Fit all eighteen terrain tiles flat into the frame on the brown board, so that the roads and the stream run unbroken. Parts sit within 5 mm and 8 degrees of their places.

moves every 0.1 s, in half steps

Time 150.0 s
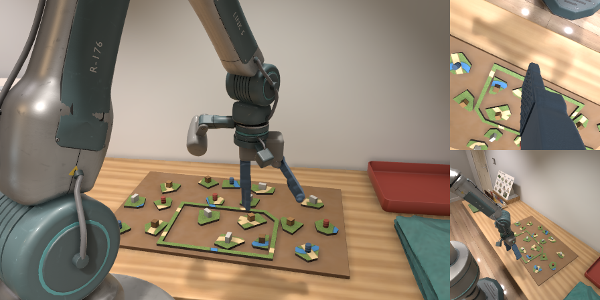C524 R510608426500600500400500502090e470473375

R498498499
B503499506
B512495521
B523491539
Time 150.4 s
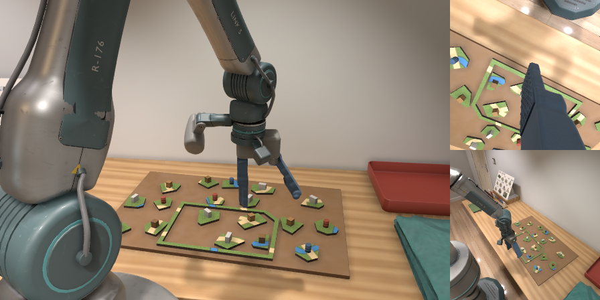C524 R508608431500600501400500499090e470474378

B530488552
B531488554
B526490545
B515494527
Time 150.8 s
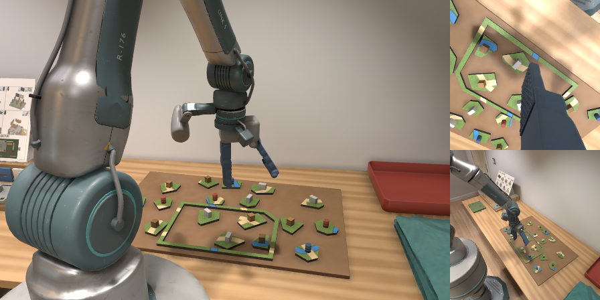C524 R500609449500600500401500486090e469474392

R497494490
hold
hold
hold
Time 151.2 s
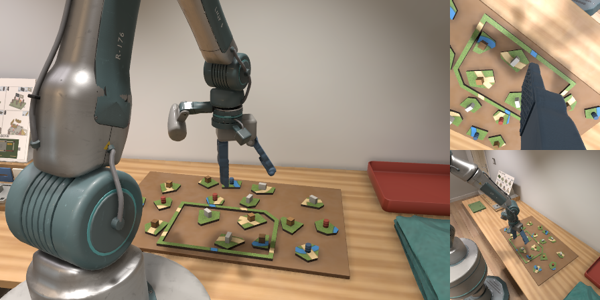C524 R499608450500600501401500485090e468473393

hold
hold
hold
R498490499498496499500
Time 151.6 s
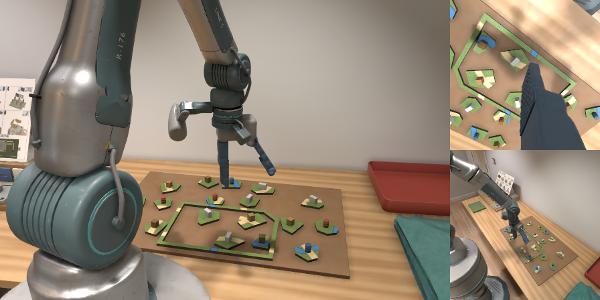C524 R499608451500600500401500485090e469473393

R497478500496492499500
R495446504493486500500
R494416505490480497500
R494390508486474495500
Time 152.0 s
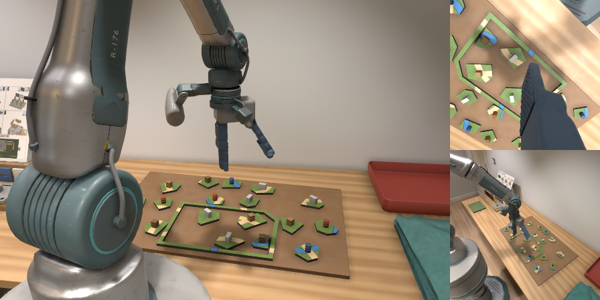C524 R498596452502600495404500474090e465472390

R493382510484472495500
R493378512482470494500
R494378511482468494500
R494378511482468491500
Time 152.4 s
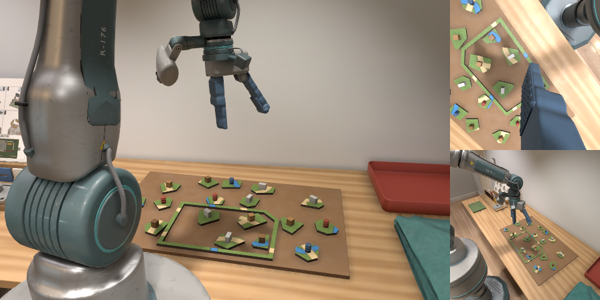C524 R497572454508598485411500454090e460469384

R494378511483468490500
R494378511483468490500
R494378511484468491500
R496380512486468489500
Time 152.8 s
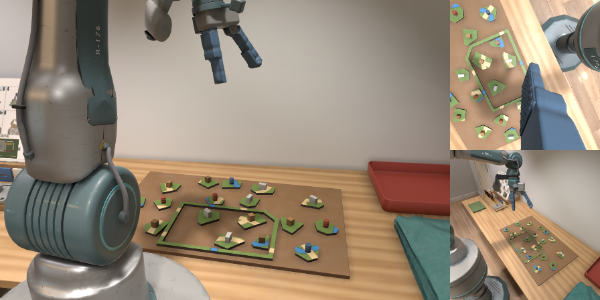C524 R496548457519596478424500435090e457468382

R496380512485470486500
R495380514485470486500
R495382514485470486500
R496396512488470486500
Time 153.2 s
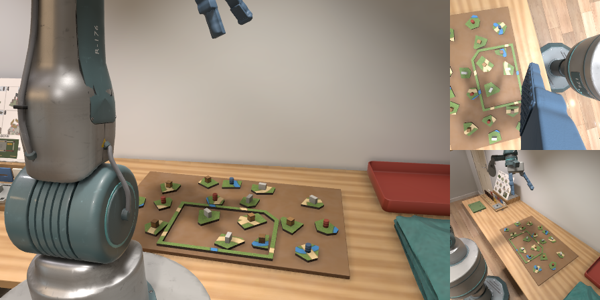C524 R495524460533591475439500420090e455468383

R498414509490474487500
R498438506494482491500
R498458503496490495500
R500480500498496496500
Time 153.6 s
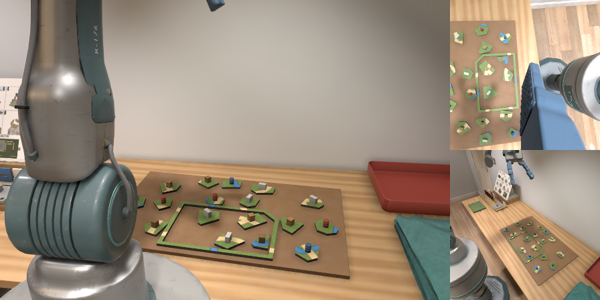C524 R495514461540588476449500414090e454469384

R500492497
R500498497
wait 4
R498496496
hold
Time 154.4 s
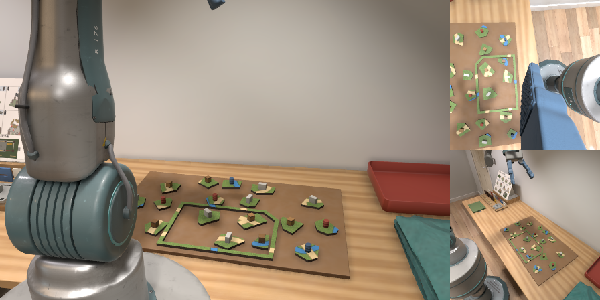C524 R495513461541588476449500414090e454469384

hold
R498498496
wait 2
R500514500502496501460
R503532502500492503460
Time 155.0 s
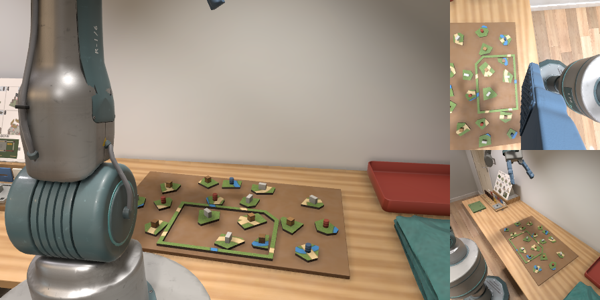C524 R495514461541588476450500414090e454469384

R508554506502488504460
R512568511504484508460
R515590516506478509461
R517606520506474512500
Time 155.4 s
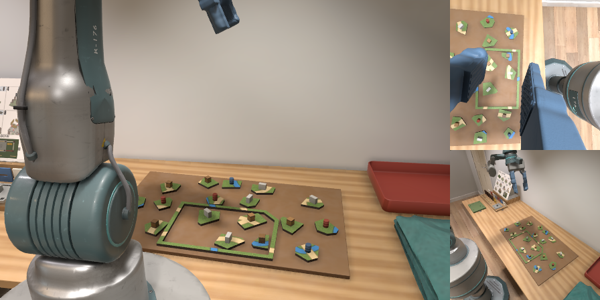C524 R497528464540590482459500409029e454468382

R517616520506474512500
R517618520505474514500
R517618520505472514500
R517616520505472514500
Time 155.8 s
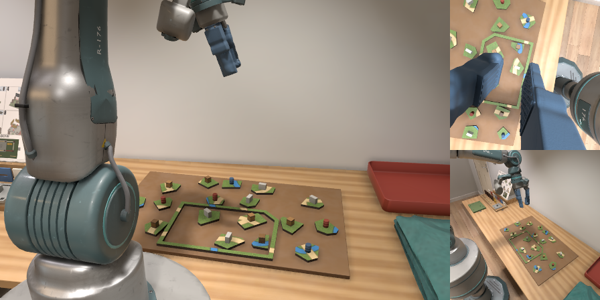C524 R501549468535593490474499403025e457469385

R517618520505474514500
R516618519505474514500
R516620519502472514500
R516618519502472514500
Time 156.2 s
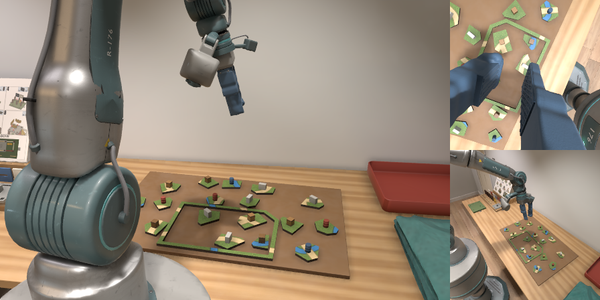C524 R505576474526597498496500400025e461472393

R517618520502474514500
R517618520502474511500
R517620518500472513500
R516620519500472513500
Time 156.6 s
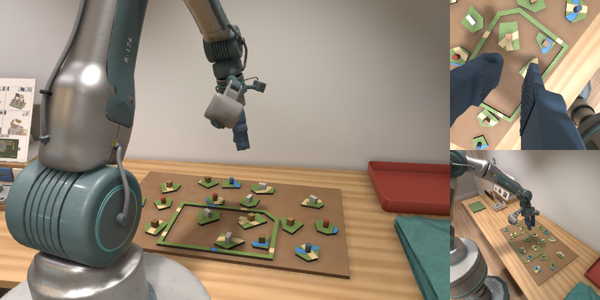C524 R509601478517599502514500401025e469480406

R518620519499474512500
R516620519499474512500
R516620519499474512500
R517618518499474512500
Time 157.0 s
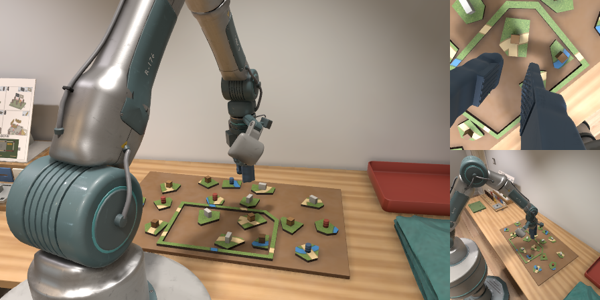C524 R512623482509600503530500405025e479493421

R517614518497476510500
R514604515497478508500
R508578509498484506500
R505552504
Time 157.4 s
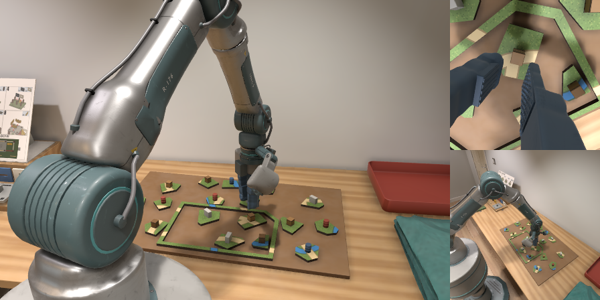C524 R516647486501600500546500411025e488508432

R502522501502496501500
R498506499
R498496499
hold
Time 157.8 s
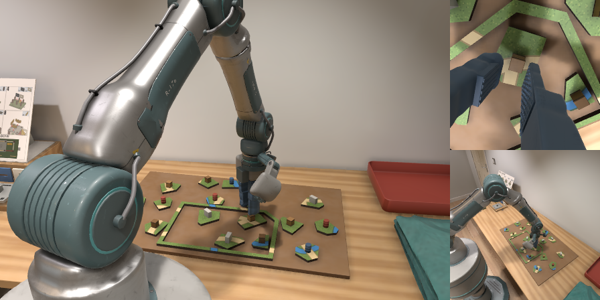C524 R516651486500600501548501412025e489511433

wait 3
R498496499
hold
hold
R498514499
R500530500
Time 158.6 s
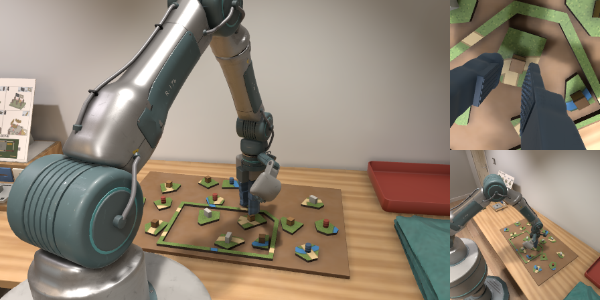C524 R516651486500600501548501412025e489511434

R500536500
R500526500
R498516499
R497508500500500500488
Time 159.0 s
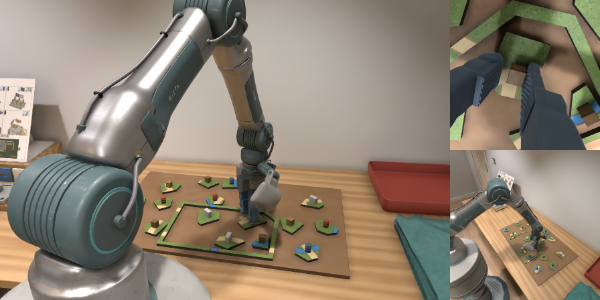C524 R516657487500600501548501412025e490516436

R497502500
hold
hold
hold
R498490496
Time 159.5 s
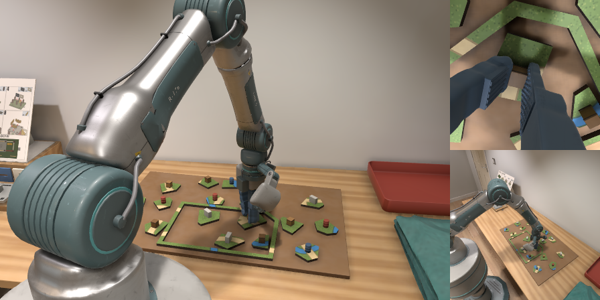C524 R516658487500600500548500412015e490516437

R498482496
R498466499
R498458499500502500500
R492454497500510500500
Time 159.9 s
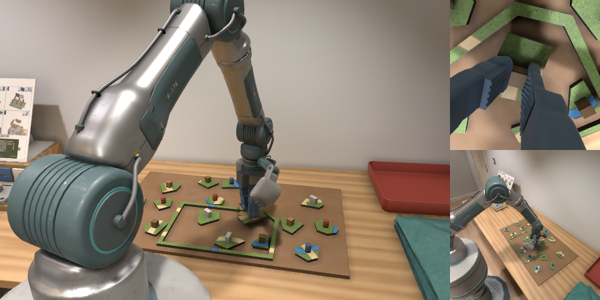C524 R516653487500600501547500412015e489513435

R482458494500520500500
R463466490500540500500
R448474486498560499500
R434482481498576499500
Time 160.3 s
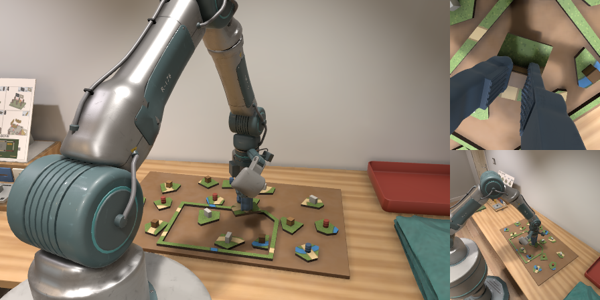C524 R510647485500600500523500403015e485506432

R427488480500586500500
R424492478500592500500
R424494478499594502500
R421494478499592502500
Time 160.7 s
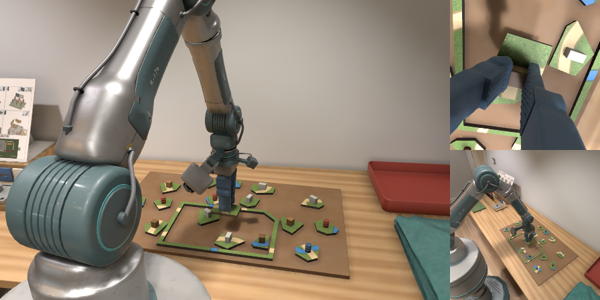C524 R495645482501600500461500408015e476501431

R421496478502592501500
R421498478502592501500
R424498478502592501500
R424502478500592503500
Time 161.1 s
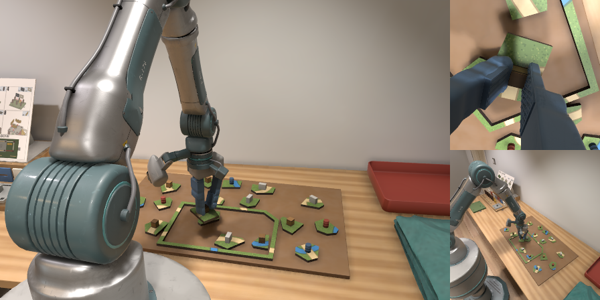C524 R479645478500600500414500450015e468498431

R423504480500592503500
R429508482500584503500
R440512483500572500500
R457522488500552500500
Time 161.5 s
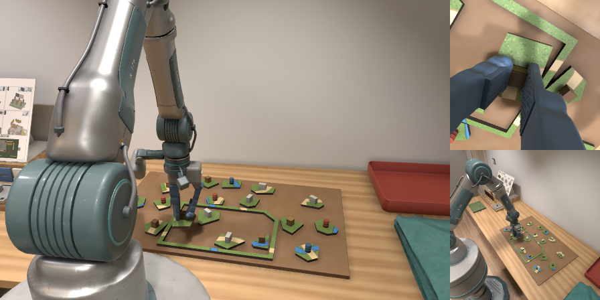C524 R465647474500600500400500506015e460497432

R472530491502532501500
R486534495502516501500
R495532496
R498518499
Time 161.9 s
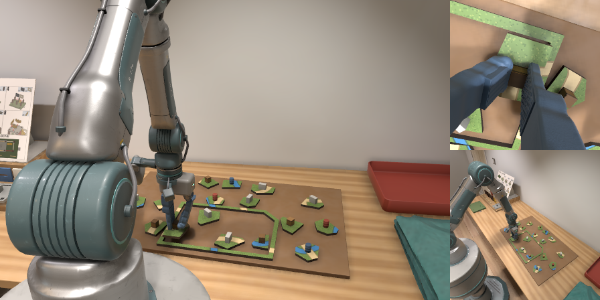C524 R462654473500600501402499522015e458502436

hold
hold
hold
hold
R500500500
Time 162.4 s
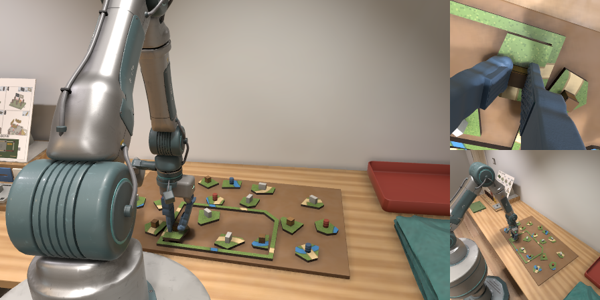C524 R462655473499600501402499521015e458502436

R502504501500500503500
R502506501
R500508500
R497508498
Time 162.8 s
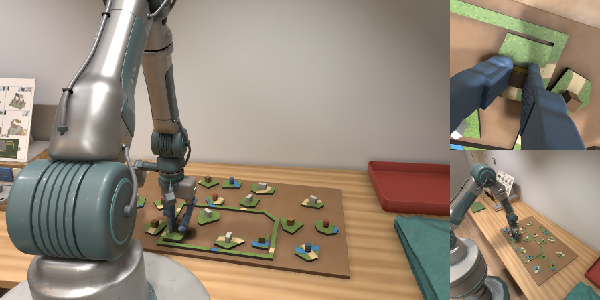C524 R462656474498600501402498521015e459504437

R495508496
R495506496501498498500
R496504495
hold
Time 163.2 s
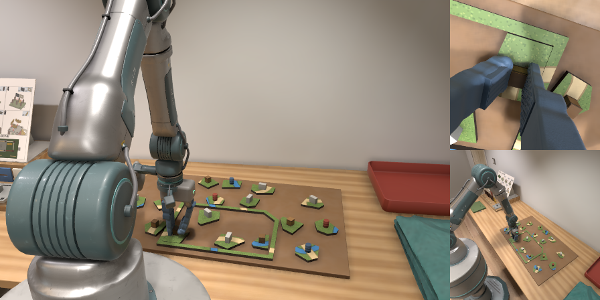C524 R461658473499600501402498521015e459505438

hold
R498498499
hold
hold
R498498499500500500507
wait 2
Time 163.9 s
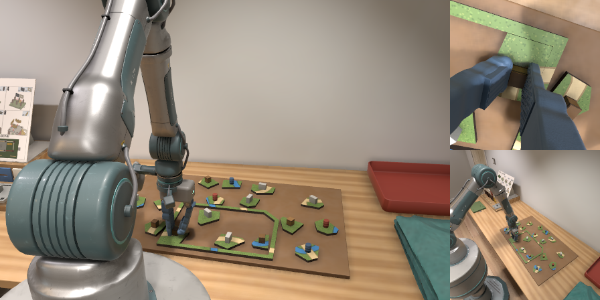C524 R461658473499600501402499520021e458505438

hold
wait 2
R500494497
R500488497
R498476499
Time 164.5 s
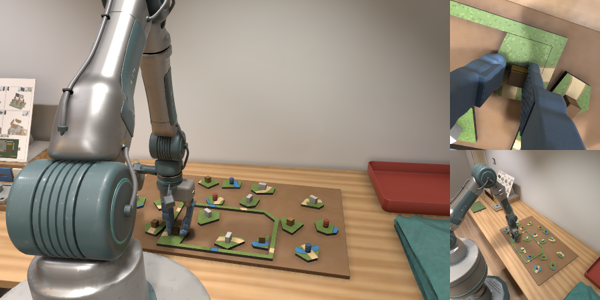C524 R461658473499600501402498520022e458504438

R498464499
R497460498500494500503
R493464500500486500500
R488472503500468500500
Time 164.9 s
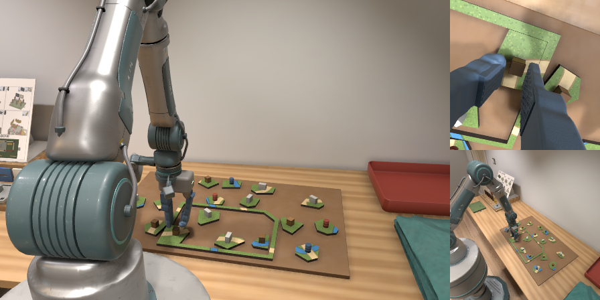C524 R461651473499600501401498516024e458499434

R478478509500448500500
R473486510500430500500
R468492513500416500500
R465496514500408500500
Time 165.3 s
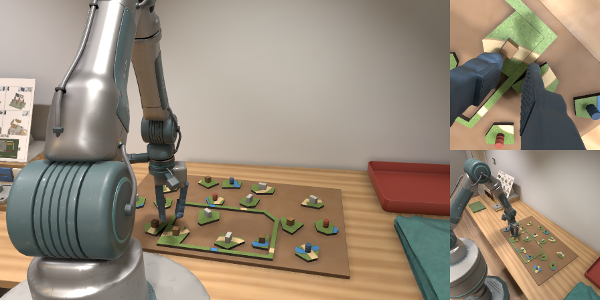C524 R456648476499600501404499471025e454498433

R462498514501406498500
R465502514501410498500
R469508512500418500500
R477514508500436500500
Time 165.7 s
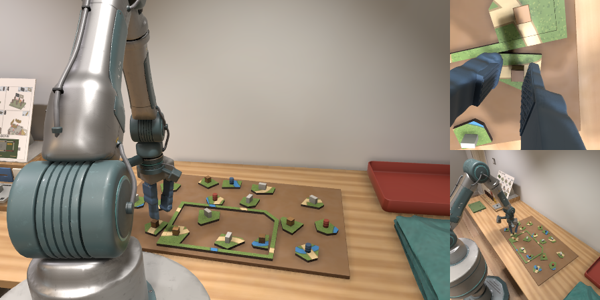C524 R449649479500600500440500420025e449500435

R484514505500458500500
R490508503500476500500
hold
hold
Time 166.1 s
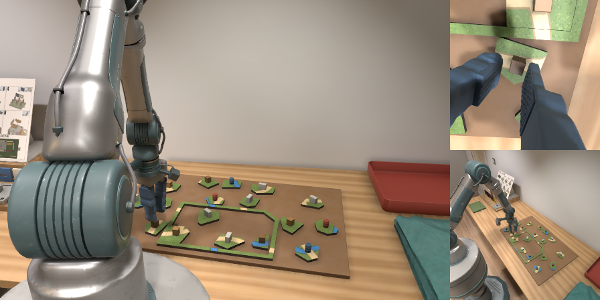C524 R446651480500600500458500409025e448502436

hold
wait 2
R502500497
hold
hold
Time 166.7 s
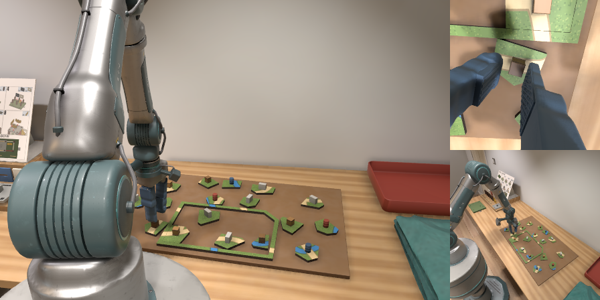C524 R447651480500600500458500409025e448502436

hold
R497498498
R496502499503500500500
R497512498
R500524497
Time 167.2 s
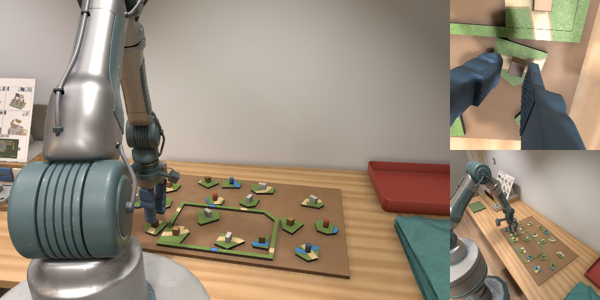C524 R446653479500600501458501409025e448502437

R500526497
R500524500
R500516500
R500510500500500500487
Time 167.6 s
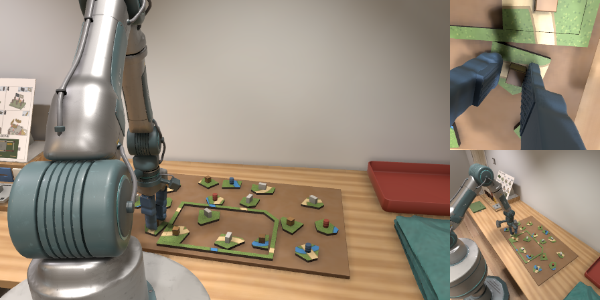C524 R446658480500600501458501409025e448506440

R500504500
hold
hold
hold
hold
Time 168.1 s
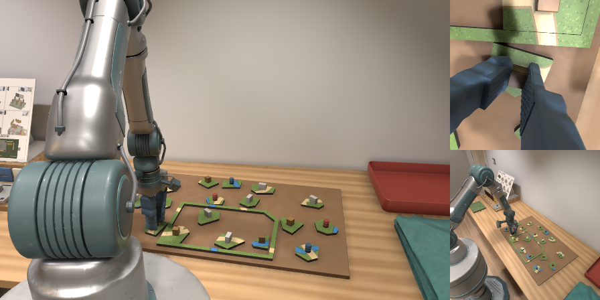C524 R446659480500600501458501409015e448507441

R501496498
R501490498
R500480497
R498468499
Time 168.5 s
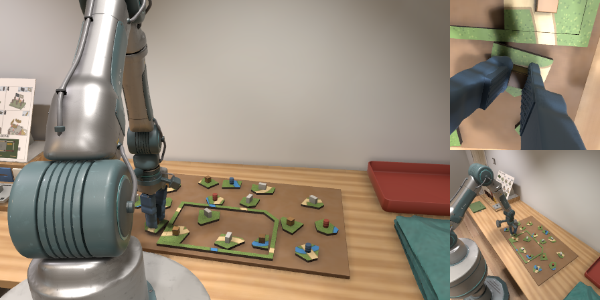C524 R446656480500600501458501409015e448506440

R498460499500502500500
R503456500500510500500
R506460499500522500500
R512468504498544499500
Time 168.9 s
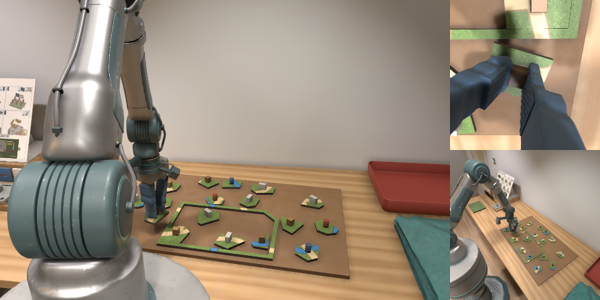C524 R447649480500600501448501414015e448500435

R516478509498566499500
R520488513499586502500
R523494512502596501500
R526496512502600501500
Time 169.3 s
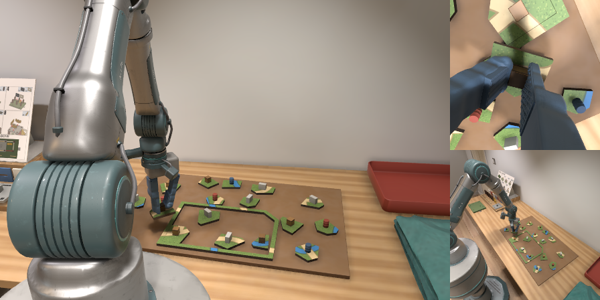C524 R451647483499600500409500459015e451500434

R525496514500602500500
R525496514500602500500
R525496514500602500500
R524496511503602500500
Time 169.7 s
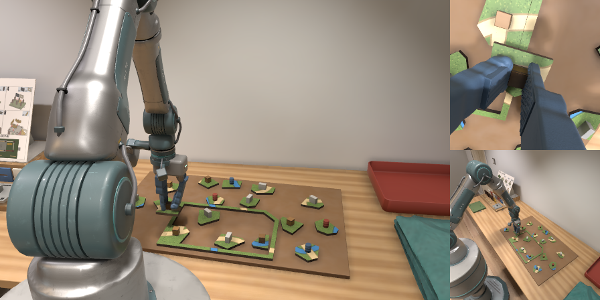C524 R456646486499600500402499521015e454501435

R523498512501602498500
R525498514500602500500
R525500514500602500500
R525500514503604500500
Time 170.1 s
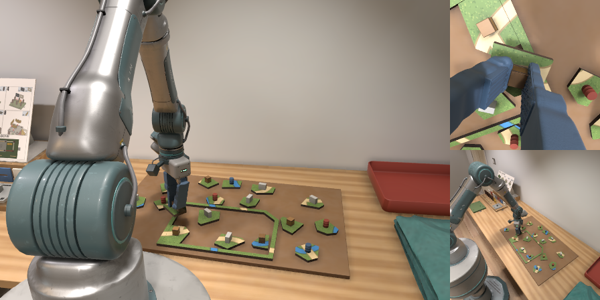C524 R462647489499600501448499585015e457502436

R525500514501602498500
R522504511501592498500
R518510509500580500500
R514520505501558498500
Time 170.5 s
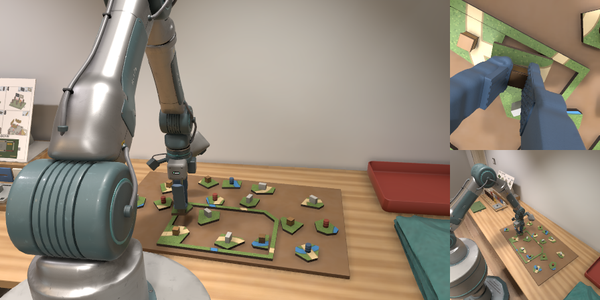C524 R466648492500600502508498600015e460504438

R509528502501536498500
R503534500501516498500
R500530500500506500500
R498518499
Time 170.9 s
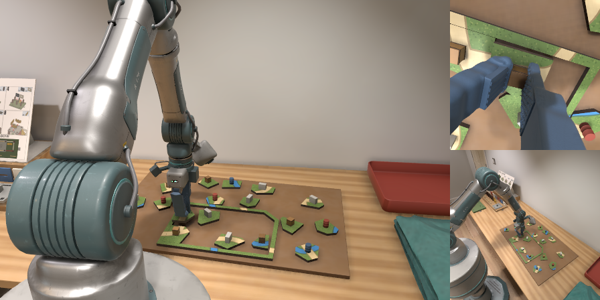C524 R467655492500600502519498598015e460509441

hold
R500498497
hold
hold
R498500499
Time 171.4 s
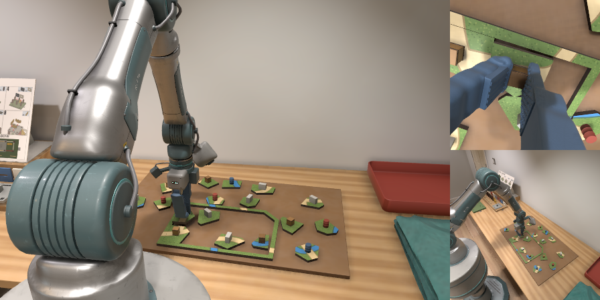C524 R467656492500600502519498598015e461509442

R501502498
R501504498
R500506497502502501500
R497508498
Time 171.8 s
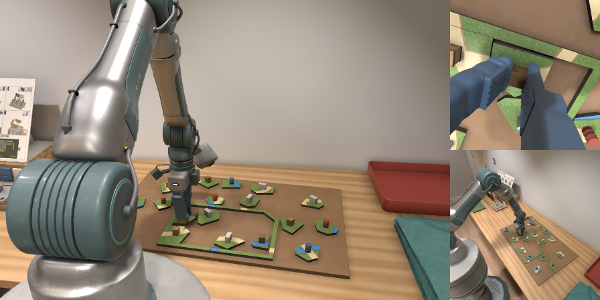C524 R467657492500600502520498598015e461510442

R495508496
R495506496500502500500
R495504496
R496500495
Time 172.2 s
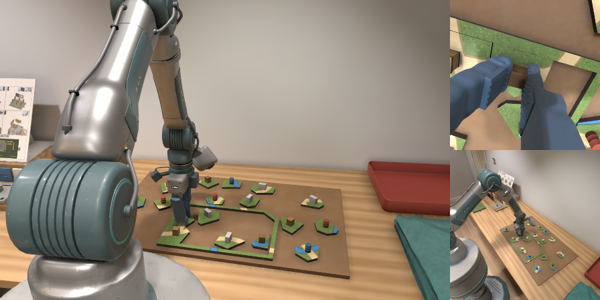C524 R467659492500600502521498598015e461512443

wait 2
R498498499
hold
R498498499500500500510
R498498499500500500507
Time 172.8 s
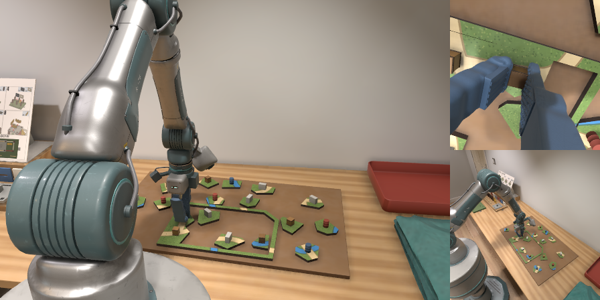C524 R467659492500600502520498598016e461512443

hold
hold
R498494499
R500490500
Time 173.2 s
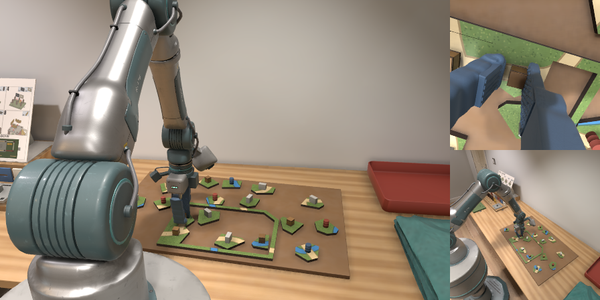C524 R467659492500600502520498598022e461511443

R500478500
R501464498
R494456501500496500497
R484460508500488500500
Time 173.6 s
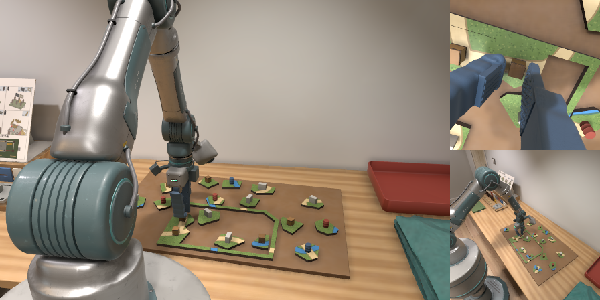C524 R467653492500600502520498598022e460507440

R463468520500470500497
R442474531500450500500
R420480543500430500500
R405488553500416500500
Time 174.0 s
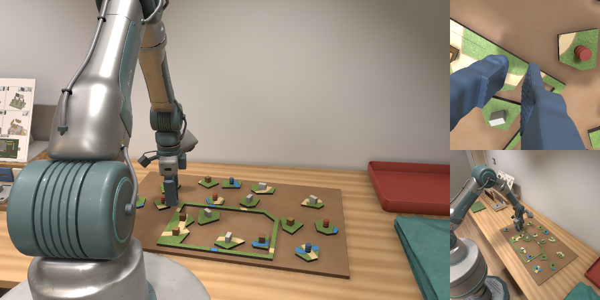C524 R456648498499600502488498599019e454506440

R396494559500410500500
R394498561500408500500
R401504555500412500500
R410512550500420500500
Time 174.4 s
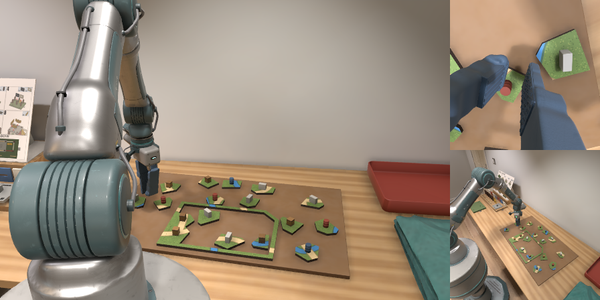C524 R438647509500600501437499577019e442514445

R427516540502438501500
R452516527502458501500
R475510514502478501500
R492504504502492501500
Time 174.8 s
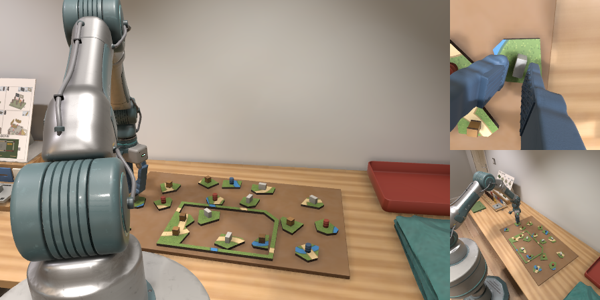C524 R424651517500600500411500546019e435520448

hold
hold
hold
R501512498
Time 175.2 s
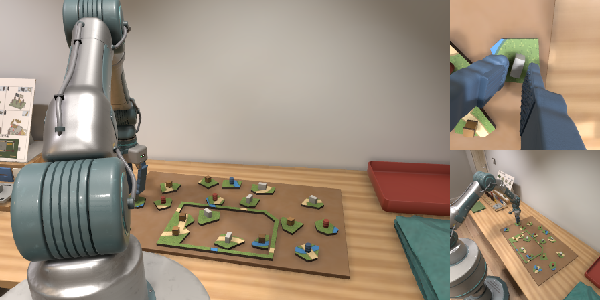C524 R424651517500600501411500545019e435521448

R501526498
R502532497
R502524497
R502516497
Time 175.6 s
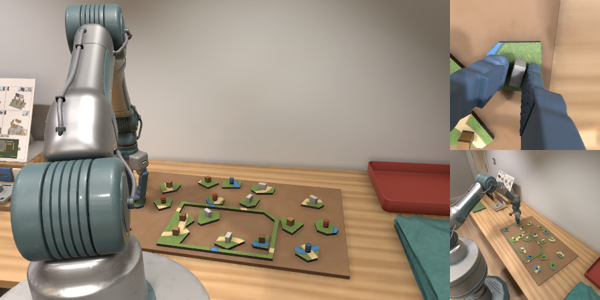C524 R424657517500600501411500545019e435524450

R502508497502500501490
hold
R501500498
hold
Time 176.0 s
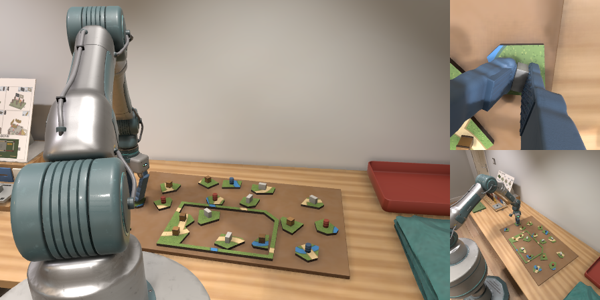C524 R425658517499600501411499545011e436525450

R501496498
R500490497
R500482497
R500468497
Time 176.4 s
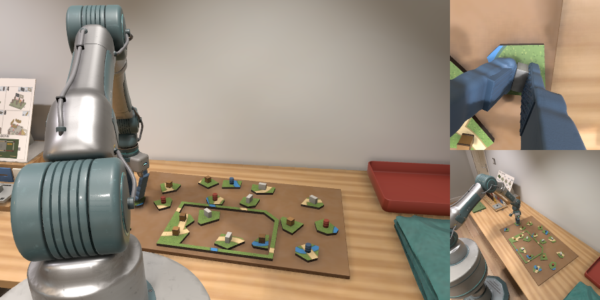C524 R425657517499600501411499545011e436524450

R502458497500498500500
R510454490500492500500
R520458480498484499500
R538464463500470500500
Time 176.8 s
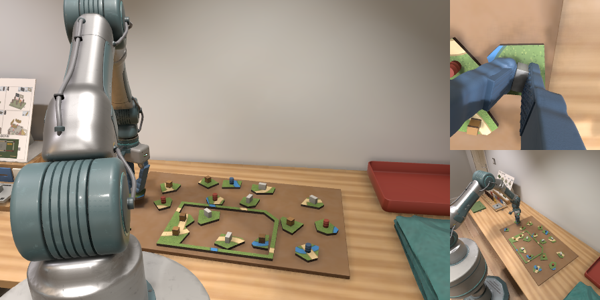C524 R426649515500600501409499541011e437518446

R554472445500456500500
R571480428499444502500
R580484420499436502500
R584490415500432500500
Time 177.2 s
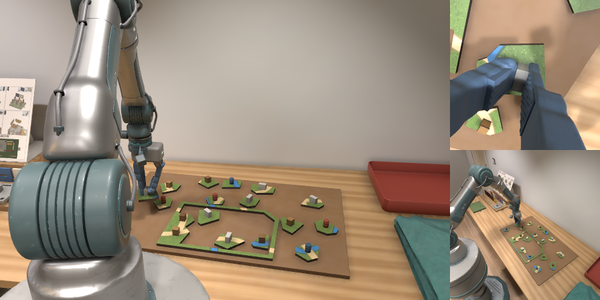C524 R440645502498600501400498505011e445507440

R585494414498432499500
R585498414498432499500
R584500415498430499500
R584502415498430499500
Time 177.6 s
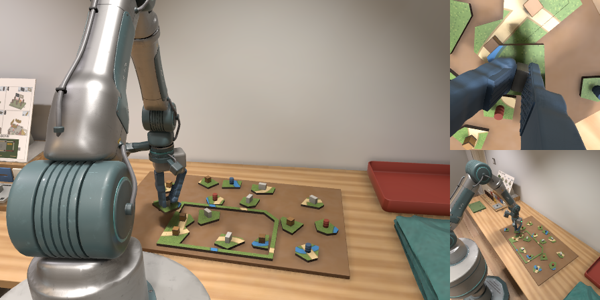C524 R455645488498600501407499464011e455499434

R583506417498432499500
R576512422498438499500
R565518434498446499500
R546526452498462499500
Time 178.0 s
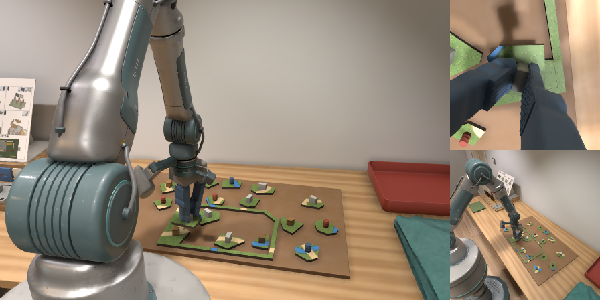C524 R471647472498600501433499426011e465497430

R528532469498476499500
R514534485498488499500
R505532494
R500520497
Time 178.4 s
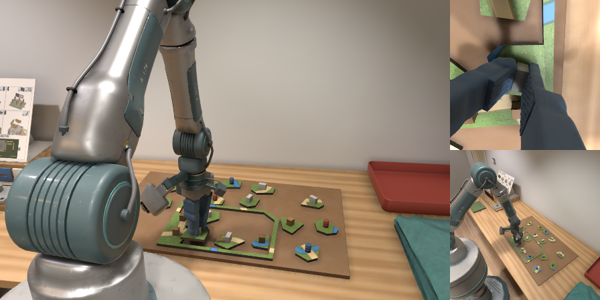C524 R477654467498600499445499416011e469501433

hold
hold
hold
hold
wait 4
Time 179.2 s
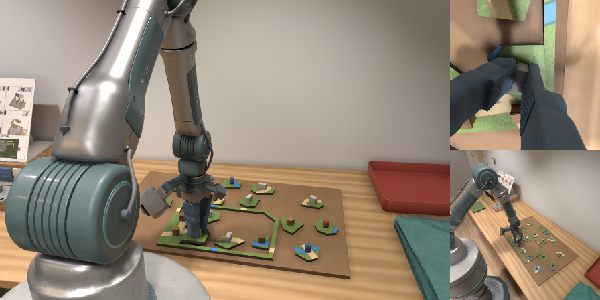C524 R477656466499600499445499416011e469502434

R497504500501500498500
R497510500
R496512499
R495508496
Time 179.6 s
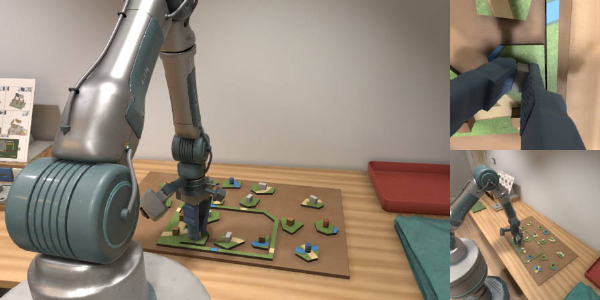C524 R476658467499600500445499416011e469503435

R495504494500502500500
R495502494
R495500496
hold
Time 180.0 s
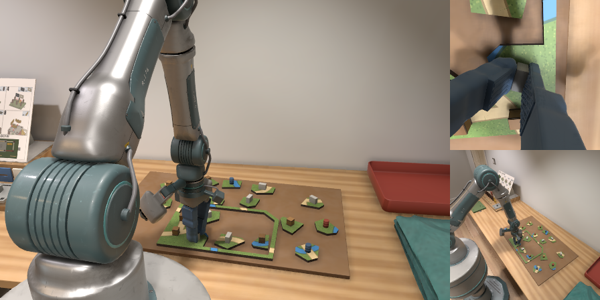C524 R476659466499600500444499417011e469504436

hold
R498498499500500500507
hold
hold
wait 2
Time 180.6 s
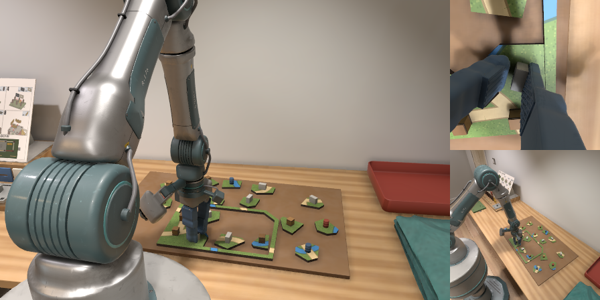C524 R476659466499600499444499417018e469504436

R498492496
R496482495
R495468496
R498458499501502498503
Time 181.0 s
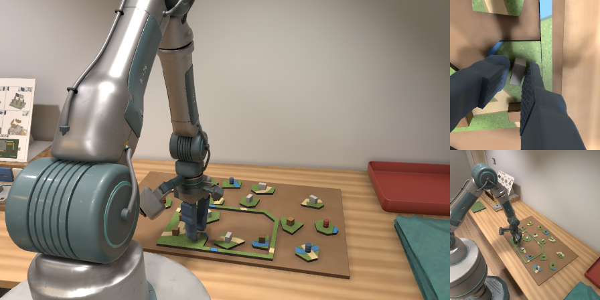C524 R475655466499600500444499417018e468502434

R504460498501510498503
R510468497500520500503
R522476497500540500500
R534480498500560500500
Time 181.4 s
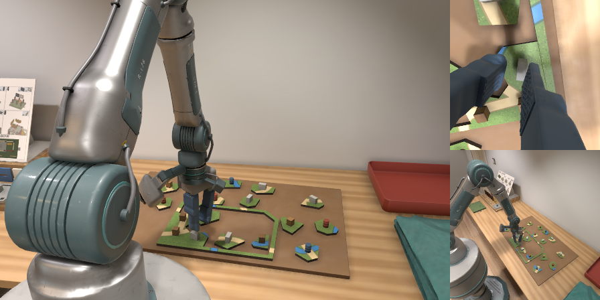C524 R478649466500600500429500430021e468497430

R544486498500578500500
R548492499500588500500
R551498498501592498500
R550502497501592498500
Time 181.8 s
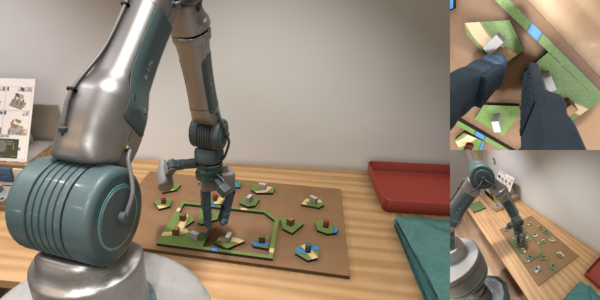C524 R489648466500600500401500484021e474497428

R545506496501584498500
R540510497501572498500
R528512499501552498500
R517510498498532499500
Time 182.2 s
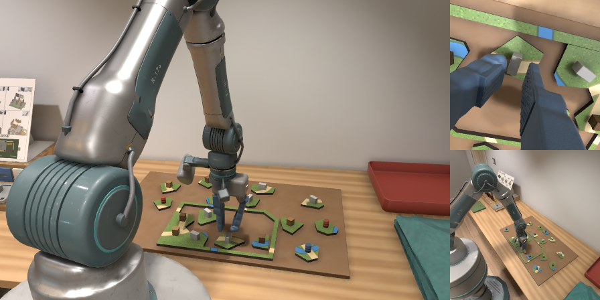C524 R496650466500600501404500529021e480499428

R507506498498516499500
hold
hold
hold
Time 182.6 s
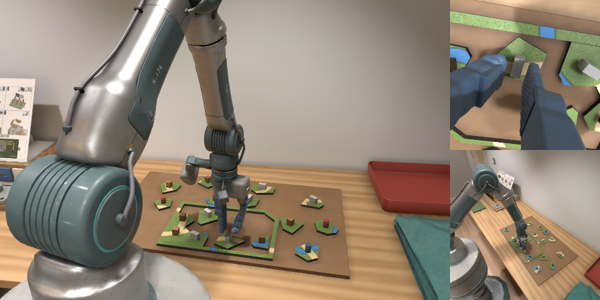C524 R497651466500600500406500534021e481500429

R500512497503498500500
R500526497
R501532496
R501524498
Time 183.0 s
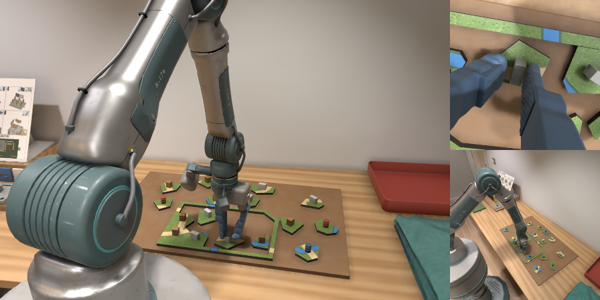C524 R497656466500600501406500533021e482503431

R500516497
R500510497500500500488
hold
hold
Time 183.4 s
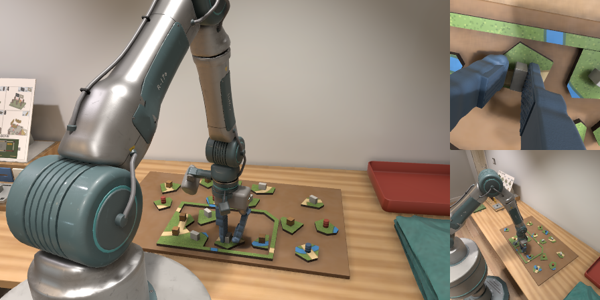C524 R497658466500600501406500533019e483506432

hold
hold
R498490499
R498480499
R498468496
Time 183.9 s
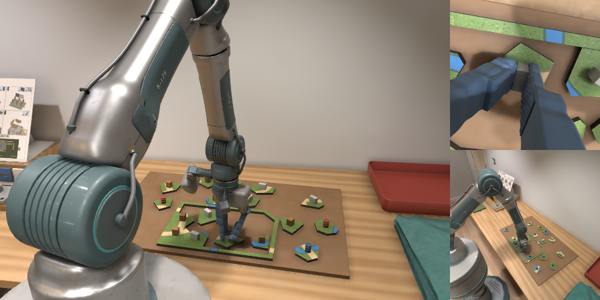C524 R497657466500600501406500533011e482504432

R500458497
R502456504500510500500
R505458516500522500500
R512468531500542500500
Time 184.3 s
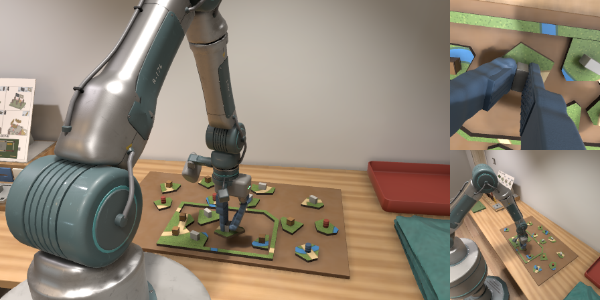C524 R498649467500600501408500540011e481499428

R520476547500562500500
R526486559500580500500
R528492569502592501500
R529496572502596501500
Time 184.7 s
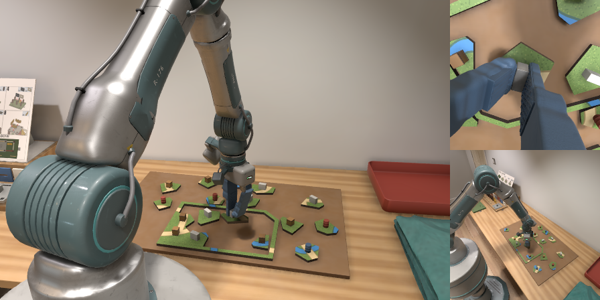C524 R502646477500600501433500574011e482502430

R528500569502596501500
R528506563501588498500
R524512555501576498500
R516522539501554498500
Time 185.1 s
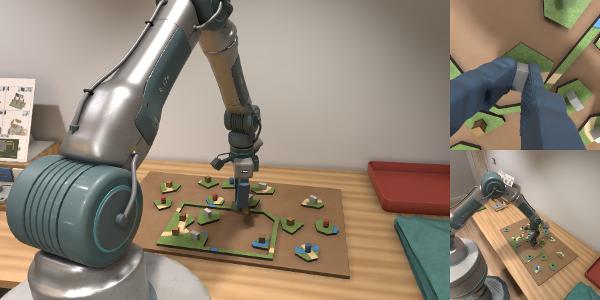C524 R508648492500600501498499600011e484510435

R509530524501534498500
R503534510501516498500
R500530503
R500518497
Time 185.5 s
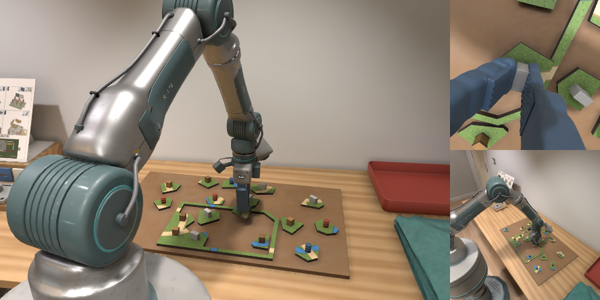C524 R510654495500600501514499599011e485516439

hold
R498498496
hold
hold
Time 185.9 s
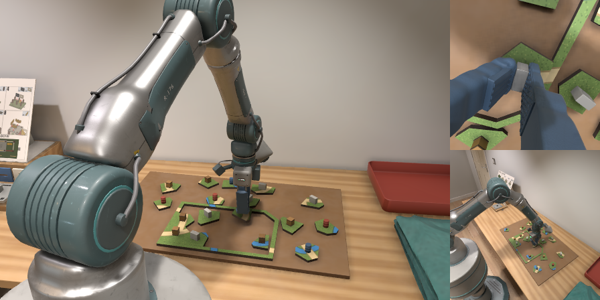C524 R510655495500600501513499599011e485517439

R498504499503500500500
R498508499
R500510497
R498508499
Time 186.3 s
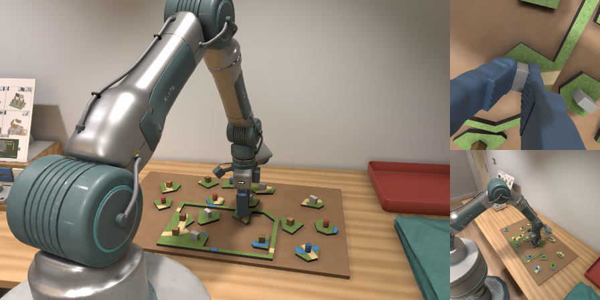C524 R510657495500600502513498599011e486518440

R498506499502498501500
R500502500
hold
hold
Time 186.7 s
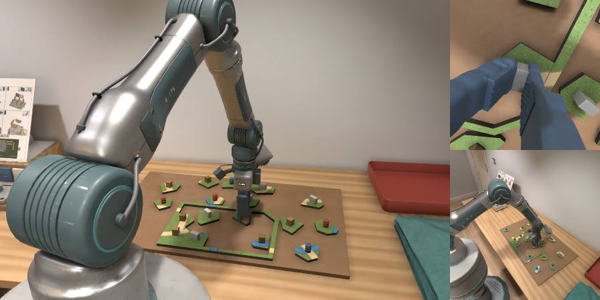C524 R510658496500600503513497599011e486518440

hold
R498498499500500500507
hold
hold
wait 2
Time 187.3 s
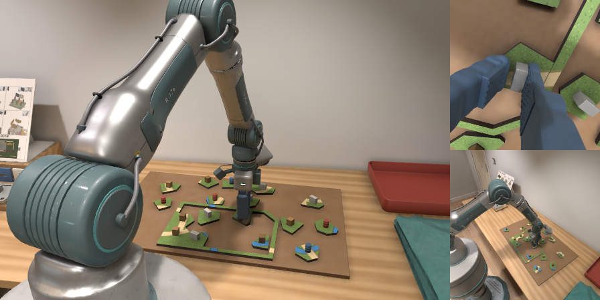C524 R510659496500600503513497599018e486519440

R498490499
R497482500
R497468500
R496460499500502500503
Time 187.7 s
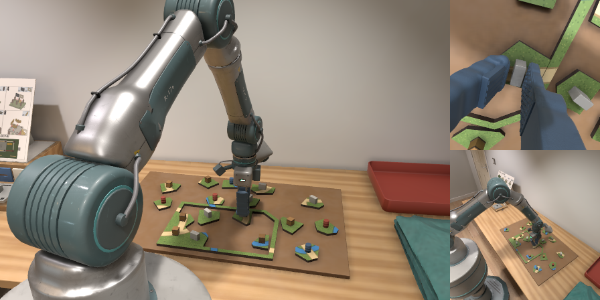C524 R510655496500600503513497599018e486517439

R488458499500512500500
R474464498500524500500
R445474496500548500500
R422480497497570500500
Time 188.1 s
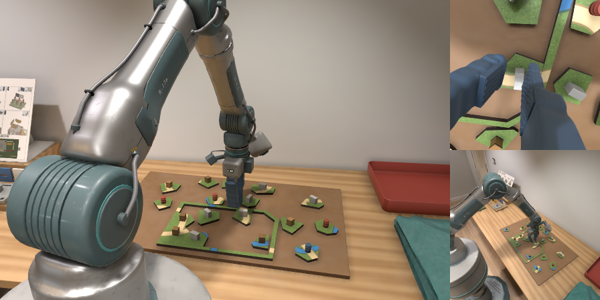C524 R503649496500600503536497593021e482511437

R408494496497584500500
R411506498497582500500
R432516497499564502500
R457514498499540502500
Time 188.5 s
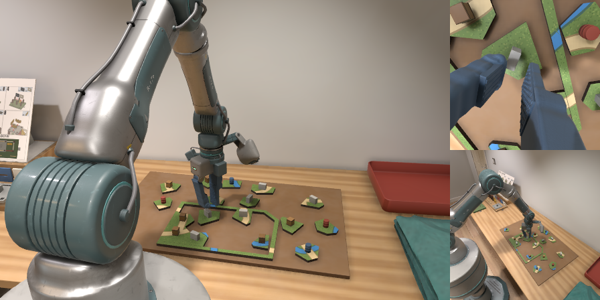C524 R487650496501600501577499564021e472509439

R481508496499520502500
R491500498
hold
hold
hold
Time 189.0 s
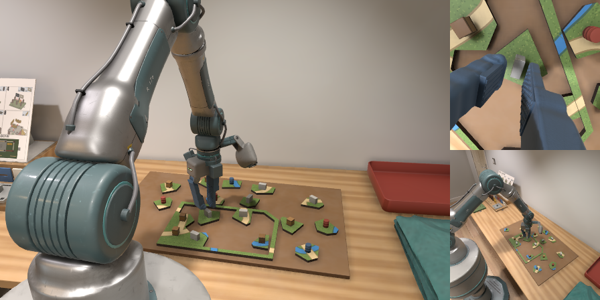C524 R485651496500600501580500560021e471510440

R500512497
R499528494
R499532494
R498526496
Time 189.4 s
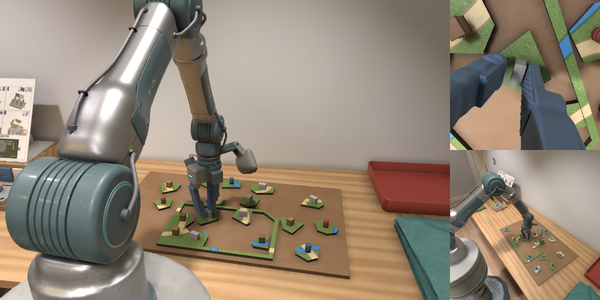C524 R486656495500600501580500560021e472513442

R497514498
R495510496500500500488
hold
hold
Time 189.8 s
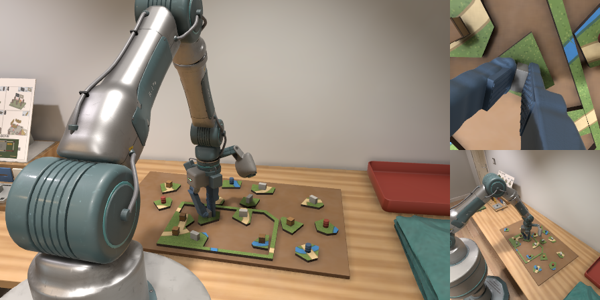C524 R485659495500600500580500560011e472515443

hold
hold
R498490499
R498480499
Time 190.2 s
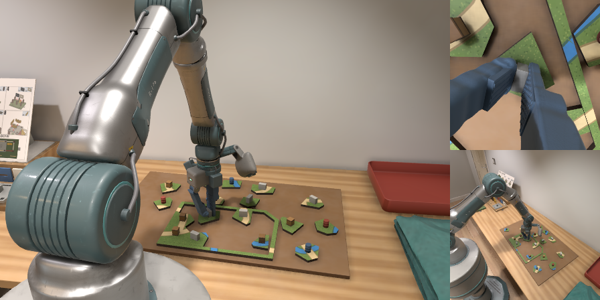C524 R485658495500600501580500560011e472515443

R500468497
R501460498
R512454501500504500500
R526456505500512500500
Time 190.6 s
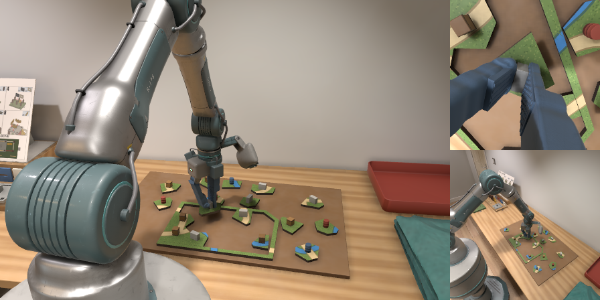C524 R487650496500600501581500559011e472510440

R553464512500524500500
R576474519500536500500
R601482526501548498500
R613490530500554497500
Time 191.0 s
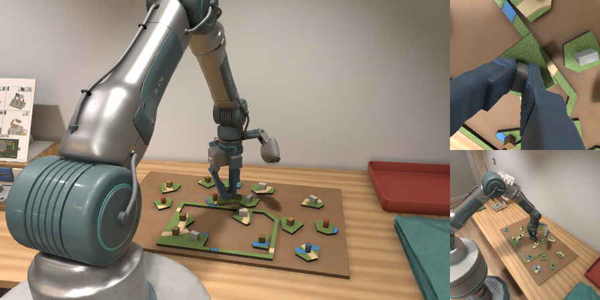C524 R504645500500600501594500534011e479511438

R620496530500556497500
R618502529501556498500
R610508527501552498500
R593514523501544498500
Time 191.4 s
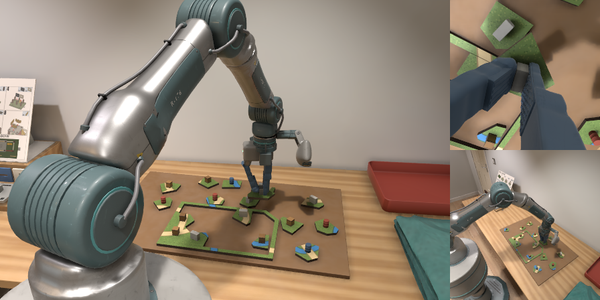C524 R524646506500600501600500501011e491521439

R565524516500532497500
R540532510500520497500
R518534503
R506532499
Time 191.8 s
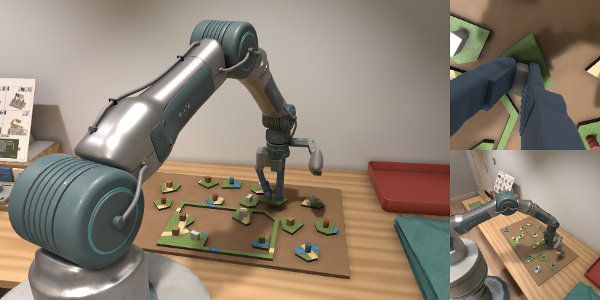C524 R535653509501600500599499485011e496531441

R500518497
R497506498
hold
hold
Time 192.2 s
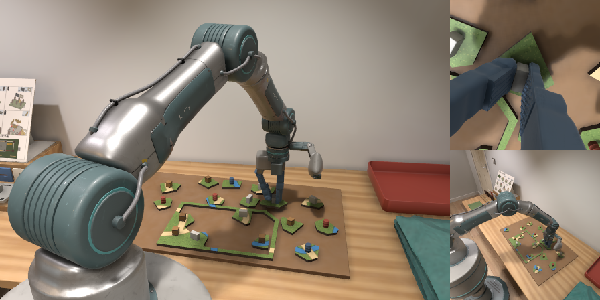C524 R535655509501600500599499485011e497533442

hold
R498504496501502498500
R498512496
R498514496500502500500
R500508497
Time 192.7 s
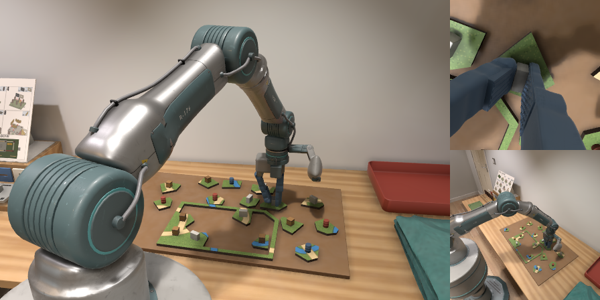C524 R535658508502600500599498484011e497534442

R498502496
hold
R497498498
hold
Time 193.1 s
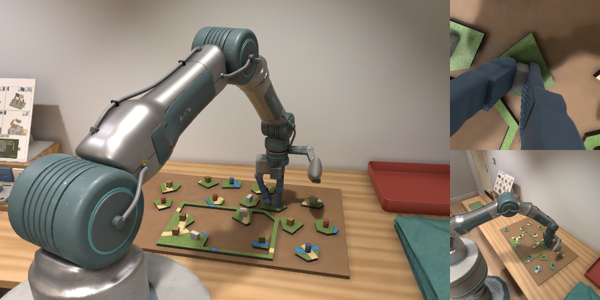C524 R535658508502600500599499484011e497534442

hold
R498498499500500500507
hold
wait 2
R500494497
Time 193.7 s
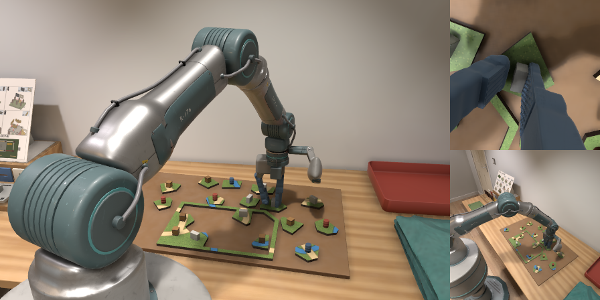C524 R535658508501600500599499484018e497535443

R501488496
R501476496
R500462497
R497456500501496498514
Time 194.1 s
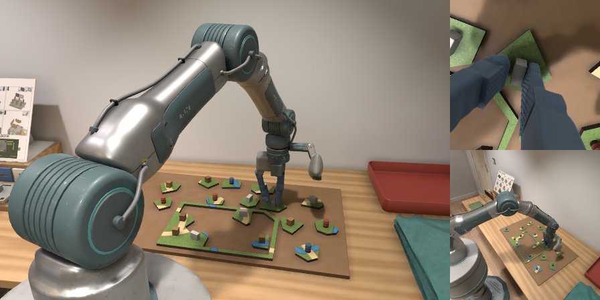C524 R535655508501600500599499484018e497532442

R493460502501488498500
R484470505500472500500
R473476510499454502500
R465484514499436502500
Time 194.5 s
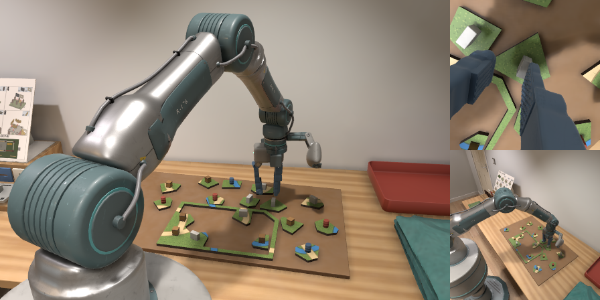C524 R532649509502600501600498502032e494528441

R460490517500424500500
R456494519502418501500
R454496521502416501500
R458500519500420500500
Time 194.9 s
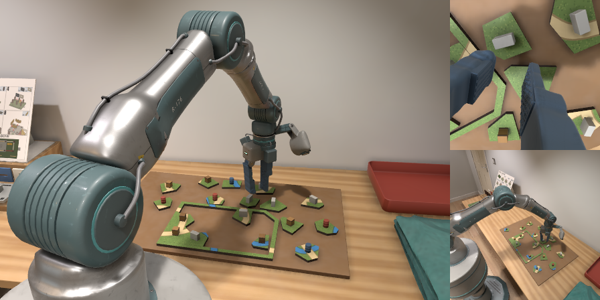C524 R524648514501600501584499555032e490527443

R461506516500428500500
R469512512499444502500
R478512509500462503500
R488510503502478501500
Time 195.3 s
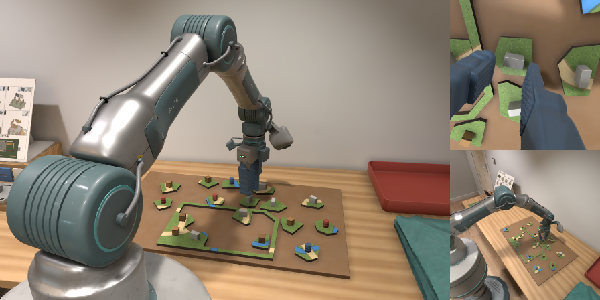C524 R518650517500600500554500584032e487529445

hold
hold
hold
hold
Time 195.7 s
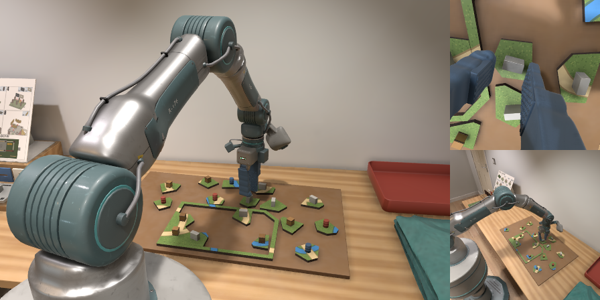C524 R517651517500600501551499586032e487529445

R498512499
R498526499498500499500
R498532496
R498524496
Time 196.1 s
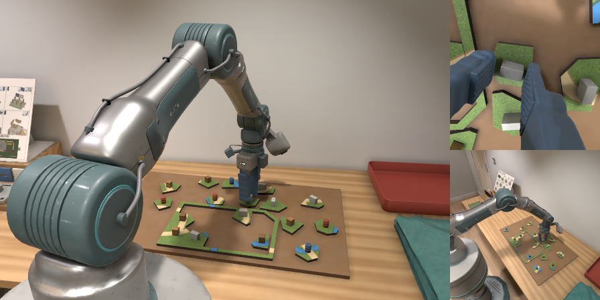C524 R517656517500600500551500586032e487533447

R496516495
R498508496
hold
hold
R497498498500500500488
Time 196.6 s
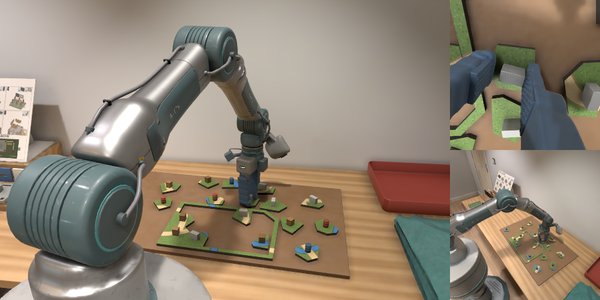C524 R517658517500600500551499586032e487534447

hold
hold
R500496497
hold
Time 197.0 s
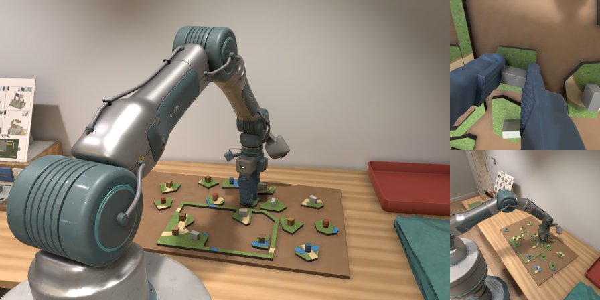C524 R517658517500600500551500586023e487534447

hold
hold
R498490499
R498480499
R497466498
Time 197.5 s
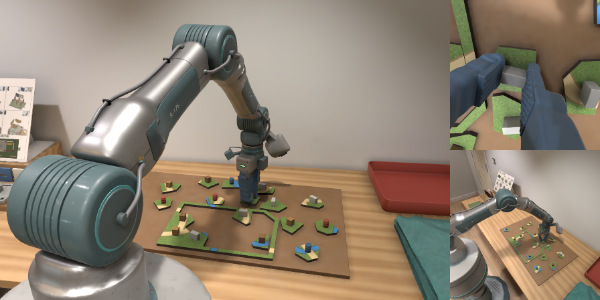C524 R517657517500600500551500586023e487533447

R496458495
R490452490
R477456480
R456464465500498500500
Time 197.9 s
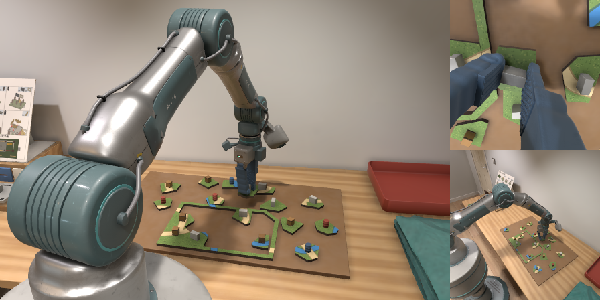C524 R514648514501600501551499586023e486526444

R438476449
R430492440500496500500
R432508441500496500500
R446524455
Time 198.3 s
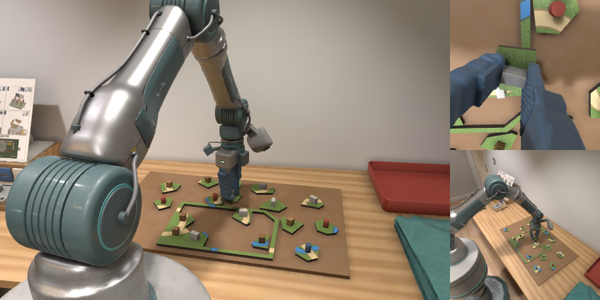C524 R501648503501600501549498587023e479515440

R464530471
R484534485
R494532495502498501500
R498520499
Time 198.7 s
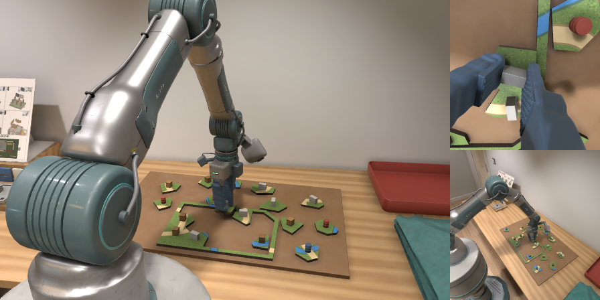C524 R498655501500600501548499588023e478517442

hold
hold
hold
hold
R497504498
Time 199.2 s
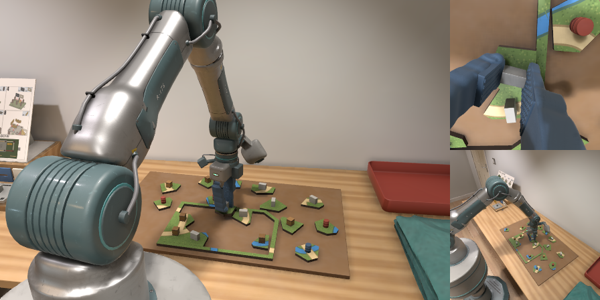C524 R498655501500600502548498588023e478517442

R498510496
R500512497
R503508500
R502504501
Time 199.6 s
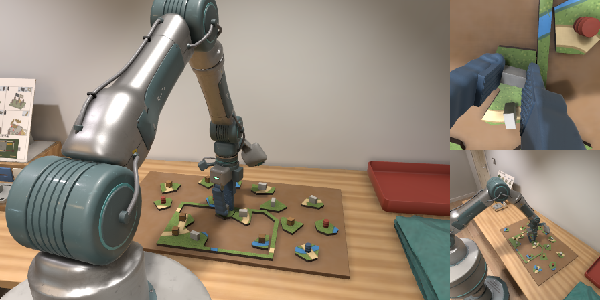C524 R498658501500600502548498588023e479519443

R502502501
hold
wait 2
R500498497500500500510
R500498497500500500507
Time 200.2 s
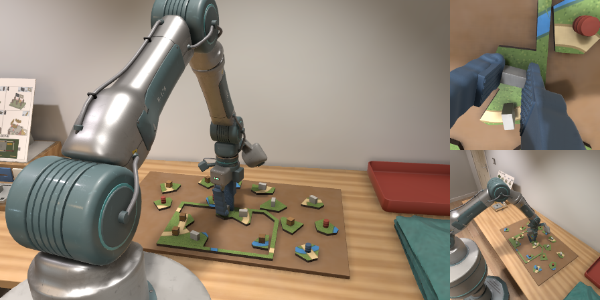C524 R498658501500600502548498588023e479520443

hold
R498498499
R498494499
R497488500
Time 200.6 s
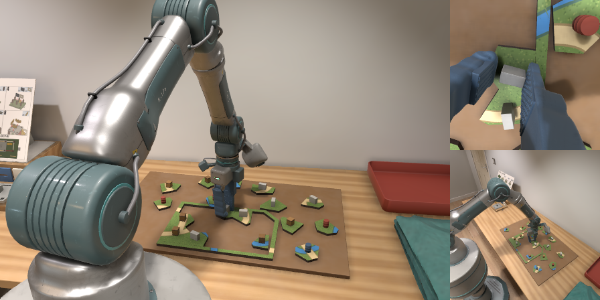C524 R499658502500600502548498588030e479520444

R498476499
R498462499
R499456504500502500494
R499460514502504501500
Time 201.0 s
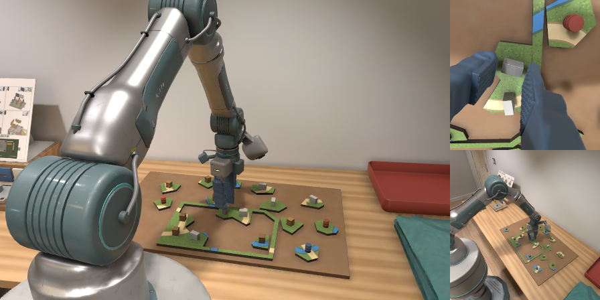C524 R499652502500600502549498587027e478516442

R502470534502508501500
R505474556502512504500
R507480578502516507500
R509486594504520508500
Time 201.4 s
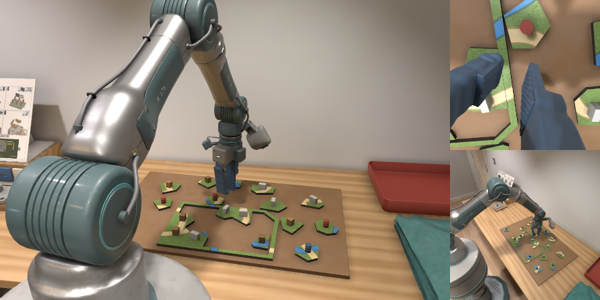C524 R500647515497600503557499582024e479519443

R510492603505522506500
R511496606505522506500
R510502600506520505500
R510510590506520505500
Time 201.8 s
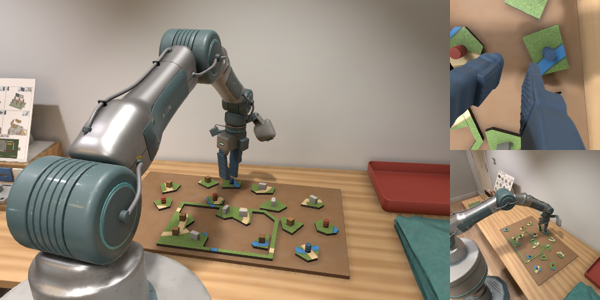C524 R502647536493600506568500573024e480536450

R507514570506516505500
R505514546506510502500
R502510524504506501500
hold
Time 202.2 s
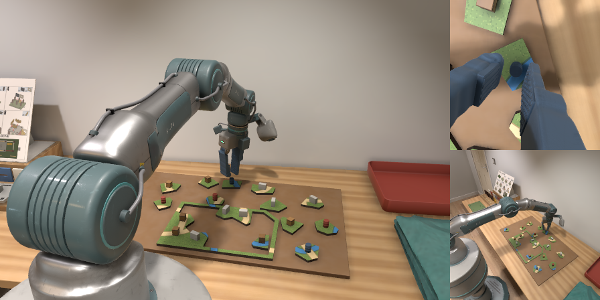C524 R503650545492599509573500568024e481551454

hold
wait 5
R498496496
hold
hold
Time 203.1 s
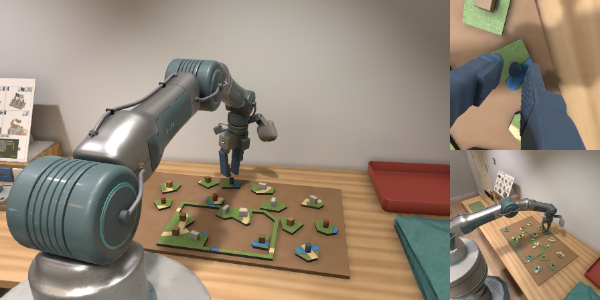C524 R503650545492599509573500568024e481552454

R498512496
R496526495
R498532493
R496524495
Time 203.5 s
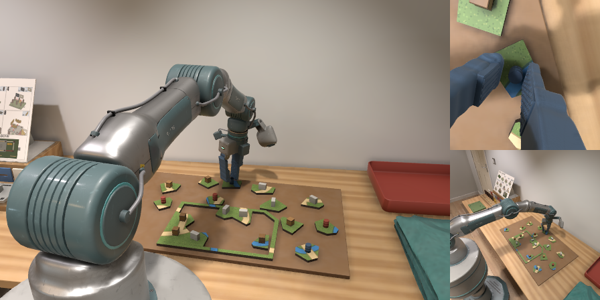C524 R503655545492599509573500568024e481554454

R496514495
R496508495503498500487
R498502496
hold
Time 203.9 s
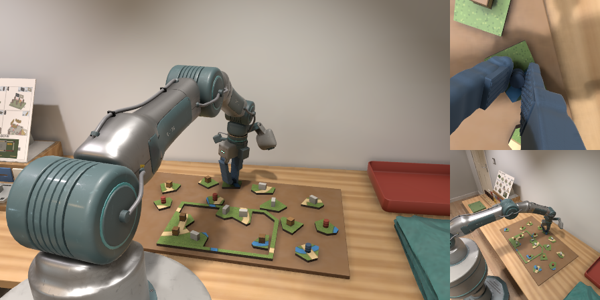C524 R503657544492599510573499569014e481555454

hold
hold
R498490496
R498482496
R497466498
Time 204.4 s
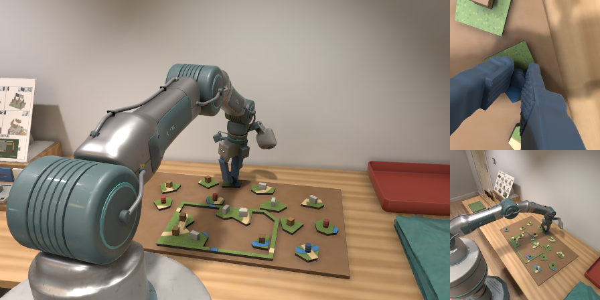C524 R503656544492599510573499569014e481554454

R498456496
R497454488500492500500
R495456476498478499500
R491464456498458499500
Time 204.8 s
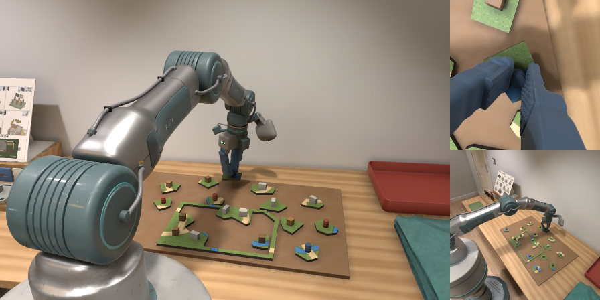C524 R502648543491599509568499573014e481546453

R488472436500438500500
R487480418500422500500
R486484409500410500500
R483488407498404499500
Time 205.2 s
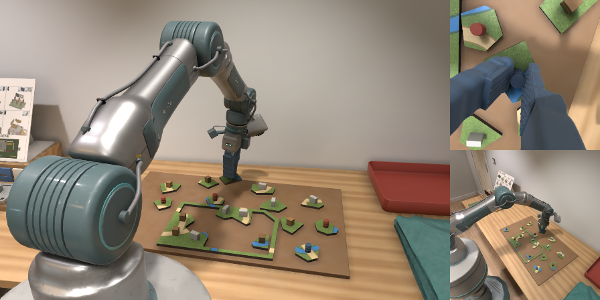C524 R501645530489599505532498595014e481530448

R484490405497404500500
R484492405497404500500
R485494404499404502500
R485494404499404502500
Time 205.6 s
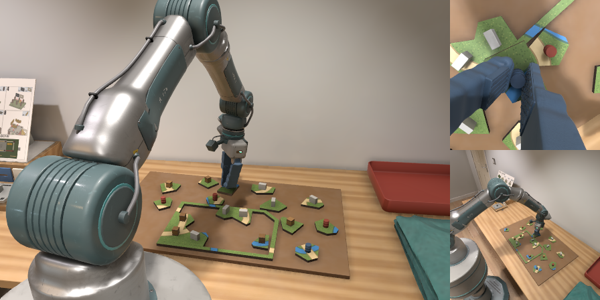C524 R497643510489599497457498590014e480518442

R487496405499404502500
R487498408498404499500
R487500408498406499500
R485502406498406499500
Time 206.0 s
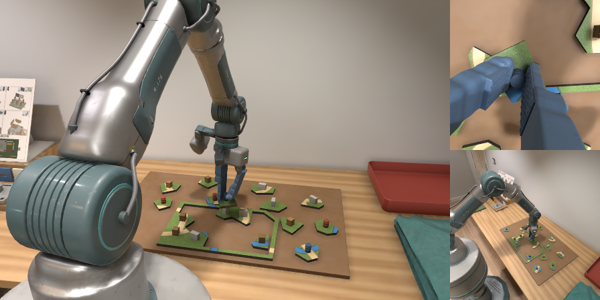C524 R495644491494599491410499544014e477508437

R485502406497404500500
R487504408497404500500
R487506410497406500500
R487510418499414502500
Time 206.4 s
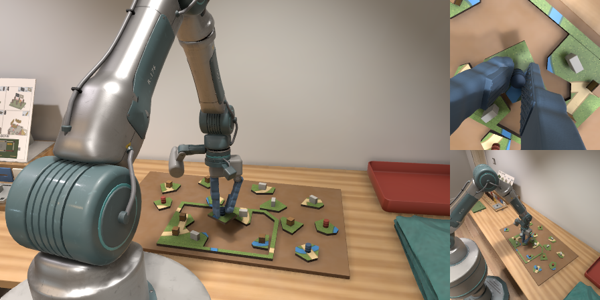C524 R493645473502599489402500479014e475501431

R488514429499426502500
R491522448500448500500
R494532465498466499500
R495534484498484499500
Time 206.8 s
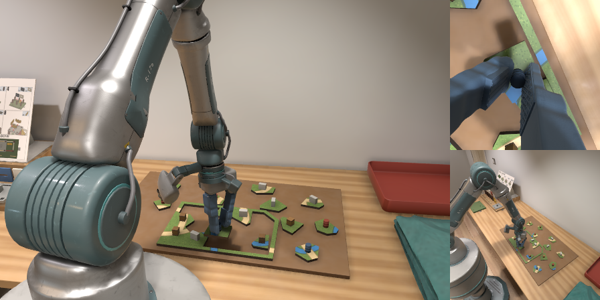C524 R491650462506599491419500442014e474499430

R498532493
R498518499
hold
hold
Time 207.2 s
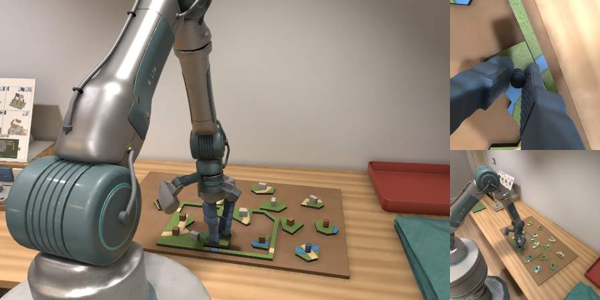C524 R491655461507599490420499440014e475503433

hold
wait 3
R500498500
hold
hold
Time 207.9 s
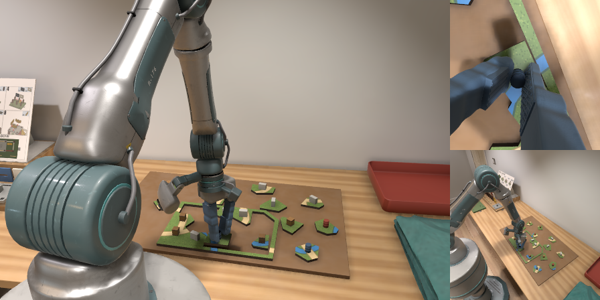C524 R491655462507599490420499440014e475503433

hold
R498504499
R498510499498500499500
R497512498
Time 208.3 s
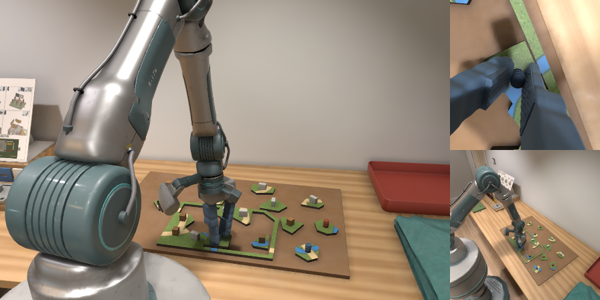C524 R491656462507599489420499440014e475504434

R495510496
R496506495
R496502495
hold
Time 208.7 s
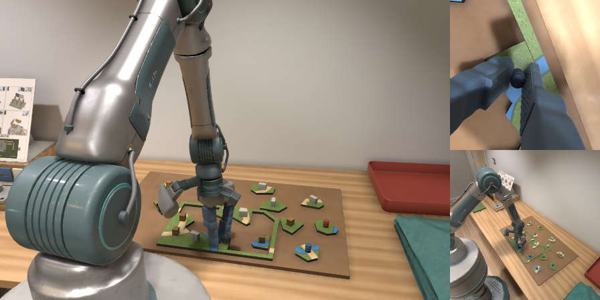C524 R491658461507599489420499440014e475505435

hold
hold
R497500498
R497502498500500500508
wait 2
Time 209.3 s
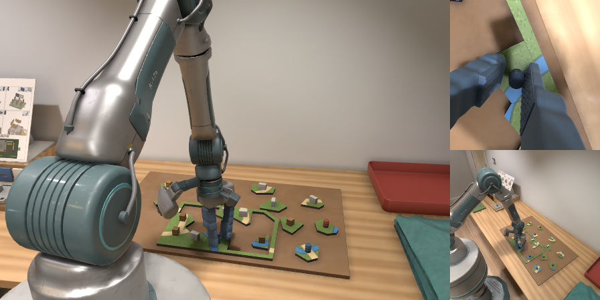C524 R490658461507599489420499440022e475506435

hold
R500496497
R500490497
R500482497
R497468498
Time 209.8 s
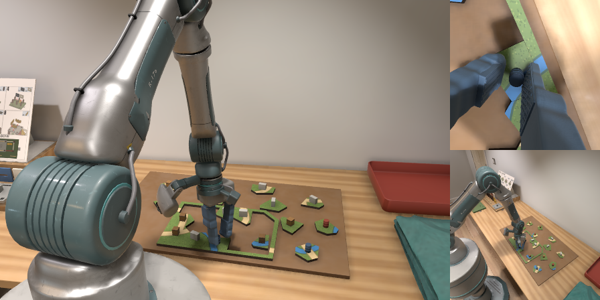C524 R490656461507599489420499440022e475504434

R500458497500502500503
R511458498502510501500
R529466502504524501500
R558476506508548503500
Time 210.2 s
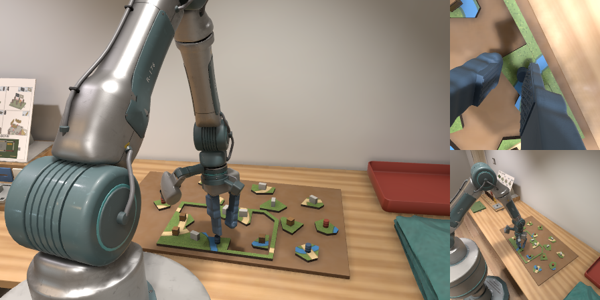C524 R494649462505599491414500449025e476499430

R584482508512570504500
R601496509513582502500
R598508509514580501500
R574516508511562498500
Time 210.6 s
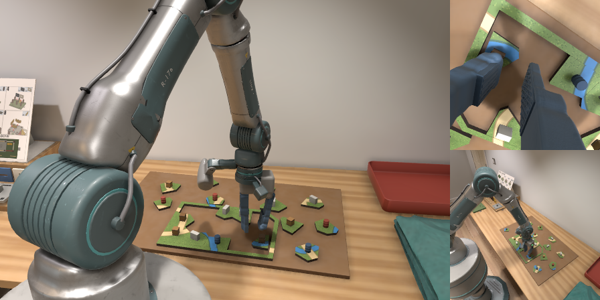C524 R514649464499600499400499502025e489501425

R548514506507540498500
R520508500504518498500
hold
R500496497501500498500
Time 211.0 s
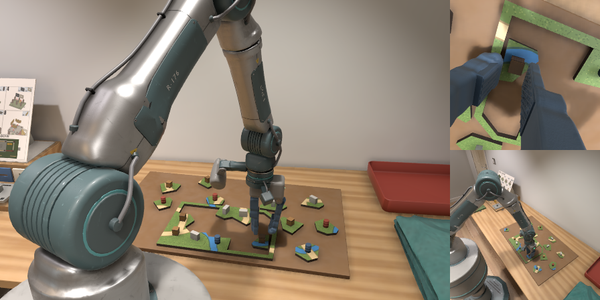C524 R518651464500600501401500514025e493503425

R498496499
hold
R498506499
R498522499
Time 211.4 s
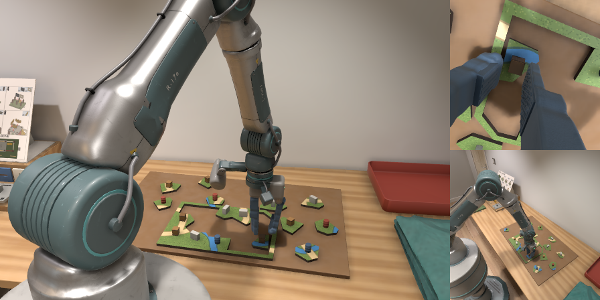C524 R518651464500600501401500514025e493503425

R498532499
R498530499
R501518498
R501512498
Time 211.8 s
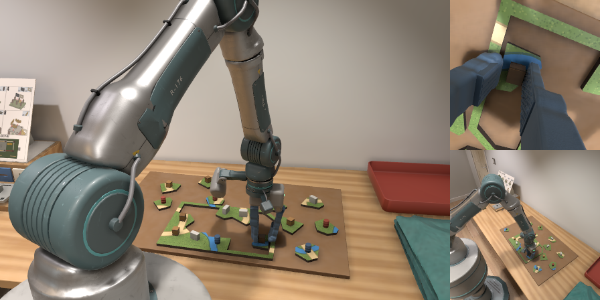C524 R518657464500600501401500514025e495508428

R501506498500500500487
hold
hold
hold
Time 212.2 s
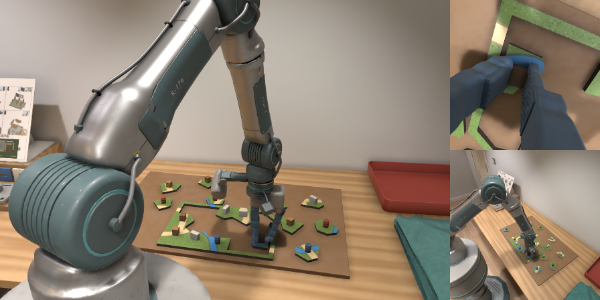C524 R519659464500600500401500514015e495509428

R497492498
R497486498
R498474499
R500462497
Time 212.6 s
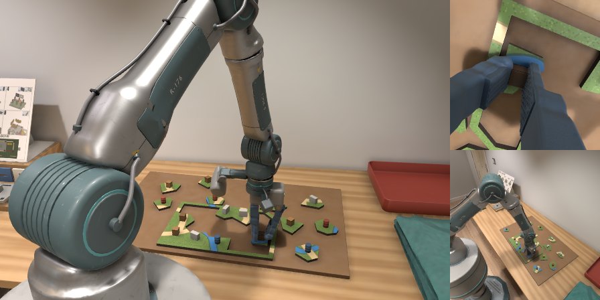C524 R519655464500600501401500514015e495507427

R496456502501496498500
R490456507500488500500
R476462522498472499500
R461470538500454500500
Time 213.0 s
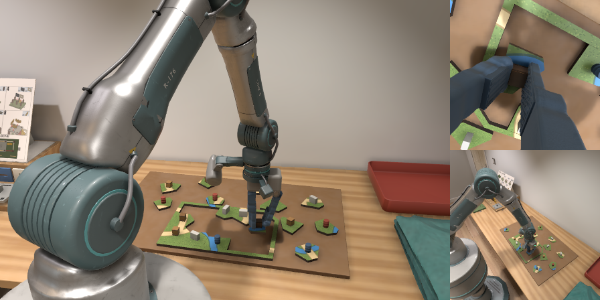C524 R517648466501600501400501505015e491502425

R448478553500436500500
R439486562499424502500
R434492568499418502500
R431496568499416502500
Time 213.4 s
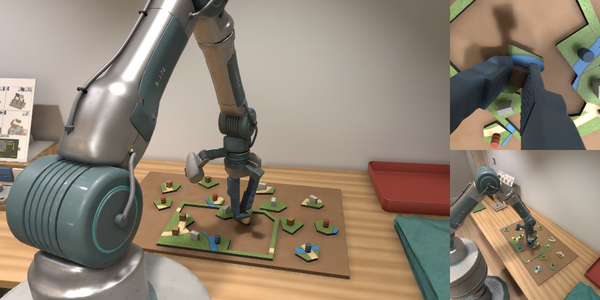C524 R505646479500600500410500456015e482502430

R433498570502414501500
R431500568502414501500
R435506566500420503500
R440510560499428502500
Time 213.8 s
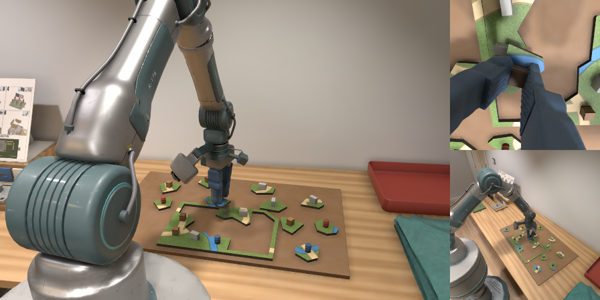C524 R490646495500600499456499410015e474507437

R454520545500444500500
R469528532502462501500
R484532515502478501500
R494534505
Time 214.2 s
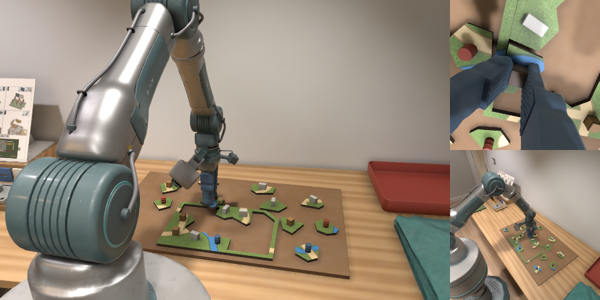C524 R484653501500600499480499402015e470513442

R497524500
R497512498
hold
hold
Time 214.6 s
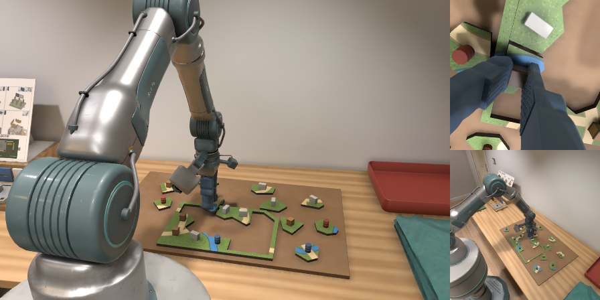C524 R484655501500600499480499402015e471516444

R500496497
R500498497
R500504497
R497510498501500498500
R498510499
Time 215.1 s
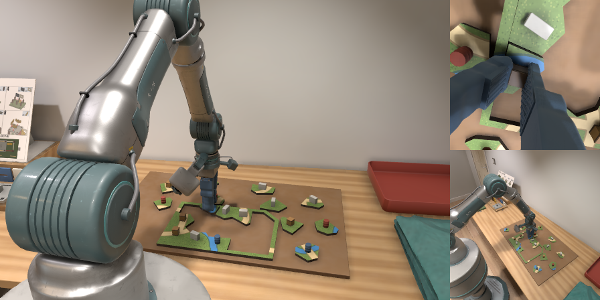C524 R484657501500600499480500402015e471516444

R500508500
R503506500
R503504500
hold
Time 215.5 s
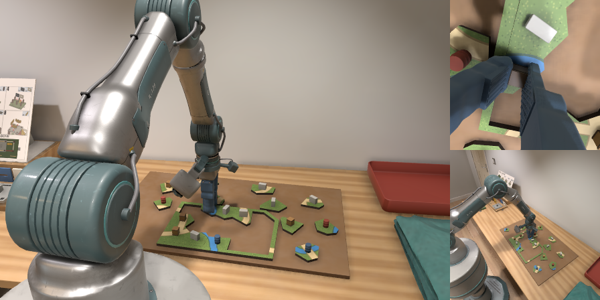C524 R485659501500600499480499402015e471518445

hold
R498498499500500500510
R498498499500500500507
hold
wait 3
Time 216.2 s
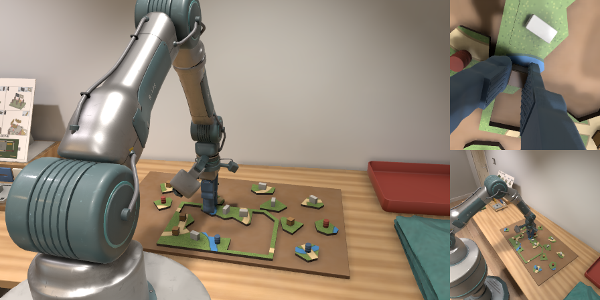C524 R485659501500600499480499402016e471518445

hold
hold
R500496497
R500490497
R499482494
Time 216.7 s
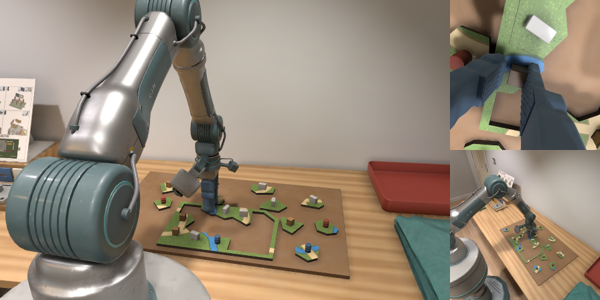C524 R485658501500600499480499402022e471518445

R498470496
R495460496500502500500
R486458502500508500500
R471464506500518500500
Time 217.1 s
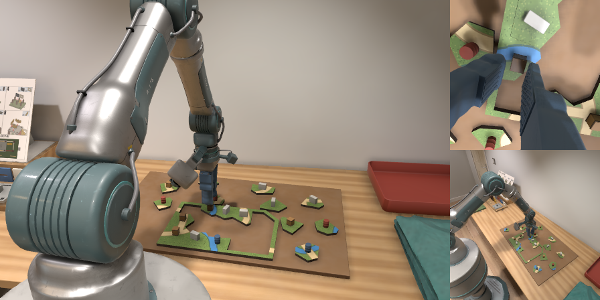C524 R483651501500600500476500403022e470513442

R444472515501536498500
R419476522501554498500
R394486528500568500500
R383494532502576501500
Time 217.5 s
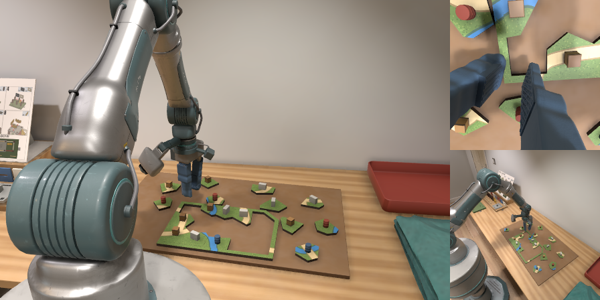C524 R466647506500600500441500420022e461511443

R386506532502574501500
R400512527502564501500
R428516519502546501500
R456514512502530501500
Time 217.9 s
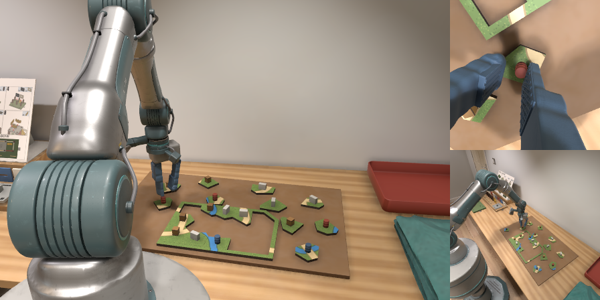C524 R449650511501600500415500447022e449515446

R482508504502514501500
hold
hold
R500498497
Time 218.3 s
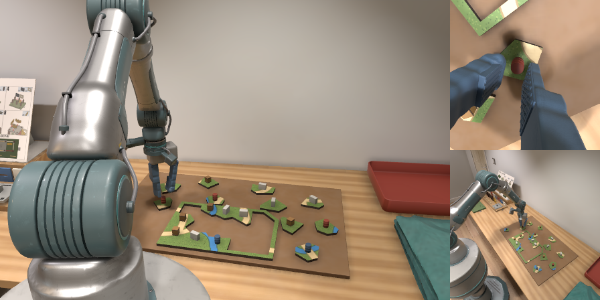C524 R447651512500600501412500453022e448516446

hold
R498506499
R500520497
R500530497
R500530497
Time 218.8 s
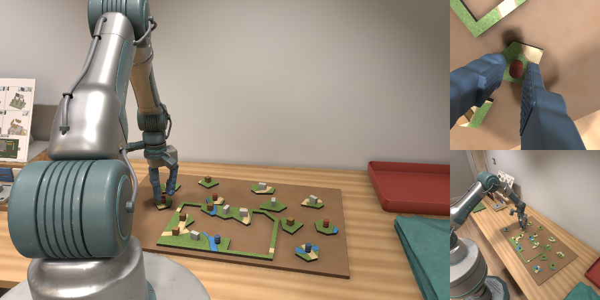C524 R446655512500600500412500453022e448519448

R501520498
R501512498
R501506498502500501489
hold
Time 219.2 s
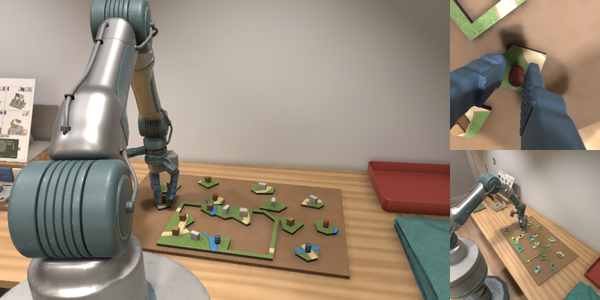C524 R447658512500600501412500453022e448521449

hold
hold
hold
hold
R500494500
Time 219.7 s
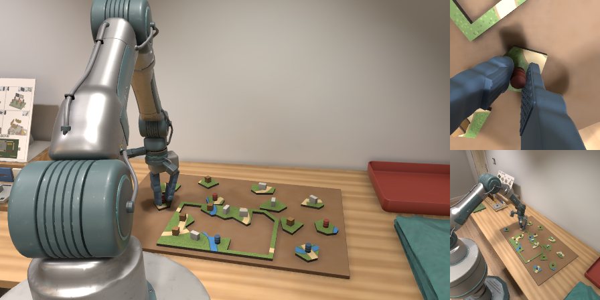C524 R447658512499600501412500453014e448521449

R500486500
R500474497
R500462497
R505456494500506500500
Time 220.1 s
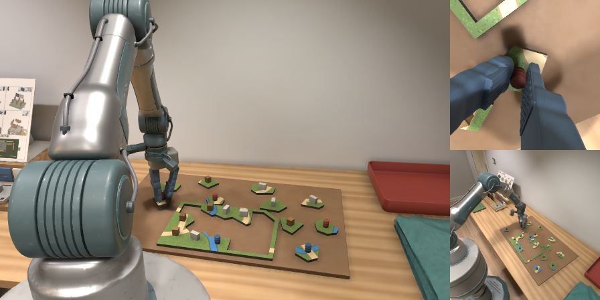C524 R447654512499600501412500453014e448518448

R515454494500514500500
R534462485499532502500
R557472478497554500500
R573486472497570500500
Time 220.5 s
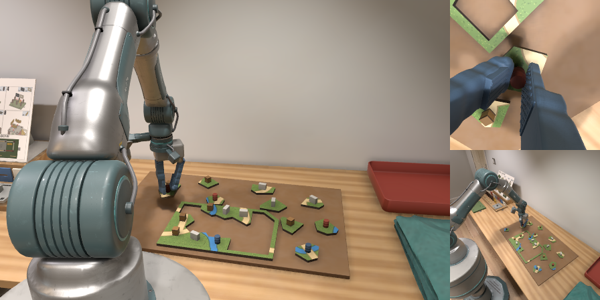C524 R451648510499600501406499467014e452512444

R579500472500574500500
R568516473500564500500
R547528480500546500500
R524534488500526500500
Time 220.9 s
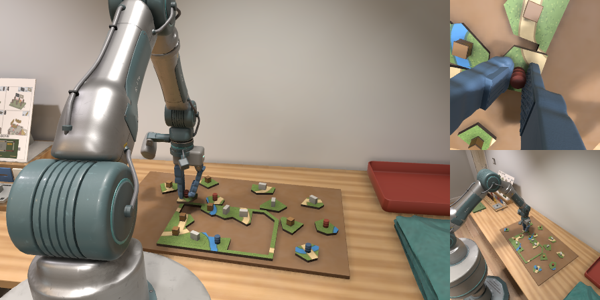C524 R466649505498600501401498514014e460512443

R509534494
R501524498
hold
R497500498
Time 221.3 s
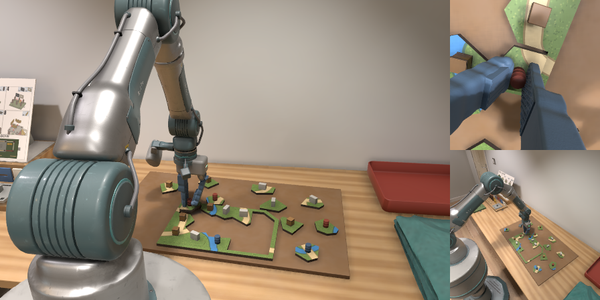C524 R468656505498600501402498521014e462516445

hold
hold
R498504499501502498500
R498510499501504498500
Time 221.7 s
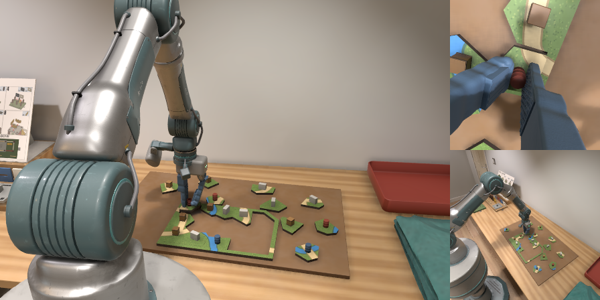C524 R468656505499600501402498522014e461516446

R498512499
R498508499500502500500
R500504497
R500502497
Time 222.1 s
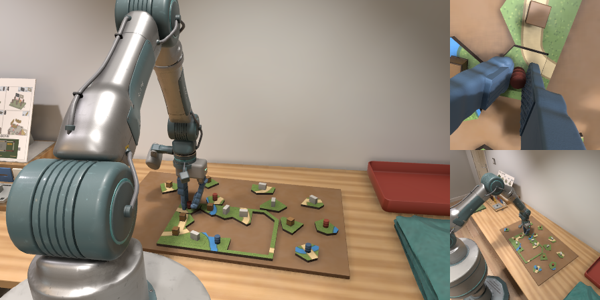C524 R468658505499600501403499523014e461518447

hold
hold
R498498499
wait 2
R497498498500500500510
R497498498500500500508
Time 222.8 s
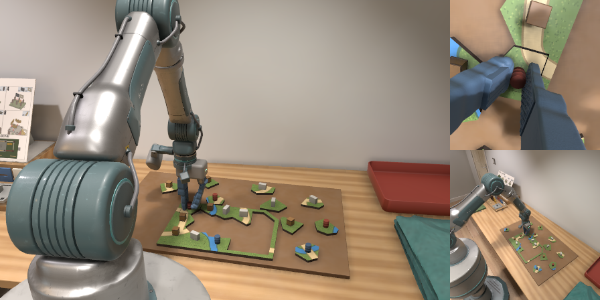C524 R468658505499600501403499523015e461518447

hold
hold
R500494497
R498488499
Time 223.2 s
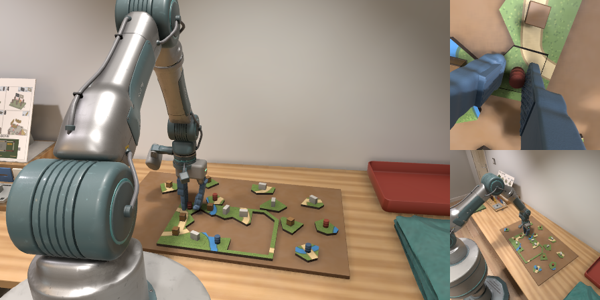C524 R468658505499600501403499523022e461518447

R498476499
R498462499
R494458495501504498500
R486462492501514498500
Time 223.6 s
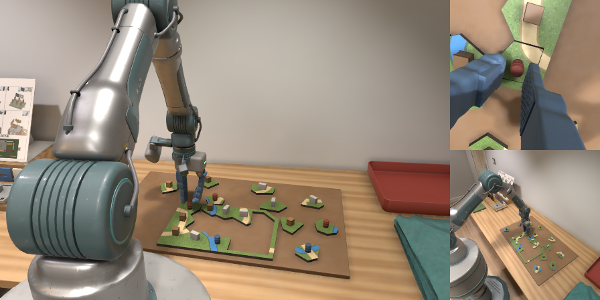C524 R467652504499600502403499525022e461513444

R470470483500530500500
R452474474500550500500
R434480465500568500500
R418486459500582500500
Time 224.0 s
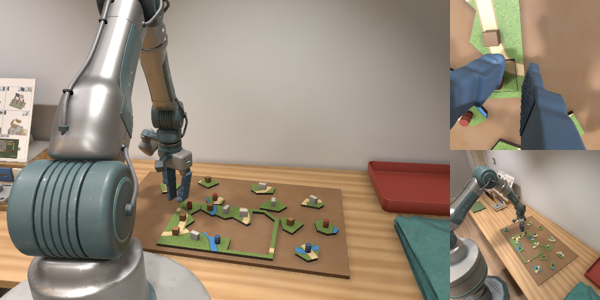C524 R457647499500600502420499559022e455507441

R412492454499590502500
R411494455499592502500
R412498454499592502500
R411500455499594502500
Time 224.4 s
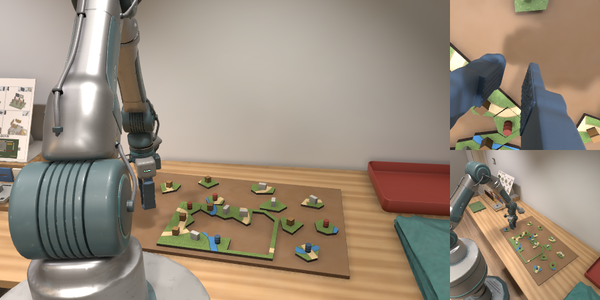C524 R439647490500600502471498596022e445503437

R415506456497588500500
R425512464497580500500
R441516468499562502500
R461516478500542500500
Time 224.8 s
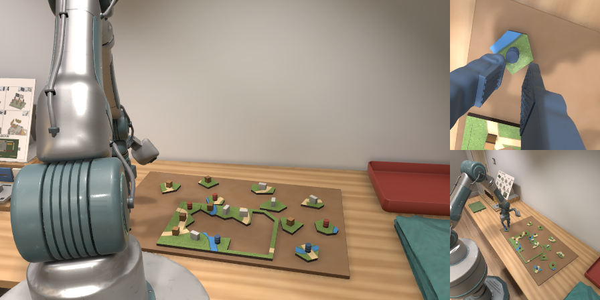C524 R425650484500600501522499598022e435503436

R480510487500524500500
R492504494
hold
hold
hold
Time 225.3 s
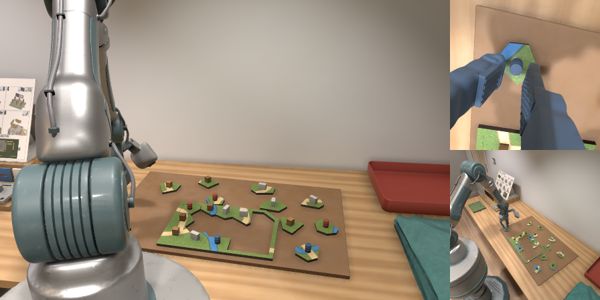C524 R423651483500600501529499596022e433504436

hold
hold
R503498500
hold
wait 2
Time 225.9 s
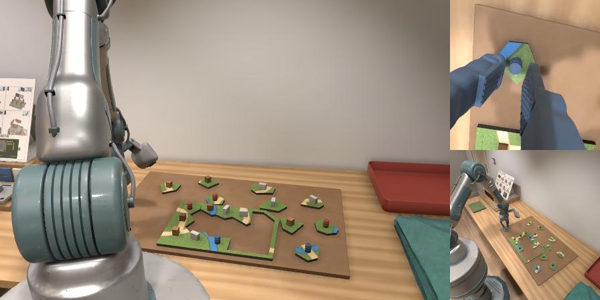C524 R423651483500600501529500596022e433504436

R501512496
R501526496
R501532496
R500524497502500501500
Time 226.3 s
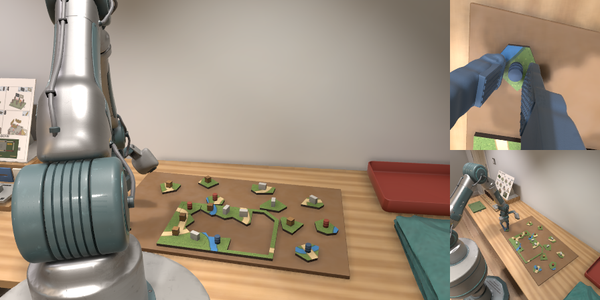C524 R423656483500600500529500596022e433507439

R499516494
R501510496502500501489
hold
hold
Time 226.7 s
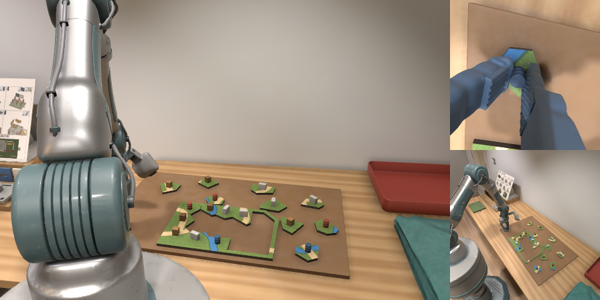C524 R423658482499600501529499596014e433508440

hold
R501498498
R501492498
R501482498
R501468498
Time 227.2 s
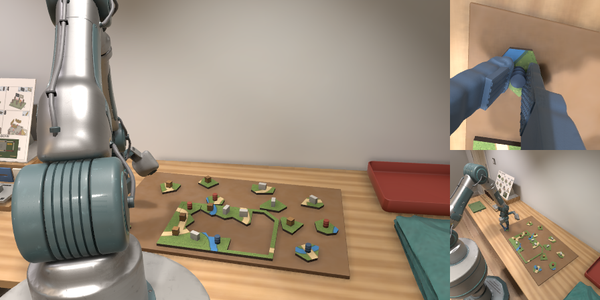C524 R423656482499600501529499596014e433507439

R501458498
R510454500500492500500
R524458505500480500500
R547466510500458500500
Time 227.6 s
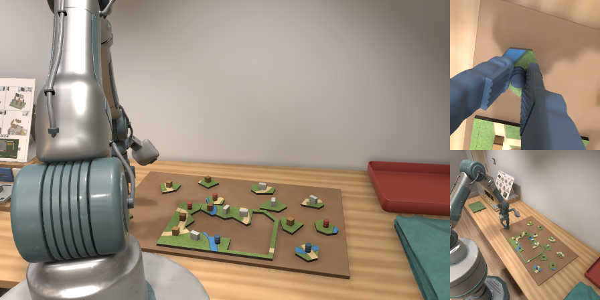C524 R425649483499600501523499597014e435502435

R568474516500440500500
R590482520500422500500
R599488525501412498500
R605494527501408498500
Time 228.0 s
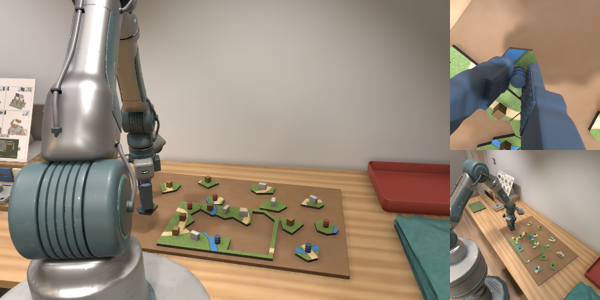C524 R442645487499600501473499596014e445500435

R605498527501406498500
R606500525501406498500
R603504523501406498500
R594510521500414500500
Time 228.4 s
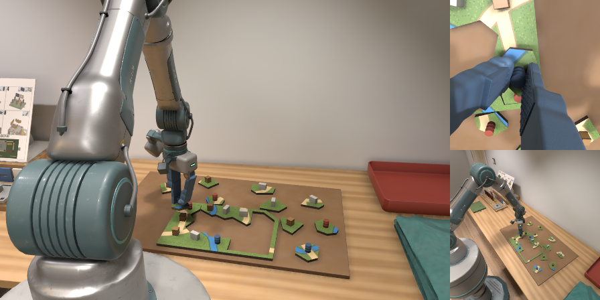C524 R466646493499600501415499553014e458503437

R581516518500426500500
R558524513501448498500
R537530508501468498500
R516534502501484498500
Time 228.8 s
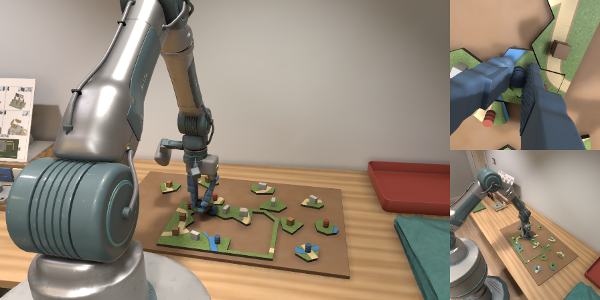C524 R476651496499600501403499524014e466509440

R504532498
R497518498
hold
hold
hold
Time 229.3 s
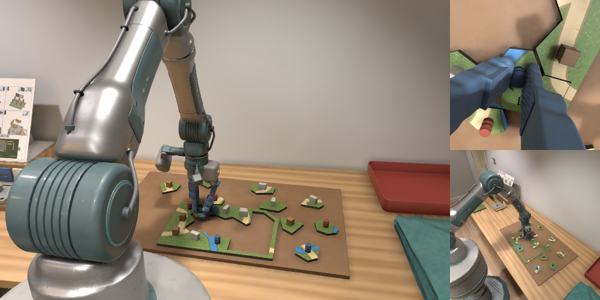C524 R477655496499600501402499521014e467512442

hold
hold
hold
R497498498
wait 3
R498502499
R498508499499500502500
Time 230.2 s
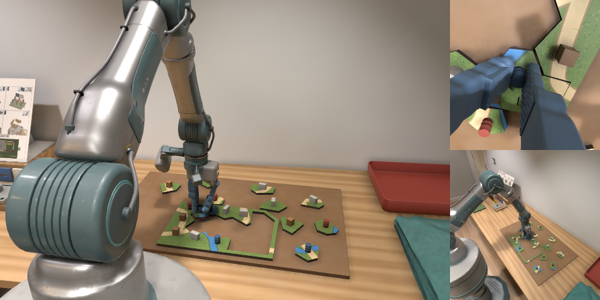C524 R477656496499600501402499521014e467512442

R498512499
R500510500
R497506500
R497502500
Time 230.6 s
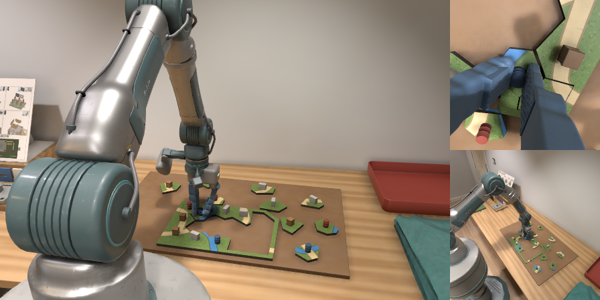C524 R477658496498600500402498521014e467514444

hold
hold
R498500499
R498502499500500500508
hold
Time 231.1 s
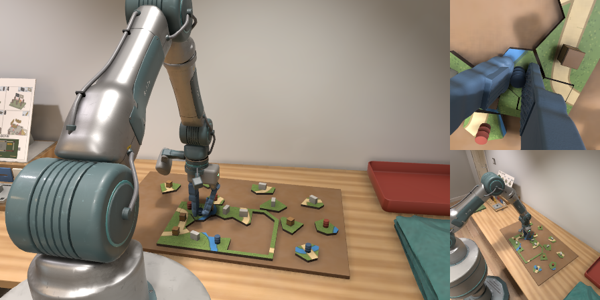C524 R477658496498600500402498521014e467515444

hold
hold
R497498498
R497492498
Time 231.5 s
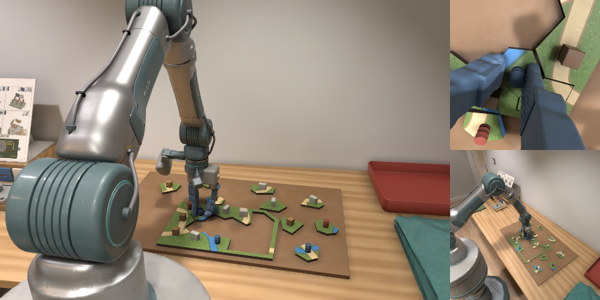C524 R476659496498600500402498521022e467515444

R497482498
R497468498
R498458499500500500503
R500458510500494500500
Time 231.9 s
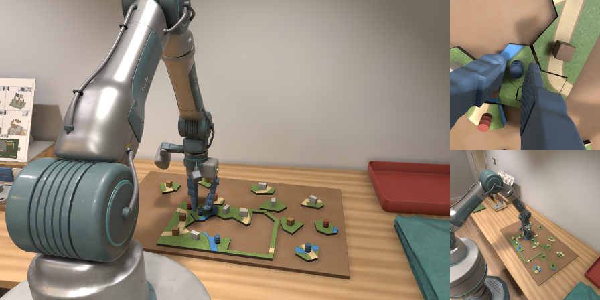C524 R476654496498600500402498521022e467511442

R502464524500486500500
R502472551500470500500
R504476575501458498500
R507484598501446498500
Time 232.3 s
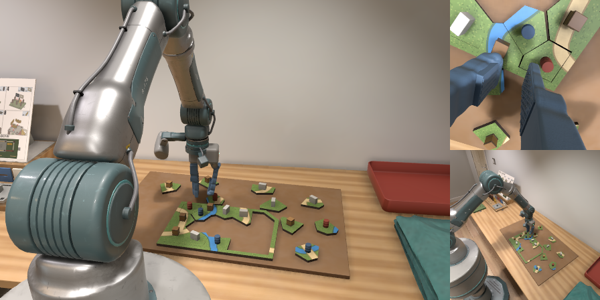C524 R477647508499600500400499498025e466513443

R508490609501440498500
R509496617501436498500
R508500616501436498500
R506508605503440500500
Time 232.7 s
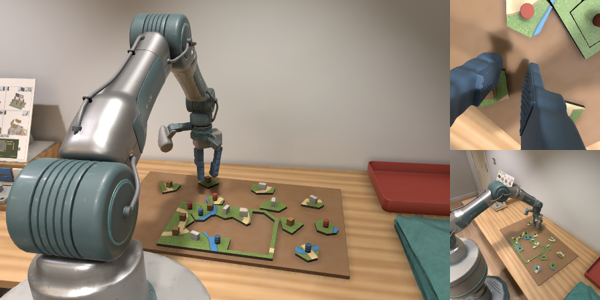C524 R479647529500600499408499460025e466529451

R504514591503448500500
R504516565503464500500
R501514538503478500500
R501506516503490500500
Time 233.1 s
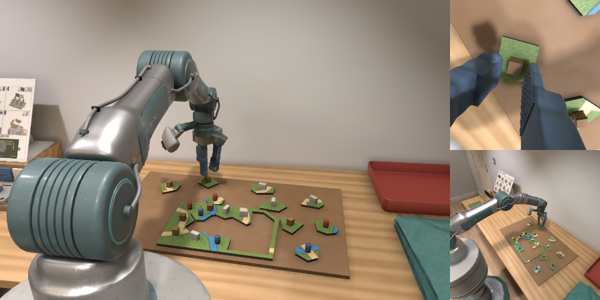C524 R480651544499600500424499435025e466547457

hold
hold
hold
R497514498501500498500
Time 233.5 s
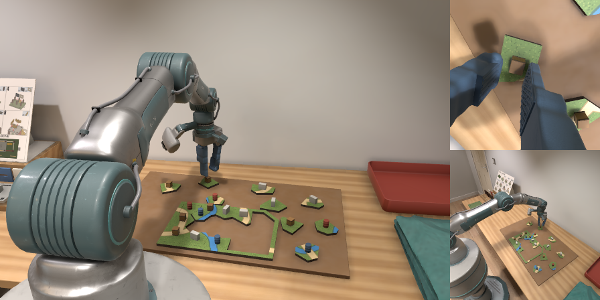C524 R480651544500600500424500435025e466548457

R497528498
R497534498
R501526498
R501516498
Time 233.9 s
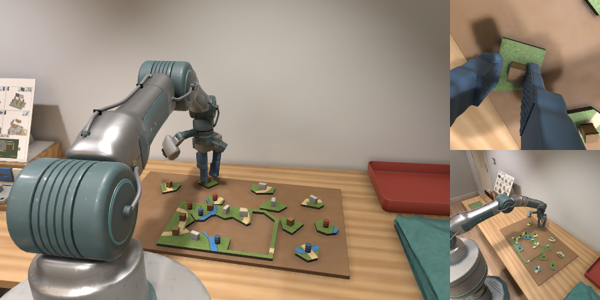C524 R480657545500600501424501435025e466553458

R500508497503500500487
R498502496
R498498496500500500500
hold
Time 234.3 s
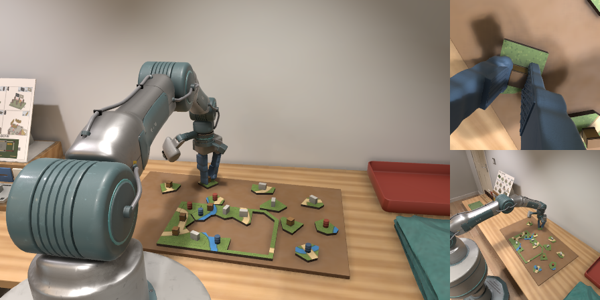C524 R480658545500600501424501435015e466553458

hold
R500490497
R500480497
R500466497
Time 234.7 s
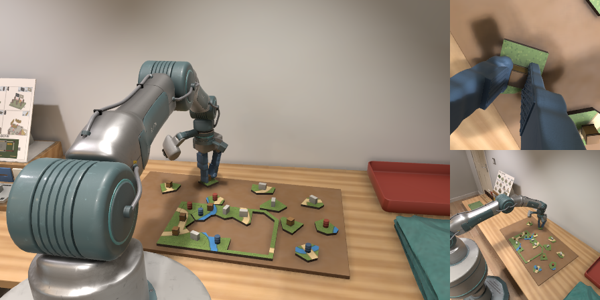C524 R480656545500600501424501435015e466553458

R498458493500502500500
R501452486500510500500
R506454472500524500500
R515462446500544500500
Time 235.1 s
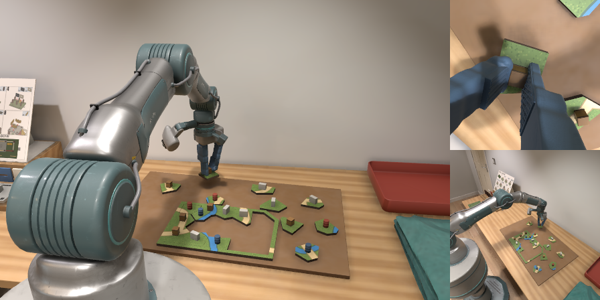C524 R481648541500600501417501444015e466544456

R523470420500566500500
R530478397500584500500
R535482386499596502500
R536488382499600502500
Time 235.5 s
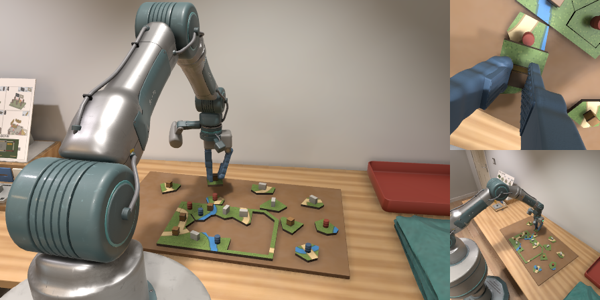C524 R487645524500600501400500491015e470523448

R536490382499602502500
R535492381499602502500
R536496379499602502500
R537500380500600500500
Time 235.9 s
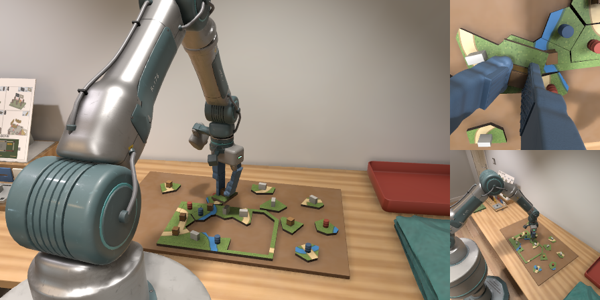C524 R495644498499600502425498566015e475509438

R536502382498600499500
R535504384498602499500
R535506384497600500500
R532512391500592500500
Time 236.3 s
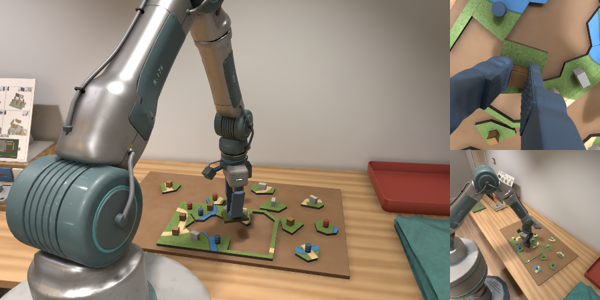C524 R503646474500600502486498599015e481501429

R527518408498578499500
R518526433498556499500
R511532458498536499500
R504534481498516499500
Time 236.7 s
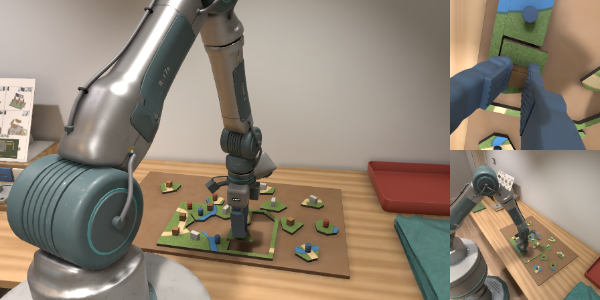C524 R507652462500600502523498597015e487500426

R500532493
R500520497
R500506497500500500500
hold
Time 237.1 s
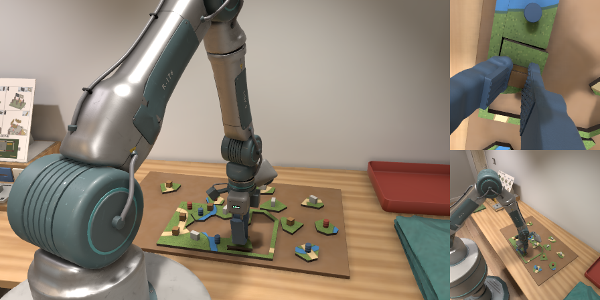C524 R507656462500600502523498597015e488504428

hold
hold
R500498500
R501500498501500498500
R501504498
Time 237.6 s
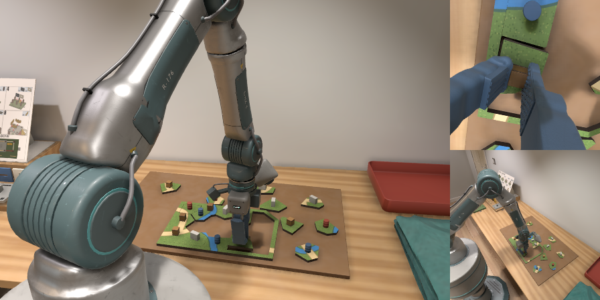C524 R507656462501600502523498597015e489504428

R500508497
R500508497500498500500
R498508496500496500500
R496504495501496498500
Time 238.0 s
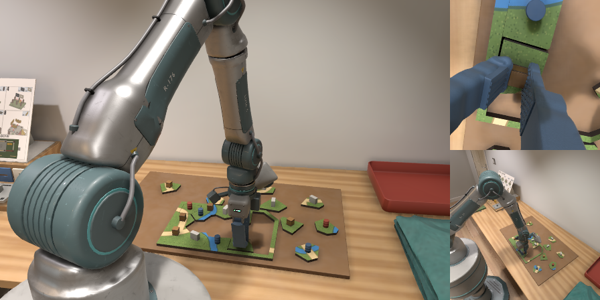C524 R508658462501600502521498598015e489505429

R496502495501496498500
R496500495
hold
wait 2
R500498497500500500507
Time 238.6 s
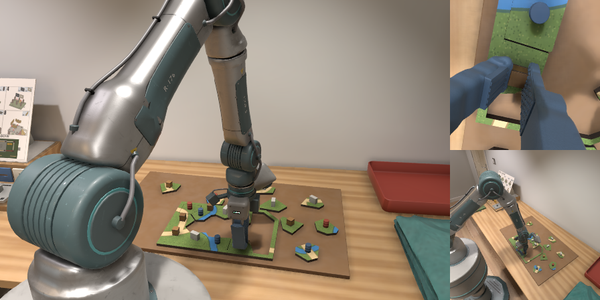C524 R507659462501600502520497598015e489506429

hold
hold
hold
R498494499
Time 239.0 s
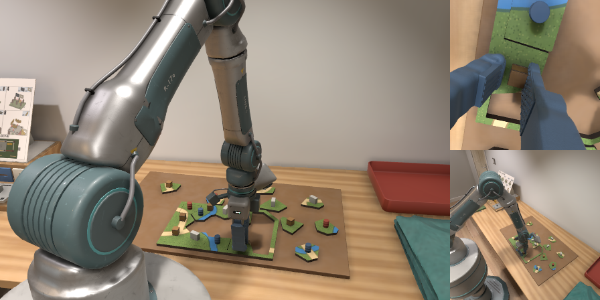C524 R507659462501600502520497598022e489506429

R497488500
R497476500
R497462500
R503456502501502498503
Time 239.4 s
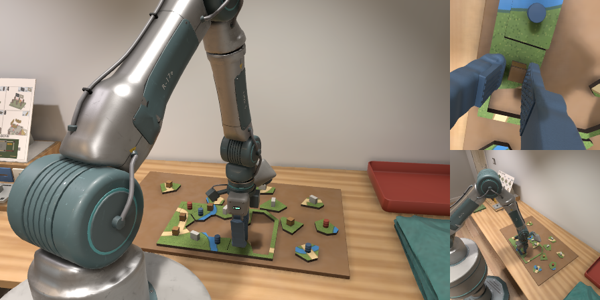C524 R507655462501600502520498598022e488503427

R512462507500506500500
R530470517500512500500
R550476530500522500500
R567480540500530500500
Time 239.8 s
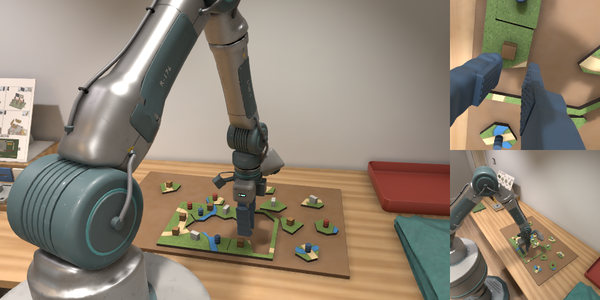C524 R513648466502600502528497596025e489500425

R581488548499538502500
R588494553499540502500
R589498555500542500500
R584502551500540500500
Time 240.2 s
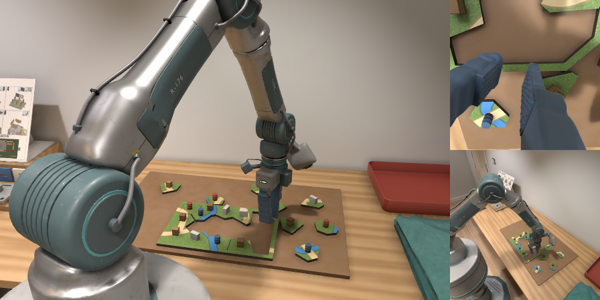C524 R530647476500600501553499585025e496508427

R576510545500536500500
R559516534501526498500
R540516523501518498500
R520508513501510498500
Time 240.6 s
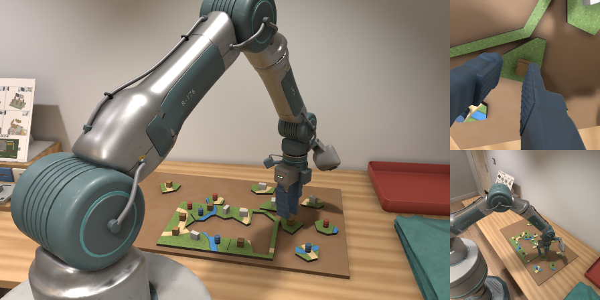C524 R543650484500600500569500572025e503517430

R506502505
hold
hold
hold
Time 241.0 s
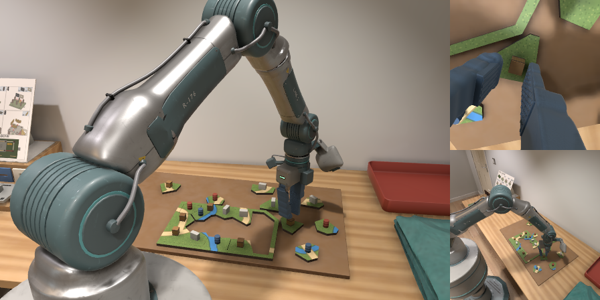C524 R544651485500600501571500571025e503519430

R500512497
R500528497
R498534496
R498526496
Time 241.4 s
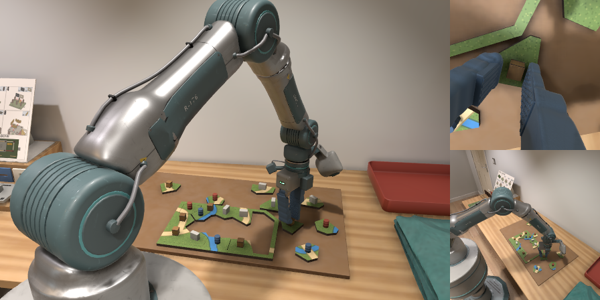C524 R544656485500600500570500571025e505522431

R498514496501500498500
R498508496501500498487
R497502498
R497500498
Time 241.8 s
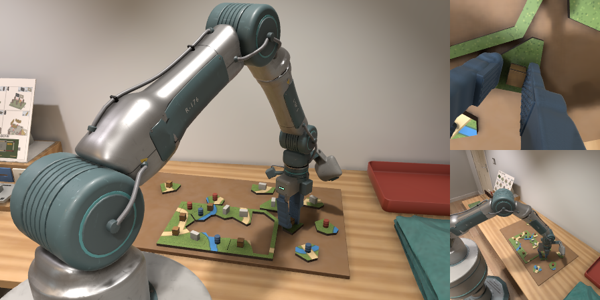C524 R544658484501600501570499571022e505523432

hold
hold
R497490498
R497480498
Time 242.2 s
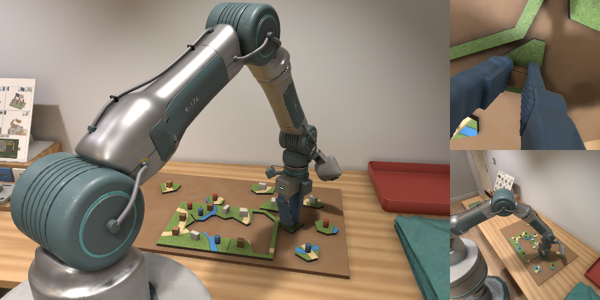C524 R544658484501600501570499571015e505523432

R498466499
R500458497500498500500
R498454499500490500500
R496458499500480500500
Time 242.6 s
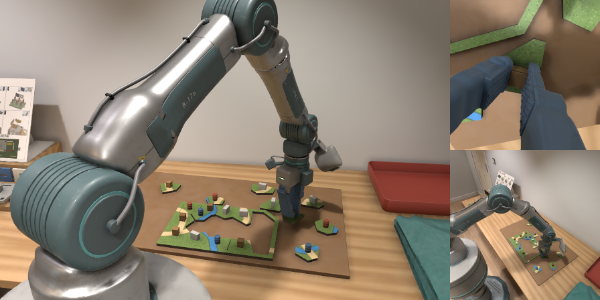C524 R544650484501600501567498574015e503518430

R489468502500458500500
R484480501500438500500
R482488501500422500500
R482492501500412500500
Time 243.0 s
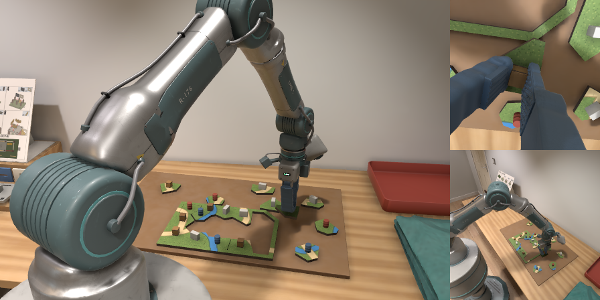C524 R541647485501600501528499596015e501515429

R480494503500406500500
R480496503500406500500
R478496503500406500500
R478496503500404500500
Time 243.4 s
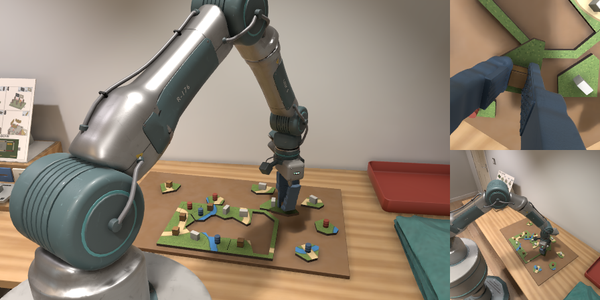C524 R537646486501600501462499593015e499514430

R479496502500404500500
R479496502499406502500
R479496502499406502500
R480496503500404500500
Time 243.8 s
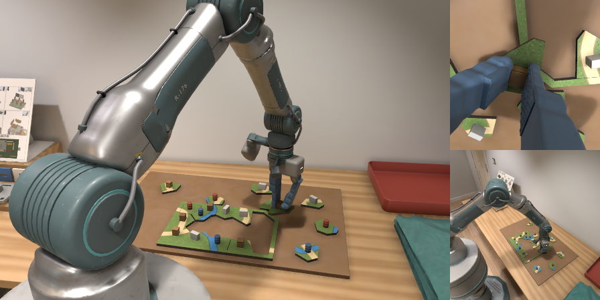C524 R534646487500600501417500556015e497513430

R479496502500404500500
R479496502500404500500
R478498503499404502500
R480498503499404502500
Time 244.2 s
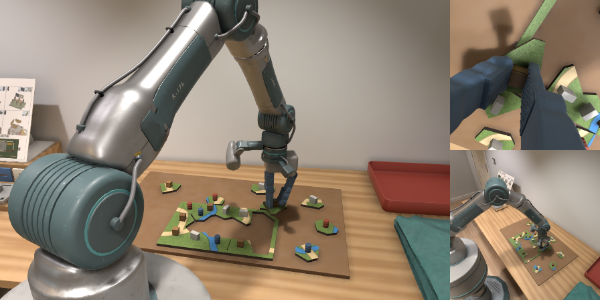C524 R529646488500600500401500484015e495512431

R480498503500406500500
R479498502500406500500
R478498503500404500500
R479500502500406500500
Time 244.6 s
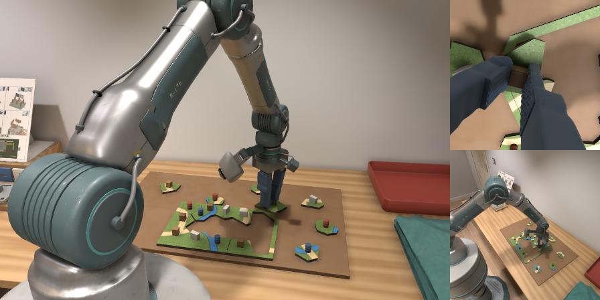C524 R525647489500600500433500426015e493512432

R482504501500414500500
R484510501498426499500
R487520500498446499500
R492528501500466500500
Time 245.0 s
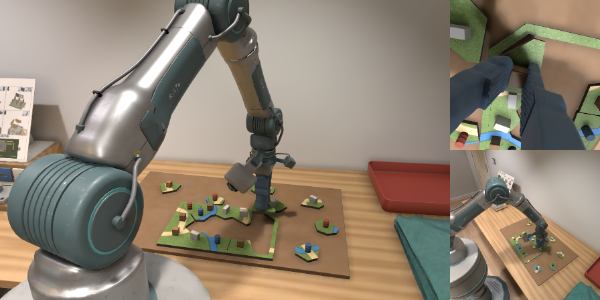C524 R522650489500600499474499404015e492513434

R496532499500484500500
R498530496500494500500
R500518497
hold
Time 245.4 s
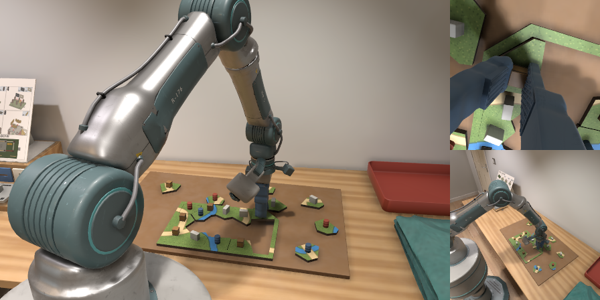C524 R522655489500600499478499402015e493517436

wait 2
R497498498
R496500499500498500500
R496504499
R498506499
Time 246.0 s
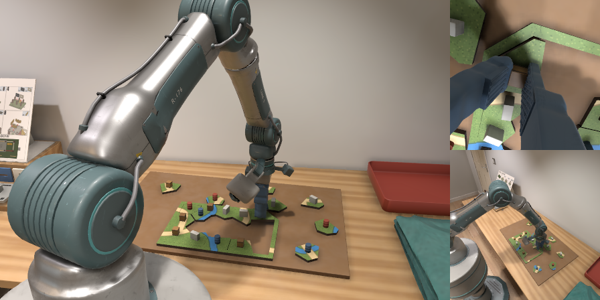C524 R522656490500600499479499402015e493518437

R500508497
R500506497
R498504499
R498502499
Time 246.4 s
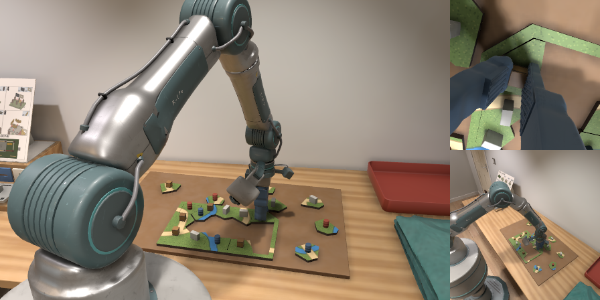C524 R522658490500600499479499402015e493519437

hold
hold
hold
R498498499500500500510
R498498499500500500507
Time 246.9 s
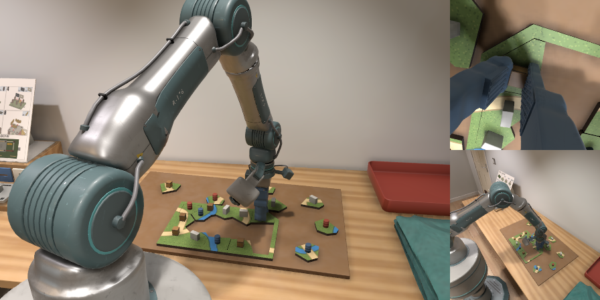C524 R522658490500600499479499402017e493520437

hold
hold
R498494496
R498488496
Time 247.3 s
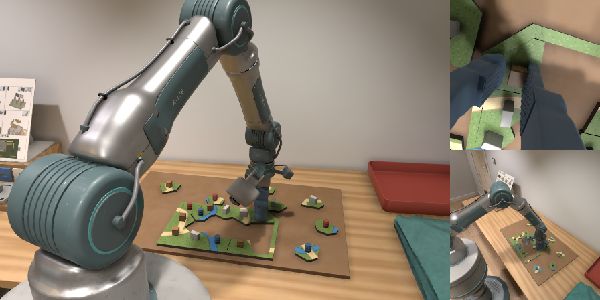C524 R522658490500600499479499402022e493520437

R498474496
R500462497
R504456501501502498497
R512462504500506500500
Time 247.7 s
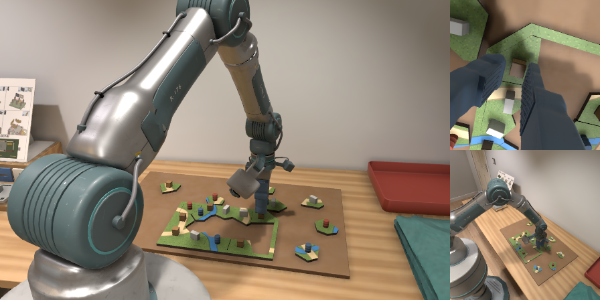C524 R522652490500600499479500402022e492515435

R531468516500516500500
R554474528500528500500
R574480538503538500500
R589488545503544500500
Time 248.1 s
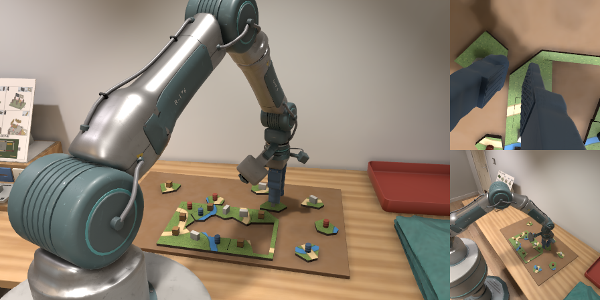C524 R534647496500600500459500409019e496518435

R597494548501548498500
R600500550501550498500
R594504548501546498500
R586512542504542498500
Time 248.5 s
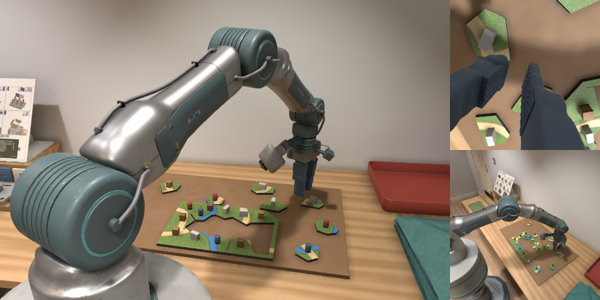C524 R554648506500600499431499428019e505534437

R566516532504534498500
R544516521502522497500
R522510511501512498500
R506502505
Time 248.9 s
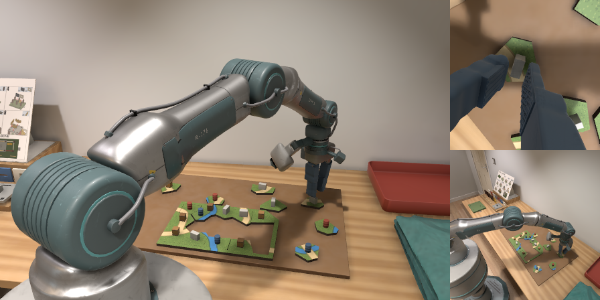C524 R563651510500600500421500439019e510549439

hold
hold
hold
R497514498
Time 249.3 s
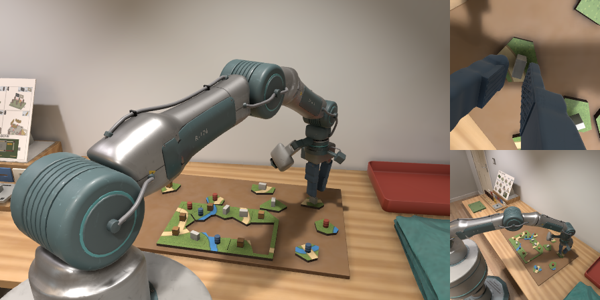C524 R563651510500600501421501439019e510550439

R497528498
R497534498
R498524499
R498514499
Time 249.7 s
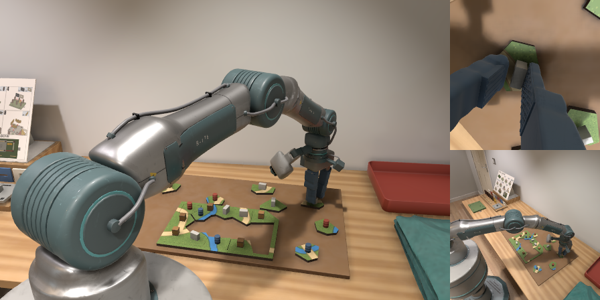C524 R563657511500600501421501438019e510555439

R500508497501500498490
hold
hold
R497496498
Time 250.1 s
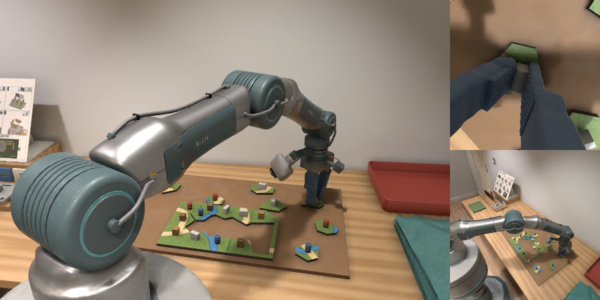C524 R563658511501600501421501438011e510555440

hold
R497490498
R497480498
R498466499
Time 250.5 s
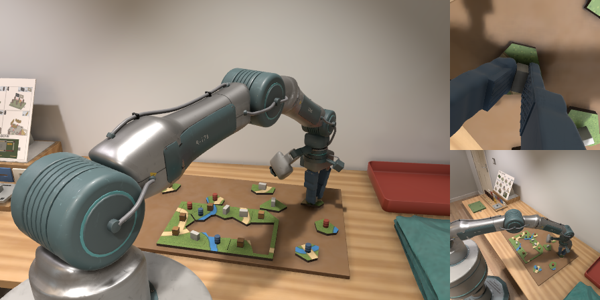C524 R563656511501600501421501438011e510554439

R498456496
R492454494500508500500
R484456491500522500500
R471466486500544500500
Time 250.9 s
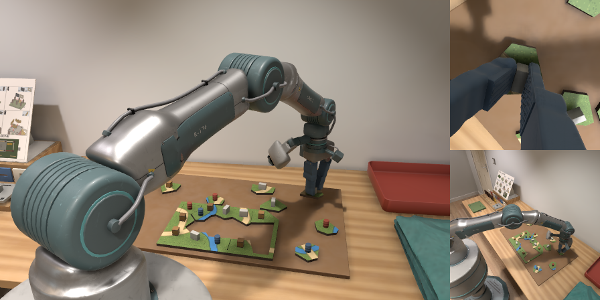C524 R561648510501600501415501447011e509546439

R460474480500566500500
R449482474500584503500
R443486472500594503500
R439490472500598503500
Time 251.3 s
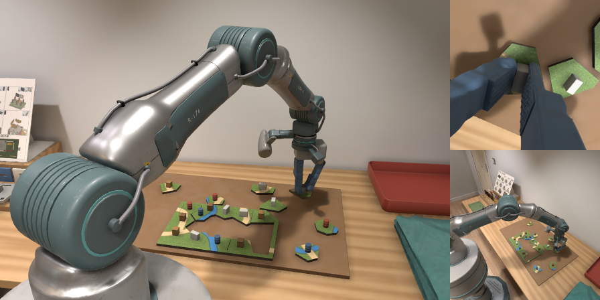C524 R553646506500600501400500495011e505534437

R438492473500600500500
R439492472500602500500
R440492470500602500500
R439494472502600501500
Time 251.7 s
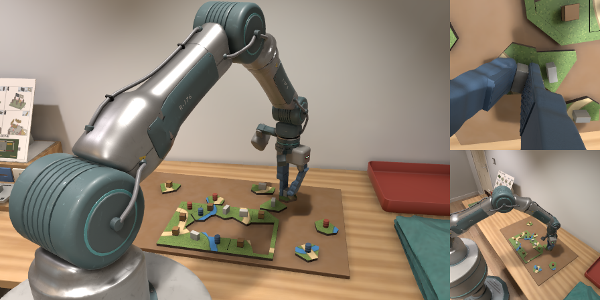C524 R539645500501600501426500568011e499523436

R439494472502600501500
R439496472500600503500
R439496472500600503500
R440498473500602500500
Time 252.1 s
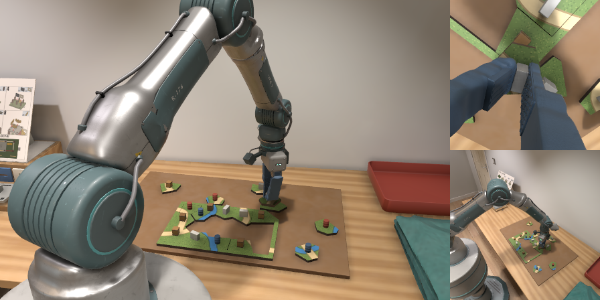C524 R527645495500600502488498599011e494515434

R440498473500602500500
R439502474500600500500
R440502473500600500500
R439502472500600500500
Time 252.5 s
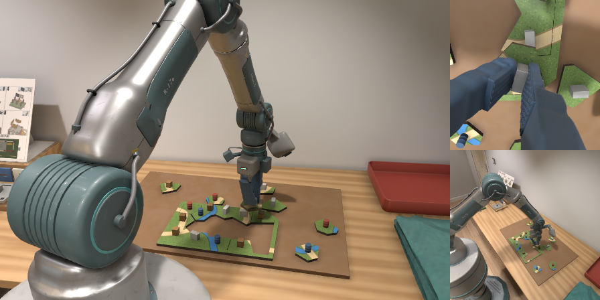C524 R517646491501600502548498588011e488509433

R440502473500598500500
R445508476499590502500
R453514480499578502500
R465522484500558500500
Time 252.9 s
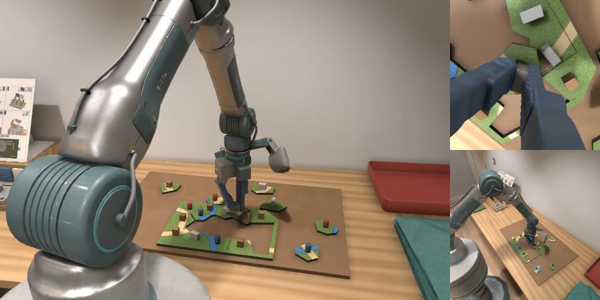C524 R506648486501600501591499542011e482506433

R478530489500536500500
R489534492500516500500
R497532498
R497518498500500500500
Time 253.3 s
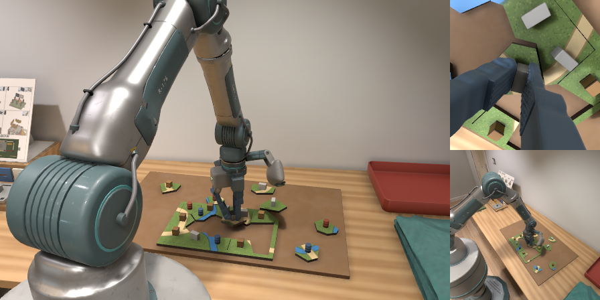C524 R503655485502600501596498526011e482510436

R498504499
hold
hold
hold
R500504497
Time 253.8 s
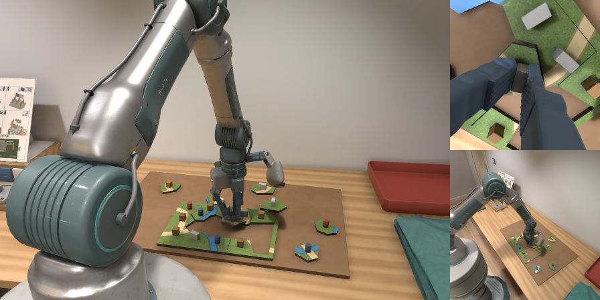C524 R503655485501600501596498526011e482511437

R500510497
R498512499
R498508499501502498500
R500506500501504498500
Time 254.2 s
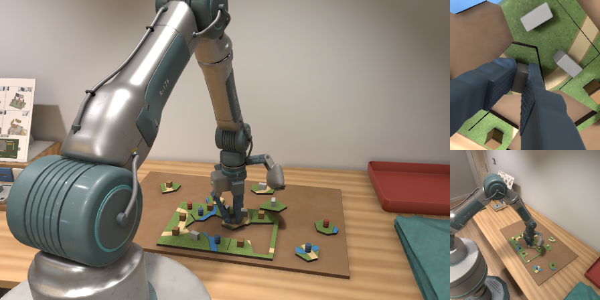C524 R503658485502600501597498526011e483512438

R500502500
hold
R498498499
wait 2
R498498499500500500507
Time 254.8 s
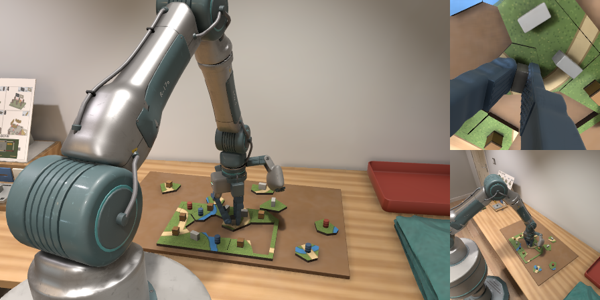C524 R503659485502600501597498525011e483513438

hold
hold
hold
R498494499
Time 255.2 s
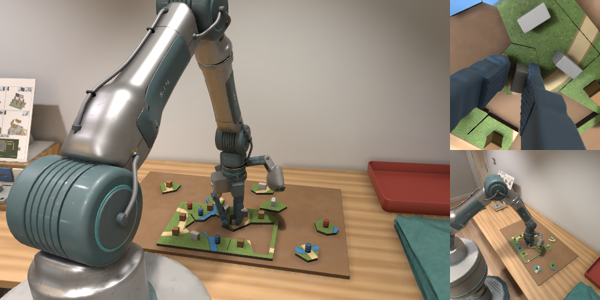C524 R503659486502600501597498525018e483513438

R501488498
R501476498
R500462497
R496458502500496500506
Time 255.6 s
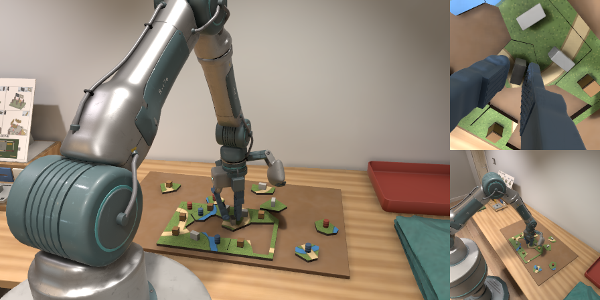C524 R504654486502600501597498525018e482510436

R492462514500486500500
R484470535500468500500
R473474560500448500500
R463480582499428502500
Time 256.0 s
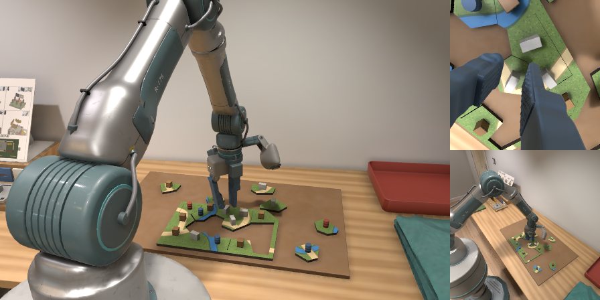C524 R500648494502600501587498550024e479509436

R457488598499412502500
R455500599499410502500
R459510592500418500500
R467514570502434501500
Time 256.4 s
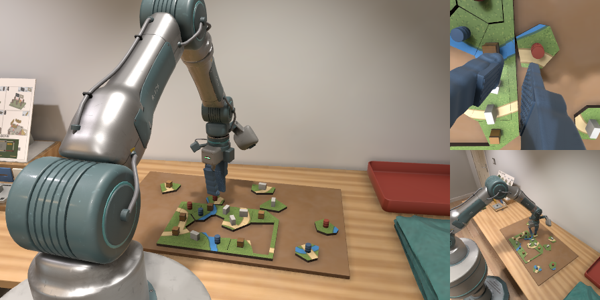C524 R492648512501600500549500587024e474518444

R478514549502456501500
R489510524502476501500
R494504508
R497498500503498500500
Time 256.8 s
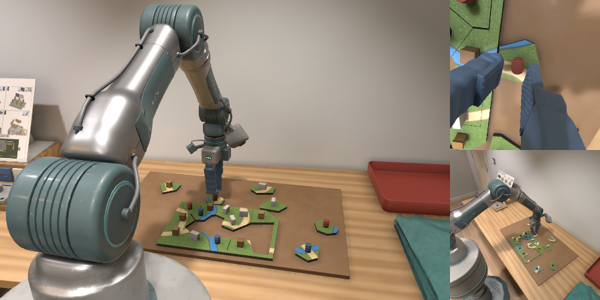C524 R489651519500600500529500596024e472524448

hold
hold
R500514497
R500528497
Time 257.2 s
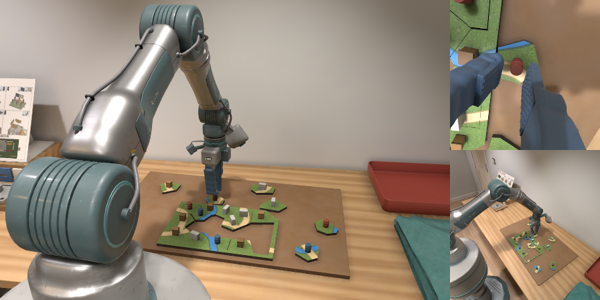C524 R489653519500600501529499596024e472525448

R500532497
R500524497
R498514496
R496510495500500500488
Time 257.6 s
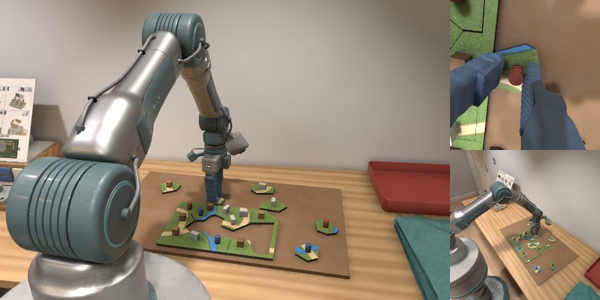C524 R489658519500600501529499596024e472528450

hold
hold
hold
hold
R500490497500500500497
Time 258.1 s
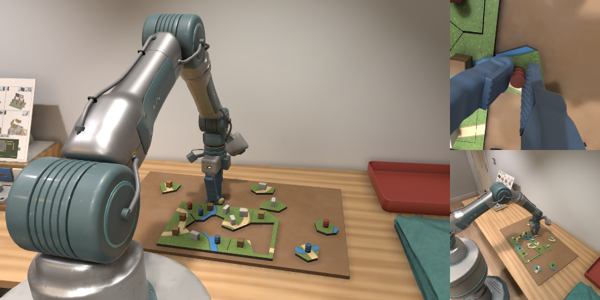C524 R489658519500600501529499596014e472529450

R500482497
R500468497
R498458496500502500500
R499452484500514500500
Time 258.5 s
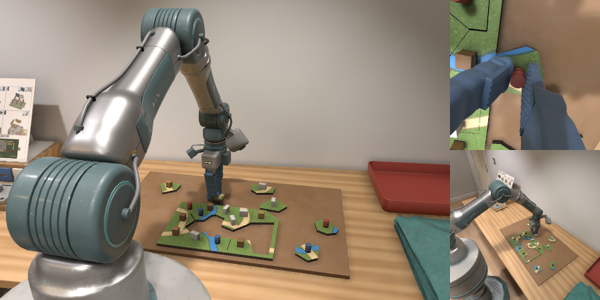C524 R489653519500600501529499596014e472525448

R499456464500530500500
R500464430501556498500
R502474401501582498500
R501492386500596500500
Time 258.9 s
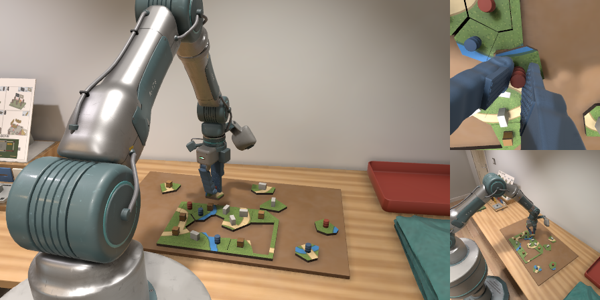C524 R489647509501600501554499584014e472513441

R501508388500594500500
R499524414498572499500
R499532444498546499500
R499536474497522500500
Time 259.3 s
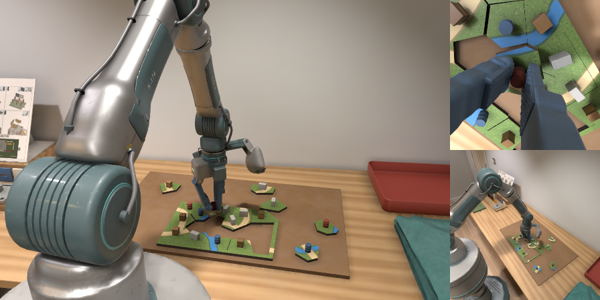C524 R490651489501600502593498538014e474507437

R498532489
R500518497500500500500
hold
hold
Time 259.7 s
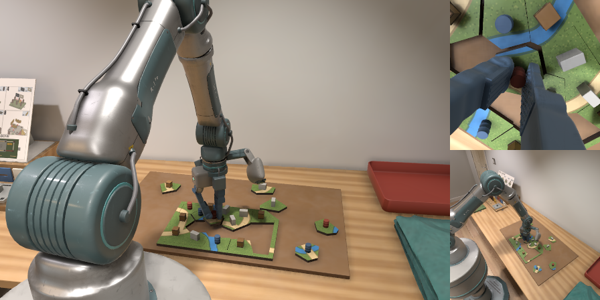C524 R490655488501600501594499535014e475510439

hold
hold
R498504499500500497500
R497510498
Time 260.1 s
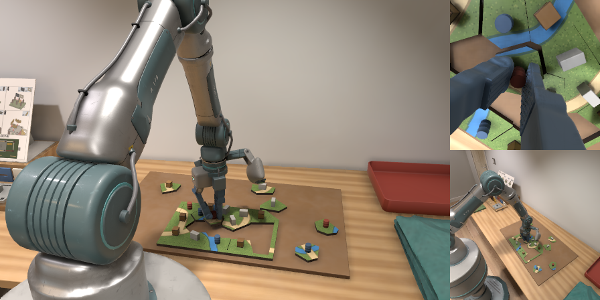C524 R490656488502600501594498535014e475510439

R497512500500500497500
R500508503
R502506504
R502502504
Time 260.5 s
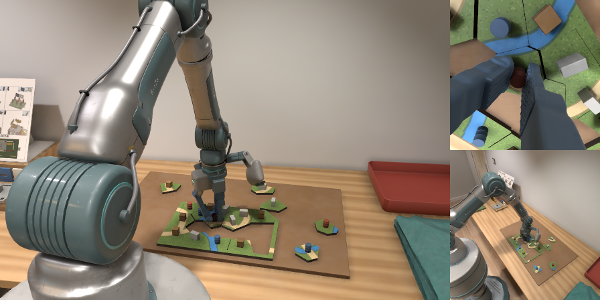C524 R490658489503600501594497535014e474512441

R500500503
hold
hold
R498498499500500500508
hold
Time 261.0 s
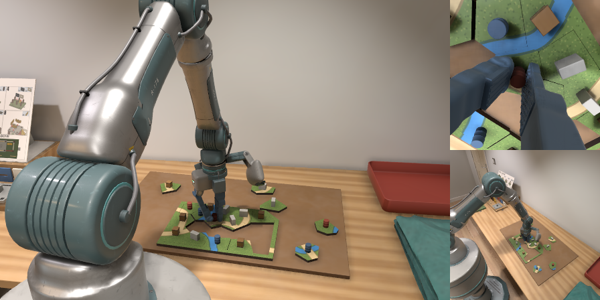C524 R491658489503600501594497535015e474513441

hold
hold
hold
R500490497
R501482498
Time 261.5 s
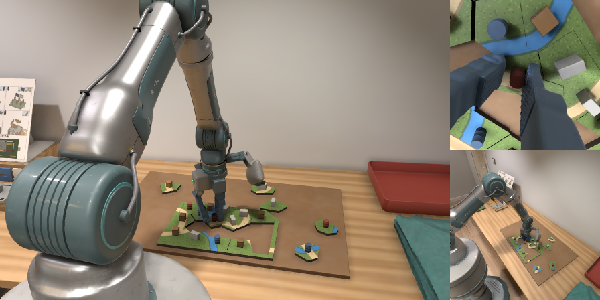C524 R491658489503600500594497535022e475513441

R501468498
R497460500500500500503
R490460507500496500500
R480466520500490500500
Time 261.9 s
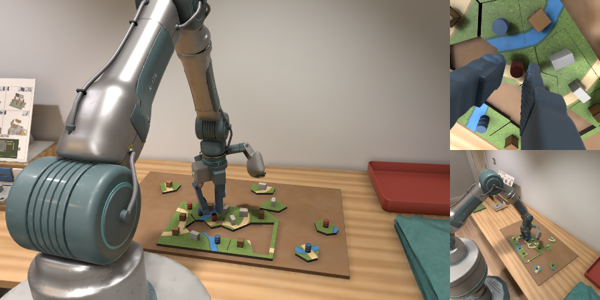C524 R490651490503600501594497535024e473508438

R465472544500478500500
R449474564500470500500
R432480584500460500500
R425488594499456502500
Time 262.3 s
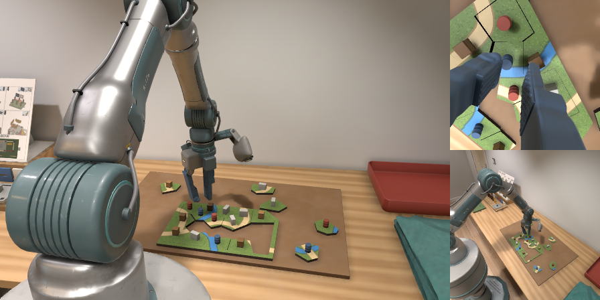C524 R481647502503600501585497553025e467510441

R421494598500454503500
R421496598500454503500
R420500600502454501500
R421504598502454501500
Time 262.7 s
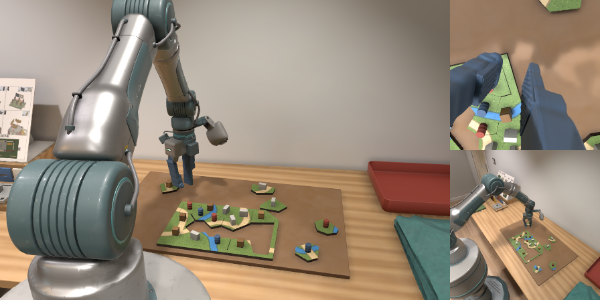C524 R467646520501600500566499575025e458521449

R427512590503458502500
R438516576502464504500
R456518555502474501500
R472516534502484501500
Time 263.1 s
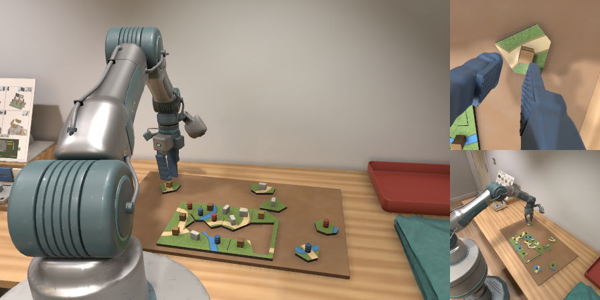C524 R452650538500600500541500591025e451537456

R486508515
hold
hold
hold
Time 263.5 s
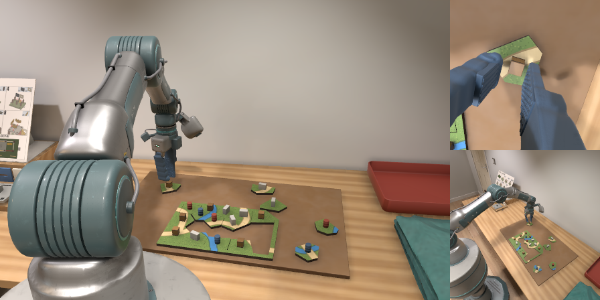C524 R451651541500600501538500592025e450540456

hold
R501512498
R501526498500498500500
R501534496
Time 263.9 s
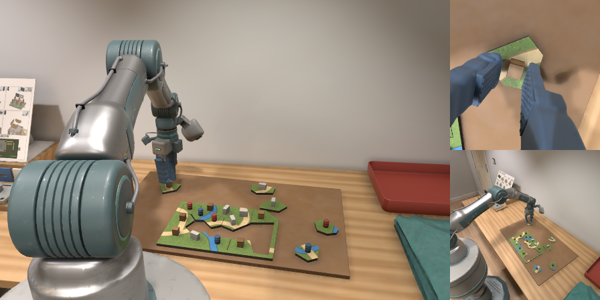C524 R451655541500600500538500593025e451542457

R499526494
R499516494
R498508496503500500487
hold
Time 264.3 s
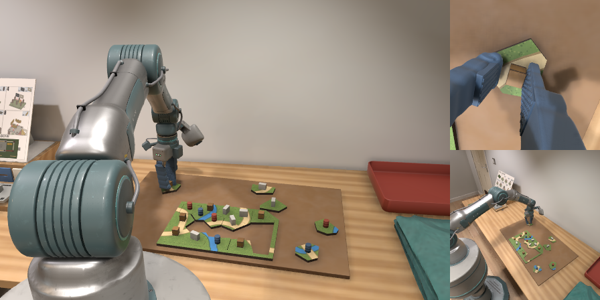C524 R451658540500600501538499593025e451544458

R500498497
hold
R500498497
R500490497
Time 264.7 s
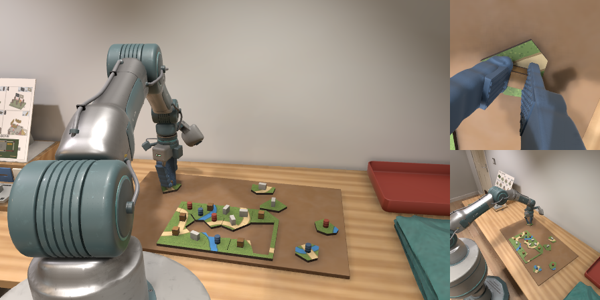C524 R451658540500600502538499593015e451544457

R500482497
R500466497
R501458496
R504452491500492500500
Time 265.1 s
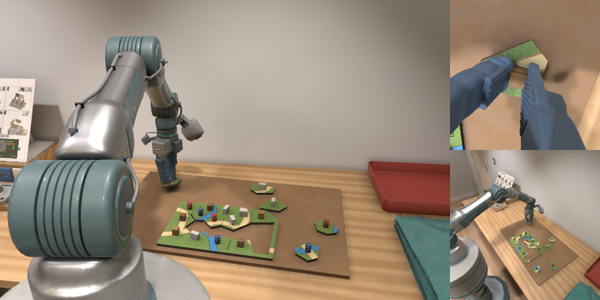C524 R451653540500600502538498593015e451540456

R512458481498478499500
R524464468500458500500
R535474454500440500500
R547480440500422500500
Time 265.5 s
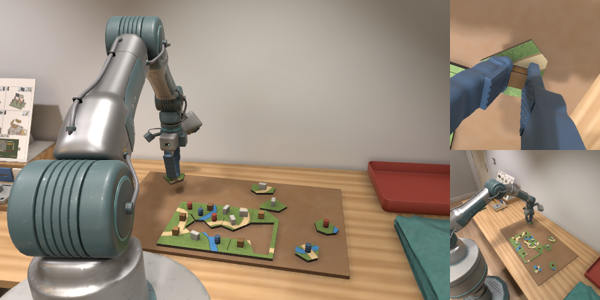C524 R457646533500600502505498600015e453530453

R553486432498412499500
R556488429498406499500
R557490428500406500500
R556490429500404500500
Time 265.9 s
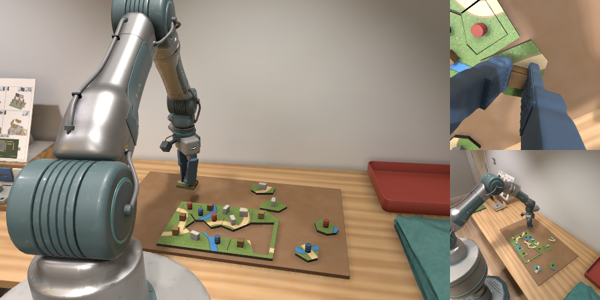C524 R467645522500600502450498587015e459518447

R557492428498404499500
R556494429498406499500
R556496429497406500500
R557496430497406500500
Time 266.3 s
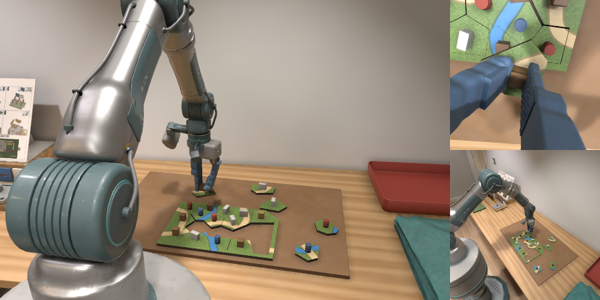C524 R480644506499600501405499530015e466510441

R557498430498404499500
R556498429500406500500
R554500428500406500500
R556502429498406499500
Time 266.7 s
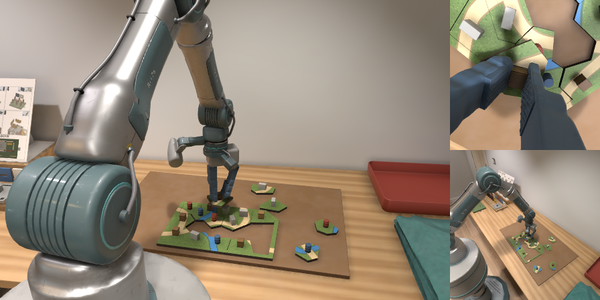C524 R492644492499600501406499465015e474505436

R556504429498404499500
R554504431498404499500
R554506431498406499500
R551510436498414499500
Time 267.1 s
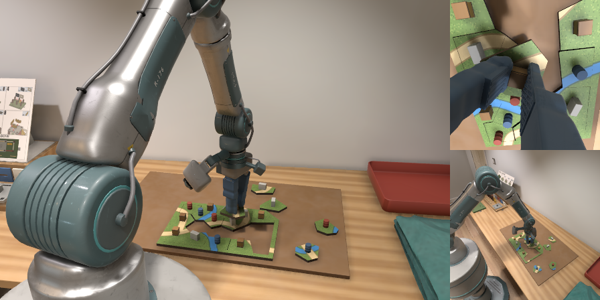C524 R503646478499600500448500414015e481502430

R544516445498426499500
R530524460498448499500
R519530474500466497500
R508534486
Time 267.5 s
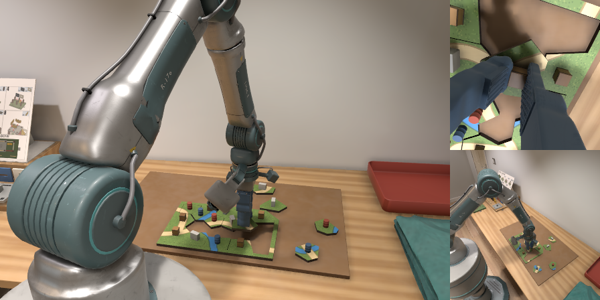C524 R510652471500600500480500402015e487504429

R500532493
R498518499500500500500
R498504499
hold
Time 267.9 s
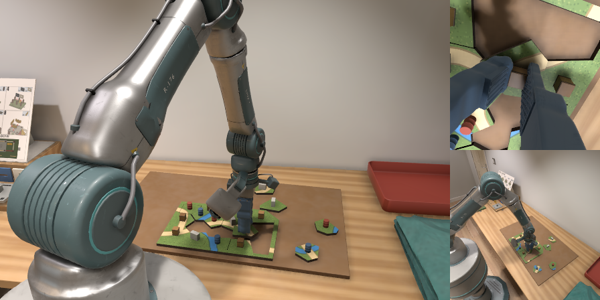C524 R510656471500600500481500402015e488507431

hold
hold
R498500499
R501502498497500500500
R501504498
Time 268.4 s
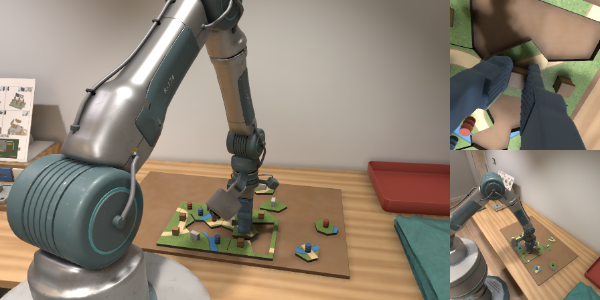C524 R510656471500600499480499402015e488508431

R501506498500500500500
R497508498
R494508498500502500500
R491506498
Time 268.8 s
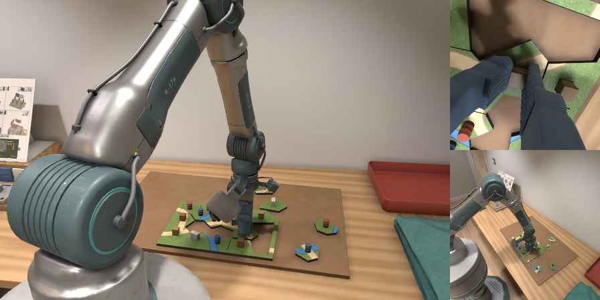C524 R510658471500600499480499402015e489509432

R494504498500502500500
R495500496
hold
hold
hold
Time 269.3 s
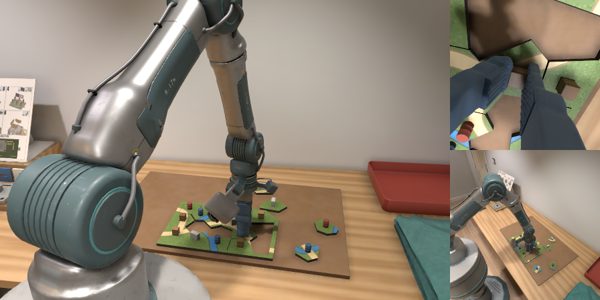C524 R509659471500600499479499402015e489510433

R498498499500502500507
hold
hold
hold
R500494497
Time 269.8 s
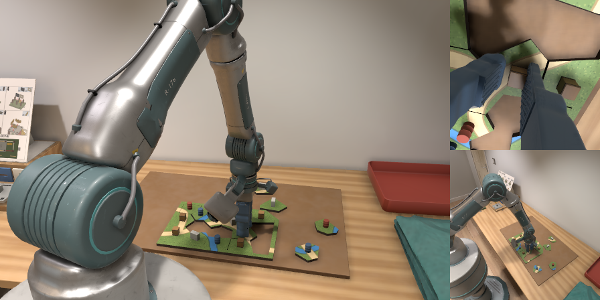C524 R509659471500600499478498402022e489510433

R498488496501498498500
R498476496
R498462496
R500458503500500500497
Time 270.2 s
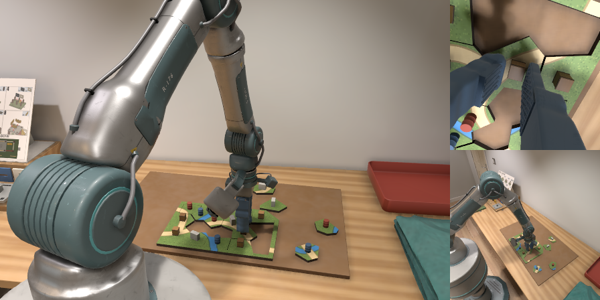C524 R509654471500600499479499402022e488506431

R504462515
R510470537500502500500
R519472564500504500500
R525478589500506500497
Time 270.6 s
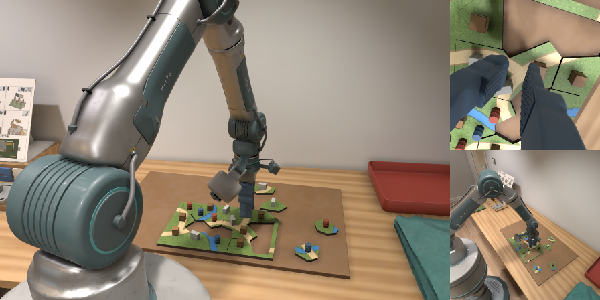C524 R511648478500600499478499402019e486505431

R531484606500508500500
R532492614503508500500
R532494617503508500500
R532498617503508500500
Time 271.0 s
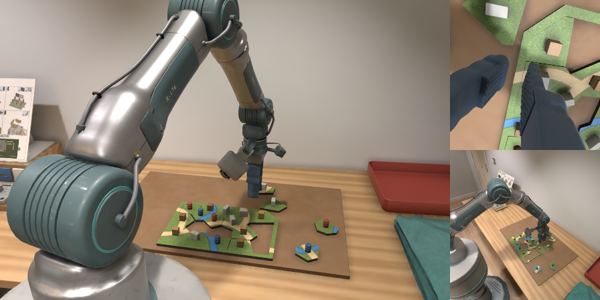C524 R518646504500600499472499404019e488517438

R535502616504508498500
R533508610504508498500
R530512600504506498500
R521516578504506498500
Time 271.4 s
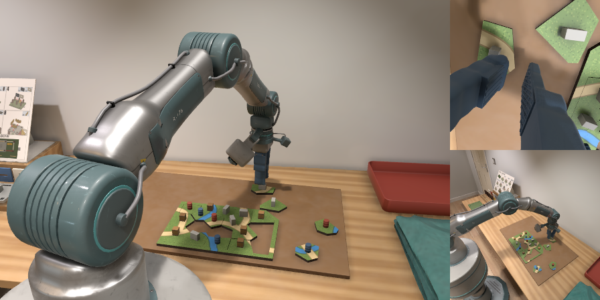C524 R525648526500600499467499406019e490537447

R513516552
R507512528
hold
hold
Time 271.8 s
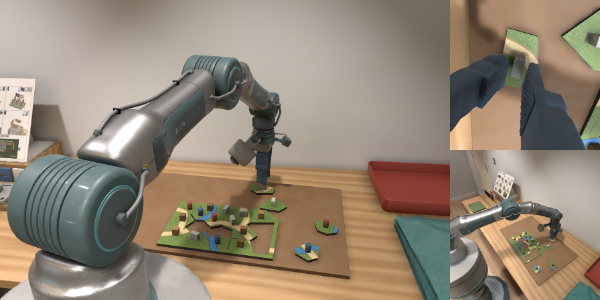C524 R526651531500600500466500406019e490549450

hold
hold
R498512499
R498526499502500501500
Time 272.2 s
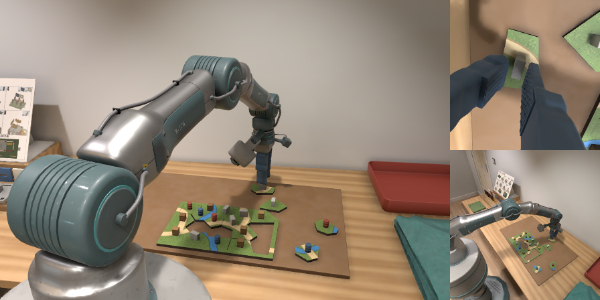C524 R526652531501600501466501406019e490549450

R498534499
R498524499
R498516499
R498508499500500500490
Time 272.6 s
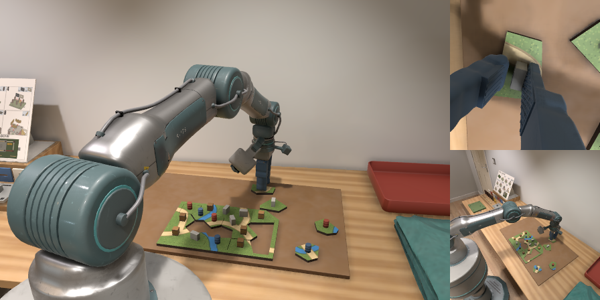C524 R526658532500600501466501406019e491554451

R498502499
hold
hold
hold
R498490496
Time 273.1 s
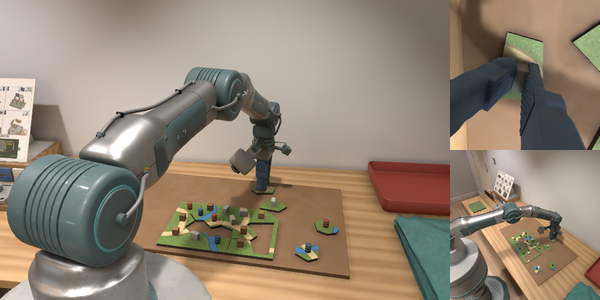C524 R526658532500600501466501406011e491556451

R498482496
R498466496
R496456495500502500500
R496452485500508500500
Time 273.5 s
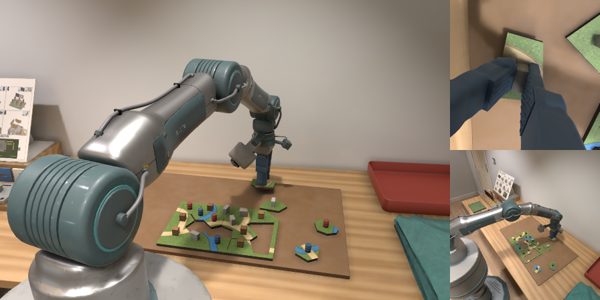C524 R526653532500600501466501406011e491551450

R494456471500516500500
R494462445500530500500
R490470423500544500500
R489478399499556502500
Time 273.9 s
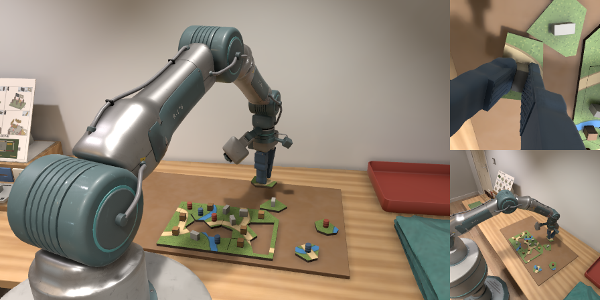C524 R525646520500600501444501417011e490534446

R485484386499564502500
R486490379497568500500
R485492381497568500500
R486496382499568502500
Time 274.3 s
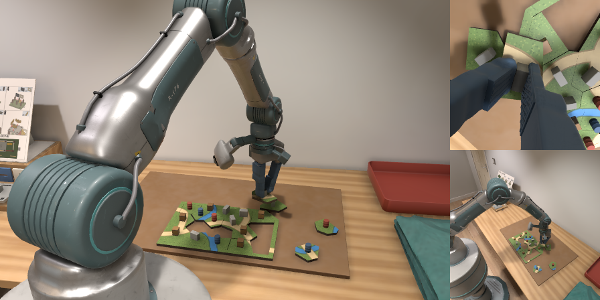C524 R523644499500600501415501447011e490515436

R486498382499568502500
R486502382499568502500
R485506384499568502500
R485512394499562502500
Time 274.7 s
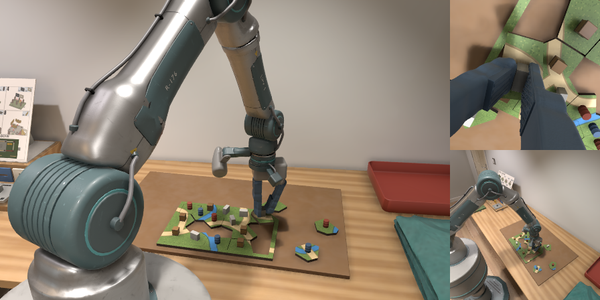C524 R520646473500600502400500498011e491504427

R489516409497552500500
R491524436497538500500
R494532458499524502500
R496536479
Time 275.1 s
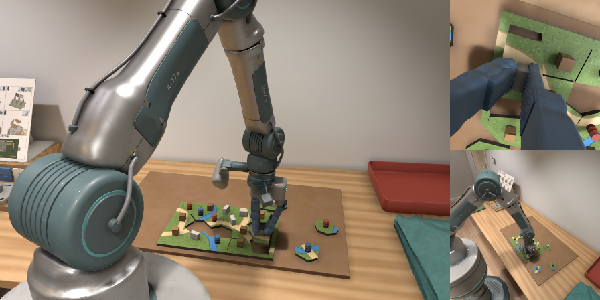C524 R519652462499600501403499523011e494503424

R499532492
R497518498
R498504499
R498496499501500498500
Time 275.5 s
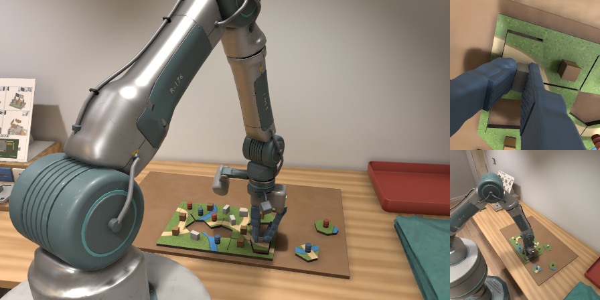C524 R519655461499600501403499522011e496506425

hold
hold
R500498497
R500500497
R500504497
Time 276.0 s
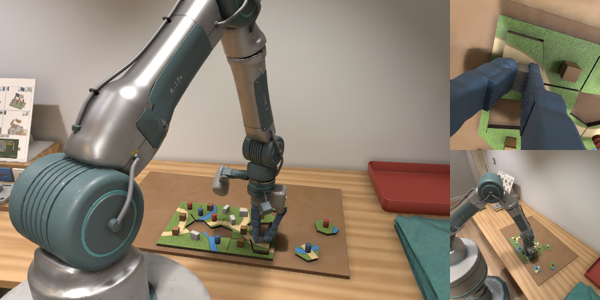C524 R519656461499600501403499522011e496506425

R498508499502500501500
R498508499
R500508497
R500504497
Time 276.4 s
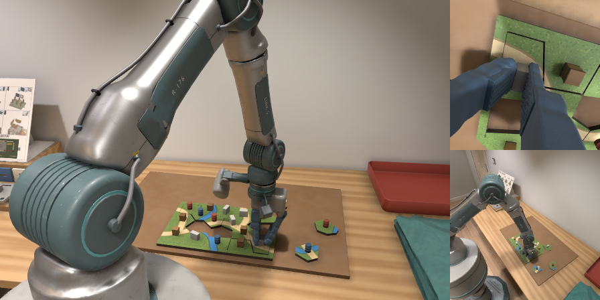C524 R519658461499600502403498522011e497507426

R498502499
R498500499
hold
hold
R498498499500500500507
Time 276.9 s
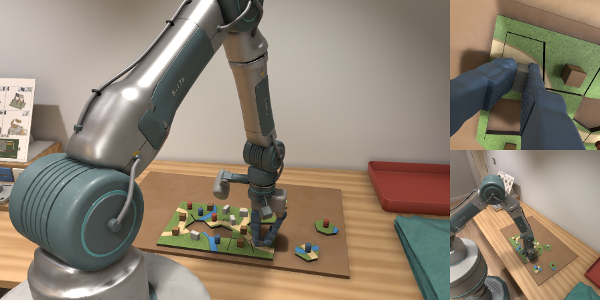C524 R519658461499600502403498522011e497508426

hold
hold
hold
R498494496
R497488498
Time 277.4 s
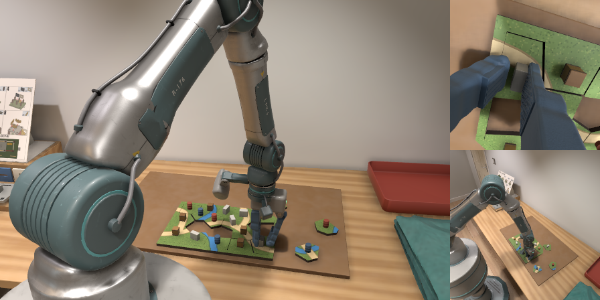C524 R519658461499600501403498522018e497508426

R496476499
R497462500
R505456496501496498506
R519462492500492500500
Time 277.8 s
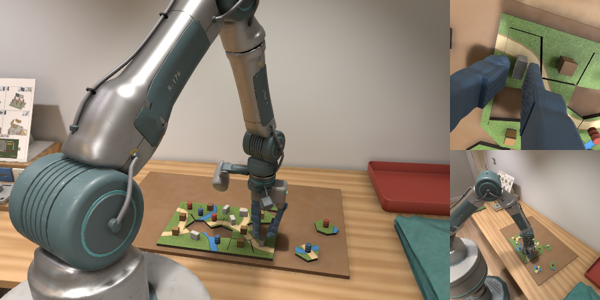C524 R519652461499600502402499522018e495503424

R543470482498480499500
R575476476498464499500
R597486471500454497500
R602502467500452497500
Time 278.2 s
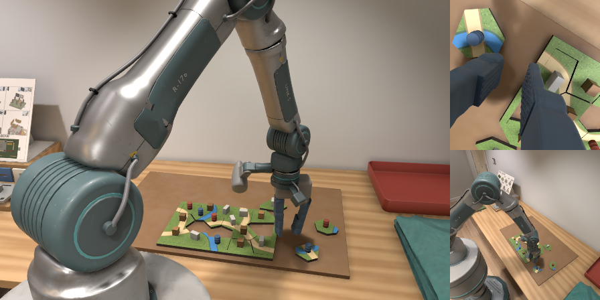C524 R535648457500600501400500496024e501502418

R586512472500458497500
R560516480500470497500
R531512488500484497500
R512504494
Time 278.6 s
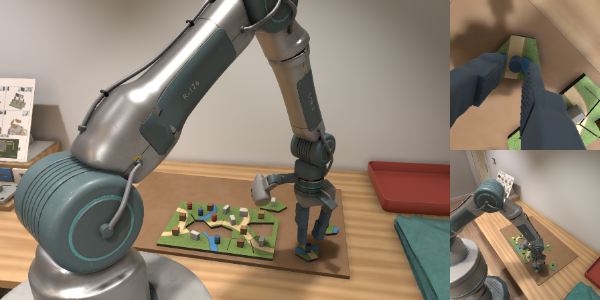C524 R546651453500600501403501478024e508507416

R502498497498498499500
hold
hold
R497512498
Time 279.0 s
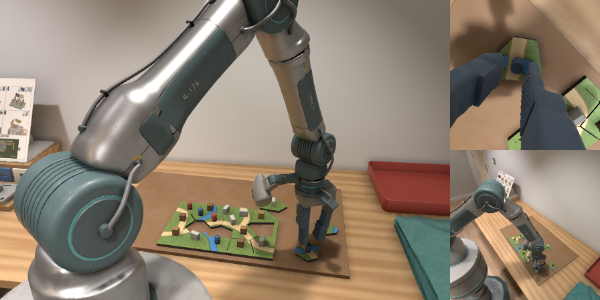C524 R547651453501600500403501477024e509507416

R497528498500502500500
R498532499
R500524500
R501514498
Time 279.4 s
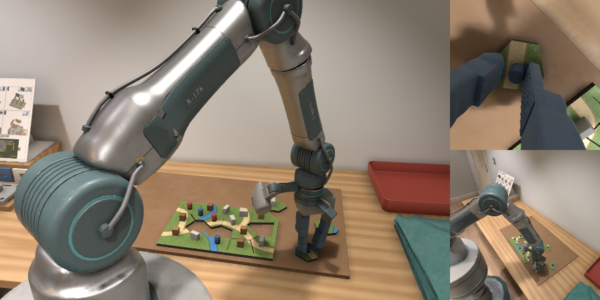C524 R547657453500600500403500478024e511511418

R500510497500500500488
hold
R498500499
hold
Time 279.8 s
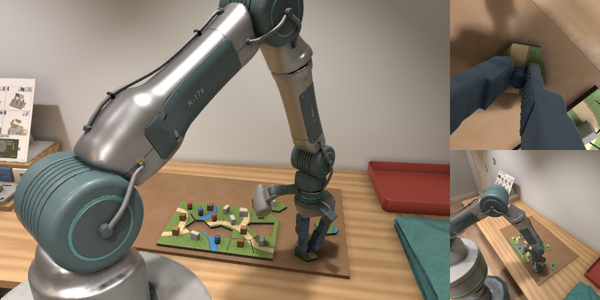C524 R547659453500600500403500477014e511512418

R498496499
R498490499
R498480499501500498497
R498468499
R497458498
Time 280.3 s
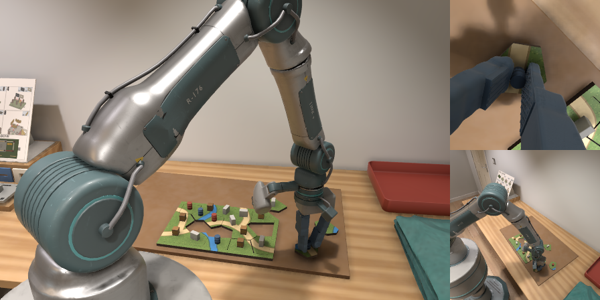C524 R547656453501600500403501477014e510510417

R489454502500506500500
R474456508500514500500
R447464520500530500500
R424472531499542502500
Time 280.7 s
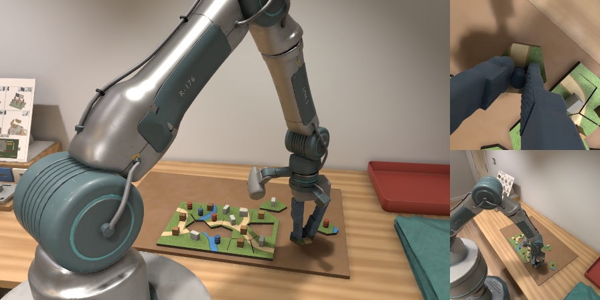C524 R542647455501600501401501488014e505504416

R403480539499554502500
R392486544502562501500
R384490545502566501500
R384492545502566501500
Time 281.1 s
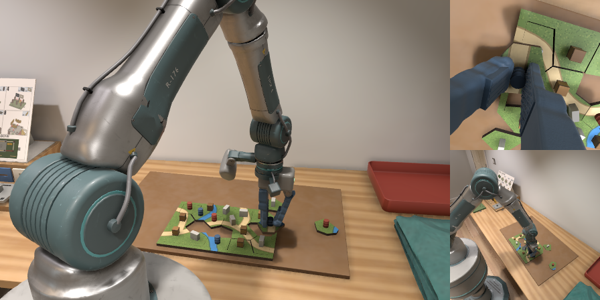C524 R521645464501600500404501529014e492500422

R386496549502566501500
R385500546502566501500
R384504548503566502500
R385506546503564502500
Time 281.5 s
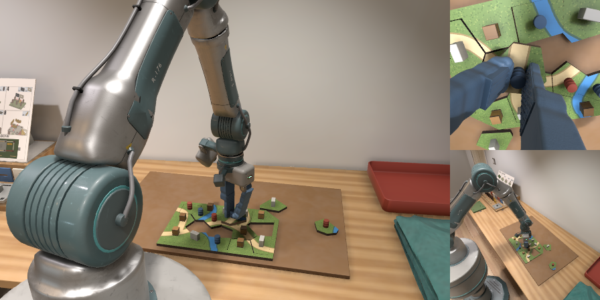C524 R498645474501600501427500569014e479499428

R395512543503558502500
R410518537502552501500
R435526526502538501500
R458532516502524501500
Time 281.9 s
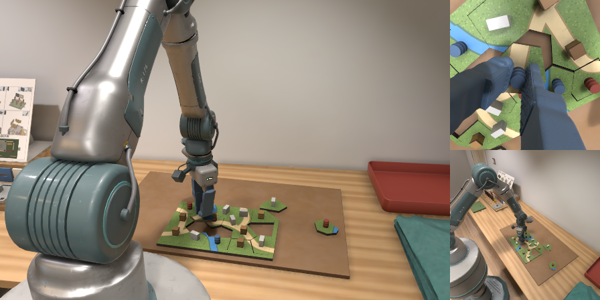C524 R479649482500600501456499590014e468502434

R481534506
R493532502502504501500
R500520500
R500506497
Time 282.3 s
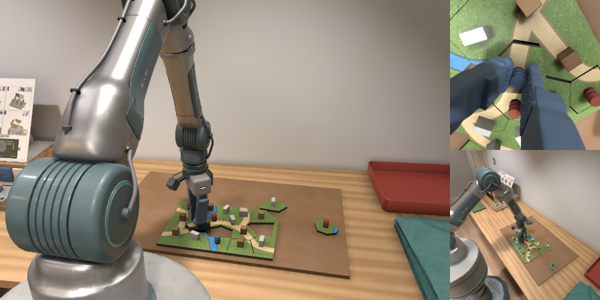C524 R477656483500600501461499592014e468507438

hold
hold
hold
R500500500
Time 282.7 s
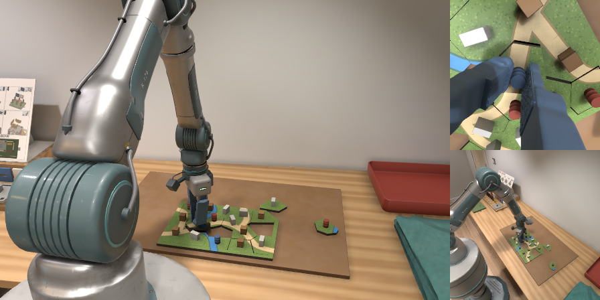C524 R477656483500600502461498592014e468507438

R500502500
R500504497
R500506497503498500500
R497508498
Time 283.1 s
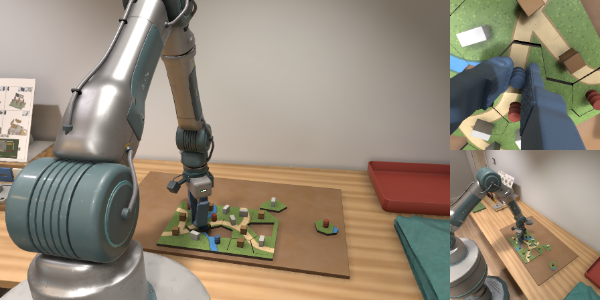C524 R477657483500600503460497592014e468508439

R497508498500500500500
R496506499
hold
R497500498
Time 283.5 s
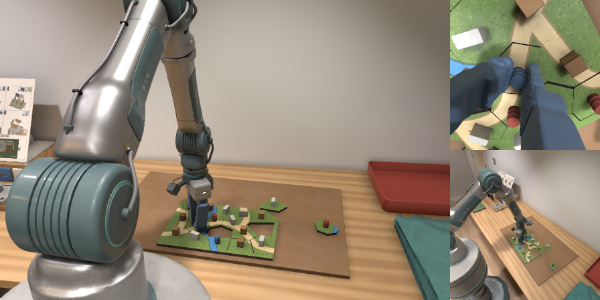C524 R477659483500600502460498592014e468509440

hold
hold
R497498498500500500508
hold
hold
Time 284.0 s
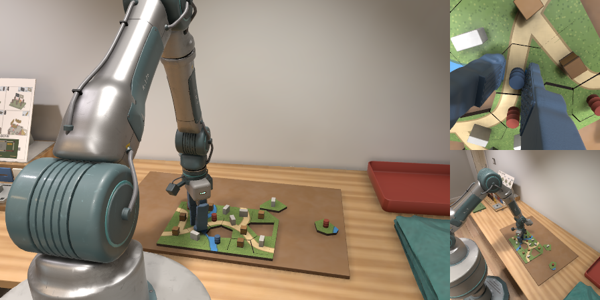C524 R477659483500600502460498592022e468509440

R500498497
R501494498
R500488500
R499476502
R497462500
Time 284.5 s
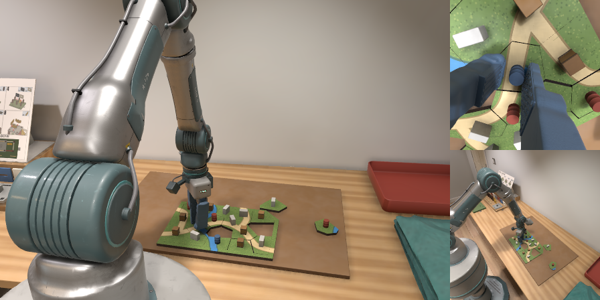C524 R477657484500600502460498592022e468508439

R504456501500496500497
R515460506500492500500
R534470515500482500500
R557474528500468500500
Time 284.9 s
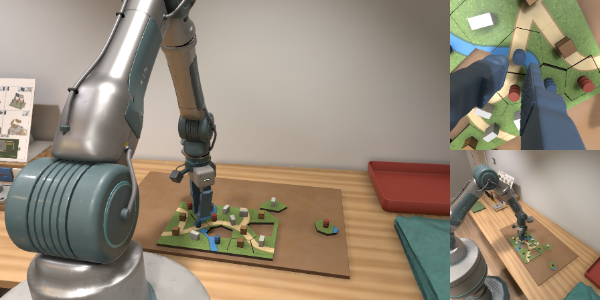C524 R480649485500600502455498589019e469503435

R579480534500456500500
R596484542498450499500
R604492545498446499500
R606494549501442498500
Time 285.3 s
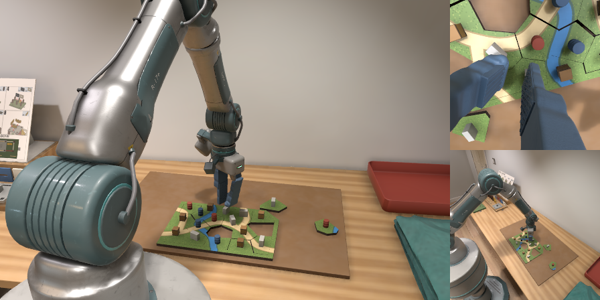C524 R498647494499600501428499569019e478508436

R605498547501442498500
R605500547501442498500
R599506545500446497500
R590512540500452497500
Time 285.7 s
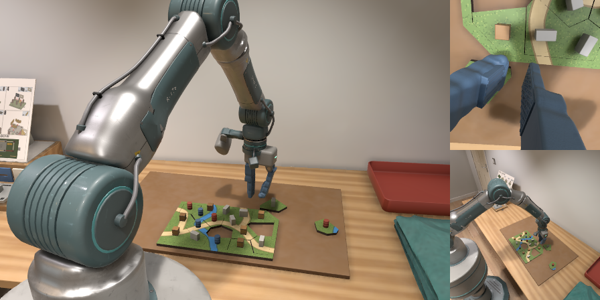C524 R517647502499600501408499539019e489519439

R570516530501462498500
R547516520501474498500
R524510511501486498500
hold
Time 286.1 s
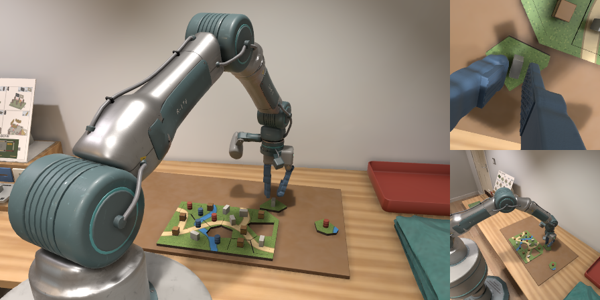C524 R531651509500600500401500515019e495528441

R501498498
R500496497501500498500
hold
R498500499
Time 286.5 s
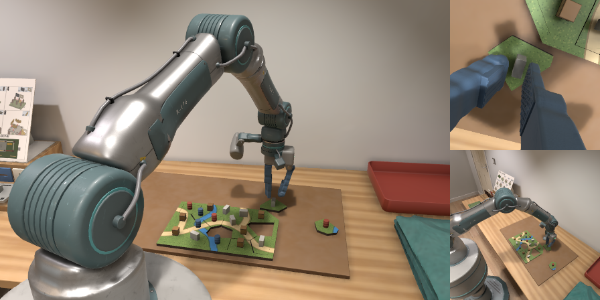C524 R531651509500600501401500515019e495528441

R497514498
R498526499
R498530499
R500524500
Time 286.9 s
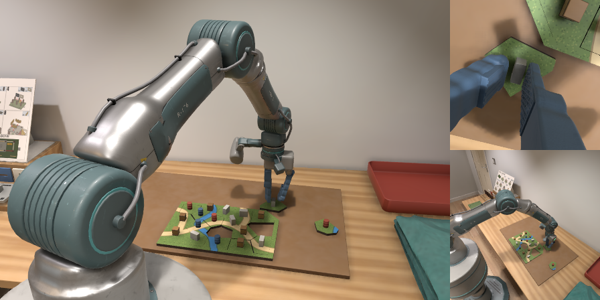C524 R531655509500600500401500515019e495532442

R500516497
R500508497501500498490
R500502497
hold
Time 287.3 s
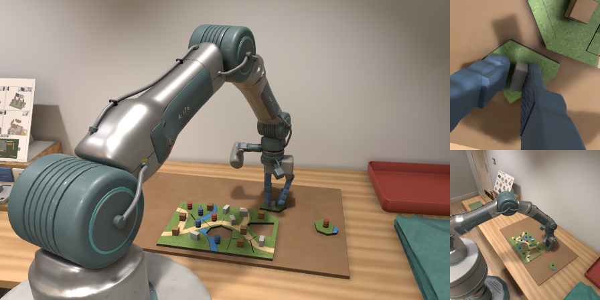C524 R531658509501600501401501515012e496533443

hold
hold
R500490497500500500497
R500480497
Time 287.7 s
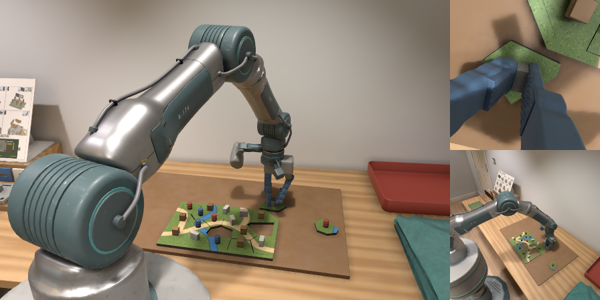C524 R531658509501600501401501515011e496533443

R498466499
R496458495500502500500
R493454482500510500500
R488456466500524500500
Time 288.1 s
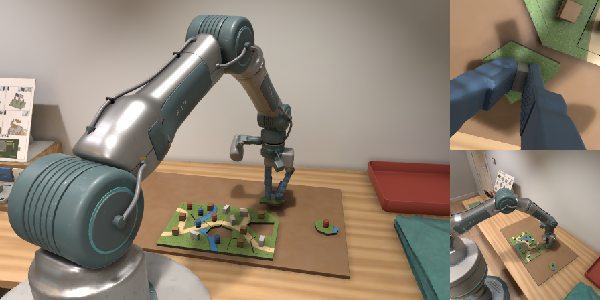C524 R531651508501600501401501517011e495528441

R476462435502550501500
R465474406500572503500
R460492390500582503500
R462508394499580502500
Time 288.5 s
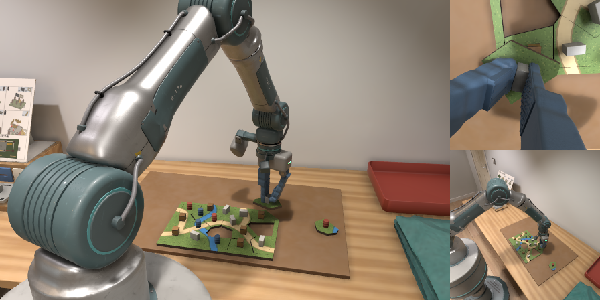C524 R526646492500600502418499558011e493513433

R470524417499562502500
R481532448500540500500
R491536476500520500500
R496532489
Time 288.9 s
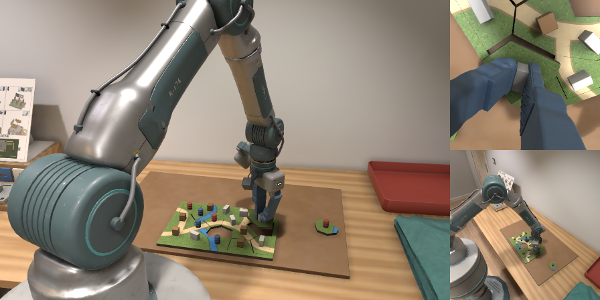C524 R521652480500600502440498580011e493510431

R498518496
hold
hold
R498496499
hold
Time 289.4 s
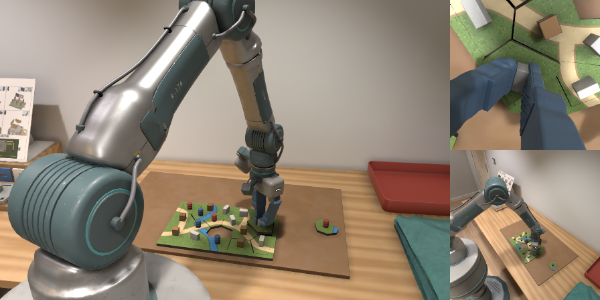C524 R521655480500600502441498581011e494512432

hold
R500500500500502500500
R500502500
R498506499
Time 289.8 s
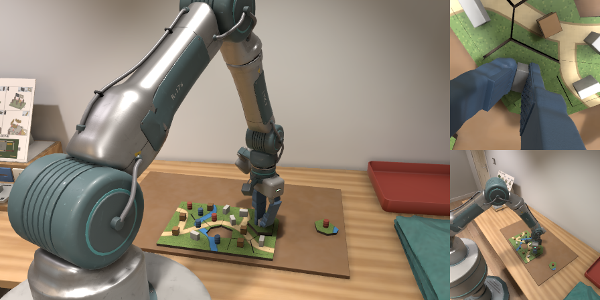C524 R522656480500600502442498582011e494513432

R498506496
R498508496
R498506496
R500504497
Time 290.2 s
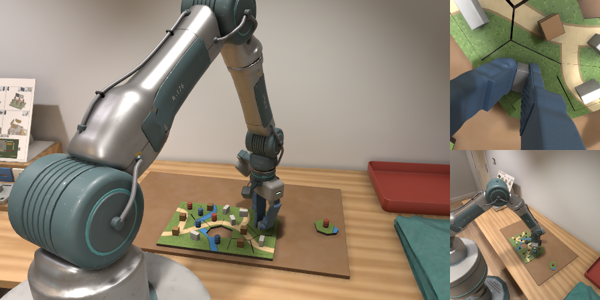C524 R521658480500600502442498582011e494514433

R498502496
hold
R497498498
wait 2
R498498499501500498507
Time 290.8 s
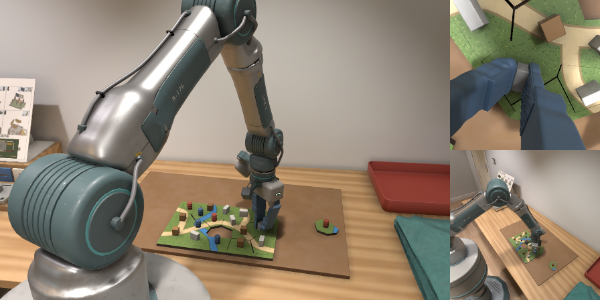C524 R521659480500600502442498582011e495514433

hold
hold
hold
R498494499
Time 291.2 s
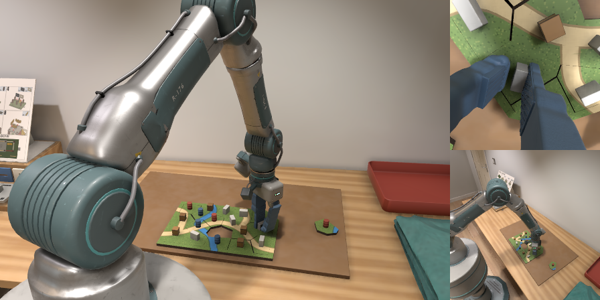C524 R521659480500600502442498582018e494514433

R498488499
R498476499499500502500
R498462499
R506456499500500500506
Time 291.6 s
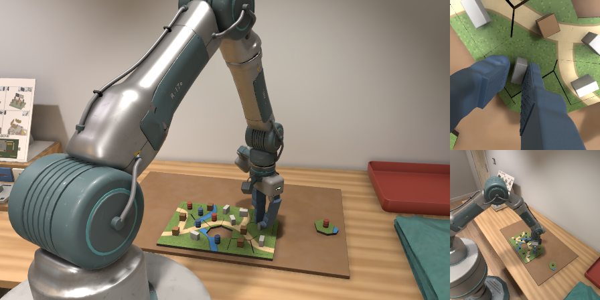C524 R521654480500600502442498582018e494512432

R514460498
R533470500500496500500
R556474502500494500500
R579480502498492499500
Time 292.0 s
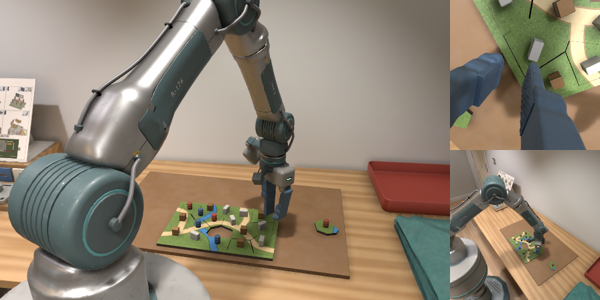C524 R530648480500600502440498580024e495509429

R596486502498492499500
R603494503498490499500
R605500504500490500500
R600504503501492498500
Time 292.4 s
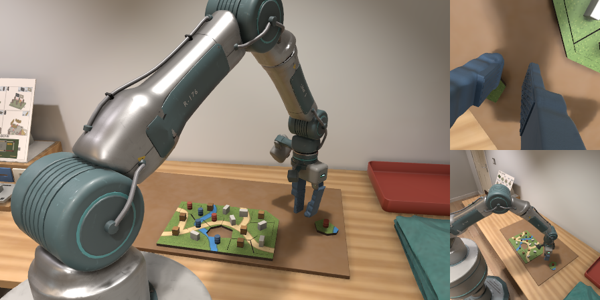C524 R551647481500600501435499576024e505516427

R590510503501492498500
R570514500500494497500
R546516499500496497500
R524510498
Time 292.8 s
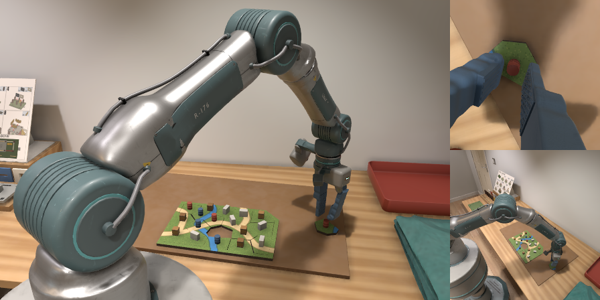C524 R563650482500600500432500573024e513525427

hold
R501498498
hold
hold
R498512499500498500500
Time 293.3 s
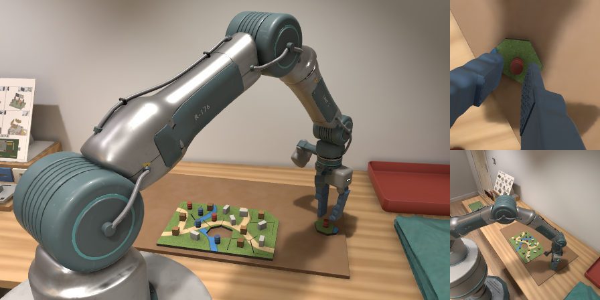C524 R565651482501600501432500573024e513527427

R498526499
R500532497
R500524497
R501514496
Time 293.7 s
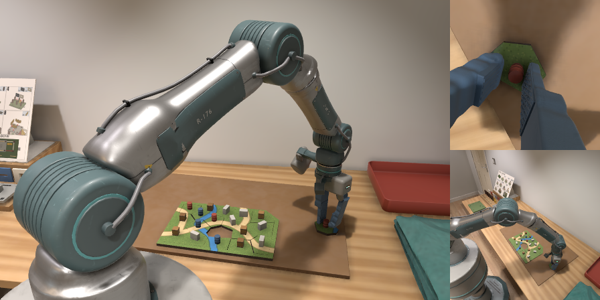C524 R565657482501600500431500573024e515531428

R500508497500500500488
R500504497
hold
hold
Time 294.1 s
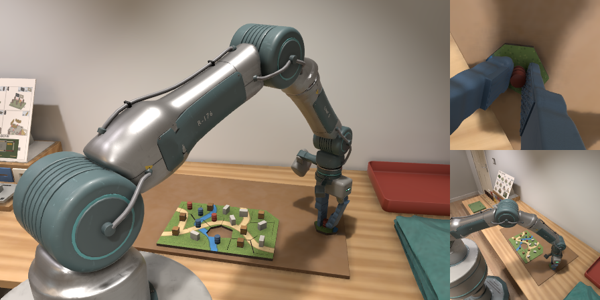C524 R565658482500600500431500573014e515532428

R498496496
R498490496
R497482498
R498468499
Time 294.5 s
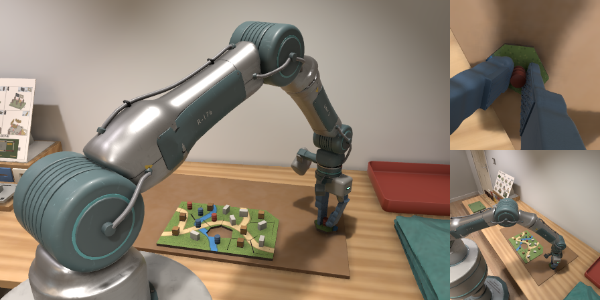C524 R565657482500600500431500573014e515531428

R497458498500502500500
R490452497500510500500
R474456495500522500500
R446462495500544500500
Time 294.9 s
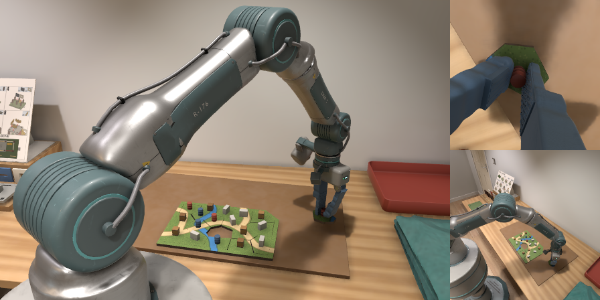C524 R562648481500600500439500579014e512524426

R422470491502566501500
R400480490502584501500
R390486487500596500500
R384490488500602500500
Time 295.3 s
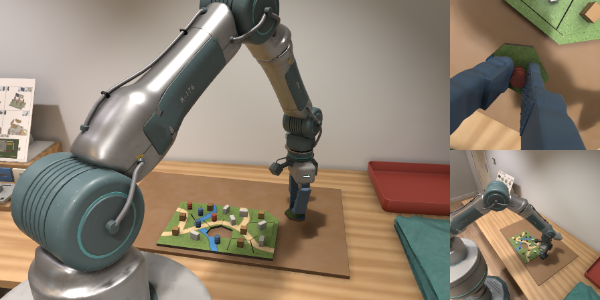C524 R545645480500600501486499599014e503513426

R382492487500602500500
R382496487500602500500
R382500487500602500500
R384502488502602501500
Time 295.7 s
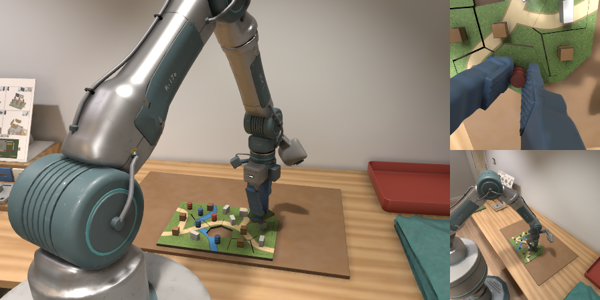C524 R521645478502600501555498584014e491504427

R387504487502600501500
R394510488499592502500
R408518489499580502500
R433526492499558502500
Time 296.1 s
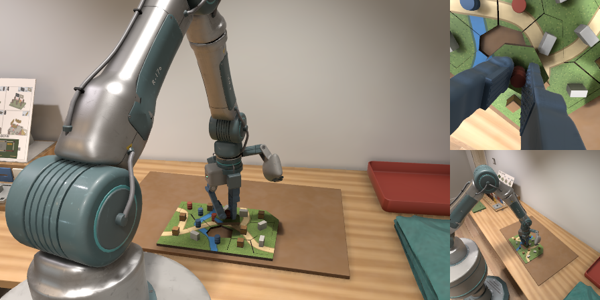C524 R498648476502600501596498528014e480501430

R459532494502538501500
R481534496502518501500
R492530497
R498518499
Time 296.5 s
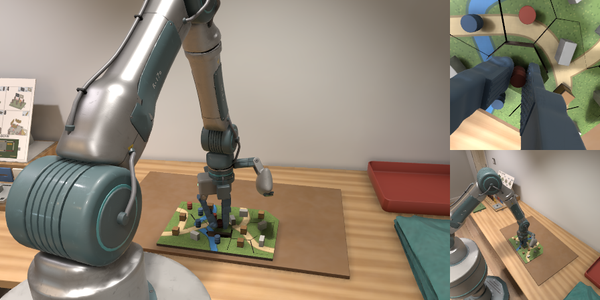C524 R495655475501600501599498517014e478505434

hold
R498498499500500500500
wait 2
R500498497500498500500
R499500494498498499500
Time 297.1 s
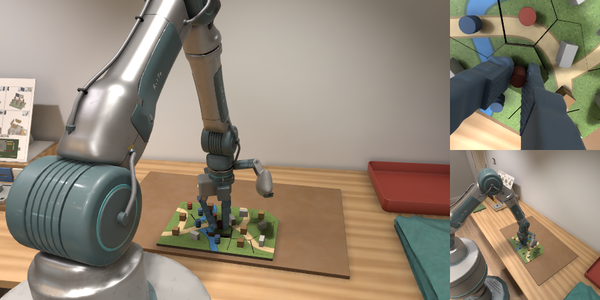C524 R495656475501600501598498517014e479506434

R499504494
R497508498
R498510499
R500508497
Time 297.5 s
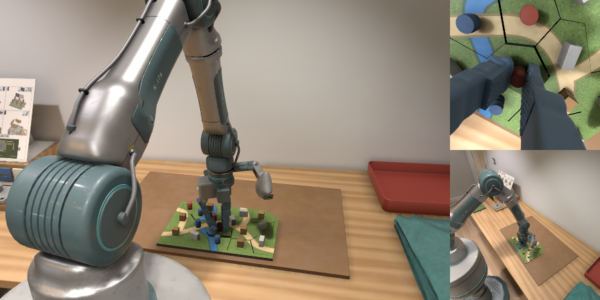C524 R495657475502600500598498518014e479507435

R501504498
R501502498
hold
hold
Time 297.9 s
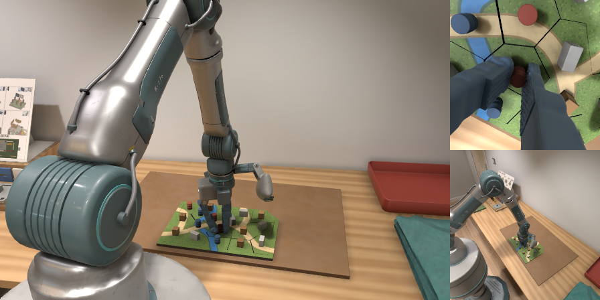C524 R495658475502600500598498518014e479508436

R498498499500500500507
hold
hold
hold
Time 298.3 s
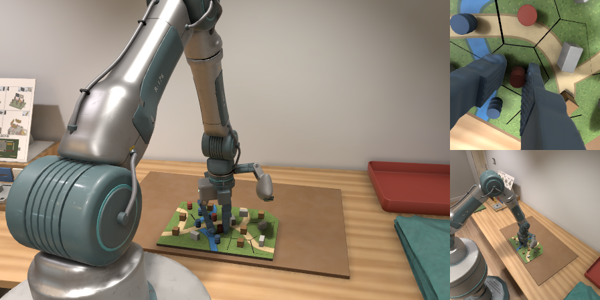C524 R495659475502600500598498518021e479508436

hold
R500492497
R501482498
R501468498
R500456497
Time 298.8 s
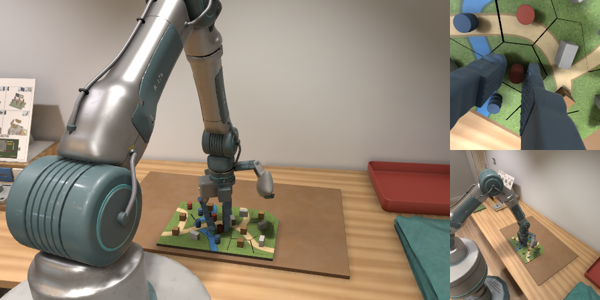C524 R495656475502600500598498518021e479506435

R502450497502502501500
R508444499504504501540
R518430499509510502540
R526414499512514501540
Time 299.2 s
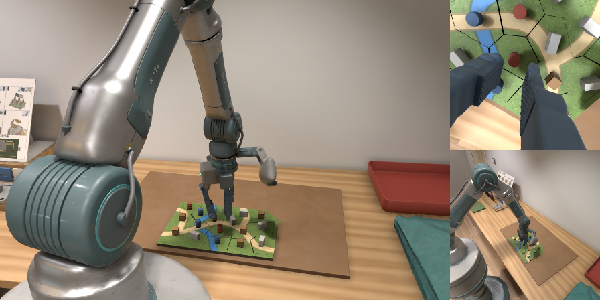C524 R497647475501600502599498516025e478498428

R534400498516518502540
R538394499519520502531
R541392498519522502500
R541392498517522500500
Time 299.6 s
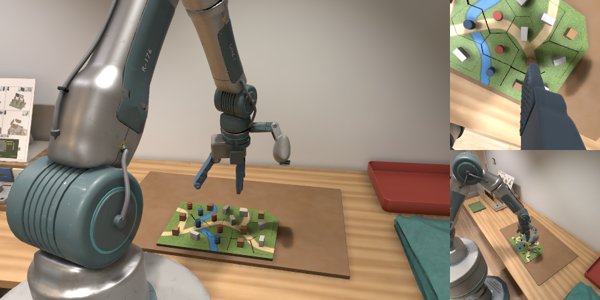C524 R505624475501599516600499501090e477485412

R542394497517522500500
R542394497518522499500
R544396498520522497500
R541400498520520497500
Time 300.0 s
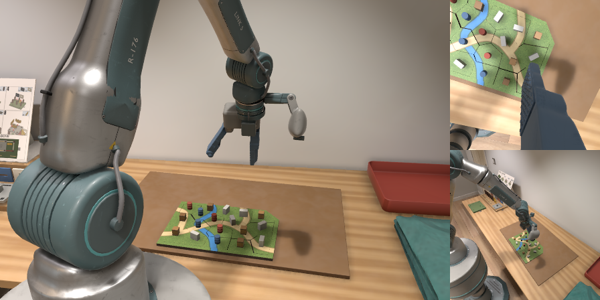C524 R514603475505596528599499485090e474476397

R537412498517518498500
R532426497514516498500
R524444498510512497500
R516458499507508498500
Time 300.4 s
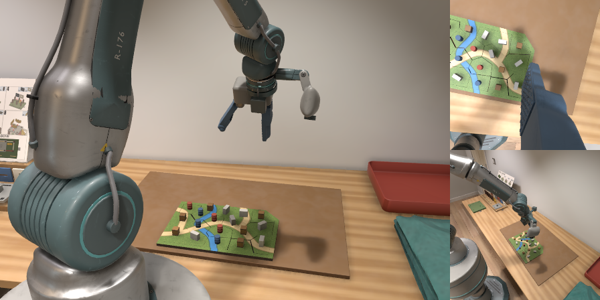C524 R520589475509593536597500475090e471472388

R506476499
hold
hold
hold
R498496496
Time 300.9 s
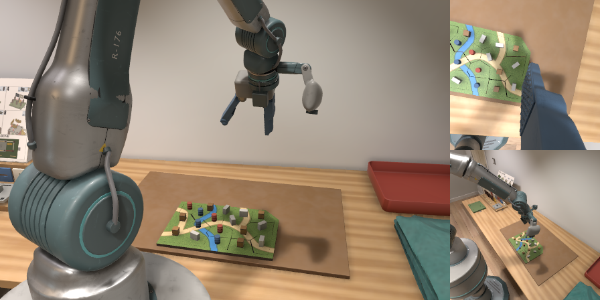C524 R522585475511592538596500473090e470471387

hold
hold
hold
hold
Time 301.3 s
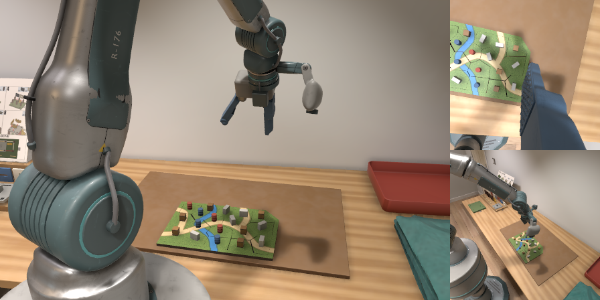C524 R522585475511592538596500473090e470471386

hold
hold
hold
hold
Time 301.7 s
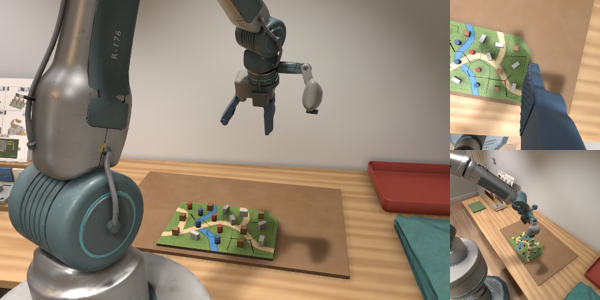C524 R522585475511592538596500473090e470471386

done
